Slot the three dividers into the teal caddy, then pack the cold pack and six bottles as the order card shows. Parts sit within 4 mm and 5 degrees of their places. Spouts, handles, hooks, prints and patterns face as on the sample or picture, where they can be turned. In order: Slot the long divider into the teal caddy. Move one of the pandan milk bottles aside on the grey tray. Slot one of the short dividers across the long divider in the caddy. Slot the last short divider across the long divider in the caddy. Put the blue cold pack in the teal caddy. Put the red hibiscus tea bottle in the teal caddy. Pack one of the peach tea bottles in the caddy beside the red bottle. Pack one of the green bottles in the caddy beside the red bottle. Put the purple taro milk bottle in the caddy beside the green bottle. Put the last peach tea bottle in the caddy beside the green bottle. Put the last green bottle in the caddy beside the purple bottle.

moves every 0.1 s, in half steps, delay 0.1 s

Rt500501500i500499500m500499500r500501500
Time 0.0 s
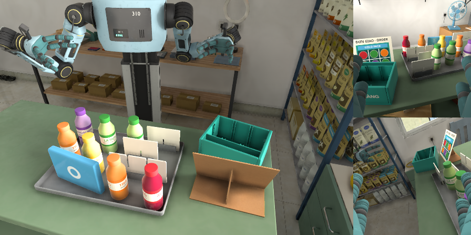C535 R395576457596515478473538411112t519434631i519566631m481566631r481434631e355617526 L539585483453512412412504547112t519566631i519434631m481434631r481566631e511612573

R500498500t500512500i500488500m500488500r500512500
hold
Rt500511500i500489500m500489500r500511500
R502498502t500511499i500490499m500490499r500510499
Rt500511500i500490500m500490500r500510500
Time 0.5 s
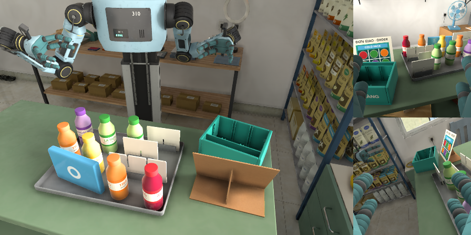C535 R395575457596515478473538411086t519449631i519552631m481552631r481448631e355617526 L539585483453512412412504547112t519566631i519434631m481434631r481566631e511612573

Rt500511500i500489500m500489500r500511500
Rt500512500i500489500m500489500r500511500
Rt500512500i500489500m500489500r500511500
Rt500512500i500489500m500489500r500511500
Rt500512500i500488500m500488500r500512500 B500501501
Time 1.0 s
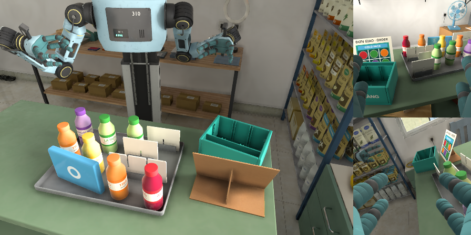C535 R395575457596515478473538411052t519468631i519536631m481536631r481464631e355617526 L539585483453512412412504547112t519566631i519434631m481434631r481566631e511612573

Rt500512500i500488500m500488500r500512500 B503507503
Rt500512500i500488500m500488500r500512500 L502500502 B507518507
Rt500506500i500487500m500487500r500513500 B511530511
Rt500504500i500494500m500494500r500506500 B515540516
Ri500496499m500496499r500504499 B518549520
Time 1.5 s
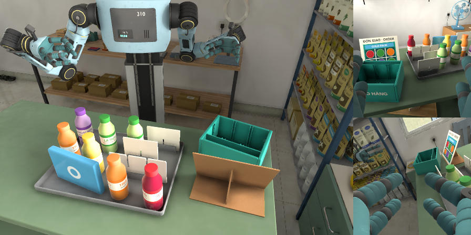C535 R409575452597515481476538410022t519482631i519520632m481520632r481480632e367617518 L552585482456512411411504544112t519566631i519434631m481434631r481566631e522612571

Rt500508498i500491497m500491497r500509497 B520556523
Rt500501500i500497500m500497500r500503500 B522561524
B523563525
Ri500502501m500502501r500498501 B522563525
B521561525
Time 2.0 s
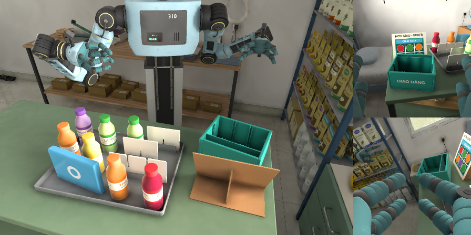C535 R445575438598515488483538409015t519484631i519516631m481516631r481484631e394617504 L586585480463512408407504537112t519566631i519434631m481434631r481566631e545612567

B520557523
B519551520
B516542517
B512532513
R491500502 B508522509
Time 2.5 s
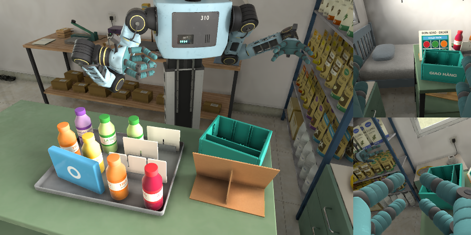C535 R484575428599516496490538408017t519484631i519517631m481517631r481483631e430617488 L620585480471512405405504530112t519566631i519434631m481434631r481566631e575612564

B504511504
hold
hold
hold
hold
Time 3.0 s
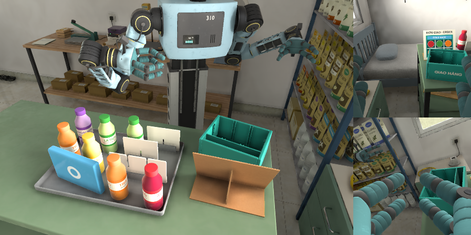C535 R485575428599515497491538408017t519484631i519517631m481517631r481483631e433617487 L622585481471512405404504529112t519566631i519434631m481434631r481566631e577612564

hold
hold
R503498494500502500500
R507498483502506498500
R516496469503510496500e498496489
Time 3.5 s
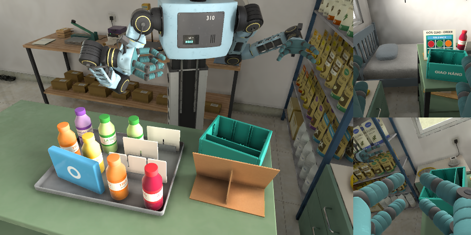C535 R487575427599515496490538408017t519484631i519517631m481517631r481483631e433617486 L622585481471512405404504529112t519566631i519434631m481434631r481566631e577612564

R526494450505516495500e497494485
R533494433505522493500e496492481
R541494416505528493500e497490475
R546496401504534491500e495488471
R550498387502538492500e494484466
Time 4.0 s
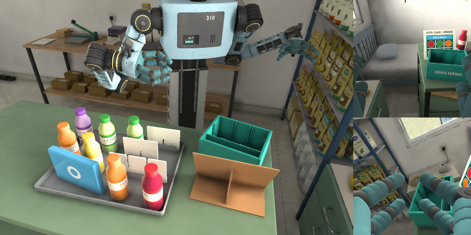C535 R494574412598511482478542412017t519484631i519517631m481517631r481483631e433615481 L622585481471512405404504529112t519566631i519434631m481434631r481566631e577612564

R553502376500544492500e493482464
R554506370495548493500e493478462
R550508367487552493500e491476462
R545510370479554494500e490474459
R542508380470554496500e488470459
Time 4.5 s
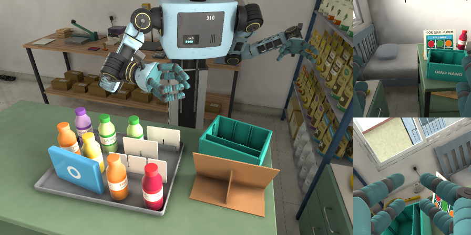C535 R505575384587505451453540421017t519484631i519517631m481517631r481483631e431610472 L622585481472512405404504529112t519566631i519434631m481434631r481566631e577612564

R537504395460552496500e487466461
R532498417447546498500e485462460
R529494445435538500500e485460462
R531492477425526500500e483458464
R534494515414510502500e484456466
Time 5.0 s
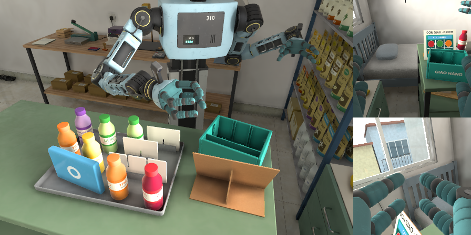C535 R512575366569483429431517429017t519484631i519517631m481517631r481483631e429604465 L623585481472512405404504529112t519566631i519434631m481434631r481566631e577612564

R538494556403494506500e484454466
R548490601385478516500e489450463
R559482648360466528500e495442454
R563488689332456537500e507434444
R550520717314444537500e513426441
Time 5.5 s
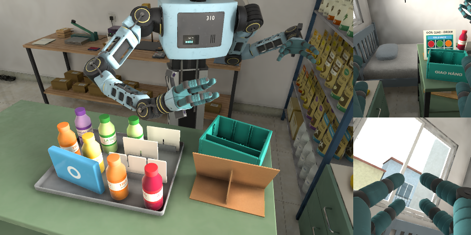C535 R523571389579443477443443441017t519484631i519517631m481517631r481483631e427591455 L622585481471512405404504529112t519566631i519434631m481434631r481566631e577612564

R512568724312428533500e518420440
R458618706323408531500e521414443
R408646657343392541500e527408444
R392644585366392560500e544404441
R407620506383410577500e560404442
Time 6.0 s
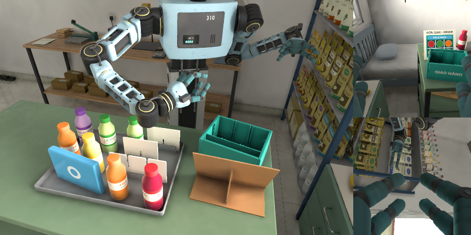C535 R515595429567500574476405521017t519484631i519517631m481517631r481483631e431574444 L622585481471512405404504529112t519566631i519434631m481434631r481566631e577612564

R436584439389436589500e571400447
R458546392391456589500
R463510363390472585500
R457478345393480581500
R444450338397486578500
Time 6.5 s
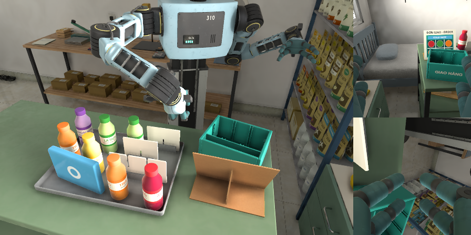C535 R502607408514582556510443581017t519484631i519517631m481517631r481483631e445554436 L623585481472512405404504529112t519566631i519434631m481434631r481566631e577612564

R420436344410490574500e560410497
R401442369432494566500e546424505
R394458404455496554500e529446506
R400474436473498544500e517466505
R414484459486500532500e509480504
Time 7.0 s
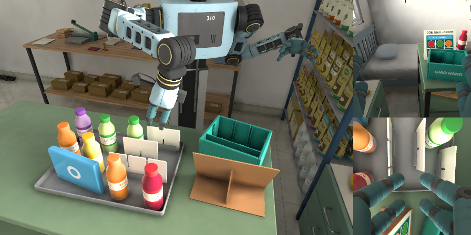C535 R482598381471595514521492597017t519484631i519517631m481517631r481483631e454540436 L623585481471512405404504529112t519566631i519434631m481434631r481566631e577612564

R432488473491500525500e507484503
R450490482495500517500e506488503
R471492490
R487496495
R496498499498500502500
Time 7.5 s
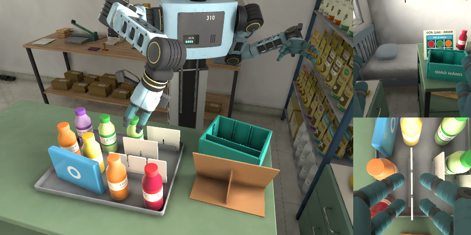C535 R471596377459591511522498598017t519484631i519517631m481517631r481483631e455538437 L623585481471512405404504529112t519566631i519434631m481434631r481566631e577612564

hold
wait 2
R500498502
hold
R499496504
hold
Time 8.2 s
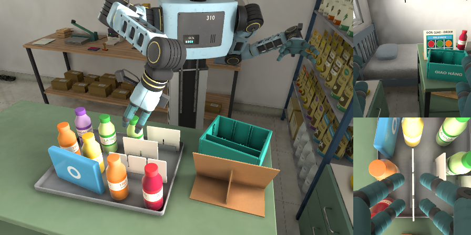C535 R471596377459591510522499598017t519484631i519517631m481517631r481483631e455538437 L623585481471512405404504529112t519566631i519434631m481434631r481566631e577612564

hold
hold
R495514503
R493532505
R493558505
R495578505
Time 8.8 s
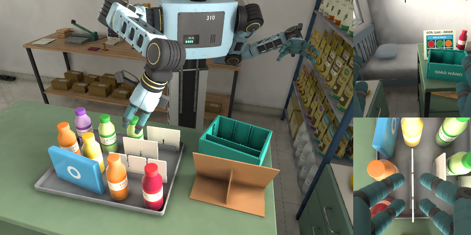C535 R471599377459591510522499598017t519484631i519517631m481517631r481483631e454539436 L623585481471512405404504529112t519566631i519434631m481434631r481566631e577612564

R497596506
R497606504
R498602502
R500592502
R500578502e505552493
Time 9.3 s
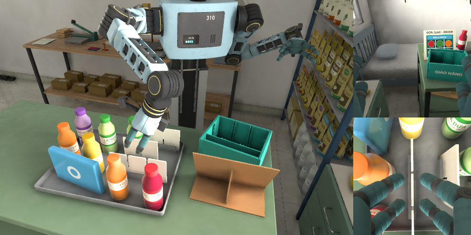C535 R470619377459590510522499597017t519484631i519517631m481517631r481483631e454549434 L623585481471512405404504529112t519566631i519434631m481434631r481566631e577612564

R502564502e507542495
R500548502e507534495
R500534502500498500500
hold
hold
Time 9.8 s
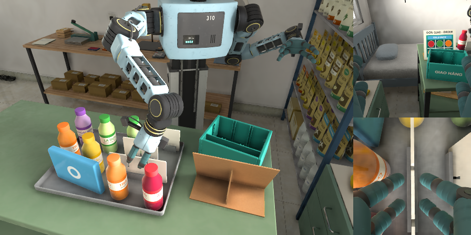C535 R470631378459590510522499598017t519484631i519517631m481517631r481483631e456555434 L623585481471512405404504529112t519566631i519434631m481434631r481566631e577612564

hold
R500500502
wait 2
Rt500506500i500495500m500495500r500505500
hold
Rt500506500i500495500m500495500r500505500
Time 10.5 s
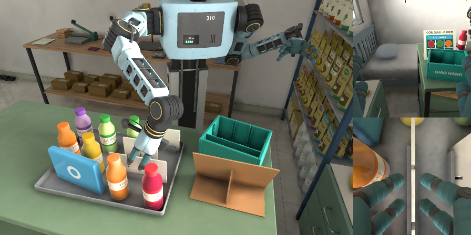C535 R470632378459590510521499598012t519486631i519515631m481515631r481485631e456556434 L623585481471512405404504529112t519566631i519434631m481434631r481566631e577612564

Rt500506500i500495500m500495500r500505500
Rt500506500i500495500m500495500r500505500
Rt500505500i500495500m500495500r500505500
R498490502t500501500i500499500m500497500r500505500
R498476502t500507497i500490496m500491496r500508497
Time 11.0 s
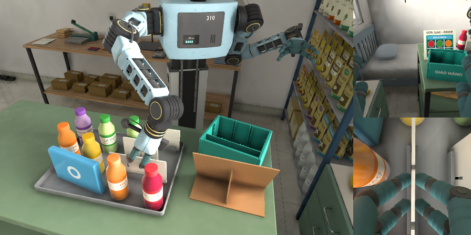C535 R470632378459590510521499598001t519493632i519510632m481509632r481492631e456556434 L623585481471512405404504529112t519566631i519434631m481434631r481566631e577612564

R498450502t500518490i500474485m500475485r500524486
R500422502t500527482i500462471m500463471r500536472
R500388502t500528480i500460467m500461468r500538468
R500360502r500537470
R499340504
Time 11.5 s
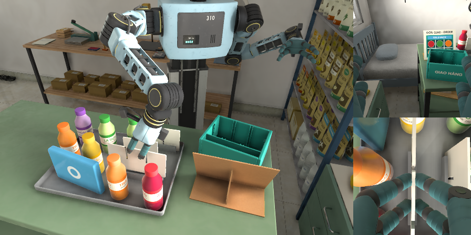C535 R470618377459591510521499598000t519496630i519508631m481507631r481494630e453547435 L622585481471512405404504529112t519566631i519434631m481434631r481566631e577612564

R502330502t500526482r500536470
R515340507500488500500
R535364511500468500500
R554398515500450500500
R564428516500440500500
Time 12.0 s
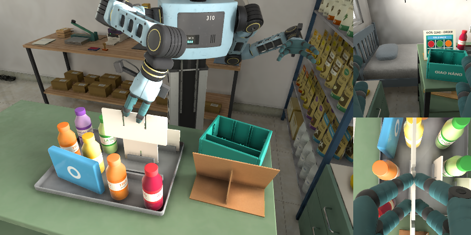C535 R472588378459591507515499599000t519496630i519508631m481507631r481494630e452535438 L622585481471512405404504529112t519566631i519434631m481434631r481566631e577612564

R568450519500436500500
R568466519500436500500
R567474521500436500500
R567478521500436500500e504476511
R567482523502436498500
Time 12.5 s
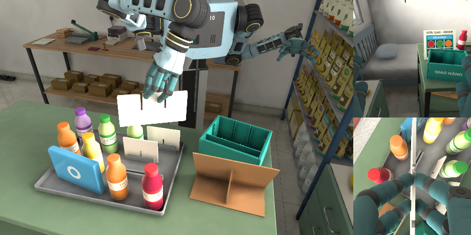C535 R488576381460591486465500594000t519496630i519508631m481507631r481494630e453527441 L623585481471512405404504529112t519566631i519434631m481434631r481566631e577612564

R567484523502436498500
R565486523500436498500
R565488523500436498500
R564490525500436498500
R564492525500436498500
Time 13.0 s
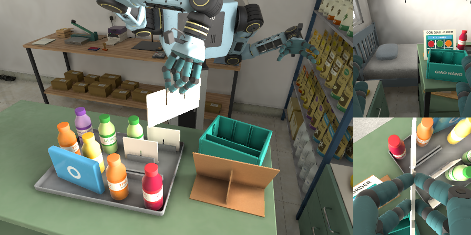C535 R502573386471591470426499568000t519496630i519508631m481507631r481494630e453525443 L623585481471512405404504529112t519566631i519434631m481434631r481566631e577612564

R564492527500436498500
R564492527500436498500
R564490529502436498500
R562490528502436498500t500525483i500460467
R562490528502436498500
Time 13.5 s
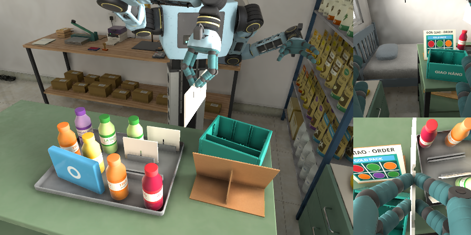C535 R517572391488591461404499527000t519496630i519508631m481507631r481494630e453525443 L623585481471512405404504529112t519566631i519434631m481434631r481566631e577612564

R562492528500436498500e502500498
R564492529500436498500e504500499
R563494531500436498500
R561496532502434498500
R561498532502434500500
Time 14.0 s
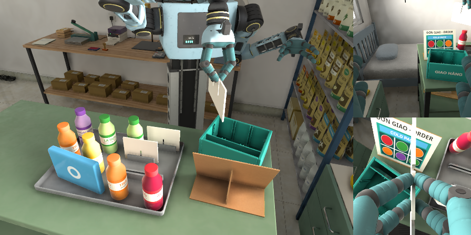C535 R531570397508592461402499480000t519496630i519508631m481507631r481494630e454525442 L623585481471512405404504529112t519566631i519434631m481434631r481566631e577612564

R561498532500436500500
R561500532500436498500
R559506532500436498500
R559512534502436498500
R559528534502436500500
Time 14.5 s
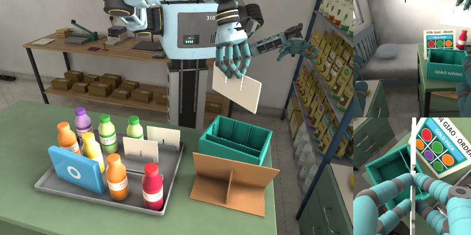C535 R543570403523592468419500441000t519496630i519508631m481507631r481494630e457528440 L623585481471512405404504529112t519566631i519434631m481434631r481566631e577612564

R557546533500438500500
R546578527500450500500
R525612517500470498500
R508628510500486498500e501550484
R499624504
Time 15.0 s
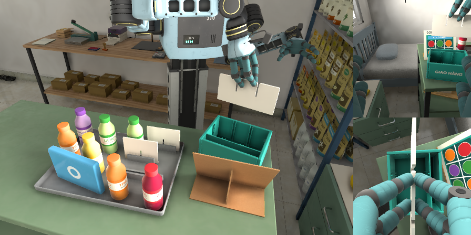C535 R554586409533592480449500414000t519496630i519508631m481507631r481494630e461539436 L623585481471512405404504529112t519566631i519434631m481434631r481566631e577612564

R497600504
R495576503t500525484i500460466
R497548504
R498524502
R498508502
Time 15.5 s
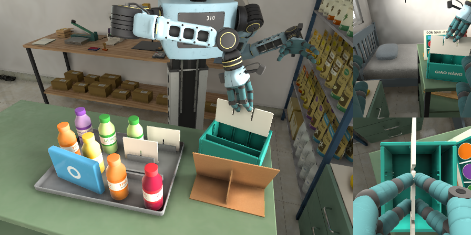C535 R554604409534592481450500413000t519495630i519508631m481507631r481494630e461544434 L623585481471512405404504529112t519566631i519434631m481434631r481566631e577612564

hold
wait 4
R496498501
hold
hold
hold
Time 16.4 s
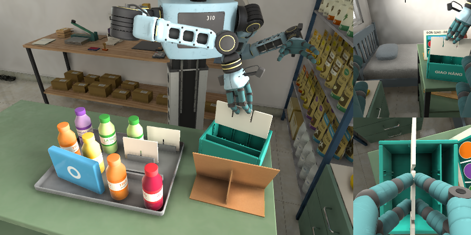C535 R554605409534592480450500413000t519495630i519508631m481507631r481494630e461545434 L623585481471512405404504529112t519566631i519434631m481434631r481566631e577612564

hold
R497502504498498502500
R497506506
R497508507495496503500
R497510507
R497510506t499524485i500459465
R498510502
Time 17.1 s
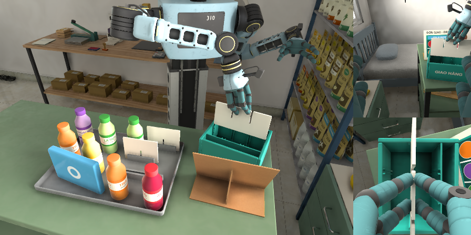C535 R554606410533592479452497413000t519495630i519508631m481507631r481494630e461545434 L623585481471512405404504529112t519566631i519434631m481434631r481566631e577612564

R498510500
R500510500
R500510502
R500508502498500498500
R497508504497500495500
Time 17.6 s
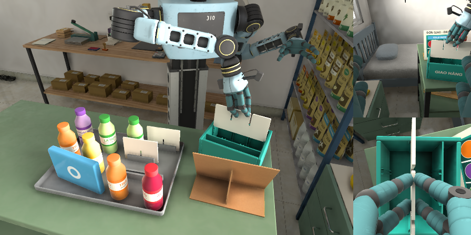C535 R554609410533592479452497413000t518495630i519508631m481507631r481494630e461546434 L623585481471512405404504529112t519566631i519434631m481434631r481566631e577612564

R495510503
R493512503497500495500
R495512503
hold
R497502504
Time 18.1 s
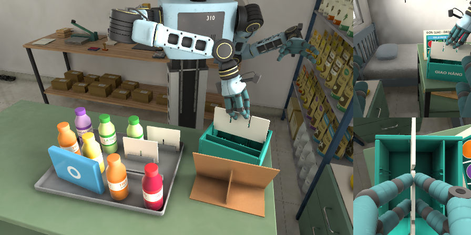C535 R553611410535591477452497413000t518495630i519508631m481507631r481494630e459547434 L623585481471512405404504529112t519566631i519434631m481434631r481566631e577612564

hold
hold
R498508502t500524485i500459464m500461468
R498520502
R498536502
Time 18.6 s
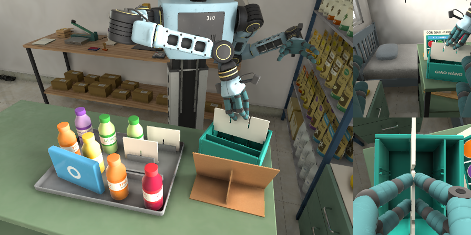C535 R553613410535591477452497413000t518495630i519508631m481507631r481494630e460548434 L623585481471512405404504529112t519566631i519434631m481434631r481566631e577612564

R498548502
R498554502
R498556502
R497552504
R495548503
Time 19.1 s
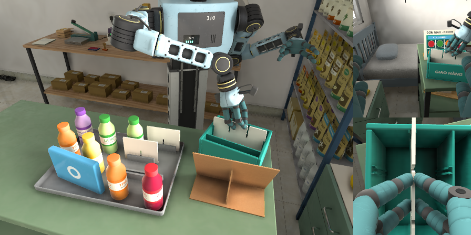C535 R554623410535591477452497413000t519495630i519508631m481507631r481494630e461553433 L623585481471512405404504529112t519566631i519434631m481434631r481566631e577612564

R495540503
R495534503
R495524503
R495518503
hold
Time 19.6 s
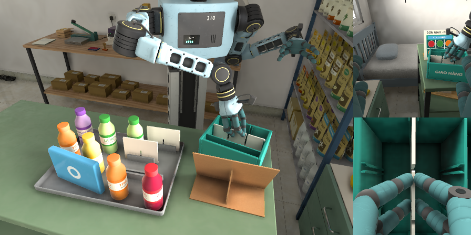C535 R554629410535591477452497412000t519495630i519508631m481507630r481494630e462556433 L623585481471512405404504529112t519566631i519434631m481434631r481566631e577612564

hold
hold
R494510501500500498500t500518490i500466475m500469478r500529480
R494508501t500507497i500487493m500488494r500511494
R495506503t500499500i500501500m500501500r500499500
R495502503t500497500i500503500m500503500r500497500
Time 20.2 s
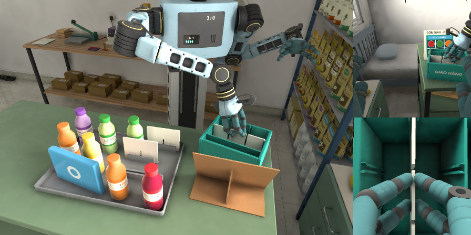C535 R554629410536591477452497412000t519494631i519509631m481508630r481493630e462556433 L623585481471512405404504529112t519566631i519434631m481434631r481566631e577612564

R495490503t500495500i500505500m500505500r500495500
R494472501t500481500i500516499m500517500r500482500
R486442499500504500500t500480500i500516499m500518500r500480500e485462503
R470422496500510500500t500486500i500511500m500512500r500486501
R438418492500520500500t500495500r500494500
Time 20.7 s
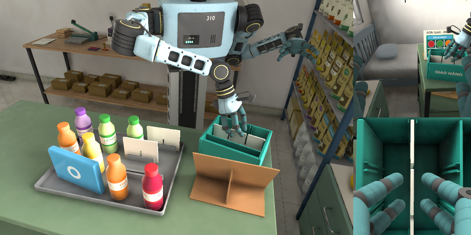C535 R552624410535591477451497413032t519475631i519524631m481524631r481476631e459551434 L623585481471512405404504529112t519566631i519434631m481434631r481566631e577612564

R409424486502530500500
R383440483502538500500
R369456485504544503500
R362470488504546503500
R361480491504548503500
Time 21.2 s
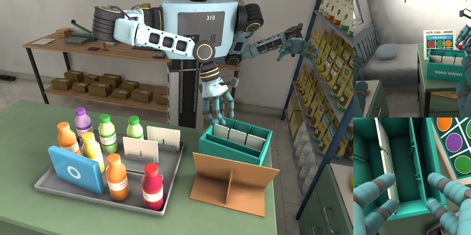C535 R531611407529591470432498427037t519473631i519526631m481526631r481474631e440545439 L623585481471512405404504529112t519566631i519434631m481434631r481566631e577612564

R360486497504550501500e400494554
R359490501504550501500e407496559
R358492505504550503500
R360492508504550503500
R361492512504550503500
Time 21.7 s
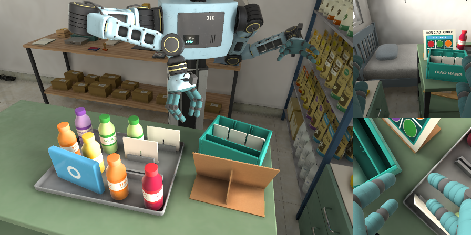C535 R502608405517592464411499455037t519473631i519526631m481526631r481473631e419545451 L622585481471512405404504529112t519566631i519434631m481434631r481566631e577612564

R364494517504550501500
R372494518504548501500
R380494520504544501500
R396494521504540501500
R413496520504534501500
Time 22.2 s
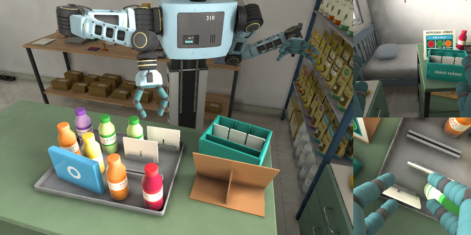C535 R475607408506593463401501487037t519473631i519526631m481526631r481473631e405551468 L622585481471512405404504529112t519566631i519434631m481434631r481566631e577612564

R436496516502526502500
R455498512502518502500
R474498507
R487500504502506500500
R496500501
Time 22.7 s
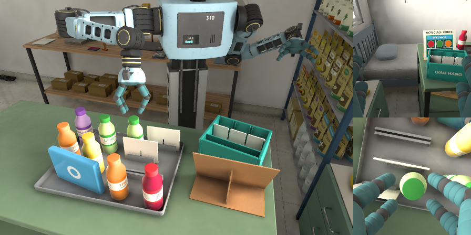C535 R463606411500593463400501502037t519473631i519526631m481526631r481473631e401554475 L622585481471512405404504529112t519566631i519434631m481434631r481566631e577612564

hold
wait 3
R502498500
hold
hold
R502500500
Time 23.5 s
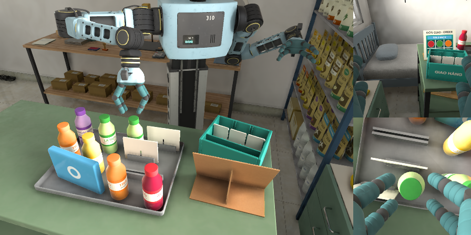C535 R463606410499593464400501504037t519473631i519526631m481526631r481473631e401554475 L622585481471512405404504529112t519566631i519434631m481434631r481566631e577612564

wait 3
R504514503
R506530503502498502500
R506546503
R504552503
R502546502
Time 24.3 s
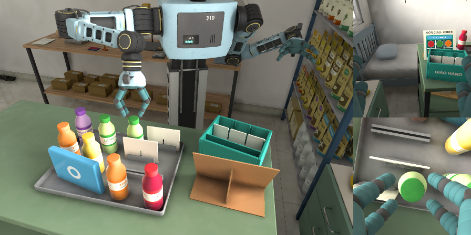C535 R464611411498594465400500503037t519473631i519526631m481526631r481473631e402554473 L622585481471512405404504529112t519566631i519434631m481434631r481566631e577612564

R500536502
R500520502
hold
hold
hold
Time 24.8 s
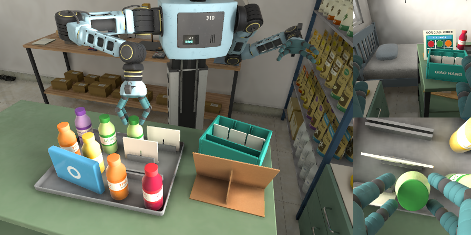C535 R464617411498594465400499503037t519473631i519526631m481526631r481473631e402555473 L622585481471512405404504529112t519566631i519434631m481434631r481566631e577612564

Rt500505500i500494500m500496500r500504500
hold
Rt500505500m500496500
Rt500505500i500494500m500496500r500504500
Rt500505500i500495500m500496500r500504500
Rt500505500i500494500m500496500
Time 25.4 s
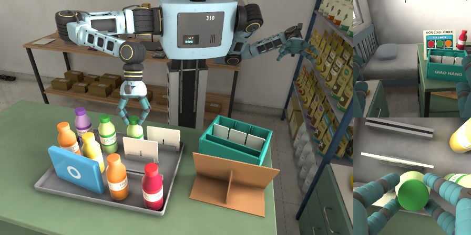C535 R464617411499594465400499503024t519479631i519520631m481522631r481478631e402555473 L622585481471512405404504529112t519566631i519434631m481434631r481566631e577612564

Rt500505500i500499499m500496500r500504500
Rt500505500m500496500r500504500
Rt500503500m500496500
Rt500499500m500501500r500504501
Ri500500501m500501500r500504501
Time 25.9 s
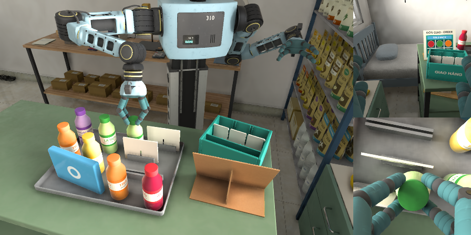C535 R464617411499594465400499503017t519485631i519519631m481518631r481483631e402555473 L622585481471512405404504529112t519566631i519434631m481434631r481566631e577612564

Ri500500501r500504500
Rt500503499i500497499m500496499r500502499
Rt500507498i500491497m500490497r500507497
Rt500510497i500486495m500485495r500512495
Rt500510496i500485494m500485494r500514493
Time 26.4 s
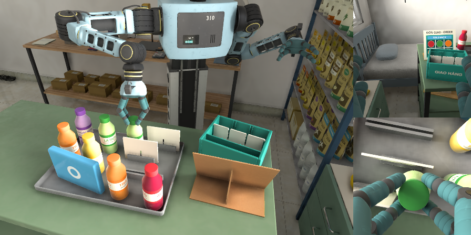C535 R464617411499594465400499503015t519486631i519518631m481517631r481486631e402555473 L622585481471512405404504529112t519566631i519434631m481434631r481566631e577612564

Rm500487495r500514494
R502488502502500500500
R502476502504500499500t499508497i500487495r500512495
R500454500508500500500
R500436502513500498500e505478495
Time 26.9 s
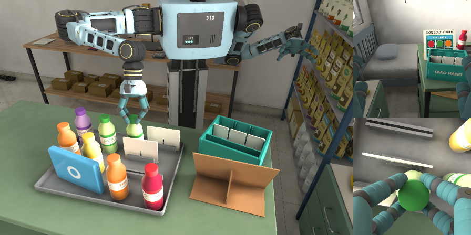C535 R464615411499594467400500503013t519487630i519517631m481516630r481487630e402555472 L622585481471512405404504529112t519566631i519434631m481434631r481566631e577612564

R494412509515500499500
R488406520512500500500
R481450535
R478510543504500501500
R481556537
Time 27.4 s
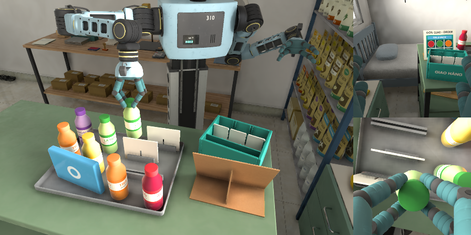C535 R461603415499596473400500503013t519487630i519517631m481516630r481487630e401553476 L622585481471512405404504529112t519566631i519434631m481434631r481566631e577612564

R488570522
R496562511
R501548506
R502532502
R502520502
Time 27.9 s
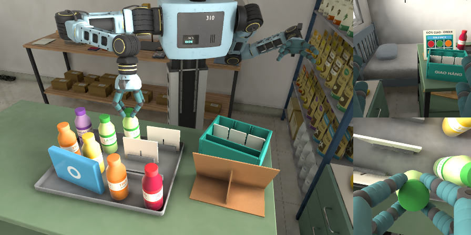C535 R460615418499597474400500503013t519487630i519517631m481516630r481487630e400556478 L622585481471512405404504529112t519566631i519434631m481434631r481566631e577612564

R500512502
R502508502
hold
hold
hold
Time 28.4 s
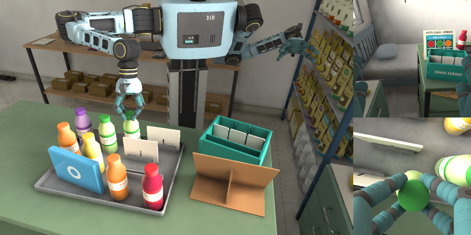C535 R460617418499597474400500503013t519487630i519517631m481516630r481487630e400557478 L622585481471512405404504529112t519566631i519434631m481434631r481566631e577612564

hold
Rt500506498i500490497m500490497r500509497
Rt500502499i500497499m500497499r500503499
Rt500499500i500501500m500501500r500499500
Rt500497500i500503500m500503500r500497500
Rt500495500i500505500m500505500r500495500
R500498500t500490500i500508500m500508500r500491500
R500484500m500508500r500491500
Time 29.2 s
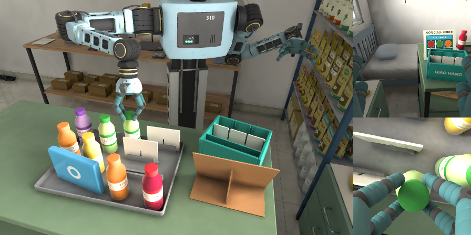C535 R460617418499597474400500503025t519481631i519522631m481521631r481482631e400557478 L622585481471512405404504529112t519566631i519434631m481434631r481566631e577612564

R500468500500502500500t500495500i500501500m500506500r500494500
R503452496498512500500m500503500r500498500
R505444493498524500500
R507450487496536499500
R507462483496542501500m500498500
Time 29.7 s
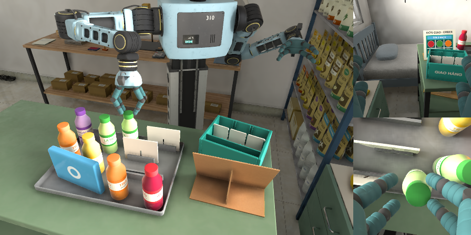C535 R460609416496596473401500514031t519476631i519524631m481527631r481477631e401555476 L622585481471512405404504529112t519566631i519434631m481434631r481566631e577612564

R510476482496546501500m500496500e517474463
R510484482496548501500
R510488482496548501500
R509492483496548501500
R509494483495548503500
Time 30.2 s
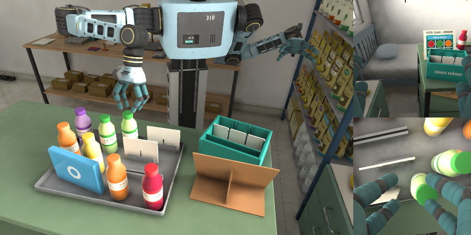C535 R462605412487595473412500547031t519476631i519523631m481524631r481477631e405550468 L622585481471512405404504529112t519566631i519434631m481434631r481566631e577612564

R509498483495548503500
R510500482493548503500
R512500482495548503500
R512502482495548503500e534480460
R512502482495548503500
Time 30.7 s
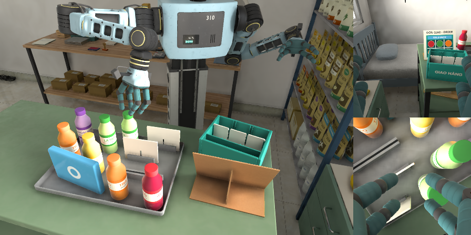C535 R463605408475594477433501575031t519476631i519523631m481524631r481477631e411547459 L622585481472512405404504529112t519566631i519434631m481434631r481566631e577612564

R512502482495548503500
R511504484495548503500
R511504484497548504500
R512506482497548504500
R512506482497548504500
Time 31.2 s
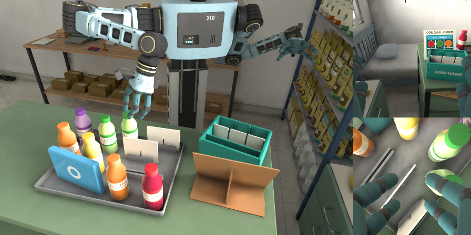C535 R466606404466593485464501593031t519476631i519523631m481524631r481477631e419544452 L622585481472512405404504529112t519566631i519434631m481434631r481566631e577612564

R512508482497548506500
R511508484497548506500
R511508484497548506500
R511510484497546504500
R511512486499544504500e539500475
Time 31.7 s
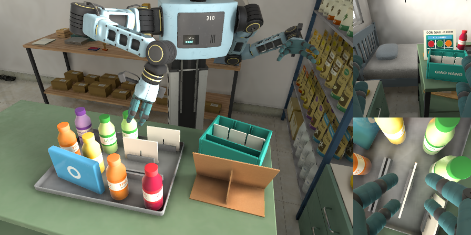C535 R468608401460592496495502600031t519476631i519523631m481524631r481477631e426544446 L622585481472512405404504529112t519566631i519434631m481434631r481566631e577612564

R509514487499538504500
R508514489499532504500
R505516493498522502500
R503518494498516502500
hold
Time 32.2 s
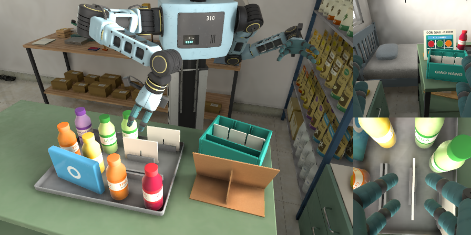C535 R470611398458591506520503598031t519476631i519523631m481524631r481477631e434546441 L623585481471512405404504529112t519566631i519434631m481434631r481566631e577612564

R500506500500504500500
hold
hold
hold
R500516502t500504500i500496500m500496500r500504500
R500534502
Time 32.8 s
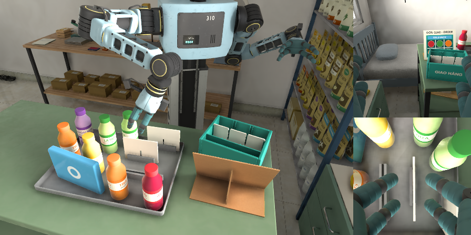C535 R470612398458591507522503597031t519476631i519523631m481523631r481477631e434546441 L622585481471512405404504529112t519566631i519434631m481434631r481566631e577612564

R500560502t500504500i500496500m500495500
R498574502t500504500i500496500m500496500r500504500
R497576504t500501500i500498500m500498500r500501500
R497568504t500504499i500493498m500493498r500507498
R499552504t500501500i500498500m500498500r500501500
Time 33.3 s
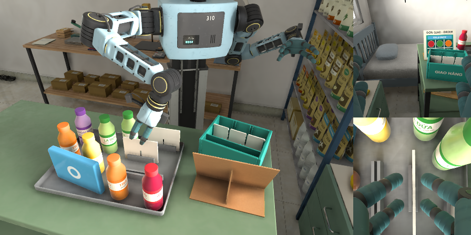C535 R469627398458590507522502597018t519482630i519517631m481517631r481482630e436552440 L622585481471512405404504529112t519566631i519434631m481434631r481566631e577612564

R500538502t500504499i500493498m500493498r500506498
R500522502t500500501i500500501m500499500r500500501
Rt500503499i500494498m500494498r500506499
Rt500499501i500504501m500504501r500498501
Rr500497501
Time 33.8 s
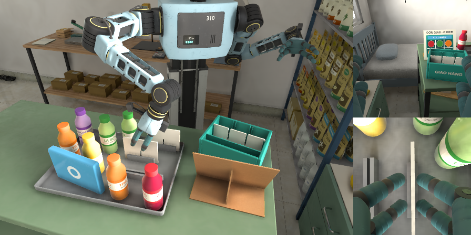C535 R470632398458591507522503597011t519485630i519512630m481512629r481487630e437555439 L622585481471512405404504529112t519566631i519434631m481434631r481566631e577612564

Rm500505502
Ri500502501r500498501
Rt500505500i500497501m500497501r500503501
Rm500495500
Rt500505500i500495500m500495500r500505500
Rt500505500i500494500m500495500r500506500
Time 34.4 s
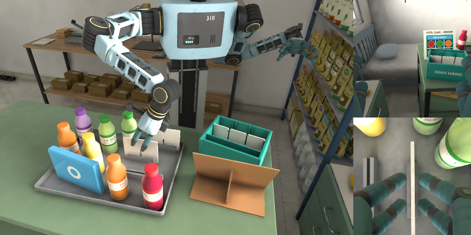C535 R469632398458591507522503597010t519488631i519514631m481513631r481486631e437555439 L622585481471512405404504529112t519566631i519434631m481434631r481566631e577612564

Rt500505500i500494500m500495500r500506500
Rt500505500i500495500m500495500r500505500
Rt499500500m500495500r500505500
Rt499505498i500492497m500493497r500507497
Rt500513493i500479489m500480489r500519489
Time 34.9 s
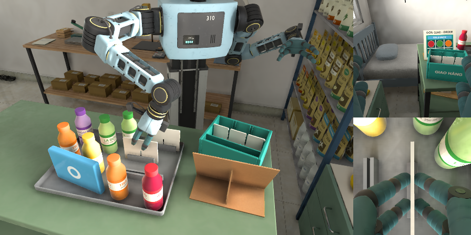C535 R470632398458591507522503597000t518492631i519508632m481508632r481492632e437555439 L623585481471512405404504529112t519566631i519434631m481434631r481566631e577612564

Rt500521488i500470480m500470480r500530480
R500492502t500522487i500468478m500469478r500532478
R500482502r500531478
R500462502
R500440500
R512418502500494500500
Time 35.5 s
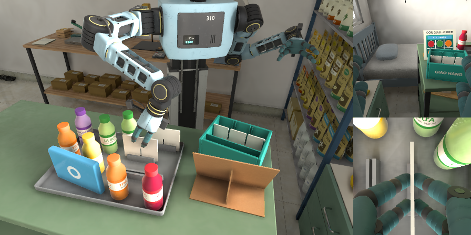C535 R470627398458591507522503598000t519494630i519507631m481507631r481493631e436553440 L622585481471512405404504529112t519566631i519434631m481434631r481566631e577612564

R532402504500486500500
R560402507500476500500e525456495
R586416508502466498500e547458487
R604436508502458498500
R614456510502454498500
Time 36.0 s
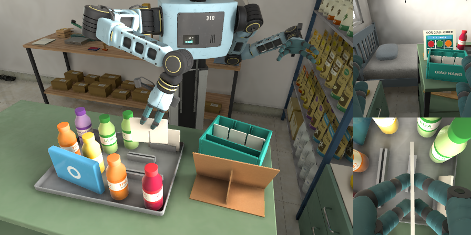C535 R482609399458591500504502600000t519494630i519507631m481507631r481493631e441544439 L622585481472512405404504529112t519566631i519434631m481434631r481566631e577612564

R616468510500454498500
R616478512500454498500
R616484512501452496500
R614488510503452496500
R616490510503452496500
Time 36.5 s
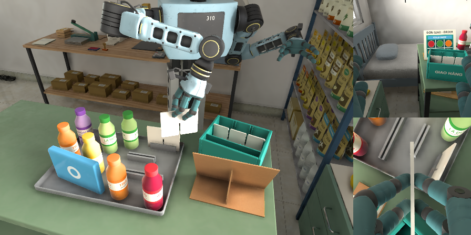C535 R507604401462592487470501595000t519494630i519507631m481507631r481493631e457542435 L623585481472512405404504529112t519566631i519434631m481434631r481566631e577612564

R614490510500454498500
R616490510500452498500
R614490510500452498500
R614492510503452496500
R614494510503452496500
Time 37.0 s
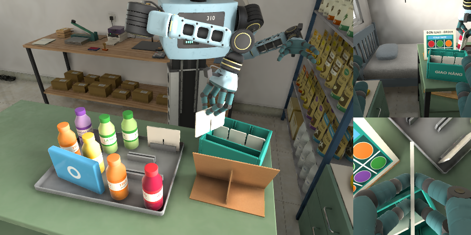C535 R532602403469592476439500579000t519494630i519507631m481507631r481493631e476542436 L623585481472512405404504529112t519566631i519434631m481434631r481566631e577612564

R610496509501454496500
R604498508500456498500
R594500508500460498500
R580506507500466498500
R562510506500472498500
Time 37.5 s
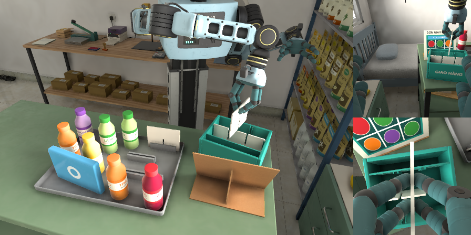C535 R554602405478593470418499557000t519494630i519507631m481507631r481493631e492545440 L623585481472512405404504529112t519566631i519434631m481434631r481566631e577612564

R542516502498480498500
R524516501498488498500
hold
hold
hold
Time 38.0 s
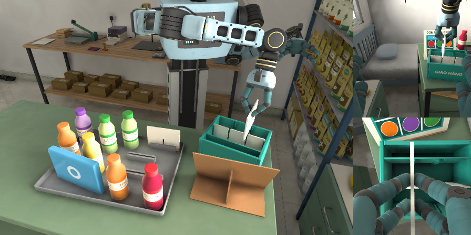C535 R561605405482593468413500549000t519494630i519507631m481507631r481493631e497547442 L623585481471512405404504529112t519566631i519434631m481434631r481566631e577612564

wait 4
R496498501
Rt501520488m499469478r499531478
hold
hold
hold
R497502504
R497508504
R497510506
R497512504
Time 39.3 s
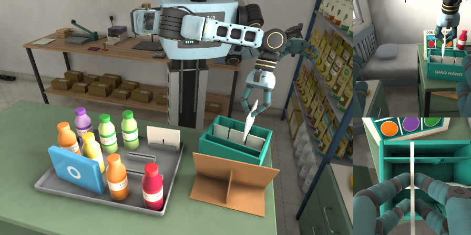C535 R560606405482593468413500549000t519494630i519507631m481507631r481493631e496547442 L623585481471512405404504529112t519566631i519434631m481434631r481566631e577612564

R497510504
R498512502
R498510502
R496510499
R498508502498500502500
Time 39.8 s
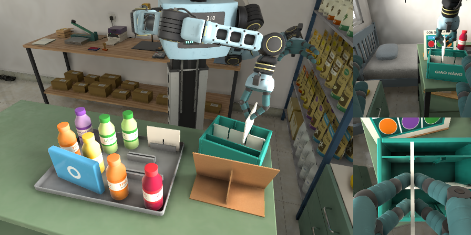C535 R560608405482593468413500549000t519494630i519507631m481507631r481493631e496548442 L623585481471512405404504529112t519566631i519434631m481434631r481566631e577612564

R497508504496500501500
R501508506493500503500
R500510508493500503500i499468477m499469478r499531478
R501510506
R501510506495500503500
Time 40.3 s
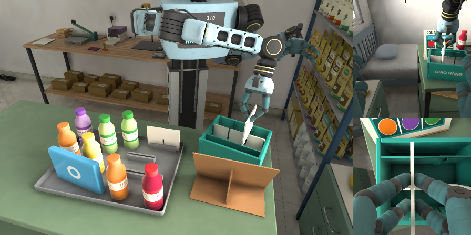C535 R560610406480591465413500549000t519494630i519507631m481507631r481493631e497549442 L623585481471512405404504529112t519566631i519434631m481434631r481566631e577612564

hold
hold
hold
hold
R498510502
R498520502
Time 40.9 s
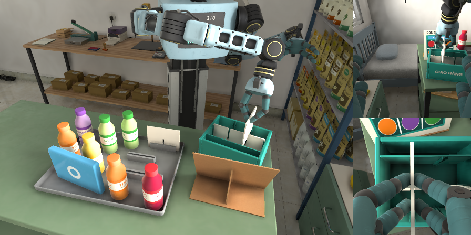C535 R561612406479591463413500549000t519494630i519507631m481507631r481493631e498549443 L623585481471512405404504529112t519566631i519434631m481434631r481566631e577612564

R498536502
R498548502
R498554502
R497556504
R497550504
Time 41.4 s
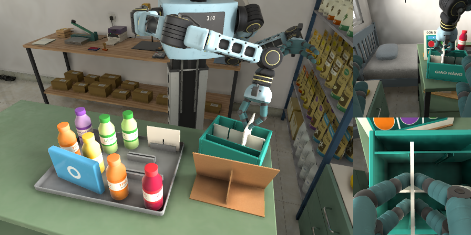C535 R561620406479591463413500549000t519494630i519507631m481507631r481493631e499554443 L623585481471512405404504529112t519566631i519434631m481434631r481566631e577612564

R497546504
R498538502
R498530502
R498522502
R498516502
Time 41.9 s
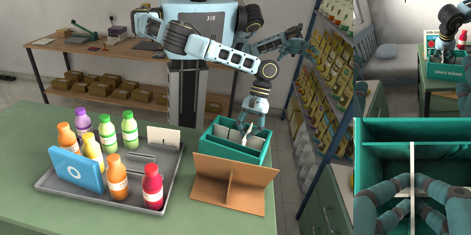C535 R561629406479591463413500550000t519494630i519507631m481507631r481493631e500559443 L623585481471512405404504529112t519566631i519434631m481434631r481566631e577612564

hold
hold
R498500502t500519489i499469478m499469478r499531478
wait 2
Rt500510495i500483491m500483491r500517491
R498496502t501500500i500499500m500499500r500499500
R498494502t500498500i500502500m500502500r500498500
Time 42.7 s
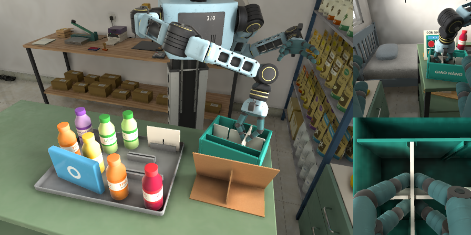C535 R561631406479591463413500549000t519493630i519508631m481508631r481492631e501560443 L623585481471512405404504529112t519566631i519434631m481434631r481566631e577612564

R498490502t500496500i500504500m500504500r500496500
R498480502t500492499i500508499m500508499r500492499
R496468501500498500500t500492500i500508499m500508499
R486446497500492500500t499495501i500505500m500505500r500495500
R471430492500484500500
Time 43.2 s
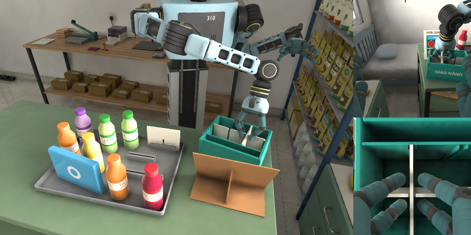C535 R561627406479591463413500549015t519484630i519516631m481515631r481485630e500558443 L623585481471512405404504529112t519566631i519434631m481434631r481566631e577612564

R450428486500472500500
R432438483500462500500
R422454483500456500500
R419468484502454500500
R419478486502452502500e393468485
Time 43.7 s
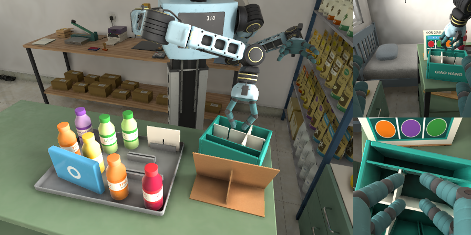C535 R548614402490590459403501524017t518483631i519517631m481517631r481484631e479546436 L623585481471512405404504529112t519566631i519434631m481434631r481566631e577612564

R421484489502452502500e391472493
R422486491500452502500
R422490495502452500500
R423494497502452500500
R425496500502452500500
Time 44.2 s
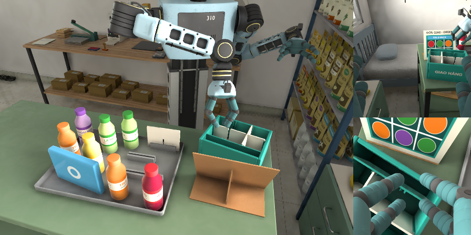C535 R532612400505591458401500488017t518483631i519517631m481517631r481484631e456542435 L623585481471512405404504529112t519566631i519434631m481434631r481566631e577612564

R426496504500454502500
R427498506500454502500
R429498509500454502500
R431500511500452500500
R432500513500452500500
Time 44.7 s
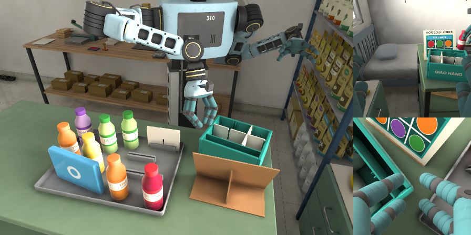C535 R517611401518591462411499455017t518483631i519517631m481517631r481484631e435543441 L623585481471512405404504529112t519566631i519434631m481434631r481566631e577612564

R434500516500452500500
R435500520500452502500
R439500523500452502500
R440500525500452502500
R442500525502452502500
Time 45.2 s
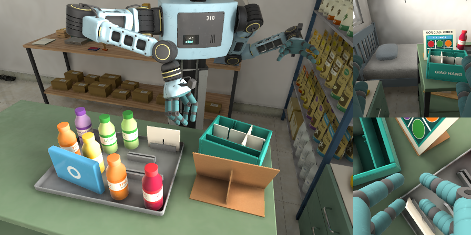C535 R504612404530590470432498427017t518483631i519517631m481517631r481484631e419547451 L622585481471512405404504529112t519566631i519434631m481434631r481566631e577612564

R444500528502452500500
R447500531500452500500
R451500531500454500500
R455500532500456502500
R462500527500460502500
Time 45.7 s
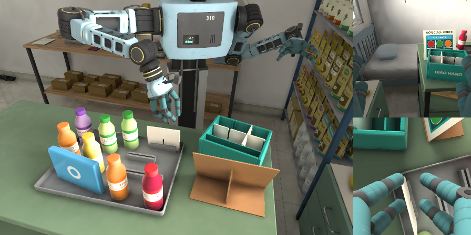C535 R493612411538591482460498408017t518483631i519517631m481517631r481484631e409551462 L622585481471512405404504529112t519566631i519434631m481434631r481566631e577612564

R469500525500466502500
R478500520500476500500
R485500515500482500500
hold
hold
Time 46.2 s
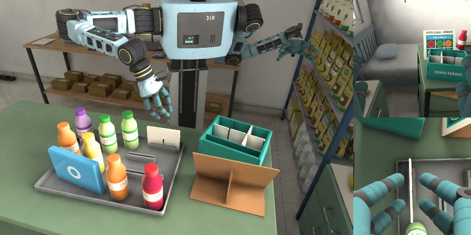C535 R488612415541591488477498403017t518483631i519517631m481517631r481484631e405553467 L622585481471512405404504529112t519566631i519434631m481434631r481566631e577612564

R498498502
hold
R500498502
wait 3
R504500501
hold
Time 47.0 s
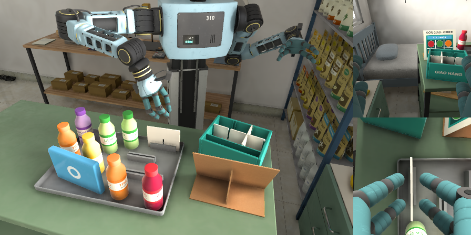C535 R488612415541591489478498403017t518483631i519517631m481517631r481484631e405553467 L622585481471512405404504529112t519566631i519434631m481434631r481566631e577612564

hold
hold
hold
R499516504e502496498
R499536504
R499560504
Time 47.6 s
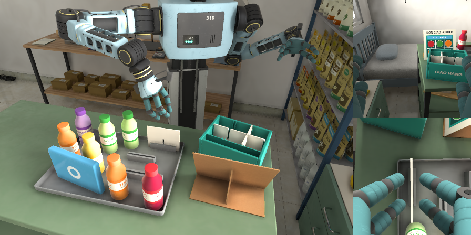C535 R488614415541591489478498403017t518483631i519517631m481517631r481484631e406553466 L622585481471512405404504529112t519566631i519434631m481434631r481566631e577612564

R498576502
R500578502
R500570502
R500554502
R500540502
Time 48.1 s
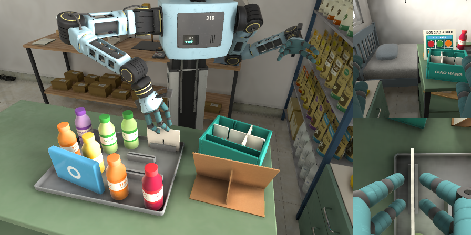C535 R488629415541591489478498403017t518483631i519517631m481517631r481484631e407556464 L622585481471512405404504529112t519566631i519434631m481434631r481566631e577612564

hold
R500510502
R500502502
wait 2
Rt500506500i500495500m500495500r500504500
hold
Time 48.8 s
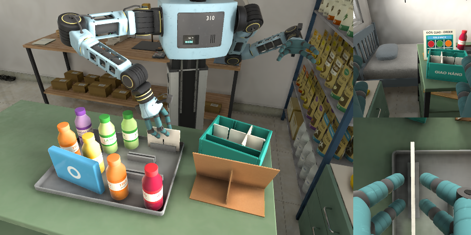C535 R488632415541591489478498403017t518483631i519517631m481516631r481484631e407557463 L622585481471512405404504529112t519566631i519434631m481434631r481566631e577612564

Rt500506500i500495500m500495500r500505500
Rt500506500i500495500m500495500r500505500
Rt500506500i500495500m500495500r500504500
Rt500505500i500495500m500495500r500505500
Rt500501499i500499500m500501500r500505500
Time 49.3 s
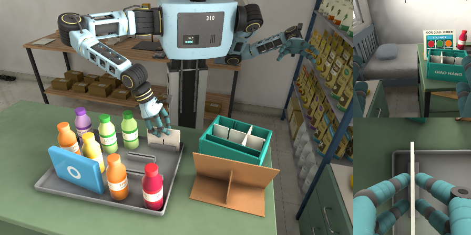C535 R488632415541591489478498403001t518492632i519510631m481510631r481490631e407557463 L622585481471512405404504529112t519566631i519434631m481434631r481566631e577612564

Ri500500499m500501499r500505500
Rt500507497i500491496m500491496r500506497
Rt500516493i500478489m500477489r500517490
Rt500522488i500468480m500467480r500527482
Rt500523486i500466477m500466478r500530479
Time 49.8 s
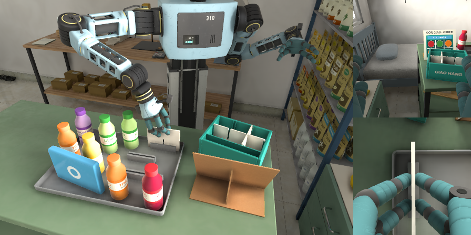C535 R488632415541591489478498403000t518494631i519508631m481508631r481494630e408557463 L622585481471512405404504529112t519566631i519434631m481434631r481566631e577612564

R500496502m500467478
R500486502
R502472502
R502450502
R502430500500502500500
R511412496500512500500
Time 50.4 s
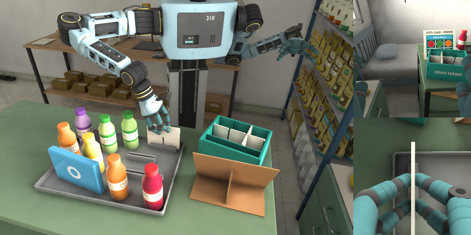C535 R488627415541591488478498403000t518495631i519508631m481508631r481494630e407555465 L622585481471512405404504529112t519566631i519434631m481434631r481566631e577612564

R520406490500524500500e505468497
R533420486502536500500e516466481
R540438483502542500500
R544458482502546500500
R544466484500546500500
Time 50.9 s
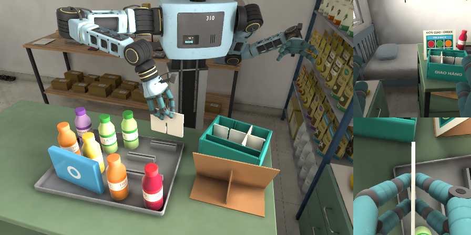C535 R494611412537591481458498409000t518495631i519508631m481508631r481494630e409549461 L622585481471512405404504529112t519566631i519434631m481434631r481566631e577613564

R546474484500548500500
R547478487500548500500
R549482489502548500500
R549484489502546500500
R551486491500546500500
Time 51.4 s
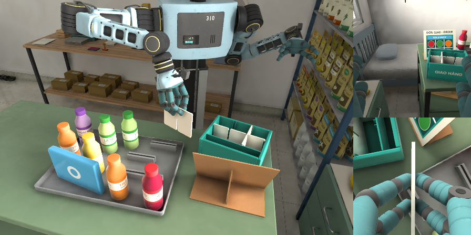C535 R503606408528591471430499429000t518495631i519508631m481508631r481494630e419544452 L622585481472512405404504529112t519566631i519434631m481434631r481566631e577613564

R550488493500548500500
R552488496500548500500e569468458
R553490498500548500500
R553490500500548500500
R555492500500548500500
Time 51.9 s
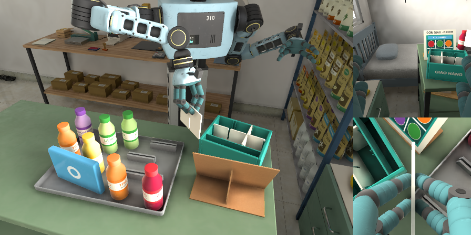C535 R514604407516592464410499457000t518495631i519508631m481508631r481494630e434538443 L622585481472512405404504529112t519566631i519434631m481434631r481566631e577612564

R555492502500546498500
R554494504502546498500
R556494507502546498500
R555494509500546500500t500522487r500530478
R557496509500546500500
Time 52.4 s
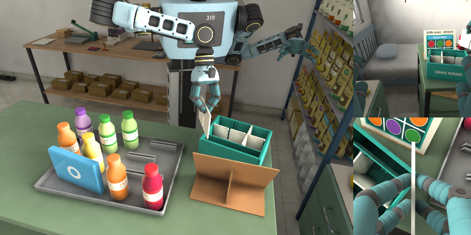C535 R525602407503592462400499490000t518495631i519508631m481508631r481494630e451535438 L623585481472512405404504529112t519566631i519434631m481434631r481566631e577612564

R557496511500548500500
R557496513500548498500
R556498515500546498500
R554500517500544498500
R551502518500542498500
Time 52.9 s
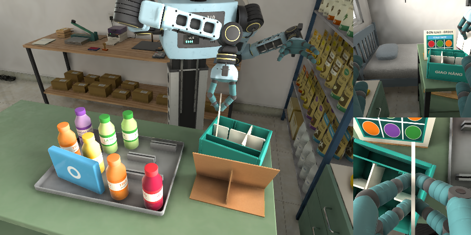C535 R537602409490593464403499525000t518495631i519508631m481508631r481494630e470536437 L623585481472512405404504529112t519566631i519434631m481434631r481566631e577612564

R544506517500536498500
R538508515500530498500
R526510511498522498500
R518512510498516498500e531504506
Re517498505
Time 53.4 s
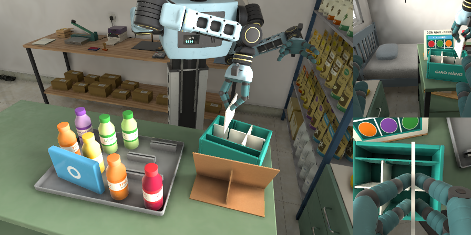C535 R546604412483593467412500547000t518495631i519508631m481508631r481494630e481538438 L623585481471512405404504529112t519566631i519434631m481434631r481566631e577612564

hold
R498502502500500500500
R498500502
hold
hold
hold
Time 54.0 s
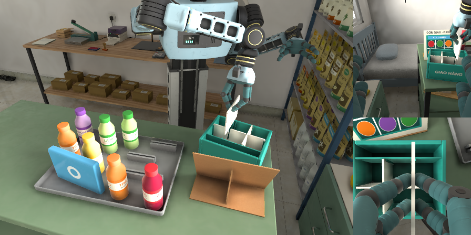C535 R547605413482593468413500549000t518495631i519508631m481508631r481494630e482537439 L623585481471512405404504529112t519566631i519434631m481434631r481566631e577612564

hold
R496498501
hold
R496498501
Rt500521488m500468479
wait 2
R498500502
R497504504
R497510504
R497512504
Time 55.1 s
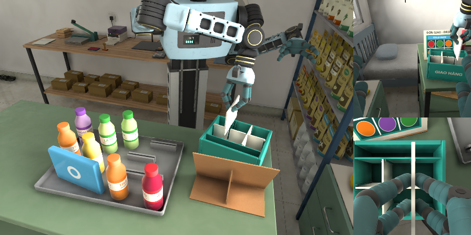C535 R547606413482593468413500549000t518495631i519508631m481508631r481494630e482538439 L623585481471512405404504529112t519566631i519434631m481434631r481566631e577612564

R498512502
R498512502
R498512502
R498512502
R498510502
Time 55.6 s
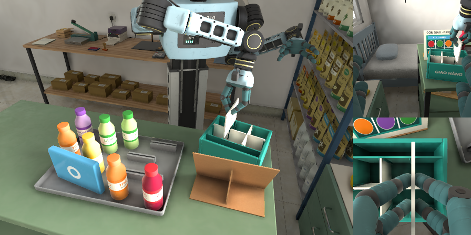C535 R547608413482593468413500549000t518495631i519508631m481508631r481494630e482539438 L623585481471512405404504529112t519566631i519434631m481434631r481566631e577612564

R498510502498500502500
R497508504495500503500
R499510506493500503500
R501510506493500503500
R501510506493500503500
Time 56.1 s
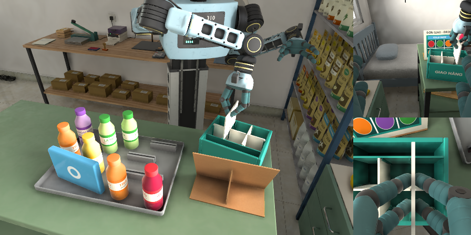C535 R547611413480592465413500549000t518495631i519508631m481508631r481494630e484540438 L623585481471512405404504529112t519566631i519434631m481434631r481566631e577612564

R501508504
hold
hold
hold
R497510504
R497520504
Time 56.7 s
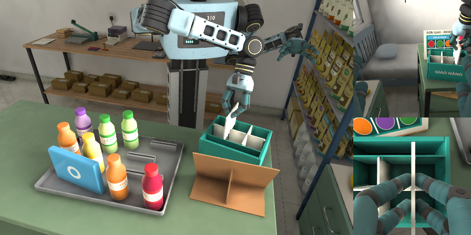C535 R547612413480591463413500549000t518495631i519508631m481508631r481494630e485540439 L623585481471512405404504529112t519566631i519434631m481434631r481566631e577612564

R498536502
R498548502
R498554502
R498556502
R498550502r500531477
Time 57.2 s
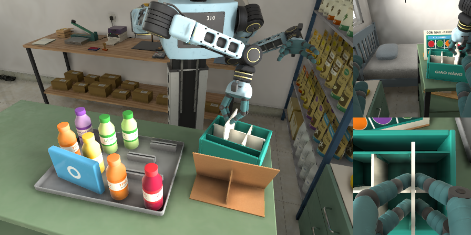C535 R547621414479591463413500549000t518495631i519508631m481508631r481494630e487545438 L623585481471512405404504529112t519566631i519434631m481434631r481566631e577612564

R498546502
R498538502
R498530502
R498522502
R498516502
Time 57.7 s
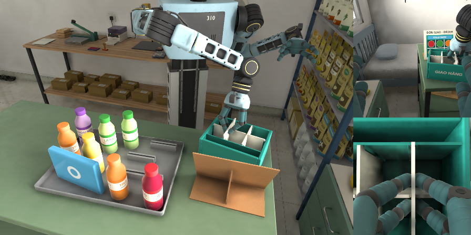C535 R547630413479591463413500549000t518495631i519508631m481508631r481494630e488549438 L623585481471512405404504529112t519566631i519434631m481434631r481566631e577612564

hold
R497504504
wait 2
R498500502t500516492i500474484m500475485r500524484
R498498502t500505498i500490496m500491496r500509496
Rt500499500i500501500m500501500r500499500
R498494502t500497500i500503500m500503500r500497500
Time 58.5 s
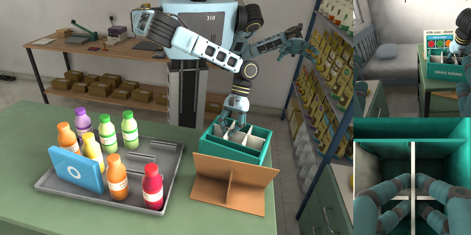C535 R547631414480591463413500549000t518493631i519509631m481509631r481493631e488550438 L623585481471512405404504529112t519566631i519434631m481434631r481566631e577612564

R498482502t500495500i500505500m500505500r500496500
R496466501t500482499i500517499m500517499r500483499
R488442500500496500500t500482500m500517500r500482500
R473424495500490500500t500487500i500511500m500512500r500486500
R442418485502480500500
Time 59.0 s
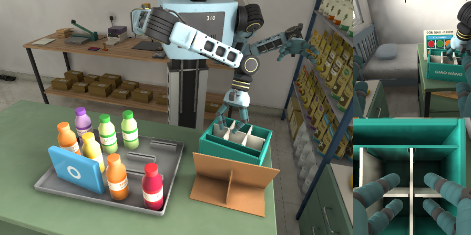C535 R546623413480591463412500547034t518475631i519525631m481525631r481476631e485545438 L623585481471512405404504529112t519566631i519434631m481434631r481566631e577612564

R411422477502470500500t500499500m500501500
R386438470502460500500
R374452466502454500500
R368468464502452500500
R366478464502452500500
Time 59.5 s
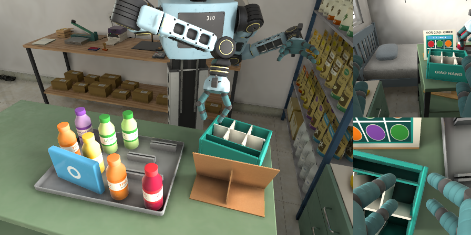C535 R527611407490591460403500524036t518474631i519526631m481526631r481473631e463537436 L623585481471512405404504529112t519566631i519434631m481434631r481566631e577612564

R366484464504454501500e345500545
R366488464502454500500e354508557
R368490464502452500500
R368490464502452500500
R368490464502452502500
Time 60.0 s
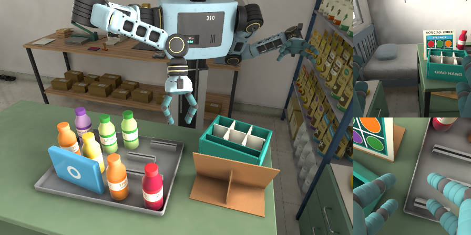C535 R497608398506592461401501486036t518474631i519526631m481526631r481473631e425538449 L623585481471512405404504529112t519566631i519434631m481434631r481566631e577612564

R368490464502452502500
R368490464502452502500
R369490462502452502500
R369490462502452502500
R369490462502452502500
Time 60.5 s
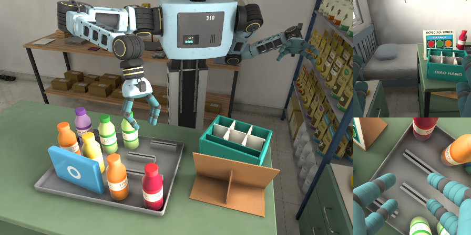C535 R472606391518592466410501456036t518474631i519526631m481526631r481473631e410546462 L622585481471512405404504529112t519566631i519434631m481434631r481566631e577612564

R371490463502452502500e477518534
R371490463500452502500e488508518
R371490463500450502500
R371492463499452504500
R377494464499452504500
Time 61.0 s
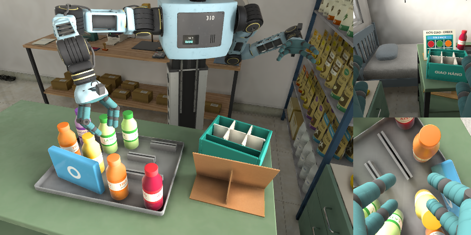C535 R442604381529593476434501425036t518474631i519526631m481526631r481473631e405550468 L622585481471512405404504529112t519566631i519434631m481434631r481566631e577612564

R384498465499456504500
R402504471499462504500
R419508476499468504500
R442514483499476504500
R461516488500484502500
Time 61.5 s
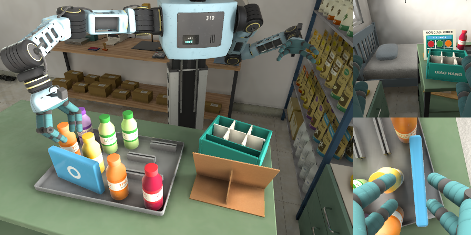C535 R421605375533593484456500410036t518474631i519526631m481526631r481473631e410550460 L622585481471512405404504529112t519566631i519434631m481434631r481566631e577612564

R480514496
R494506499500496502500
hold
R502498502
hold
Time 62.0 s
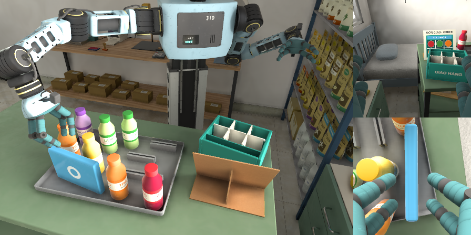C535 R419607374533593486459500409036t518474631i519526631m481526631r481473631e412551458 L622585481471512405404504529112t519566631i519434631m481434631r481566631e577612564

hold
hold
hold
R504496503
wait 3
R502514502
R502530502
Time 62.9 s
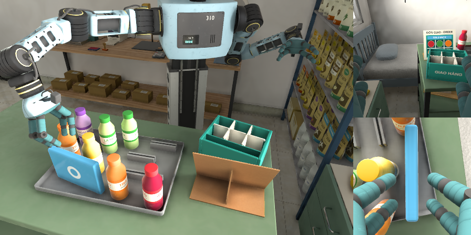C535 R419607374533593486459500409036t518474631i519526631m481526631r481473631e412551458 L622585481471512405404504529112t519566631i519434631m481434631r481566631e577612564

R501550504
R501562504500502500500
R501564504
R502558502e507510493
R502544502e505508493
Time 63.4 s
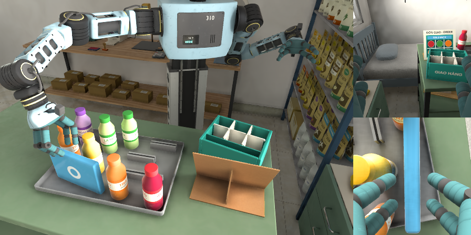C535 R419619374533593486459500409036t518474631i519526631m481526631r481473631e412555457 L622585481471512405404504529112t519566631i519434631m481434631r481566631e577612564

R502530502
R502516502
hold
hold
hold
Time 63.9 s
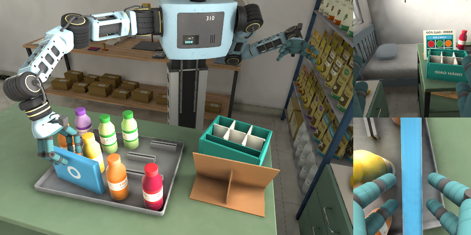C535 R419624374533593485459500409036t518474631i519526631m481526631r481473631e413556456 L622585481471512405404504529112t519566631i519434631m481434631r481566631e577612564

Rt500505500i500495500m500495500r500504500
hold
Rt500505500i500495500m500495500r500504500
Rt500505500i500495500m500495500r500504500
Rt500505500i500495500m500495500r500504500
Rt500505500i500495500m500495500r500504500
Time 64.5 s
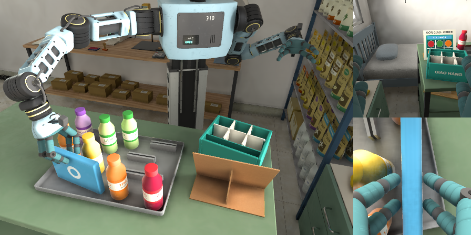C535 R419624374533593485459500409023t518481631i519520631m481520631r481478631e413556456 L622585481471512405404504529112t519566631i519434631m481434631r481566631e577612564

Rt500501500i500499500m500498500r500504500
Rm500501500r500504501
Rt500506498i500492498m500493498r500505499
Rt500516494i500477491m500478491r500519492
Rt500523489i500466481m500466482r500531483
Rt500526487i500463477m500464478r500534480
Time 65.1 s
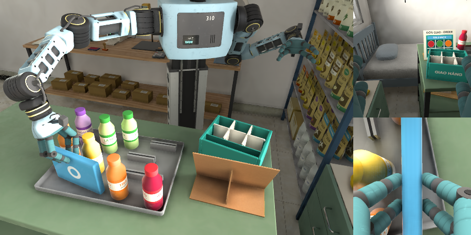C535 R419624374533593485459500409017t518483631i519517631m481517631r481483631e413556456 L622585481471512405404504529112t519566631i519434631m481434631r481566631e577613564

R502496502
R502486502
R502470502
R502444502t500524488
R501418504
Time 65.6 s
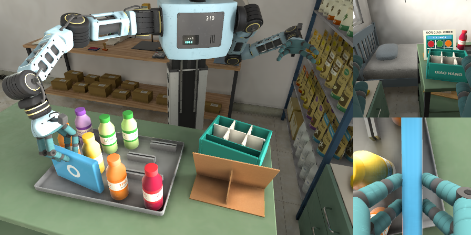C535 R419621374532593486459500409017t518484631i519517631m481516631r481483630e412554457 L622585481471512405404504529112t519566631i519434631m481434631r481566631e577613564

R502390502
R502370502
R502358502
R504354503
R511354504
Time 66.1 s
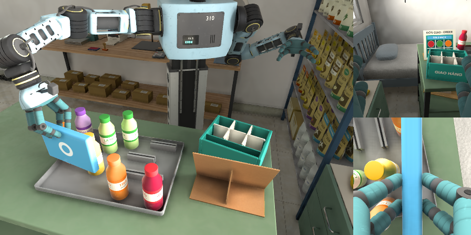C535 R419598374532593485458500409017t518484631i519517631m481516631r481483630e412549458 L622585481471512405404504529112t519566631i519434631m481434631r481566631e577612564

R525360507498500500500e517446497
R557378513e508452510
R590398519496502501500
R615426526495502503500
R631446529493502503500
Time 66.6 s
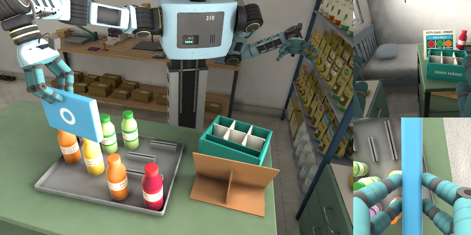C535 R431571377531593483458498409017t518484631i519517631m481516631r481483630e413538460 L622585481471512405404504529112t519566631i519434631m481434631r481566631e577612564

R637464529493502503500
R641476529491502502500
R643482530491502502500
R645486532491502502500e515474495
R645486532492502500500
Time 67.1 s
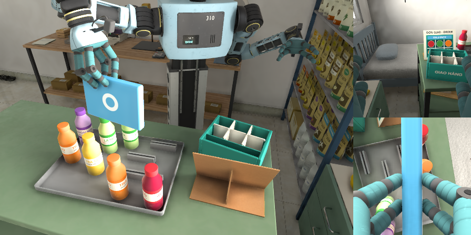C535 R460566382528593477456491411017t518484631i519517631m481516631r481483630e413536462 L622585481471512405404504529112t519566631i519434631m481434631r481566631e577612564

R645488532494502501500
R643488530494502501500
R643488530494502501500
R645490530491502502500e559458469
R645490532491502502500e569454469
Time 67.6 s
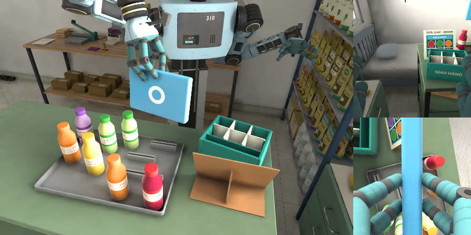C535 R490564388525593472455486412017t518484631i519517631m481516631r481483630e422528456 L622585481472512405404504529112t519566631i519434631m481434631r481566631e577612564

R645490532491504502500e579454469
R643490530494504501500e588458468
R643494530494502501500e596462470
R643500530492502500500e603466473
R641514529491502502500e607472476
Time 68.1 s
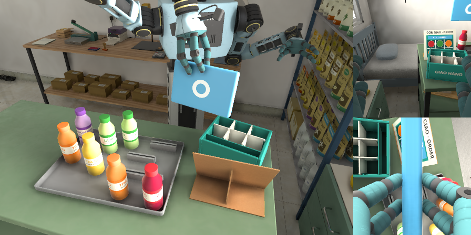C535 R519563394521592467453480414017t518484631i519517631m481516631r481483630e441519450 L623585481472512405404504529112t519566631i519434631m481434631r481566631e577612564

R635530528491502502500e608482478
R608562523e588498478
R576594517496500499500
R541616510
R517624507
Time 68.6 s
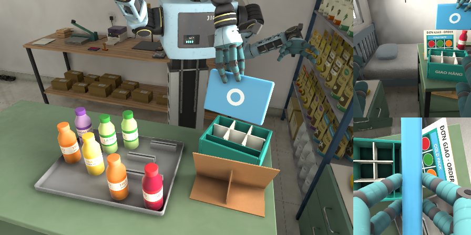C535 R541577399519591463452476416017t518484631i519517631m481516631r481483630e458519446 L623585481472512405404504529112t519566631i519434631m481434631r481566631e577612564

R503612505r500534479
R499596504
R497572504
R499552504
R497528504
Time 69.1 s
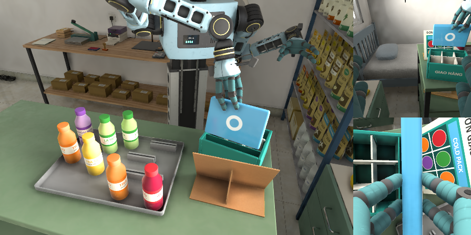C535 R541595399520591463452476416017t518484631i519517631m481516631r481484630e460524442 L623585481471512405404504529112t519566631i519434631m481434631r481566631e577612564

hold
R498500502
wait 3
R498498502
R496498501
hold
hold
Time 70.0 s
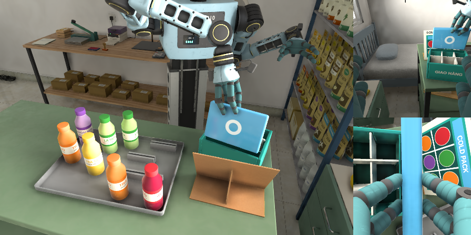C535 R541598399520591463452476415017t518484631i519517631m481516631r481484630e460526441 L623585481471512405404504529112t519566631i519434631m481434631r481566631e577612564

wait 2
R499500504
R501504506498502500500e507494503
R500508508e507494503
R500508510
R500508508
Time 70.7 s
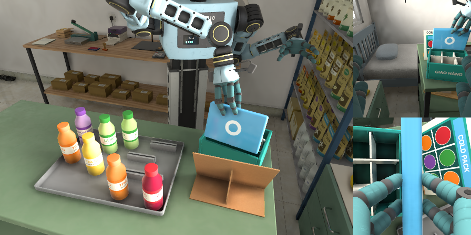C535 R541599399520591462452475416017t518484631i519517631m481516631r481484630e461525442 L623585481471512405404504529112t519566631i519434631m481434631r481566631e577612564

R501508506
R499508504
R499506504
R500504508
R502500511t500523489
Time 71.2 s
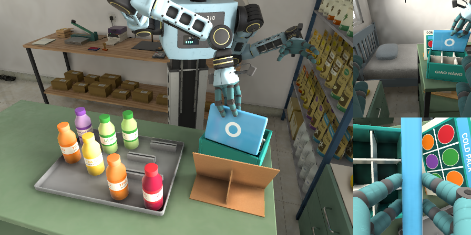C535 R542601400520591462452476416017t518484631i519517631m481516631r481484630e462525441 L623585481471512405404504529112t519566631i519434631m481434631r481566631e577612564

R504500513
hold
R501502506
R498504502
R494506497502500498500
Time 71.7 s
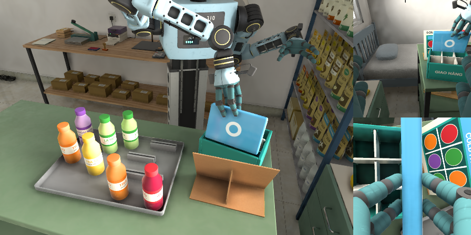C535 R542602402520590462452475416017t518484631i519517631m481517631r481484630e462525441 L623585481471512405404504529112t519566631i519434631m481434631r481566631e577612564

R493506495505500497500
R493504495
R494502497503500496500
hold
hold
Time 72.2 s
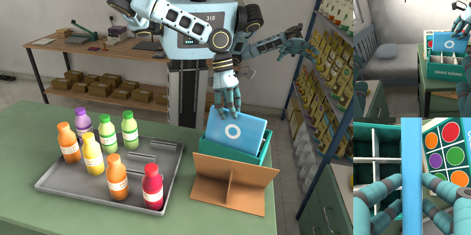C535 R542604400521591464451478415017t518484631i519517631m481516631r481484630e461527440 L623585481471512405404504529112t519566631i519434631m481434631r481566631e577612564

hold
R495500495507500495500
R489506486514500490500
R482520476523500486500
R479534472525500485500
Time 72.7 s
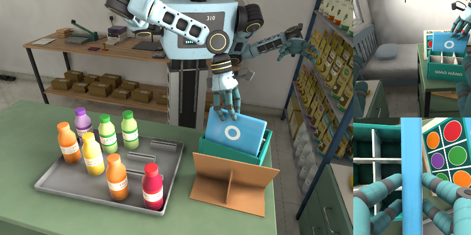C535 R541605398525592471451486414017t518484631i519517631m481516631r481484630e458530439 L623585481471512405404504529112t519566631i519434631m481434631r481566631e577612564

R484548479521500486500
R488558488
R494558497505500495500
R498556502
R500546502
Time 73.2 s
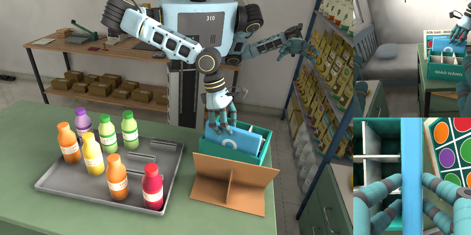C535 R539617395531593481450498413017t518484631i519517631m481517631r481484630e456540436 L623585481471512405404504529112t519566631i519434631m481434631r481566631e577612564

R498538502
R498528502
R498520502
hold
hold
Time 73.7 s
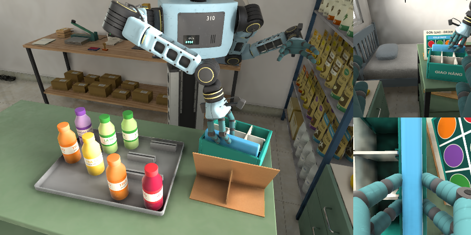C535 R539623395531593480450498413017t518484631i519517631m481516631r481484630e457543435 L623585481471512405404504529112t519566631i519434631m481434631r481566631e577612564

hold
Rt500517493i500471485m500472486r500527486
Rt500506498i500489496m500490496r500510496
Rt500499500i500501500m500501500r500499500
Rt500497500i500503500m500503500r500497500
Rt500495500i500505500m500505500r500495500
R500496502t500491500i500509499m500508500r500491500
R500482502t500493500r500489500e504486503
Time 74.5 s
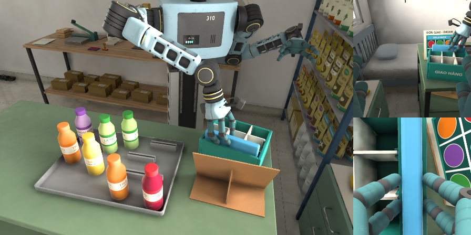C535 R539623395531593480450498413029t518477631i519522631m481522631r481479630e457543435 L623585481471512405404504529112t519566631i519434631m481434631r481566631e577612564

R500464502i500504500r500492501
R498434502r500498501
R498408502
R498382502r500502500
R498368502
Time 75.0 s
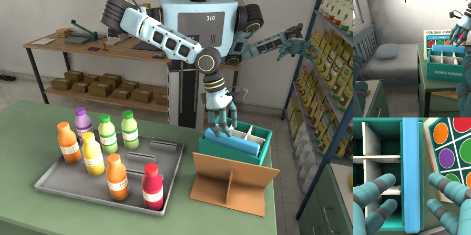C535 R539612395531593480450498413037t518473631i519527631m481527631r481473631e456538437 L623585481471512405404504529112t519566631i519434631m481434631r481566631e577612564

R487364493502504500500
R473372483502508500500
R442406460502518500500e474468519
R414444441500526500500
R392484424500532500500
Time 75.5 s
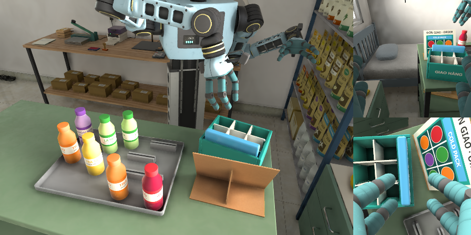C535 R531586390529593478443499418037t518473631i519527631m481527631r481473631e450529441 L623585481471512405404504529112t519566631i519434631m481434631r481566631e577612564

R383510418500534500500
R383528418502534500500
R385536421502532500500
R387540421500532500500
R389544423500532502500e482526497
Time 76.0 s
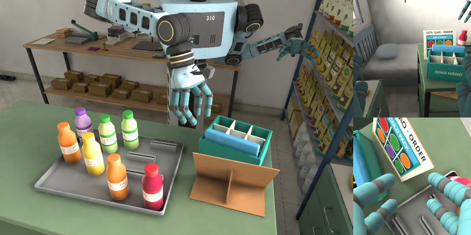C535 R507591372524593473425500434037t518473631i519527631m481527631r481473631e441534442 L623585481471512405404504529112t519566631i519434631m481434631r481566631e577612564

R394546427500532502500e491526494
R401548430500530502500e498528491
R414544439498526500500
R430542450498522500500
R450538466498516500500
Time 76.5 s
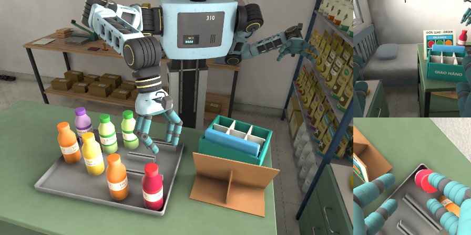C535 R487601357518594470413501451037t518473631i519527631m481527631r481473631e440540440 L622585481471512405404504529112t519566631i519434631m481434631r481566631e577612564

R469532480
R485520491
hold
R498502502500502502500
hold
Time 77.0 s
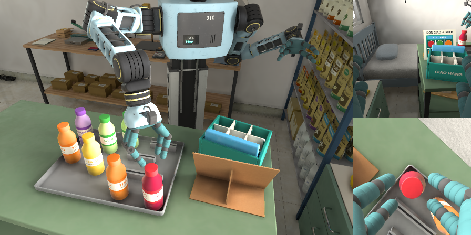C535 R483605354516593468411500454037t518473631i519527631m481527631r481473631e440543439 L622585481471512405404504529112t519566631i519434631m481434631r481566631e577612564

hold
hold
R502516502
R502532502498498498500
R502550502
R502554502
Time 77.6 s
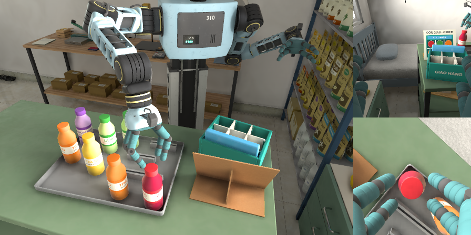C535 R483608354516593468411500454037t518473631i519527631m481527631r481473631e440545439 L623585481471512405404504529112t519566631i519434631m481434631r481566631e577612564

R502550502
R500538502
R500522502
hold
hold
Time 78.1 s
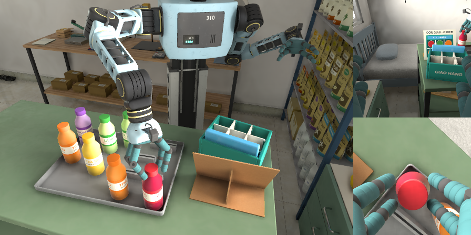C535 R483617354517593468411500454037t518473631i519527631m481527631r481473631e441548438 L622585481471512405404504529112t519566631i519434631m481434631r481566631e577612564

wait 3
Rt500504500i500495500m500495500r500505500
hold
Rt500505500i500495500m500495500r500505500
Rt500504500i500495500m500495500r500505500
Rt500504500i500495500m500495500r500505500
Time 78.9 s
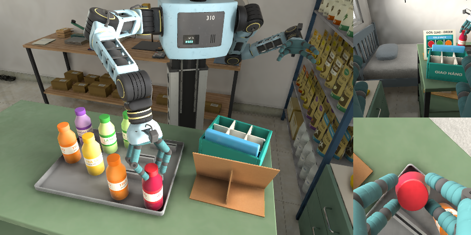C535 R483617354517593468411500454028t518478631i519522631m481522631r481478631e441548438 L622585481471512405404504529112t519566631i519434631m481434631r481566631e577612564

Rt500504500i500495500m500495500r500505500
Rt500504500i500495500m500495500r500505500
Rt500504500i500495500m500495500r500505500
Rt500504500i500499500m500499500r500499500
Rt500501500i500496499m500497499r500503499
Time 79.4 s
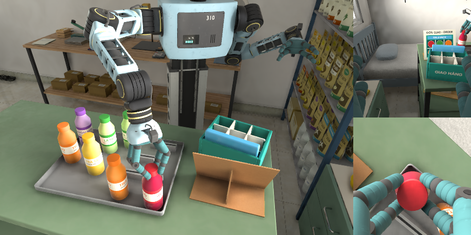C535 R483617354517593468411500454017t518483631i519517632m481517632r481483631e441548438 L622585481471512405404504529112t519566631i519434631m481434631r481566631e577612564

Rt500504498i500490496m500491496r500509496
Rt500505498i500487495m500488496r500512496
R500492502502500500500t500506498i500489496
R500480502504500503500
R500458502507500503500
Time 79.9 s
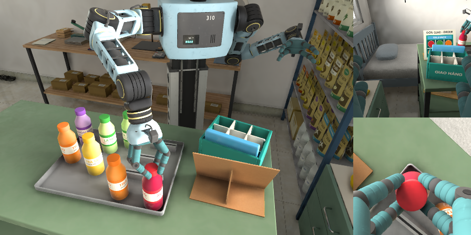C535 R483617354517594469411500454014t518484631i519515631m481515631r481485631e441548438 L622585481471512405404504529112t519566631i519434631m481434631r481566631e577612564

R502432500511500506500t500507498i500489496m500489496r500512496
R502404502513500507500t500508497i500487495m500487495r500513495
R502382502511500506500i500486494m500486494r500514494
R502368502
R502358502504500503500
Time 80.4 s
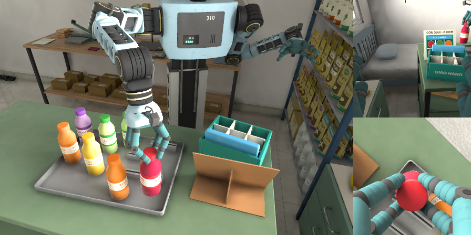C535 R483598354513596476411500454013t518485630i519514631m481515631r481485631e446542437 L622585481471512405404504529112t519566631i519434631m481434631r481566631e577612564

R499356504
R499354504
R512362511
R535370521500496500500
R565392535500492500500
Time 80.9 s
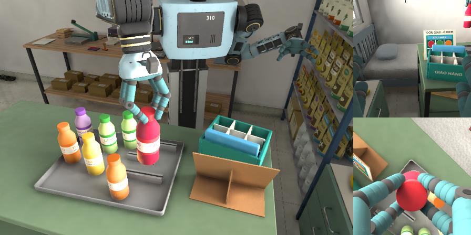C535 R485569355512597477411500453013t518485630i519514631m481515631r481485631e455532439 L622585481472512405404504529112t519566631i519434631m481434631r481566631e577612564

R591414548500490500500e546456515
R607440557500488500500e535460517
R616460563500488500500e530466516
R620474566500486500500e530474512
R622484566500486500500e537480511
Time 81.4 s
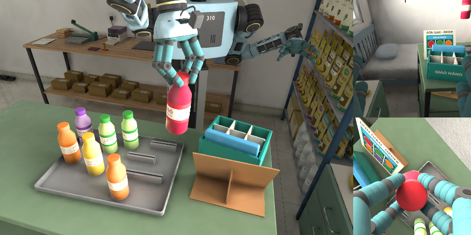C535 R504557364514596478415500447013t518485630i519514631m481515631r481485631e461525441 L623585481471512405404504529112t519566631i519434631m481434631r481566631e577612564

R624488567500486500500e545482511
R623490569500486498500
R623490569500486498500
R622492566500486498500
R622496566500486500500
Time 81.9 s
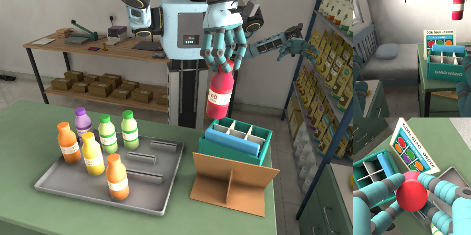C535 R533554380516596479422500438013t518485630i519514631m481515631r481485631e473521444 L623585481471512405404504529112t519566631i519434631m481434631r481566631e577612564

R622500566502486500500
R622510566500486500500
R618526564500486498500
R600552554500488498500
R572584540
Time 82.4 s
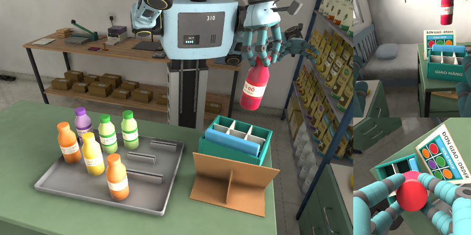C535 R559559393518597481428500430013t518485630i519514631m481515631r481485631e489524447 L623585481472512405404504529112t519566631i519434631m481434631r481566631e577612564

R540608524500496498500e501524486
R514618511
R499614506
R495600503
R495578503
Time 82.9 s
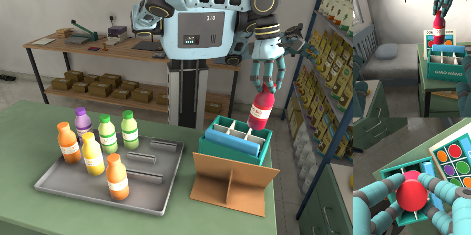C535 R564582396519597482429500429013t519485630i519514631m481515631r481485631e487529444 L623585481471512405404504529112t519566631i519434631m481434631r481566631e577612564

R497556504
R495536503
Rt500508497i501487495
hold
hold
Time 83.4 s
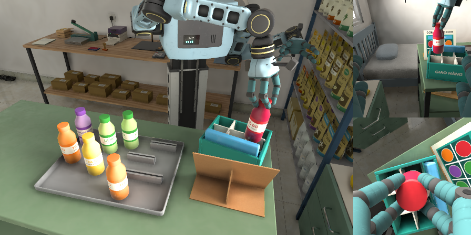C535 R564591396519597482429500429013t519485630i519514631m481515631r481485631e486532442 L623585481471512405404504529112t519566631i519434631m481434631r481566631e577612564

hold
R496498501498498500500
R494500499495498495500
R492502498493498493500
R490504498494500491500
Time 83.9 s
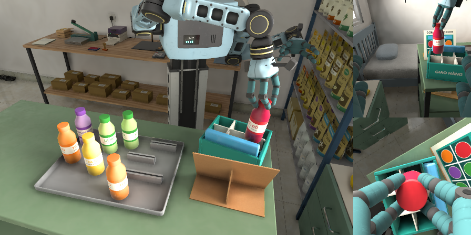C535 R564591395521596480430500429013t519485630i519514631m481515631r481485631e484531442 L623585481471512405404504529112t519566631i519434631m481434631r481566631e577612564

R492506498495500493500
R494508501
R496508501
R498510502
R498510502
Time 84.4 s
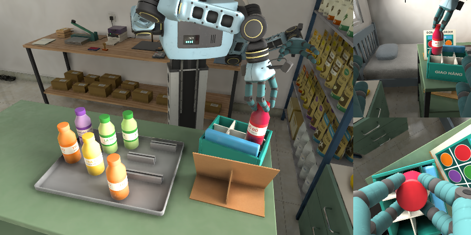C535 R563593395524595478430501429013t519485630i519514631m481515631r481485631e482531441 L623585481471512405404504529112t519566631i519434631m481434631r481566631e577612564

R497510504
R497506504
hold
hold
hold
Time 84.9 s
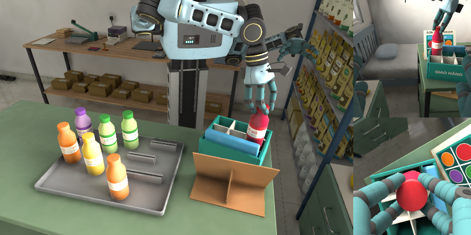C535 R563595395524595478430501429013t519485630i519514631m481515631r481485631e482532441 L623585481471512405404504529112t519566631i519434631m481434631r481566631e577612564

R498508502
R498520502
R497538504
R497550504
R497558504
R496558501i501487495m501487495r501514494
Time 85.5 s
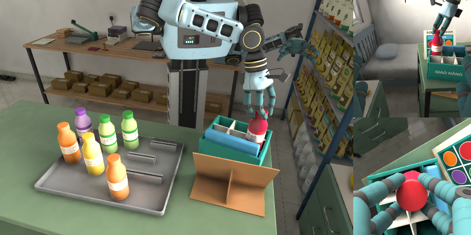C535 R564602395524595478430501429013t519485630i519514631m481515631r481485631e483536439 L623585481471512405404504529112t519566631i519434631m481434631r481566631e577612564

R496554501
R496548501e509516498
R497542504i501487495m501487495r501514494
R497532504i501487495m501487495r501514494
R497524504i501487495m501487495r501514494
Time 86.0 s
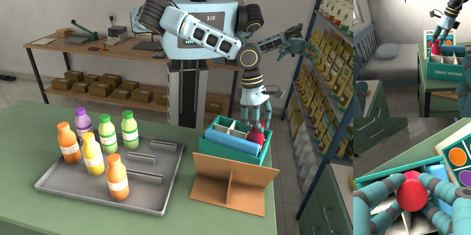C535 R563614395524595478430501429013t519485630i519514631m481515631r481485631e484539439 L623585481471512405404504529112t519566631i519434631m481434631r481566631e577612564

R497516504i501487495m501487495r501514494
R498508502i501487495m501487495r501514494
Ri501487495m501487495r501514494
Ri501487495m501487495r501514494
Ri501487495m501487495r501514494
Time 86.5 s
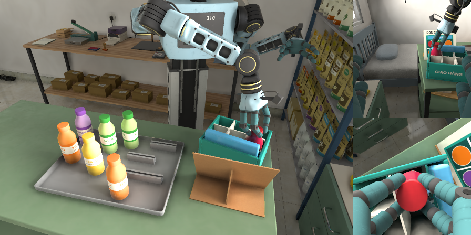C535 R563616395524595478430501429013t519485630i519514631m481515631r481486630e484541438 L623585481471512405404504529112t519566631i519434631m481434631r481566631e577612564

Ri501487495m501487495r501514494
Ri501487495m501487495r501514494
R498500502t500504499i501494498m501493498r501507498
Rt500499500i500499500m500501500r500499500
R498498502t500498500i500502500m500502500r500498500
Rt500496500i500504500m500504500r500496500
Rt500490500i500511500m500510500r500490500
Rt500490501i500512500m500511500r500489500
R498490502t500494501i500508500r500491500
R498476502t500498500i500503500m500503500r500496500
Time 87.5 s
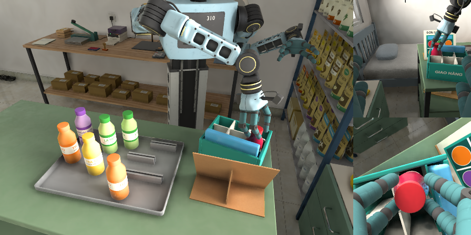C535 R563616395524595478430501429035t519474631i519526631m481525631r481475631e484541438 L623585481471512405404504529112t519566631i519434631m481434631r481566631e577612564

R498450502r500499500
R498424502r500501500
R496398501
R490378500500502500500
R467378494500504500500
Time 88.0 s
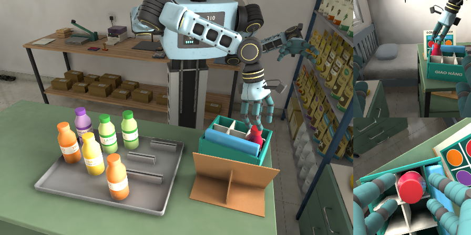C535 R563603395524595478430501429037t519474631i519527631m481527631r481473631e482534440 L623585481471512405404504529112t519566631i519434631m481434631r481566631e577612564

R434396483498508500500
R399428472498514500500
R376458466500516500500e405466506
R364482464500518500500
R362498463500518500500
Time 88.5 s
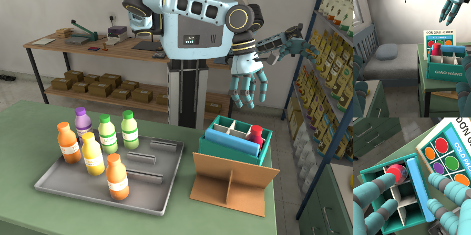C535 R547585390522594475425500434037t519473631i519527631m481527631r481473631e466525441 L623585481471512405404504529112t519566631i519434631m481434631r481566631e577612564

R362508463500520500500
R362514463500518500500
R362516463500518500500
R362518463498518502500e417508521
R362516463498520502500e424508524
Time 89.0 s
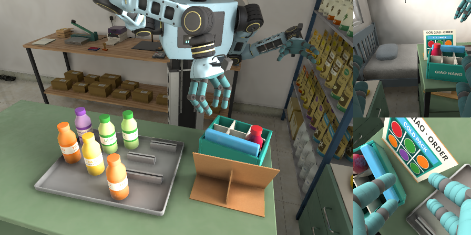C535 R521587382520594472417501444037t519473631i519527631m481527631r481474631e449526443 L623585481471512405404504529112t519566631i519434631m481434631r481566631e577612564

R364516464498520502500e428512525
R364516464500518500500e429528521
R364518464500518500500e431538519
R364520464500518500500
R364522464498518502500
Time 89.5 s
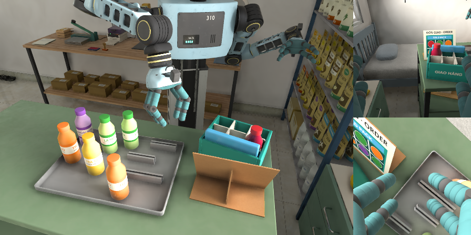C535 R489591372516594469410501456037t519473631i519527631m481527631r481474631e430532448 L623585481471512405404504529112t519566631i519434631m481434631r481566631e577612564

R370526465498518502500e450542519
R376532468498518502500
R392540471498516502500
R411544477498512502500
R438546484500508502500
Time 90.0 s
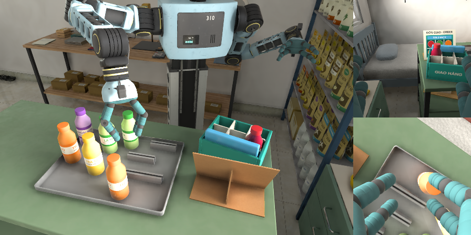C535 R463598365512593466405500468037t519473631i519527631m481527631r481474631e421540451 L622585481471512405404504529112t519566631i519434631m481434631r481566631e577612564

R463540493500506502500
R482530497
R494516501
hold
R502500502
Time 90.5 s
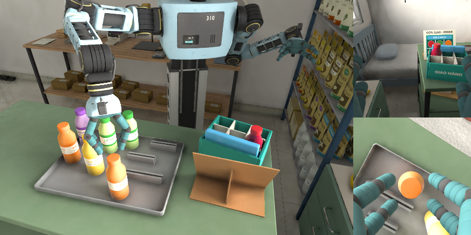C535 R456605363510593466404500471037t519473631i519527631m481527631r481474631e421542451 L622585481471512405404504529112t519566631i519434631m481434631r481566631e577612564

hold
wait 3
R504498503
hold
hold
hold
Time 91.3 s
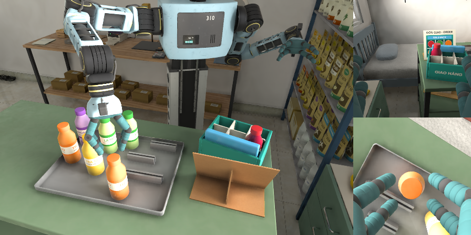C535 R457605363510593466404499471037t519473631i519527631m481527631r481474631e421542451 L622585481471512405404504529112t519566631i519434631m481434631r481566631e577612564

hold
R502516502
R502532502
R502550502
R502554502
R500550502
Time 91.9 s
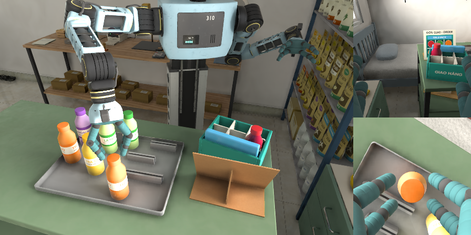C535 R457612363510593466404499471037t519473631i519527631m481527631r481474631e421545450 L622585481471512405404504529112t519566631i519434631m481434631r481566631e577612564

R500538502
R499522504500500498500
hold
hold
hold
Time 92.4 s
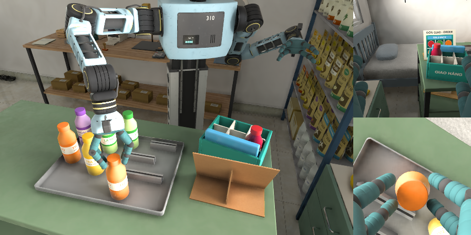C535 R457617363511593466404500471037t519473631i519527631m481527631r481474631e421547450 L622585481471512405404504529112t519566631i519434631m481434631r481566631e577612564

Rt500504500i500495500m500495500r500505500
hold
Rt500504500i500495500m500495500r500505500
Rt500504500i500495500m500495500r500505500
Rt500504500i500495500m500495500r500505500
Rt500504500i500495500m500495500r500505500
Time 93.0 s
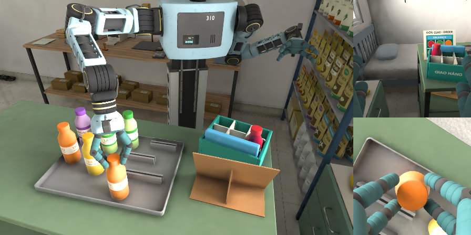C535 R457617363511593466404500471025t519479631i519521631m481520631r481480631e421547450 L622585481471512405404504529112t519566631i519434631m481434631r481566631e577612564

Rt500504500i500495500m500495500r500505500
Rt500504500i500495500m500495500r500505500
Rt500504500i500500499m500499500r500499500
Rt500501499i500496498m500496498r500504498
Rt500504498i500489496m500490496r500509496
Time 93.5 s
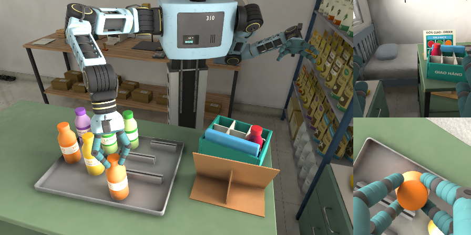C535 R457617363511593466404500471018t519484631i519518631m481517632r481483631e421547450 L622585481471512405404504529112t519566631i519434631m481434631r481566631e577612564

Rt500508497i500484494m500484494r500515494
R500496502
R502484502t500508497m500487495r500514495
R502470502502500500500m500488495
R502444502
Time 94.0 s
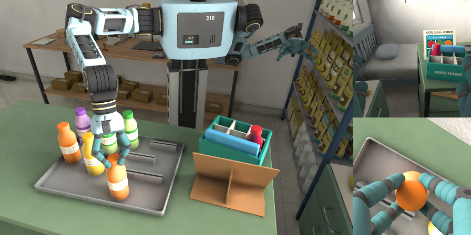C535 R457617363511593466404500471014t519485630i519515630m481514630r481485630e421546450 L622585481471512405404504529112t519566631i519434631m481434631r481566631e577612564

R502422502504500503500
R502394502504500503500
R502376502
R502364502
R502358502
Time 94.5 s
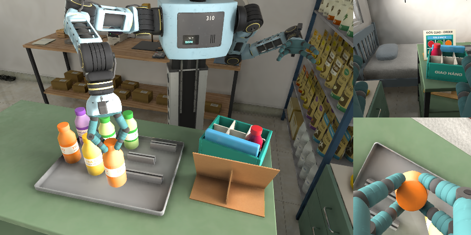C535 R457598363510594468404500471014t519485630i519515630m481514630r481485630e422540451 L622585481471512405404504529112t519566631i519434631m481434631r481566631e577612564

R502356502
R506358503502498500500
R525366507502496500500e540450493
R549378509500492500500e547450491
R582400516500488500500e551454489
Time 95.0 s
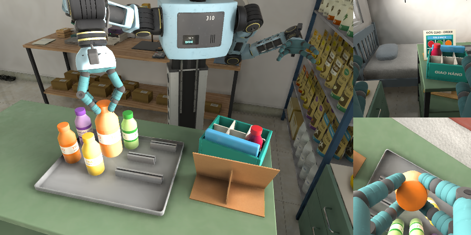C535 R459570363510595469405500470014t519485630i519515630m481514630r481485630e428531450 L622585481471512405404504529112t519566631i519434631m481434631r481566631e577612564

R608426523500484500500e552464486
R625450528500480500500e552470486
R632468532500478500500
R632478534500478500500
R633486538500478500500
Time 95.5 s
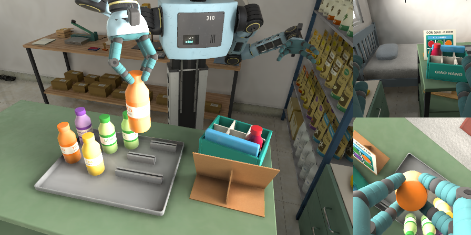C535 R482557368514595471409500458014t519485630i519515630m481514630r481485630e439524448 L622585481472512405404504529112t519566631i519434631m481434631r481566631e577612564

R632490542500478500500
R632492544500478500500
R631492548500478498500
R629492549500478498500e565484492
R628492553500478498500
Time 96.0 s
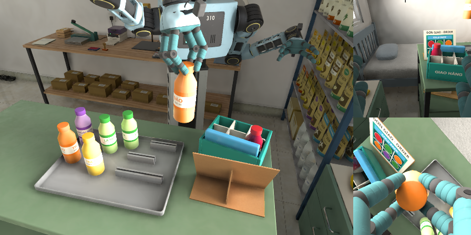C535 R511555376518595473417500444014t519485630i519515630m481514630r481485630e451522445 L623585481472512405404504529112t519566631i519434631m481434631r481566631e577612564

R626492555498478498500
R625492559498478498500
R623492560500480498500
R622492562500480500500
R622494564500478500500
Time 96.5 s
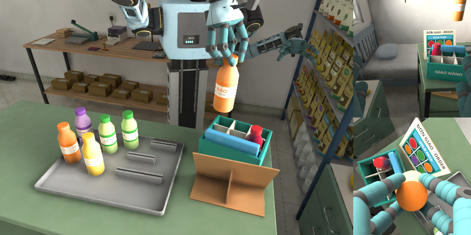C535 R537554388522595476427500432014t519485630i519515630m481514630r481485630e466520445 L623585481472512405404504529112t519566631i519434631m481434631r481566631e577612564

R619500568500478500500
R617508571500478498500
R612522573500480498500e575506514
R603538569498480498500e567510513
R577568554498484498500e542518502
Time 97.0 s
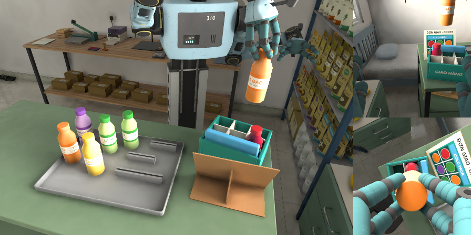C535 R563556403525595480438500421014t519485630i519515630m481514630r481485630e483521447 L623585481472512405404504529112t519566631i519434631m481434631r481566631e577612564

R550598536r501514494e518528489
R521616518500494498500e498534477
R504618509e492534476
R495606503
R495588503
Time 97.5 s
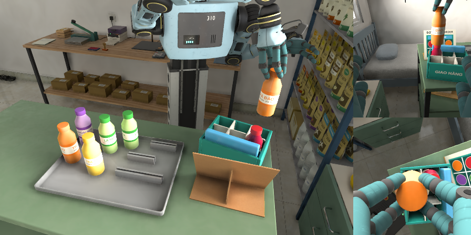C535 R572578409527595482444500417014t519485630i519515630m481514630r481485630e485527444 L623585481471512405404504529112t519566631i519434631m481434631r481566631e577612564

R495566503
R497546504
R495524503
hold
R496500501
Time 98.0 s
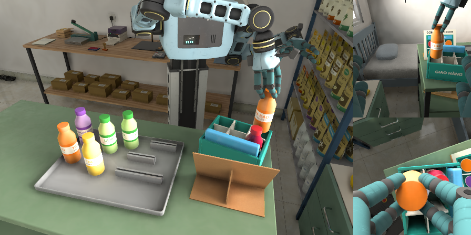C535 R572590409527595482444500417014t519485630i519515630m481514630r481485630e484530442 L623585481471512405404504529112t519566631i519434631m481434631r481566631e577612564

hold
hold
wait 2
R493496503
hold
hold
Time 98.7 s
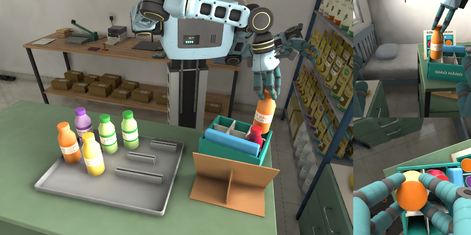C535 R572590409527595482444500417014t519485630i519515630m481514630r481485630e484530442 L623585481471512405404504529112t519566631i519434631m481434631r481566631e577612564

hold
hold
R498500502
R495504503500502500500
R493508503
R493510503
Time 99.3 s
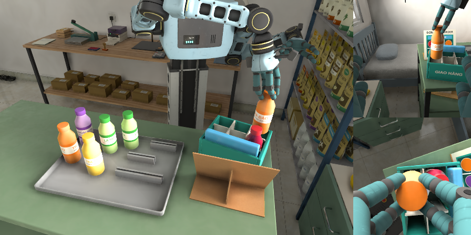C535 R571591409527595482443500418014t519485630i519515630m481514630r481485630e484531442 L623585481471512405404504529112t519566631i519434631m481434631r481566631e577612564

R496510501
R498510502
R498510502
R497510504t499506498i501487495m501489495r501514494
R497508504i501487495m501489495r501514494
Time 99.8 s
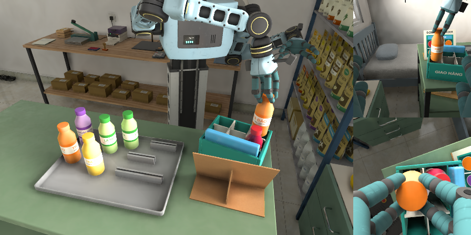C535 R571594409527595482443500418014t519485630i519515630m481514630r481485630e484532441 L623585481471512405404504529112t519566631i519434631m481434631r481566631e577612564

R497502504500500498500i501487495m501488495r501514494
hold
R496496501
hold
hold
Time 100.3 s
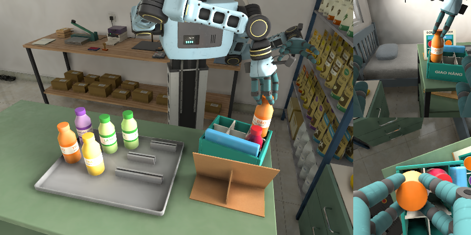C535 R571595409527594482443501418014t519485630i519515630m481514630r481485630e483532441 L623585481471512405404504529112t519566631i519434631m481434631r481566631e577612564

R497508504
R497520504
R497538504
R498550502
R498558502
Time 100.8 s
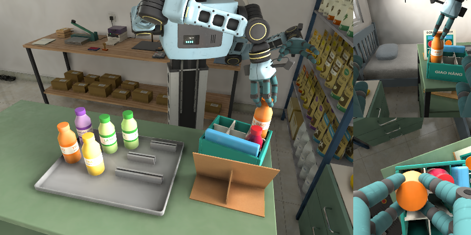C535 R571599409527594482443501418014t519485630i519515630m481514630r481485630e484534440 L623585481471512405404504529112t519566631i519434631m481434631r481566631e577612564

R498560502
R498556502
R497548504
R497540504
R495532503
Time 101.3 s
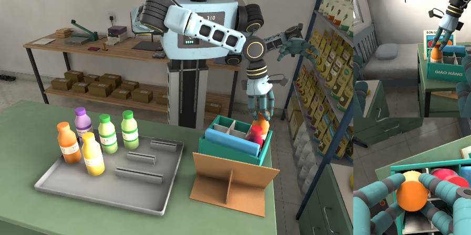C535 R571612409527594482443501418014t519485630i519515630m481514630r481485630e485540439 L623585481471512405404504529112t519566631i519434631m481434631r481566631e577612564

R497524504
R498516502
hold
hold
hold
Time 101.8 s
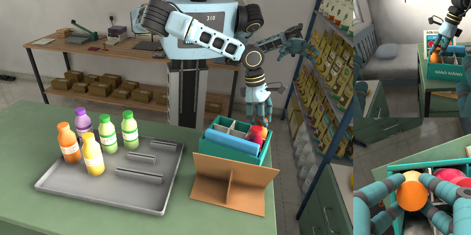C535 R571616409527594482443501418014t519485630i519515630m481514630r481485630e486541439 L623585481471512405404504529112t519566631i519434631m481434631r481566631e577612564

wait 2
Rt500503499i501493498m501494498r501507498
Rt500499500i500501500m500501500r500499500
Rt500498500i500502500m500502500r500498500
Rt500496500i500504500m500504500r500496500
Rt500491500i500509500m500510500r500491500
R498496502t500489500i500511500m500512500r500489500
R498482502t500490500i500507500m500508500r500489500
R491466502t500497501i500503500m500503500r500495500
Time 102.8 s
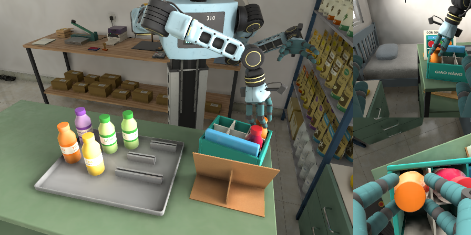C535 R571616409527594482443501418035t519474630i519525631m481525631r481475631e485541439 L623585481471512405404504529112t519566631i519434631m481434631r481566631e577612564

R473446505500504500500t500501501r500499500e475458505
R446434506500510500500r500502500e450444505
R410440511500516500500
R381454514500520500500
R363470514500524500500
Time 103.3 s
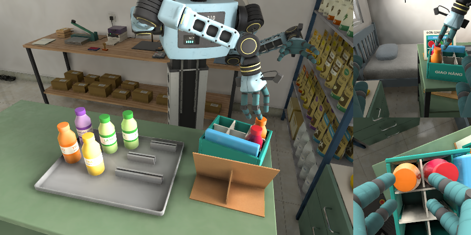C535 R562605409527594480438501421037t519473631i519527631m481526631r481473631e473530439 L623585481471511405404504529112t519566631i519434631m481434631r481566631e577612564

R357484515500524500500
R354494517500526500500
R354500517500526502500e383474534
R354502517500526502500e384480543
R354504517500526502500
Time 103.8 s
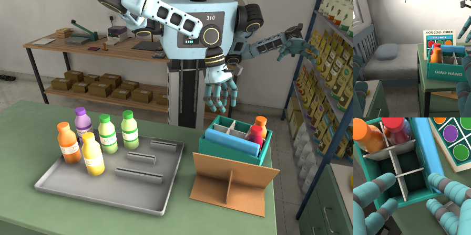C535 R532603412523594474425500434037t519473631i519527631m481526631r481474631e447523445 L623585481471512405404504529112t519566631i519434631m481434631r481566631e577612564

R354504517502526500500e373524547
R356506517502526500500e362558549
R354506517500526502500e358584558
R354506517500524502500e368596572
R354504517500526502500e381594589
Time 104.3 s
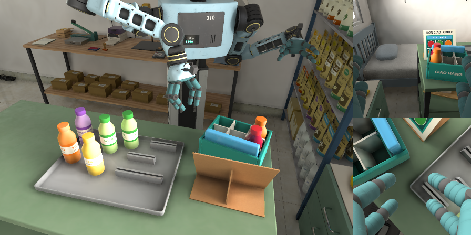C535 R502603414519593470414501448037t519473631i519527631m481526631r481474631e418535456 L622585481471512405404504529112t519566631i519434631m481434631r481566631e577612564

R356504517500526502500e397592602
R362506516500526502500e414592608
R369506515500524502500
R383506514500520502500
R400504511499518504500
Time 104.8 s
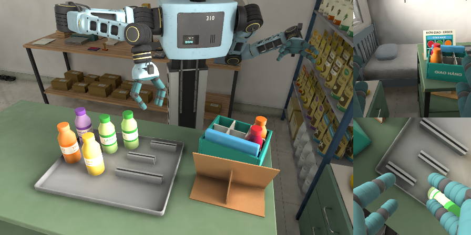C535 R473604417514593466407501464037t519473631i519527631m481526631r481474631e400554479 L622585481471512405404504529112t519566631i519434631m481434631r481566631e577612564

R425504510501514504500
R446502506501510504500
R469502504502506502500
hold
hold
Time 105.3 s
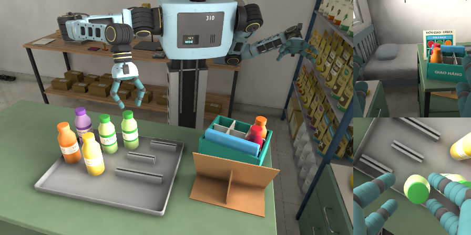C535 R459605418510593466404500471037t519473631i519527631m481526631r481474631e397561488 L622585481471512405404504529112t519566631i519434631m481434631r481566631e577612564

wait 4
R502500500
R504500501
hold
hold
hold
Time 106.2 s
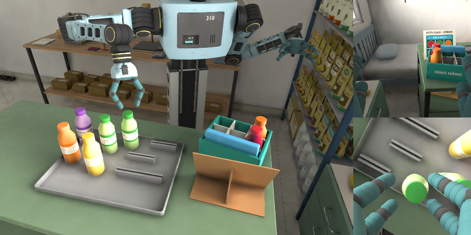C535 R459605418510593466404500472037t519473631i519527631m481526631r481474631e397561487 L622585481471512405404504529112t519566631i519434631m481434631r481566631e577612564

R495510503500502500500
R493520507
R490536508498504500500
R490544508
R493546507
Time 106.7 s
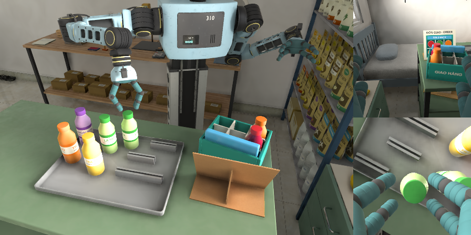C535 R458610419510593465404500474037t519473631i519527631m481526631r481474631e397562490 L622585481471512405404504529112t519566631i519434631m481434631r481566631e577612564

R497542504
R500534502
R502524500
R500514502
hold
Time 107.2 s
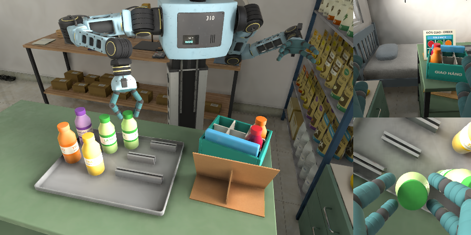C535 R457617419509593465404500474037t519473631i519527631m481526631r481474631e397563491 L622585481471512405404504529112t519566631i519434631m481434631r481566631e577612564

hold
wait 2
Rt500505500i500496500m500496500r500504500
hold
Rt500505500i500496500m500496500r500504500
Rt500505500i500496500m500496500r500504500
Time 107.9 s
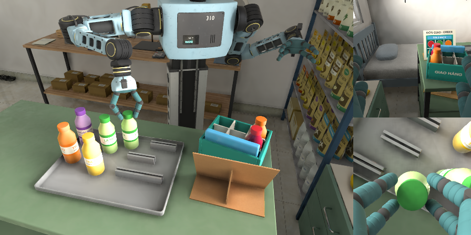C535 R457617419509593465404500474030t519478631i519524631m481523631r481477631e397563491 L622585481471512405404504529112t519566631i519434631m481434631r481566631e577612564

Rt500505500i500496500m500496500r500504500
Rt500505500i500496500m500496500r500504500
Rt500505500i500496501m500496501r500504501
Rt500505500i500496501m500496501r500504501
Rt500500499i500495500m500496500r500504500
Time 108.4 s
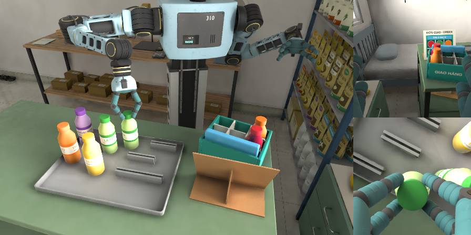C535 R457617419509593465404500474018t519484632i519519631m481518631r481482631e397563491 L622585481471512405404504529112t519566631i519434631m481434631r481566631e577612564

Ri500497500m500499500r500506500
Rt500503499i500497499m500498499r500502499
Rt500507498i500493497m500493497r500507497
Rt500511497i500488495m500487495r500511495
Ri500486495m500486495r500513495
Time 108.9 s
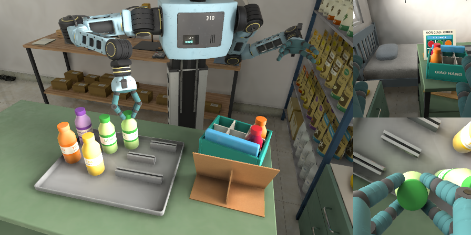C535 R457617419509593465404500474015t519485631i519516631m481516631r481485631e397563491 L622585481471512405404504529112t519566631i519434631m481434631r481566631e577612564

R502492500
R502482500502500500500i500487495
R502462500
R502438500504500501500t499510497i500486495m500486495r500513495
R510414500504500501500t499509497i500487495m500487495r500511496
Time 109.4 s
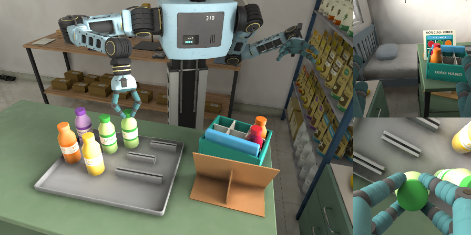C535 R457614419509594466404500474013t519486631i519515631m481515631r481486631e397562490 L622585481471512405404504529112t519566631i519434631m481434631r481566631e577612564

R527396495504498501500i500486494m500486494r500513495
R554396492504494501500t499510496i500485494m500485494r500514494
R582406485502488500500
R605422482502484500500
R620438480500484500500
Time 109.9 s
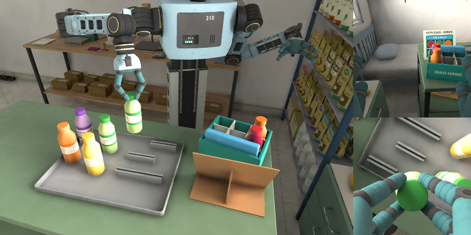C535 R466595418510594469405500470012t519486631i519515631m481515631r481486630e401551477 L622585481472512405404504529112t519566631i519434631m481434631r481566631e577612564

R626452480500484500500
R630462478498482500500e577426405
R630468478498482498500e586430415
R630472478498482498500e595438421
R630474478500482498500e600448428
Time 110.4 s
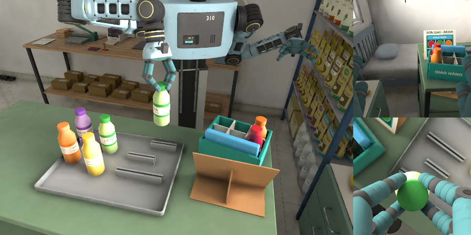C535 R493586413513595470409500458012t519486631i519515631m481515631r481486630e417535457 L622585481472512405404504529112t519566631i519434631m481434631r481566631e577612564

R633474477498482498500e607458433
R633474477498482498500e611466440
R633476477498482498500e612474448
R630480478498482498500e615482455
R630484478498480498500e617492462
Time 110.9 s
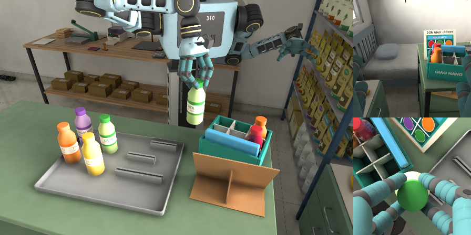C535 R521581408517595473415500447012t519486631i519515631m481515631r481486630e441528444 L623585481472512405404504529112t519566631i519434631m481434631r481566631e577612564

R627494478498482498500e616500467
R620508478498482498500
R600526481498486498500
R572542485496490497500
R540548492
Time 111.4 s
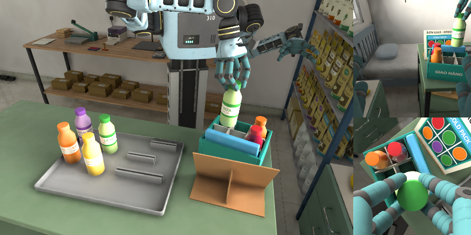C535 R547582404520595476422500437012t519486631i519515631m481515631r481486630e463530439 L623585481472512405404504529112t519566631i519434631m481434631r481566631e577612564

R517546497
R502532498498498498500
hold
hold
hold
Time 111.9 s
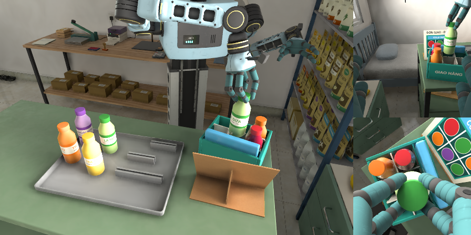C535 R551590403521594475424500436012t519486631i519515631m481515631r481486630e465533438 L623585481471512405404504529112t519566631i519434631m481434631r481566631e577612564

hold
hold
hold
R493496503
hold
hold
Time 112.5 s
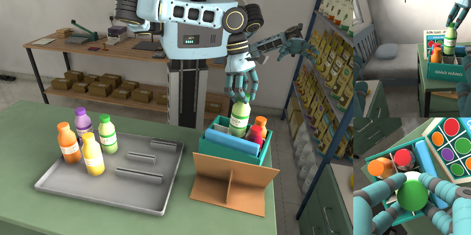C535 R550590403522594475424500435012t519486631i519515631m481515631r481486630e465533438 L623585481471512405404504529112t519566631i519434631m481434631r481566631e577612564

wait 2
R496498501
R495502503498500500500
R493506505
R493508505496500499500
R495508503
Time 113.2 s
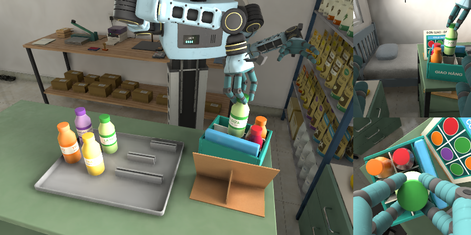C535 R550592403522594474424500435012t519486631i519515631m481515631r481486630e464533438 L623585481471512405404504529112t519566631i519434631m481434631r481566631e577612564

R495508503
R497508504
R497510504
R497510504
R498510502
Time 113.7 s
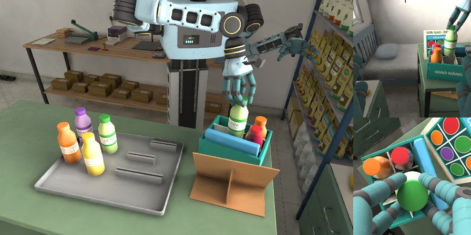C535 R549594403522594473424499435012t519486631i519515631m481515631r481486630e464534437 L623585481471512405404504529112t519566631i519434631m481434631r481566631e577612564

R498506502
hold
hold
hold
R497508504
R497520504
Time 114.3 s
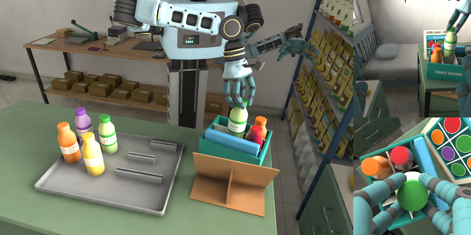C535 R549595403522594473424499435012t519486631i519515631m481515631r481486630e464535437 L623585481471512405404504529112t519566631i519434631m481434631r481566631e577612564

R497538504
R498550502
R498558502
R498560502
R497554504e507518495
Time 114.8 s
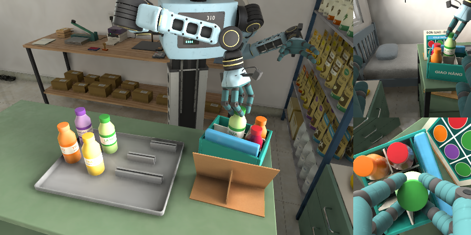C535 R549605403522594473424499436012t519486631i519515631m481515631r481486630e465539436 L623585481471512405404504529112t519566631i519434631m481434631r481566631e577612564

R497548504e509516496
R497540504e507512497
R497532504
R497524504
R498516502
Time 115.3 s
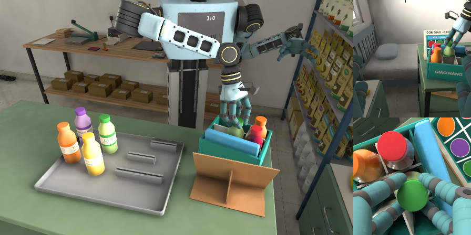C535 R549615403522594473424499436012t519486631i519515631m481515631r481486630e466542435 L623585481471512405404504529112t519566631i519434631m481434631r481566631e577612564

R498508502
hold
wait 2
Rt500507497i500489496m500489496r500510496
Rt500502499i500496499m500496499r500503499
Rt500499500i500501500m500501500r500499500
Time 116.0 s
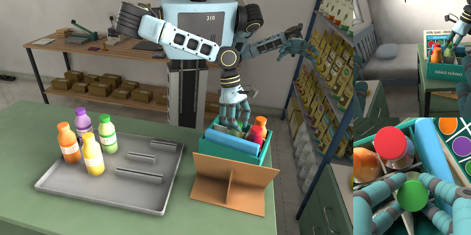C535 R549617403522594473424499435013t519486631i519515631m481515631r481486630e466543435 L623585481471512405404504529112t519566631i519434631m481434631r481566631e577612564

Rt500497500i500503500m500503500r500497500
Rt500495500i500505500m500505500r500495500
R500498502t499488500i500512500m500512500r500488500
R500484502t499488500r500486500
R496468501t500493500i500506500m500506500r500491500
R476448497500504500500t500499500i500501500m500501500r500498500
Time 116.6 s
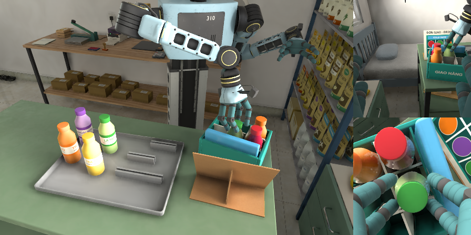C535 R549615403522594473424499436038t519473631i519527631m481527631r481472631e466542435 L623585481471512405404504529112t519566631i519434631m481434631r481566631e577612564

R452438493500508500500
R420440491500516500500
R394452488500520500500
R374468488500522500500
R366480488500524500500
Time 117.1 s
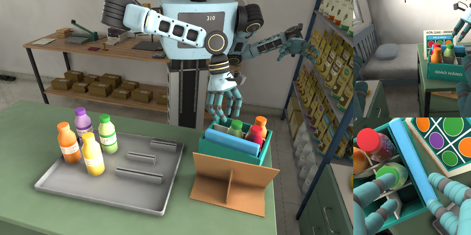C535 R533604401519594471417500444037t519474631i519527631m481527631r481473631e451537438 L623585481471512405404504529112t519566631i519434631m481434631r481566631e577612564

R361490493500526502500e395492539
R362496498500526502500e396498545
R363500502502526502500e398502552
R362502506502526500500
R362504510502526500500
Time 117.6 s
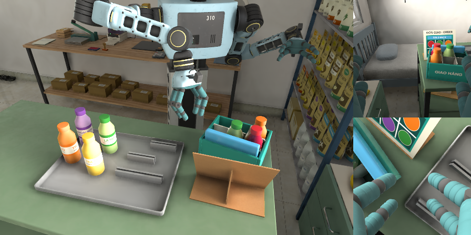C535 R505603399514594468409500460036t519474631i519527631m481527631r481473631e428537447 L623585481471512405404504529112t519566631i519434631m481434631r481566631e577612564

R361504514500526500500
R362504516500526502500
R363504522500526502500
R366504527502526502500
R366504529502526502500
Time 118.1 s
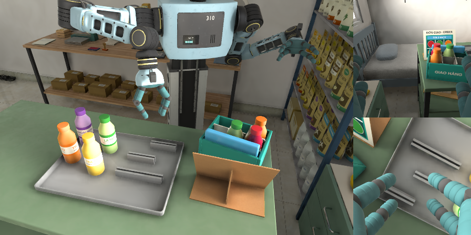C535 R476603402508593465403500477036t519474631i519527631m481527631r481473631e408545464 L622585481471512405404504529112t519566631i519434631m481434631r481566631e577612564

R367504533502526502500
R367504535500528502500
R370504542500528502500
R369504544500528502500
R370504548502528502500e483578609
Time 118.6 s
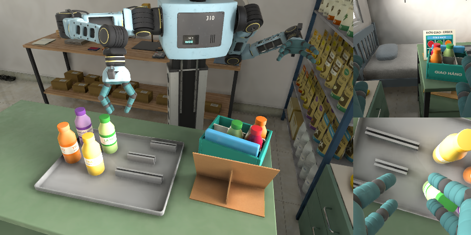C535 R448604409502593464400500496036t519474631i519527631m481527631r481473631e397560487 L622585481471512405404504529112t519566631i519434631m481434631r481566631e577612564

R374504551502528502500e497580601
R382504553502528500500e503572598
R390504550500526502500e512560586
R403504547502524502500
R419504541502520502500
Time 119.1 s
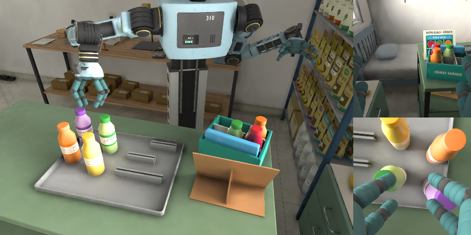C535 R423605419495593464401500515036t519474631i519527631m481527631r481473631e398574507 L622585481471512405404504529112t519566631i519434631m481434631r481566631e577612564

R439502533502516502500
R457502524502512502500
R475500513
hold
hold
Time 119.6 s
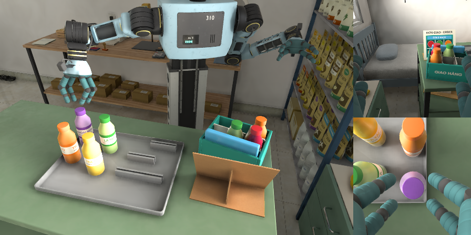C535 R414605424492594466403500522036t519474631i519527631m481527631r481473631e399577513 L622585481471512405404504529112t519566631i519434631m481434631r481566631e577612564

hold
hold
hold
hold
R506500499
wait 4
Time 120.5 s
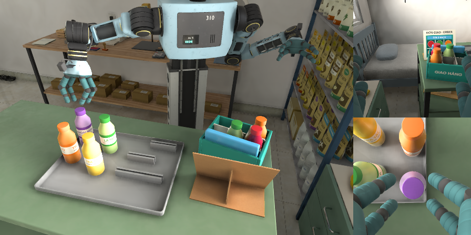C535 R414605424491594466403499523036t519474631i519527631m481527631r481473631e399576513 L622585481471512405404504529112t519566631i519434631m481434631r481566631e577612564

R500516500498500500500
R500532500498498498500e506512513
R500550502e509516518
R500554502e507514518
R500548502e506508513
R500538500
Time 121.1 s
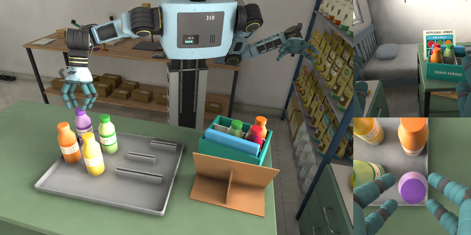C535 R414613424493593465402501522036t519474631i519527631m481527631r481473631e400579516 L622585481471512405404504529112t519566631i519434631m481434631r481566631e577612564

R502522500
hold
hold
hold
Rt500505500i500495500m500495500r500504500
hold
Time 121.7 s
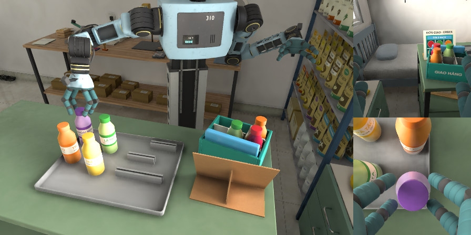C535 R414617424493593465402501522036t519474631i519526631m481526631r481473631e400579516 L622585481471512405404504529112t519566631i519434631m481434631r481566631e577612564

Rt500505500i500495500m500495500r500504500
Rt500505500i500495500m500495500r500504500
Rt500505500i500495500m500495500r500504500
Rt500505500i500495500m500495500r500504500
Rt500505500i500495500m500495500r500504500
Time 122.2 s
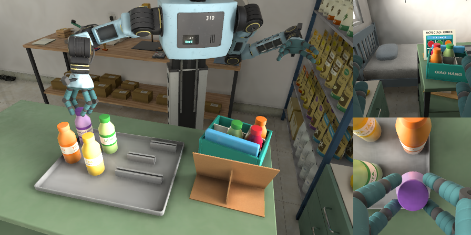C535 R414617424493593465402501522021t519482631i519519631m481520631r481479631e400579516 L622585481471512405404504529112t519566631i519434631m481434631r481566631e577612564

Rt500505500i500495500m500498500r500504500
Rt500499500i500499500m500500499r500504501
Rr500504501
Rr500502500
Rt500506498i500492497m500493498r500505498
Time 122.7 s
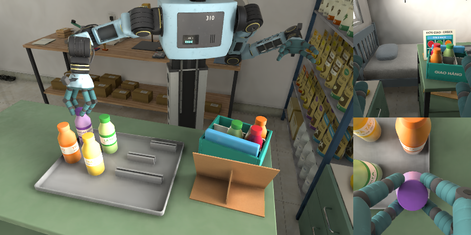C535 R414617424493593465402501522018t519483631i519517632m481519631r481484632e400579516 L622585481471512405404504529112t519566631i519434631m481434631r481566631e577612564

Rt500509497i500487495m500488496r500509495
Ri500487495m500488496r500509496
R500498500i500488496m500489497
R502486500m500490497r500509497
R502472500502500500500
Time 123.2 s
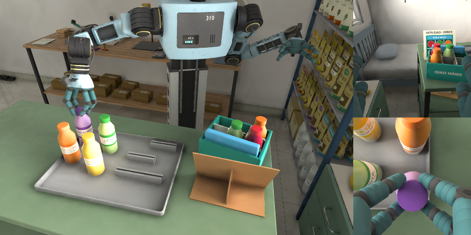C535 R414617424493593465402501522013t519486630i519515631m481516630r481485630e400579516 L622585481471512405404504529112t519566631i519434631m481434631r481566631e577612564

R502446500i500489496
R502424500504500499500e491488472
R502396500504500499500t500508497i500488495m500489496r500511496e489486461
R502376500t500509497i500486494m500487495r500512495e487480451
R502362498t500510497i500485494m500486495r500514495
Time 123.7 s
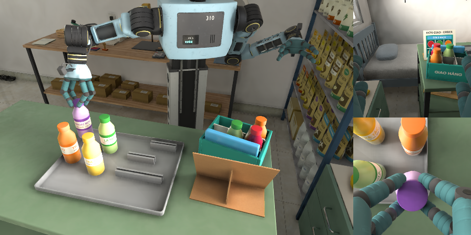C535 R414603424493594467402501522013t519486630i519515631m481516631r481485631e399576510 L622585481471512405404504529112t519566631i519434631m481434631r481566631e577612564

R511360496502498500500
R536372484502490500500
R566392474500480500500
R597420462500472500500
R616444457500466500500
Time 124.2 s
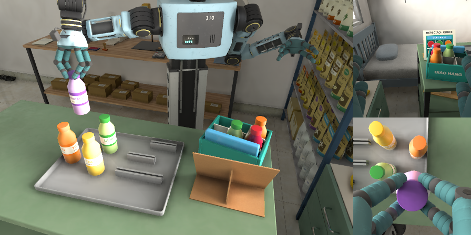C535 R421577421496594467401501515012t519487631i519515631m481516631r481485631e396564496 L622585481472512405404504529112t519566631i519434631m481434631r481566631e577612564

R629466456500464500500
R632480458500462500500
R635490463500464500500
R637494465498464498500
R638496470498464498500
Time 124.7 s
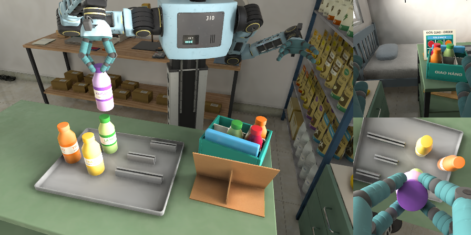C535 R447572412503595468401499489012t519487631i519515631m481516631r481485631e400551479 L622585481472512405404504529112t519566631i519434631m481434631r481566631e577612564

R639496474498464498500e541442426
R639498478500464498500
R640496482500464498500
R639498486500464498500
R640496490498466498500
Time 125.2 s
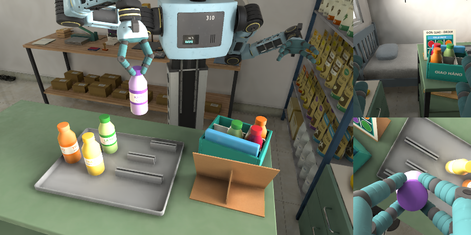C535 R474571407511595470406500467012t519487631i519515631m481516631r481485631e408541466 L622585481472512405404504529112t519566631i519434631m481434631r481566631e577612564

R642498495498466498500e576460433
R641496499498466498500e584462437
R640496505498466498500e589466442
R641496509498466498500e592472444
R640496513498466498500e597478450
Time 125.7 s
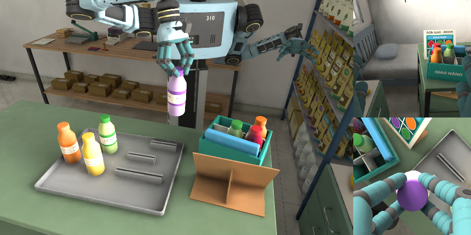C535 R503571406518595474417500444012t519487631i519515631m481516631r481485631e425532451 L622585481472512405404504529112t519566631i519434631m481434631r481566631e577612564

R639498517498466498500t499509496m501486494e601482454
R639502521498466498500e603488461
R638504525498466498500e604492467
R635512528498466498500e607500472
R630522531498466498500e604506477
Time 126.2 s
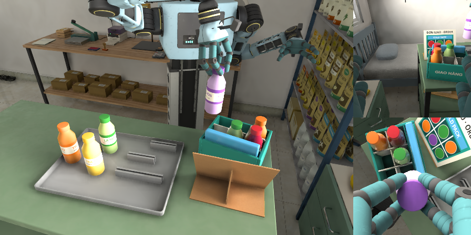C535 R536571411524595479435500424012t519486630i519515631m481516631r481485631e452528441 L623585481472512405404504529112t519566631i519434631m481434631r481566631e577612564

R616540531498470498500e593516481
R596558529498476498500e576524484
R561570520498484498500e547528487
R531574510
R507564503
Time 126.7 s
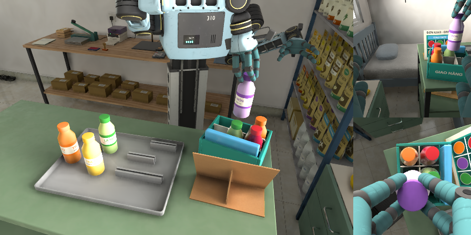C535 R557580416527595484449500414012t519487630i519515631m481516631r481485631e466531438 L623585481472512405404504529112t519566631i519434631m481434631r481566631e577612564

R498548502
R498528502500500498500
hold
hold
hold
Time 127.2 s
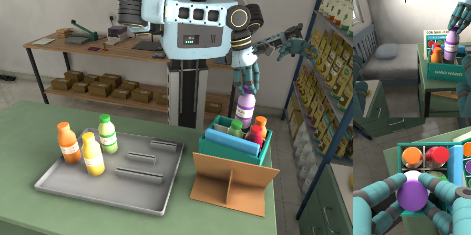C535 R558590416529595484450501413012t519487630i519515631m481516631r481485631e467535437 L623585481471512405404504529112t519566631i519434631m481434631r481566631e577612564

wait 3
R495496503
R493496503
Ri501486495m501485494r501512495
hold
hold
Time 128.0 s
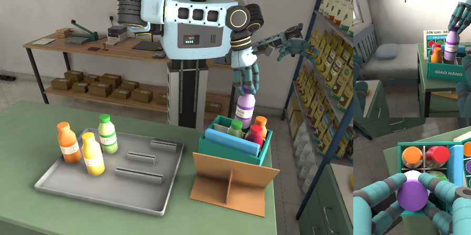C535 R558590416529594484450501413012t519487630i519515631m481516631r481485631e466535437 L623585481471512405404504529112t519566631i519434631m481434631r481566631e577612564

hold
R497498504
R495502503
R495506503
R495508503
R495508503
R495508503
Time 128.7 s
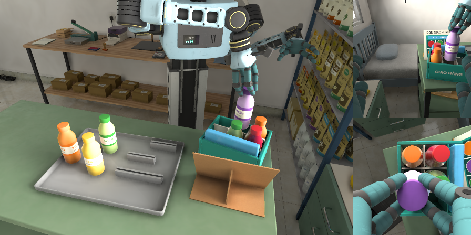C535 R557591417529594484450501413012t519487630i519515631m481516631r481485631e466536437 L623585481471512405404504529112t519566631i519434631m481434631r481566631e577612564

R495510503
R497510504
R498510502
R498508502
R498506502
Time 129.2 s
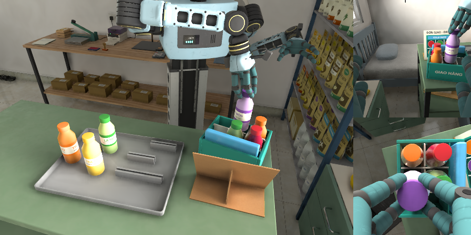C535 R557594417529595484450501413012t519487630i519515631m481516631r481485631e466537436 L623585481471512405404504529112t519566631i519434631m481434631r481566631e577612564

hold
hold
hold
R497510504
R497522504
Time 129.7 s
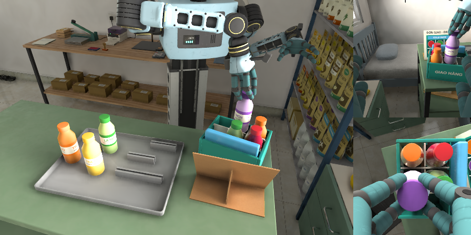C535 R557595417529594484450501413012t519487630i519515631m481516631r481485631e466537436 L623585481471512405404504529112t519566631i519434631m481434631r481566631e577612564

R498540502
R498550502i501486495m501484493r501512495
R498558502
R498558502
R497554504
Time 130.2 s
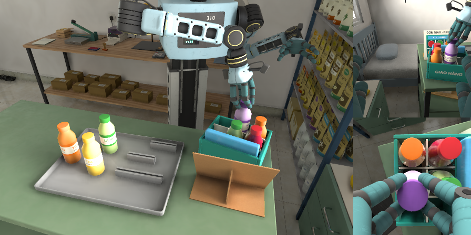C535 R557606417529595484450501413012t519486630i519515631m481515631r481485631e467542435 L623585481471512405404504529112t519566631i519434631m481434631r481566631e577612564

R495550503
R498542502
R498534502
R498524502
R498516502
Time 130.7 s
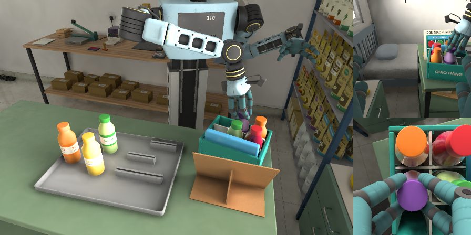C535 R557615417529595484450501413012t519486630i519515631m481515631r481485631e467546434 L623585481471512405404504529112t519566631i519434631m481434631r481566631e577612564

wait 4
Rt500507498i501489496m501488495r501509497
Rt500502499i500496499m500496499r500503499
R498500502t500499500i500501500m500501500r500499500
Rt500497500i500503500m500503500r500497500
Rt500495500i500505500m500505500r500495500
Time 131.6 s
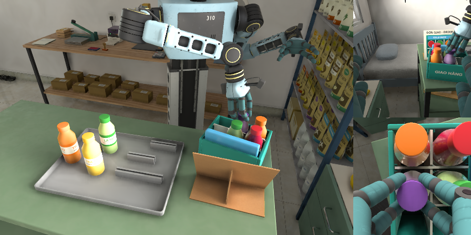C535 R557616417529594484450501413014t519485631i519516631m481516631r481484631e467547434 L623585481471512405404504529112t519566631i519434631m481434631r481566631e577612564

R498498502t500488500i500512500m500512500r500489500
R498484502i500512499m500513500r500489500
R493464503t500494500i500507499m500507500r500494500e491476504
R473444501500504500500i500502500m500501500
R445434498500512500500i500499500
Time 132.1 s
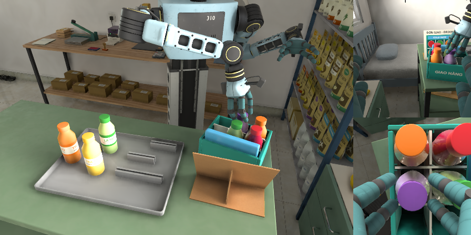C535 R557613417529594484450501413038t519473631i519527631m481528631r481473631e466544435 L623585481471512405404504529112t519566631i519434631m481434631r481566631e577612564

R412440493500520500500
R382454489500526500500
R364470488498530500500
R356484488500534500500
R356494488500534500500e379496546
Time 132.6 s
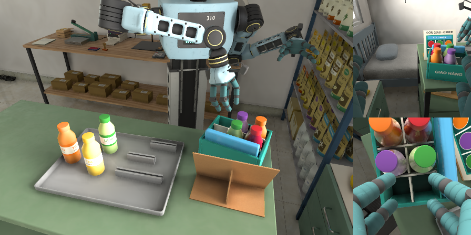C535 R536603414526594479437500422037t519473631i519527631m481527631r481473631e444539439 L623585481471512405404504529112t519566631i519434631m481434631r481566631e577612564

R356498488500534500500
R356502488500534502500
R353504490500534502500
R354504488500534502500
R354504488500534502500
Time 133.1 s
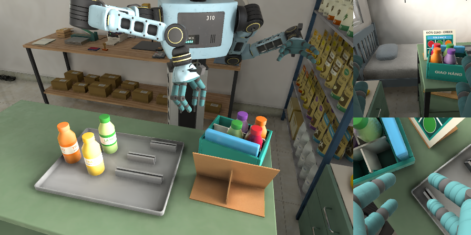C535 R506603411521594472420500440037t519473631i519527631m481527631r481473631e420542452 L623585481471512405404504529112t519566631i519434631m481434631r481566631e577612564

R354504488500534502500
R356504488500534502500
R356504488500534502500
R356504488500536502500
R356504488500536502500
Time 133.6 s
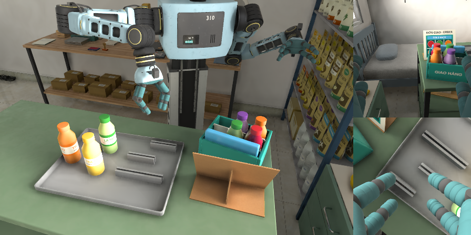C535 R475603408514594468408501461037t519473631i519527631m481527631r481473631e404551470 L622585481471512405404504529112t519566631i519434631m481434631r481566631e577612564

R356504488500536502500
R354504488500534502500
R354504488500534502500
R354504488500534502500
R356504488500534502500e492530553
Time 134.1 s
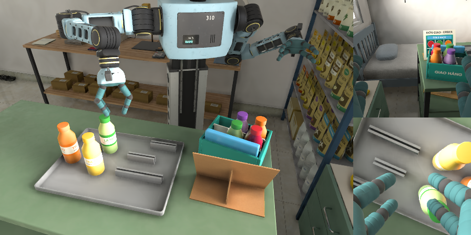C535 R445604404506593465401501485037t519473631i519527631m481527631r481473631e397559487 L622585481471512405404504529112t519566631i519434631m481434631r481566631e577612564

R360502487500534502500e494526544
R368502489500532502500e498526530
R384502490500528502500
R402504491500524502500
R424502493500518502500
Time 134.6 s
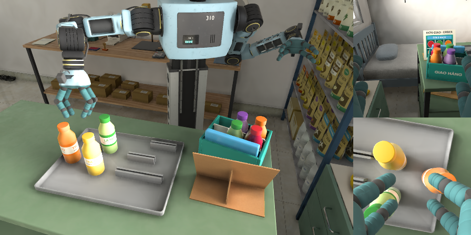C535 R417605401498593464400501507037t519473631i519527631m481527631r481473631e396563494 L622585481471512405404504529112t519566631i519434631m481434631r481566631e577612564

R446500496500514502500
R470498498
hold
hold
hold
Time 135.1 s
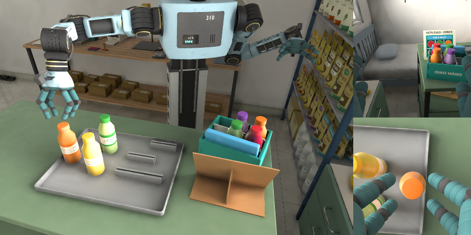C535 R408605400495593465401501515037t519473631i519527631m481527631r481473631e396563494 L622585481471512405404504529112t519566631i519434631m481434631r481566631e577612564

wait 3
R504500501
hold
R504500501
hold
hold
R502516502
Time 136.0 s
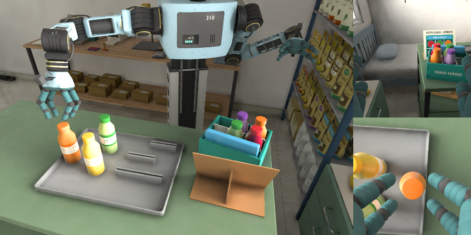C535 R409605400495593465401500515037t519473631i519527631m481527631r481473631e396563494 L622585481471512405404504529112t519566631i519434631m481434631r481566631e577612564

R502532502500502502500
R502548502
R502552502
R502548502
R502536502
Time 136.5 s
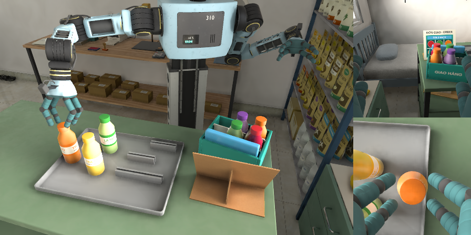C535 R409614400494593465401499516037t519473631i519527631m481527631r481473631e396564495 L622585481471512405404504529112t519566631i519434631m481434631r481566631e577612564

R502522502
hold
hold
hold
Rt500504500i500495500m500495500r500505500
hold
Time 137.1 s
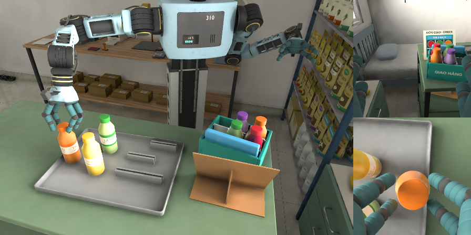C535 R409617401494593464401499516035t519474631i519526631m481526631r481474631e396564495 L622585481471512405404504529112t519566631i519434631m481434631r481566631e577612564

Rt500504500r500505500
Rt500504500i500495500m500496500r500505500
Rt500504500m500496500r500505500
Rt500504500i500496500m500496500r500505500
Rt500504500i500495500m500496500r500505500
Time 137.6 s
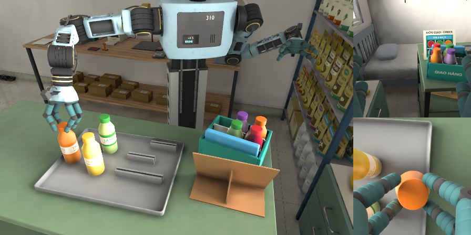C535 R409617401494593464401499516023t519480631i519520631m481520631r481481631e396564495 L622585481471512405404504529112t519566631i519434631m481434631r481566631e577612564

Rt500504500i500501500m500496500r500505500
Rt500504500i500501500m500496500r500505500
Rt500499500m500498500r500499500
Rt500502499i500491498m500495498r500505498
Rt499505498i500486496m500490496r500510496
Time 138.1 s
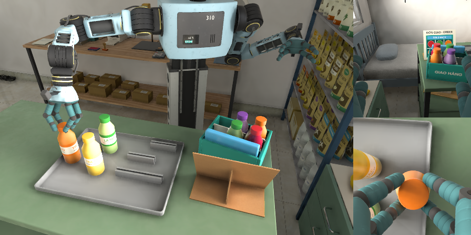C535 R409617401494593464401499516020t519483631i519519631m481517631r481485631e396564495 L622585481471512405404504529112t519566631i519434631m481434631r481566631e577612564

R500496500t499506498
R500486500t500506498i500490497
R502470500502500498500i500491497
R502446500t500506498r500510496
R502422502504500499500t500507498i500489496m500490497r500512496
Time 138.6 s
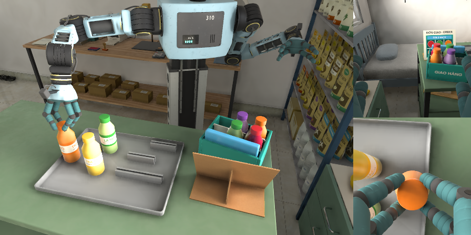C535 R408614400494594465401500516016t519484630i519517631m481515630r481486631e396563494 L622585481471512405404504529112t519566631i519434631m481434631r481566631e577612564

R502394502t500508497i500487495m500489496r500513495
R504376503504500501500i500486494r500513494
R506364501m500489495
R514362501502498500500
R542374504502492500500
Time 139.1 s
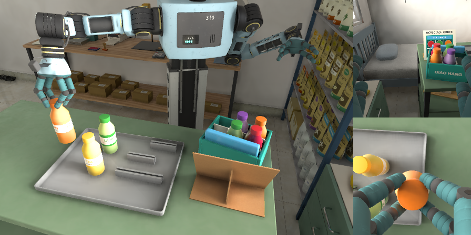C535 R409592401495594467401500516015t519485630i519517631m481515630r481487630e396561491 L622585481471512405404504529112t519566631i519434631m481434631r481566631e577612564

R576392507500486500500
R608422511500480500500
R626448510500476500500
R636470512500474500500
R640484511500472500500
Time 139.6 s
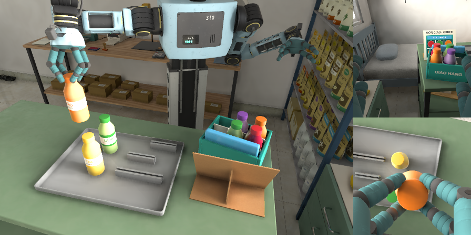C535 R429573402499594467400499502015t519485630i519516631m481514630r481487630e399553482 L622585481472512405404504529112t519566631i519434631m481434631r481566631e577612564

R642494513500472500500e518466461
R644498514500472498500
R642500513500472498500
R642502513500472498500
R642502513500472498500
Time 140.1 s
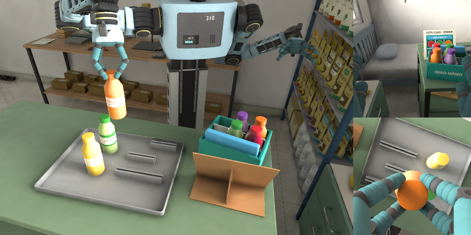C535 R459573404505594467402499482015t519485630i519516631m481514630r481487630e403546472 L622585481472512405404504529112t519566631i519434631m481434631r481566631e577612564

R642502513500472498500
R642502513500472498500e555452435
R644502514500472498500e564450435
R642502513500472498500e574452435
R642502513500472498500e580458436
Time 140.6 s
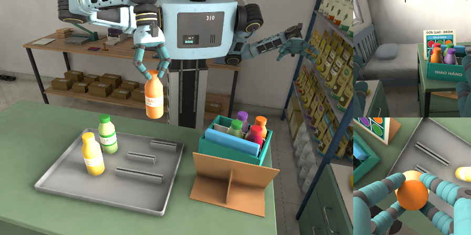C535 R488574407511594469407499463015t519485630i519516631m481514630r481487630e416536459 L622585481472512405404504529112t519566631i519434631m481434631r481566631e577612564

R642504513500472498500e587464437
R642506513500472498500e593470441
R642512513498472498500e598476444
R638518512498474498500e602484448
R630530513498474498500e599494454
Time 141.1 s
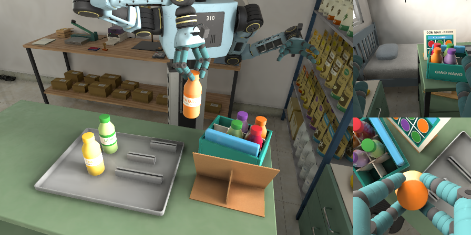C535 R518576409517595472416499446015t519485630i519516631m481514630r481487630e436529446 L623585481472512405404504529112t519566631i519434631m481434631r481566631e577612564

R616540512500478498500e591504461
R590552509498482498500e571514469
R560560507498488498500e547520477
R531556506498492498500e525520485
R513544505
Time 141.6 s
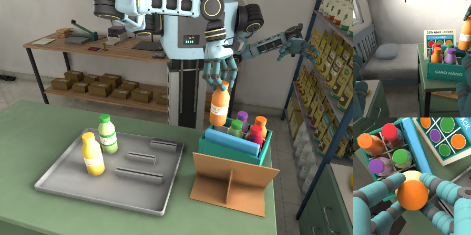C535 R536586411520595474423499436015t519485630i519516631m481514630r481487630e450531440 L623585481472512405404504529112t519566631i519434631m481434631r481566631e577612564

R502526502
R499512504
hold
hold
hold
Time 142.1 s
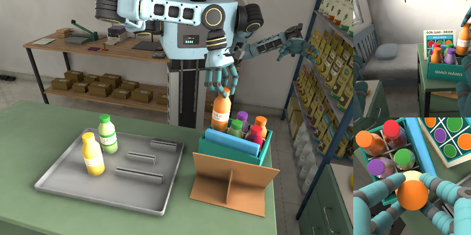C535 R537590411521594475424500435015t519485630i519516631m481514630r481487630e450533439 L623585481471512405404504529112t519566631i519434631m481434631r481566631e577612564

hold
hold
hold
R496496501
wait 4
R497500504
R495504503
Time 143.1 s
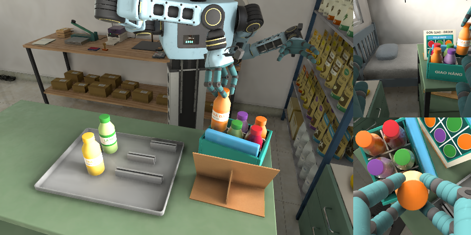C535 R536590411521594475424500435015t519485630i519516631m481514630r481487630e450533439 L623585481471512405404504529112t519566631i519434631m481434631r481566631e577612564

R495508505
R495508505500502502500m500490497
R495508503
R497510504
R498510502
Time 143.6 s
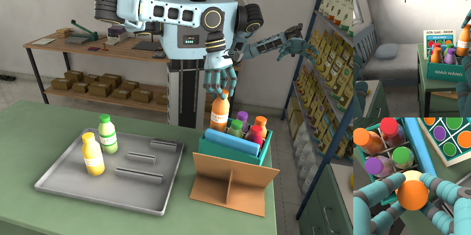C535 R536592411520595474423499436015t519485630i519516631m481515630r481487630e450533439 L623585481471512405404504529112t519566631i519434631m481434631r481566631e577612564

R497510504
R498510502
R497510504
R498508502
hold
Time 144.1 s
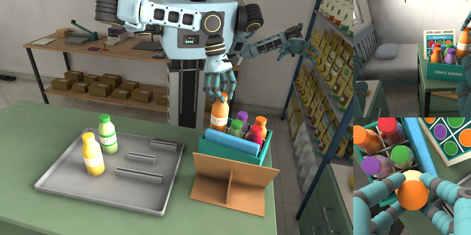C535 R536595411520595474423499436015t519485630i519516631m481515630r481487630e450534439 L623585481471512405404504529112t519566631i519434631m481434631r481566631e577612564

hold
hold
R499508504
R499520504
R499538504
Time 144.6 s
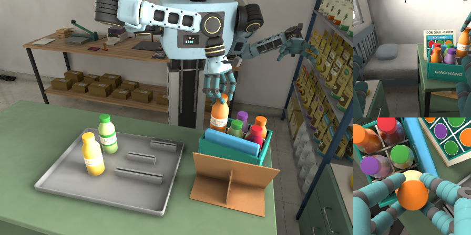C535 R536597411520595474423499436015t519485630i519516631m481515630r481487630e450535438 L623585481471512405404504529112t519566631i519434631m481434631r481566631e577612564

R498550502
R498560502
R498560502
R497556504
R497550504
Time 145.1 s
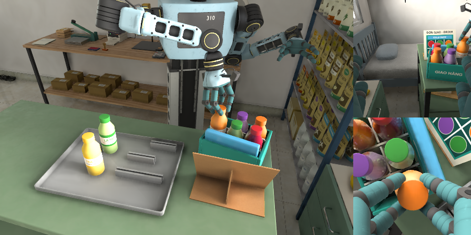C535 R536609411520595474423499436015t519485630i519516631m481515630r481487630e451540437 L623585481471512405404504529112t519566631i519434631m481434631r481566631e577612564

R499540504e507514495
R500534502e507506497
R500524502e502504498
R498516502
R498508502
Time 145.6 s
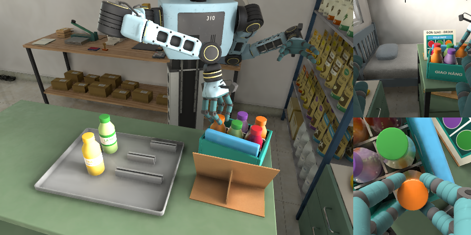C535 R536616411520595474423499436015t519485630i519516631m481515630r481487630e452543436 L623585481471512405404504529112t519566631i519434631m481434631r481566631e577612564

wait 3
Rt499505498i500489496m500492497r500509497
Rt500502499i500496499m500497499r500503499
Rt500499500i500501500m500501500r500499500
Rt500497500i500503500m500503500r500497500
Rt500495500i500505500m500505500r500496500
R498498502t500490501i500510500m500511500r500488500
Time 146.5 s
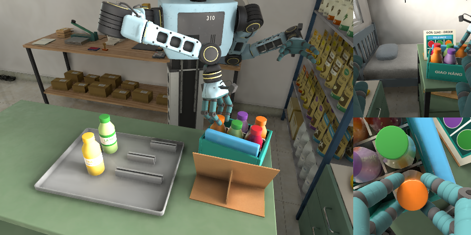C535 R536617411520594474423499436018t519483630i519518631m481516631r481485631e452543436 L623585481471512405404504529112t519566631i519434631m481434631r481566631e577612564

R498484502t499489501i500508500m500511500r500487500
R494466501t499494500i500505500m500507500r500491500
R474446497498504500500t500499500r500497500
R449436492498508500500
R415442488498514500500
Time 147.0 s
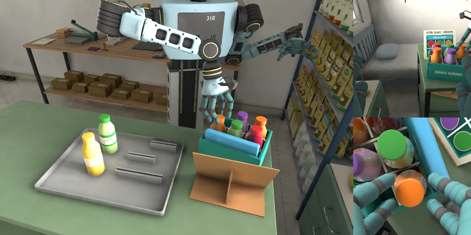C535 R534611411520594474423499437037t519473631i519527631m481527631r481473631e448540438 L623585481471512405404504529112t519566631i519434631m481434631r481566631e577612564

R387454482500520498500
R369472483500524498500
R360484485500526500500e391504558
R357494491500526500500
R356498495500526500500
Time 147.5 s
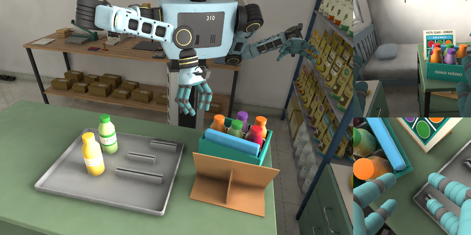C535 R509603407517594470414499449037t519474631i519527631m481527631r481473631e426540448 L622585481471512405404504529112t519566631i519434631m481434631r481566631e577612564

R358502499500526500500
R357504503500526502500
R358506509500526502500
R357506513500528502500
R358506517500528500500
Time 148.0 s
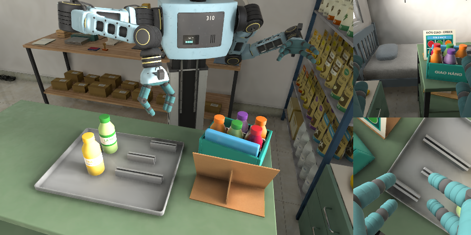C535 R480604406512594467406500466037t519474631i519527631m481527631r481473631e406548466 L622585481471512405404504529112t519566631i519434631m481434631r481566631e577612564

R360506520500528502500
R365506523500526502500
R373506524500526502500
R389504525500522502500
R406504525500520502500e489546575
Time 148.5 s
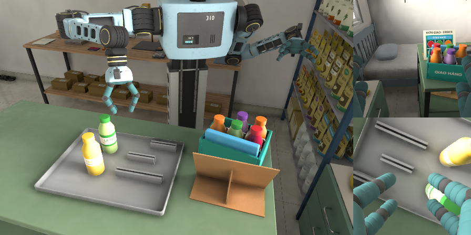C535 R451605410506593465401500484037t519474631i519527631m481527631r481473631e397560488 L622585481471512405404504529112t519566631i519434631m481434631r481566631e577612564

R429502519500514502500
R450502515500512500500
R472502509
hold
hold
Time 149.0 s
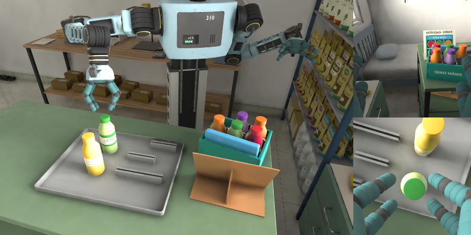C535 R439605413503593464400501493037t519474631i519527631m481527631r481473631e396565496 L622585481471512405404504529112t519566631i519434631m481434631r481566631e577612564

hold
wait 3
R504500501
hold
hold
hold
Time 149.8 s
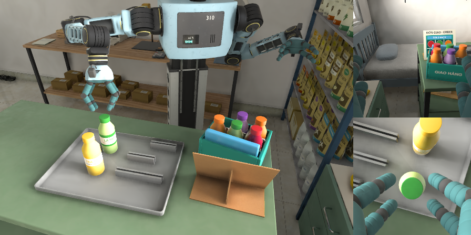C535 R438605413503593464400500493037t519474631i519527631m481527631r481473631e396565496 L622585481471512405404504529112t519566631i519434631m481434631r481566631e577612564

hold
R502514500
R502532500
R502548500
R502554500
R500548502
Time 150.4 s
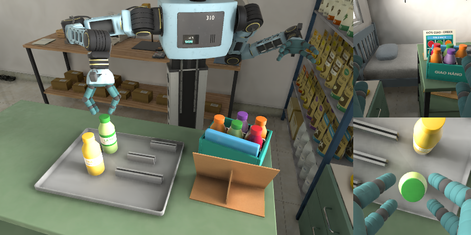C535 R439611413503593464400500493037t519474631i519527631m481527631r481473631e396565497 L622585481471512405404504529112t519566631i519434631m481434631r481566631e577612564

R500536502
R500520502
hold
R502502500
hold
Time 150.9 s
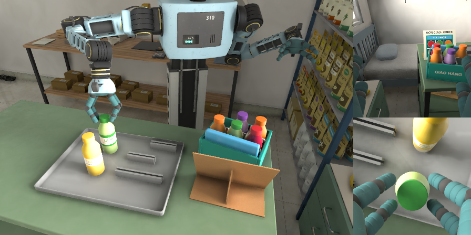C535 R438617413503593464400500493037t519474631i519527631m481527631r481473631e396565497 L622585481471512405404504529112t519566631i519434631m481434631r481566631e577612564

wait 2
Rt500504500i500496500m500496500r500504500
hold
Rt500504500i500496500r500504500
Rt500504500i500496500m500496500r500504500
Rt500504500i500496500m500496500r500504500
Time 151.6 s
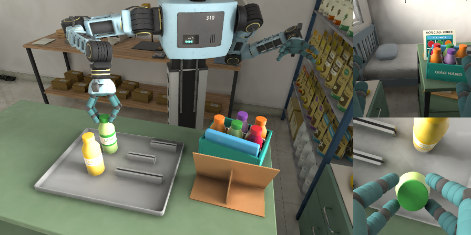C535 R439617413503593464400500493027t519479631i519522631m481523631r481477631e396565497 L622585481471512405404504529112t519566631i519434631m481434631r481566631e577612564

Rt500504500i500496500r500504500
Rt500504500i500496500m500496500r500504500
Rt500504500i500496500r500504500
Rt500504500i500496500m500496500r500504500
Rt500504500i500496500m500501500r500504500
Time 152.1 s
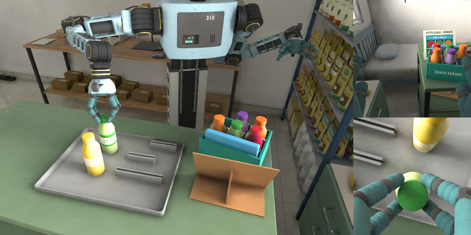C535 R438617413503593464400500493017t519484631i519517631m481519631r481483631e396565497 L622585481471512405404504529112t519566631i519434631m481434631r481566631e577612564

Rt499500500i500499500m500499500r500500501
Rt500503499i500494498m500493498r500505498
Rt500506497i500489496m500488496r500509496
Ri500490496
R502492502502498502500m500491497
R502480500r500508497
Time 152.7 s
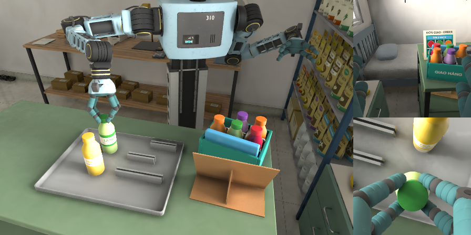C535 R438617413503593464400500493013t519486630i519515630m481517630r481484630e396565497 L622585481471512405404504529112t519566631i519434631m481434631r481566631e577612564

R502458500504500501500r500509497
R500432500t500506498i500490496m500490496r500510496
R508404502504500499500t500507498i500488496m500488496r500512496
R518382503504496501500i500488495m500487495r500513495
R542378506502490500500
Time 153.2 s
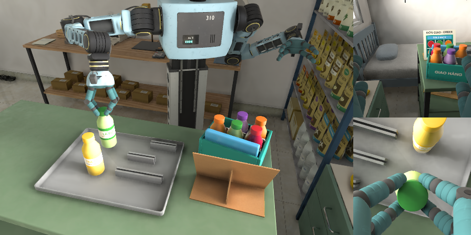C535 R439605413502594466400500493012t519486630i519515630m481516630r481485630e396563494 L622585481471512405404504529112t519566631i519434631m481434631r481566631e577612564

R574390508502482500500t499507497
R604410512500474500500
R624430514500470500500
R634446514500468500500
R640460515500466500500e536430417
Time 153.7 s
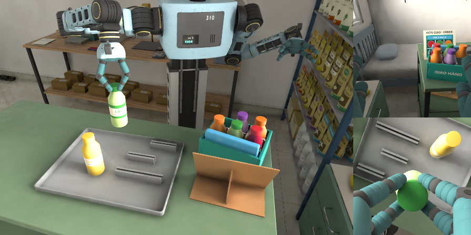C535 R457585415507594467402500478012t519486630i519515630m481516630r481485630e399553480 L622585481472512405404504529112t519566631i519434631m481434631r481566631e577612564

R642468515500464500500e544426419
R644472516500464500500e554424419
R643474518500464498500e564428421
R643474518500464498500e574432423
R643476518500464498500e582438426
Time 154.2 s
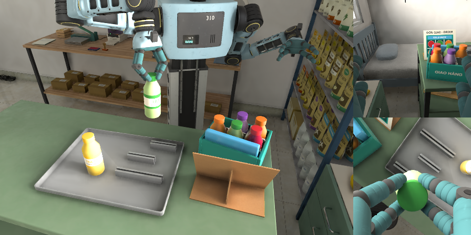C535 R486579418514594470411499454012t519486630i519515630m481516630r481485630e411538463 L622585481472512405404504529112t519566631i519434631m481434631r481566631e577612564

R644476516500464498500e591442430
R644476516500464498500
R644478516500466498500
R645484518500464498500
R645492518498464498500
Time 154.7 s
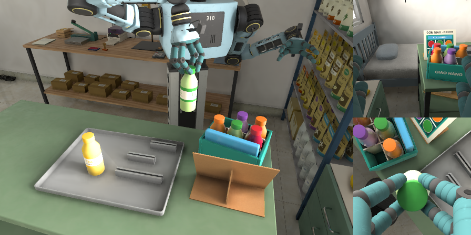C535 R516575421520595476425499433012t519486630i519515630m481516630r481485630e433527449 L622585481472512405404504529112t519566631i519434631m481434631r481566631e577612564

R637508516499466496500e610486456
R626530514499470496500e603498463
R595552512501476496500e581510471
R559568509500484498500
R526570505
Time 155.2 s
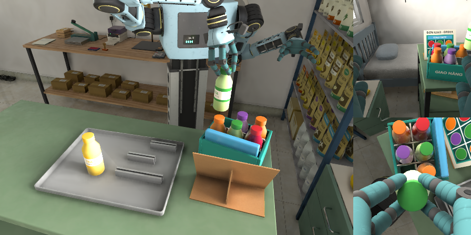C535 R542580424526595481442500419012t519486630i519515630m481516630r481485630e453527442 L623585481472512405404504529112t519566631i519434631m481434631r481566631e577612564

R506558501
R498540502
hold
hold
hold
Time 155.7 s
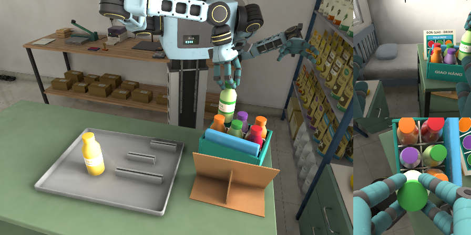C535 R544590424527595482443500418012t519486630i519515630m481516630r481485630e454530440 L623585481471512405404504529112t519566631i519434631m481434631r481566631e577612564

R500498502
hold
R498498502
R495500503
R493504503500500498500
R493506503
R493508503
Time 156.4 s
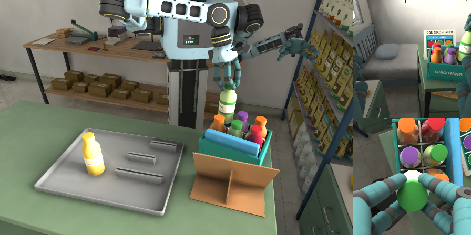C535 R544591424527594482443500418012t519486630i519515630m481516630r481485630e453530440 L623585481471512405404504529112t519566631i519434631m481434631r481566631e577612564

R495510503
R497510504
R499510504
R499510504
R497510504
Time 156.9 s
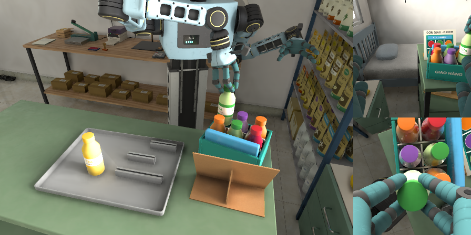C535 R544593425528594482443501418012t519486630i519515630m481516630r481485630e453531439 L623585481471512405404504529112t519566631i519434631m481434631r481566631e577612564

R498508502
R498504502
hold
hold
hold
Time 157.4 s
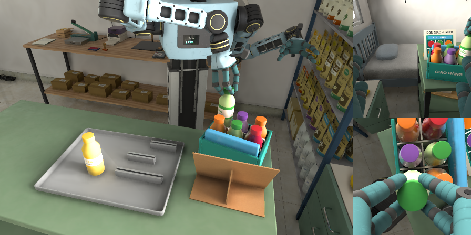C535 R544595425528594482443501418012t519486630i519515630m481516630r481485630e453532439 L623585481471512405404504529112t519566631i519434631m481434631r481566631e577612564

hold
hold
R495496503
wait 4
R498508502
R498522502t500507498i499489496m499488496r499513495
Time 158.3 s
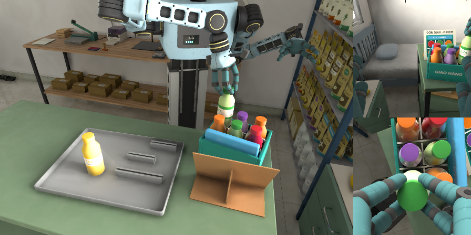C535 R543595425528594482443501418012t519486630i519515630m481516630r481485630e453532439 L623585481471512405404504529112t519566631i519434631m481434631r481566631e577612564

R497538504
R497550504
R497558504i499489496m499488495r499513495
R498560502t500507497i499489496m499487495r499513495
R498556502i499488496m499487495r499512495e510520492
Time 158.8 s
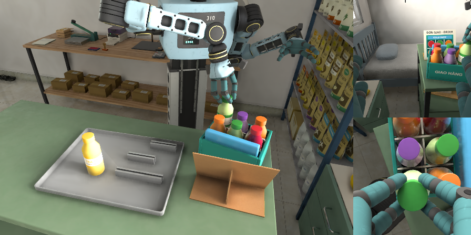C535 R543606425527594482443501418012t519487630i519515630m481516630r481485630e454536437 L623585481471512405404504529112t519566631i519434631m481434631r481566631e577612564

R498550502i499488496m499488495r499512495e509514494
R497542504i499488496m499487496r499513495
R497532504i499488495m499487495r499513495
R497524504
R498516502
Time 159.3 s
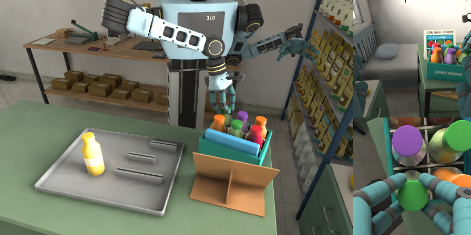C535 R543615425527594482443501418012t519487630i519515630m481516631r481485630e455539436 L623585481471512405404504529112t519566631i519434631m481434631r481566631e577612564

hold
R498502502
Ri499489496m499488496r499513495
Ri499489496m499488496r499513495
Ri499489496m499488496r499513495
Ri499489496m499488495r499513495
R498502502t500503499i499494498m499494498r499506498
Rt500501500i500500499m500500499r500499500
R498500502t500498500i500502500m500502500r500498500
Rt500496500i500504500m500504500r500496500
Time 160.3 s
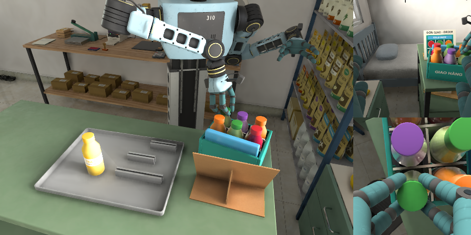C535 R543616425528594482443501418015t519485630i519516630m481518630r481483630e456540436 L623585481471512405404504529112t519566631i519434631m481434631r481566631e577612564

Rt500491500i500508500m500508500r500493500
Rt499490501i500509501m500509501r500491501
R498490502i500506501m500505501r500494501
R497476504498500498500t500498500m500501500r500497500
R492452509
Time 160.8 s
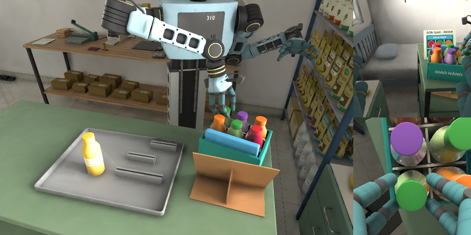C535 R543615425528594482443501418033t518475631i519525631m481525631r481475631e455539436 L623585481471512405404504529112t519566631i519434631m481434631r481566631e577612564

R487426516495500493500m500499500
R479404522494500491500
R472392527492502490500
R470394529492500490500e445456534
R473404525492500490500
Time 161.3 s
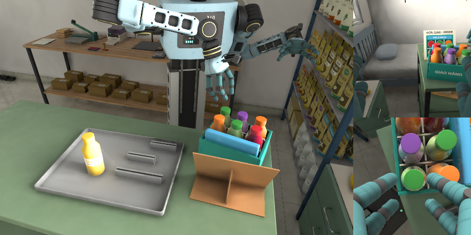C535 R539596429533591477443500418033t519476631i519525631m481524631r481475631e446532441 L623585481471512405404504529112t519566631i519434631m481434631r481566631e577612564

R479422522494500491500
R484442517
R489462512498500498500
R495478505498500498500
R497492504
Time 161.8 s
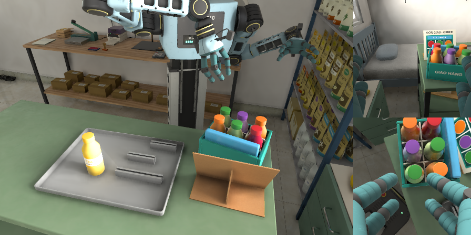C535 R536584432537589474443500418033t519476631i519525631m481524631r481475631e440528445 L623585481471512405404504529112t519566631i519434631m481434631r481566631e577612564

hold
hold
hold
hold
hold
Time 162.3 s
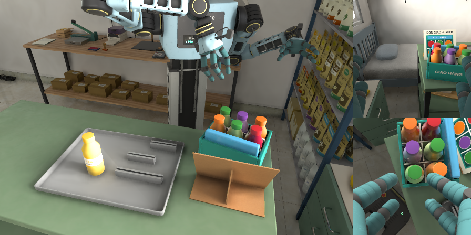C535 R536584432538589474443500418033t519476631i519525631m481524631r481475631e439528445 L623585481471512405404504529112t519566631i519434631m481434631r481566631e577612564

hold
hold
hold
hold
hold
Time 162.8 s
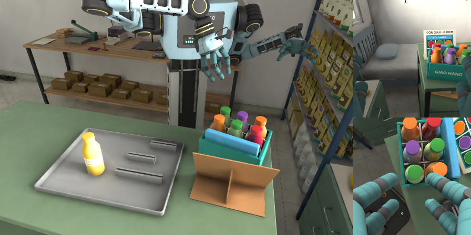C535 R536584432538589474443500418033t519476631i519525631m481524631r481475631e439528445 L623585481471512405404504529112t519566631i519434631m481434631r481566631e577612564

done
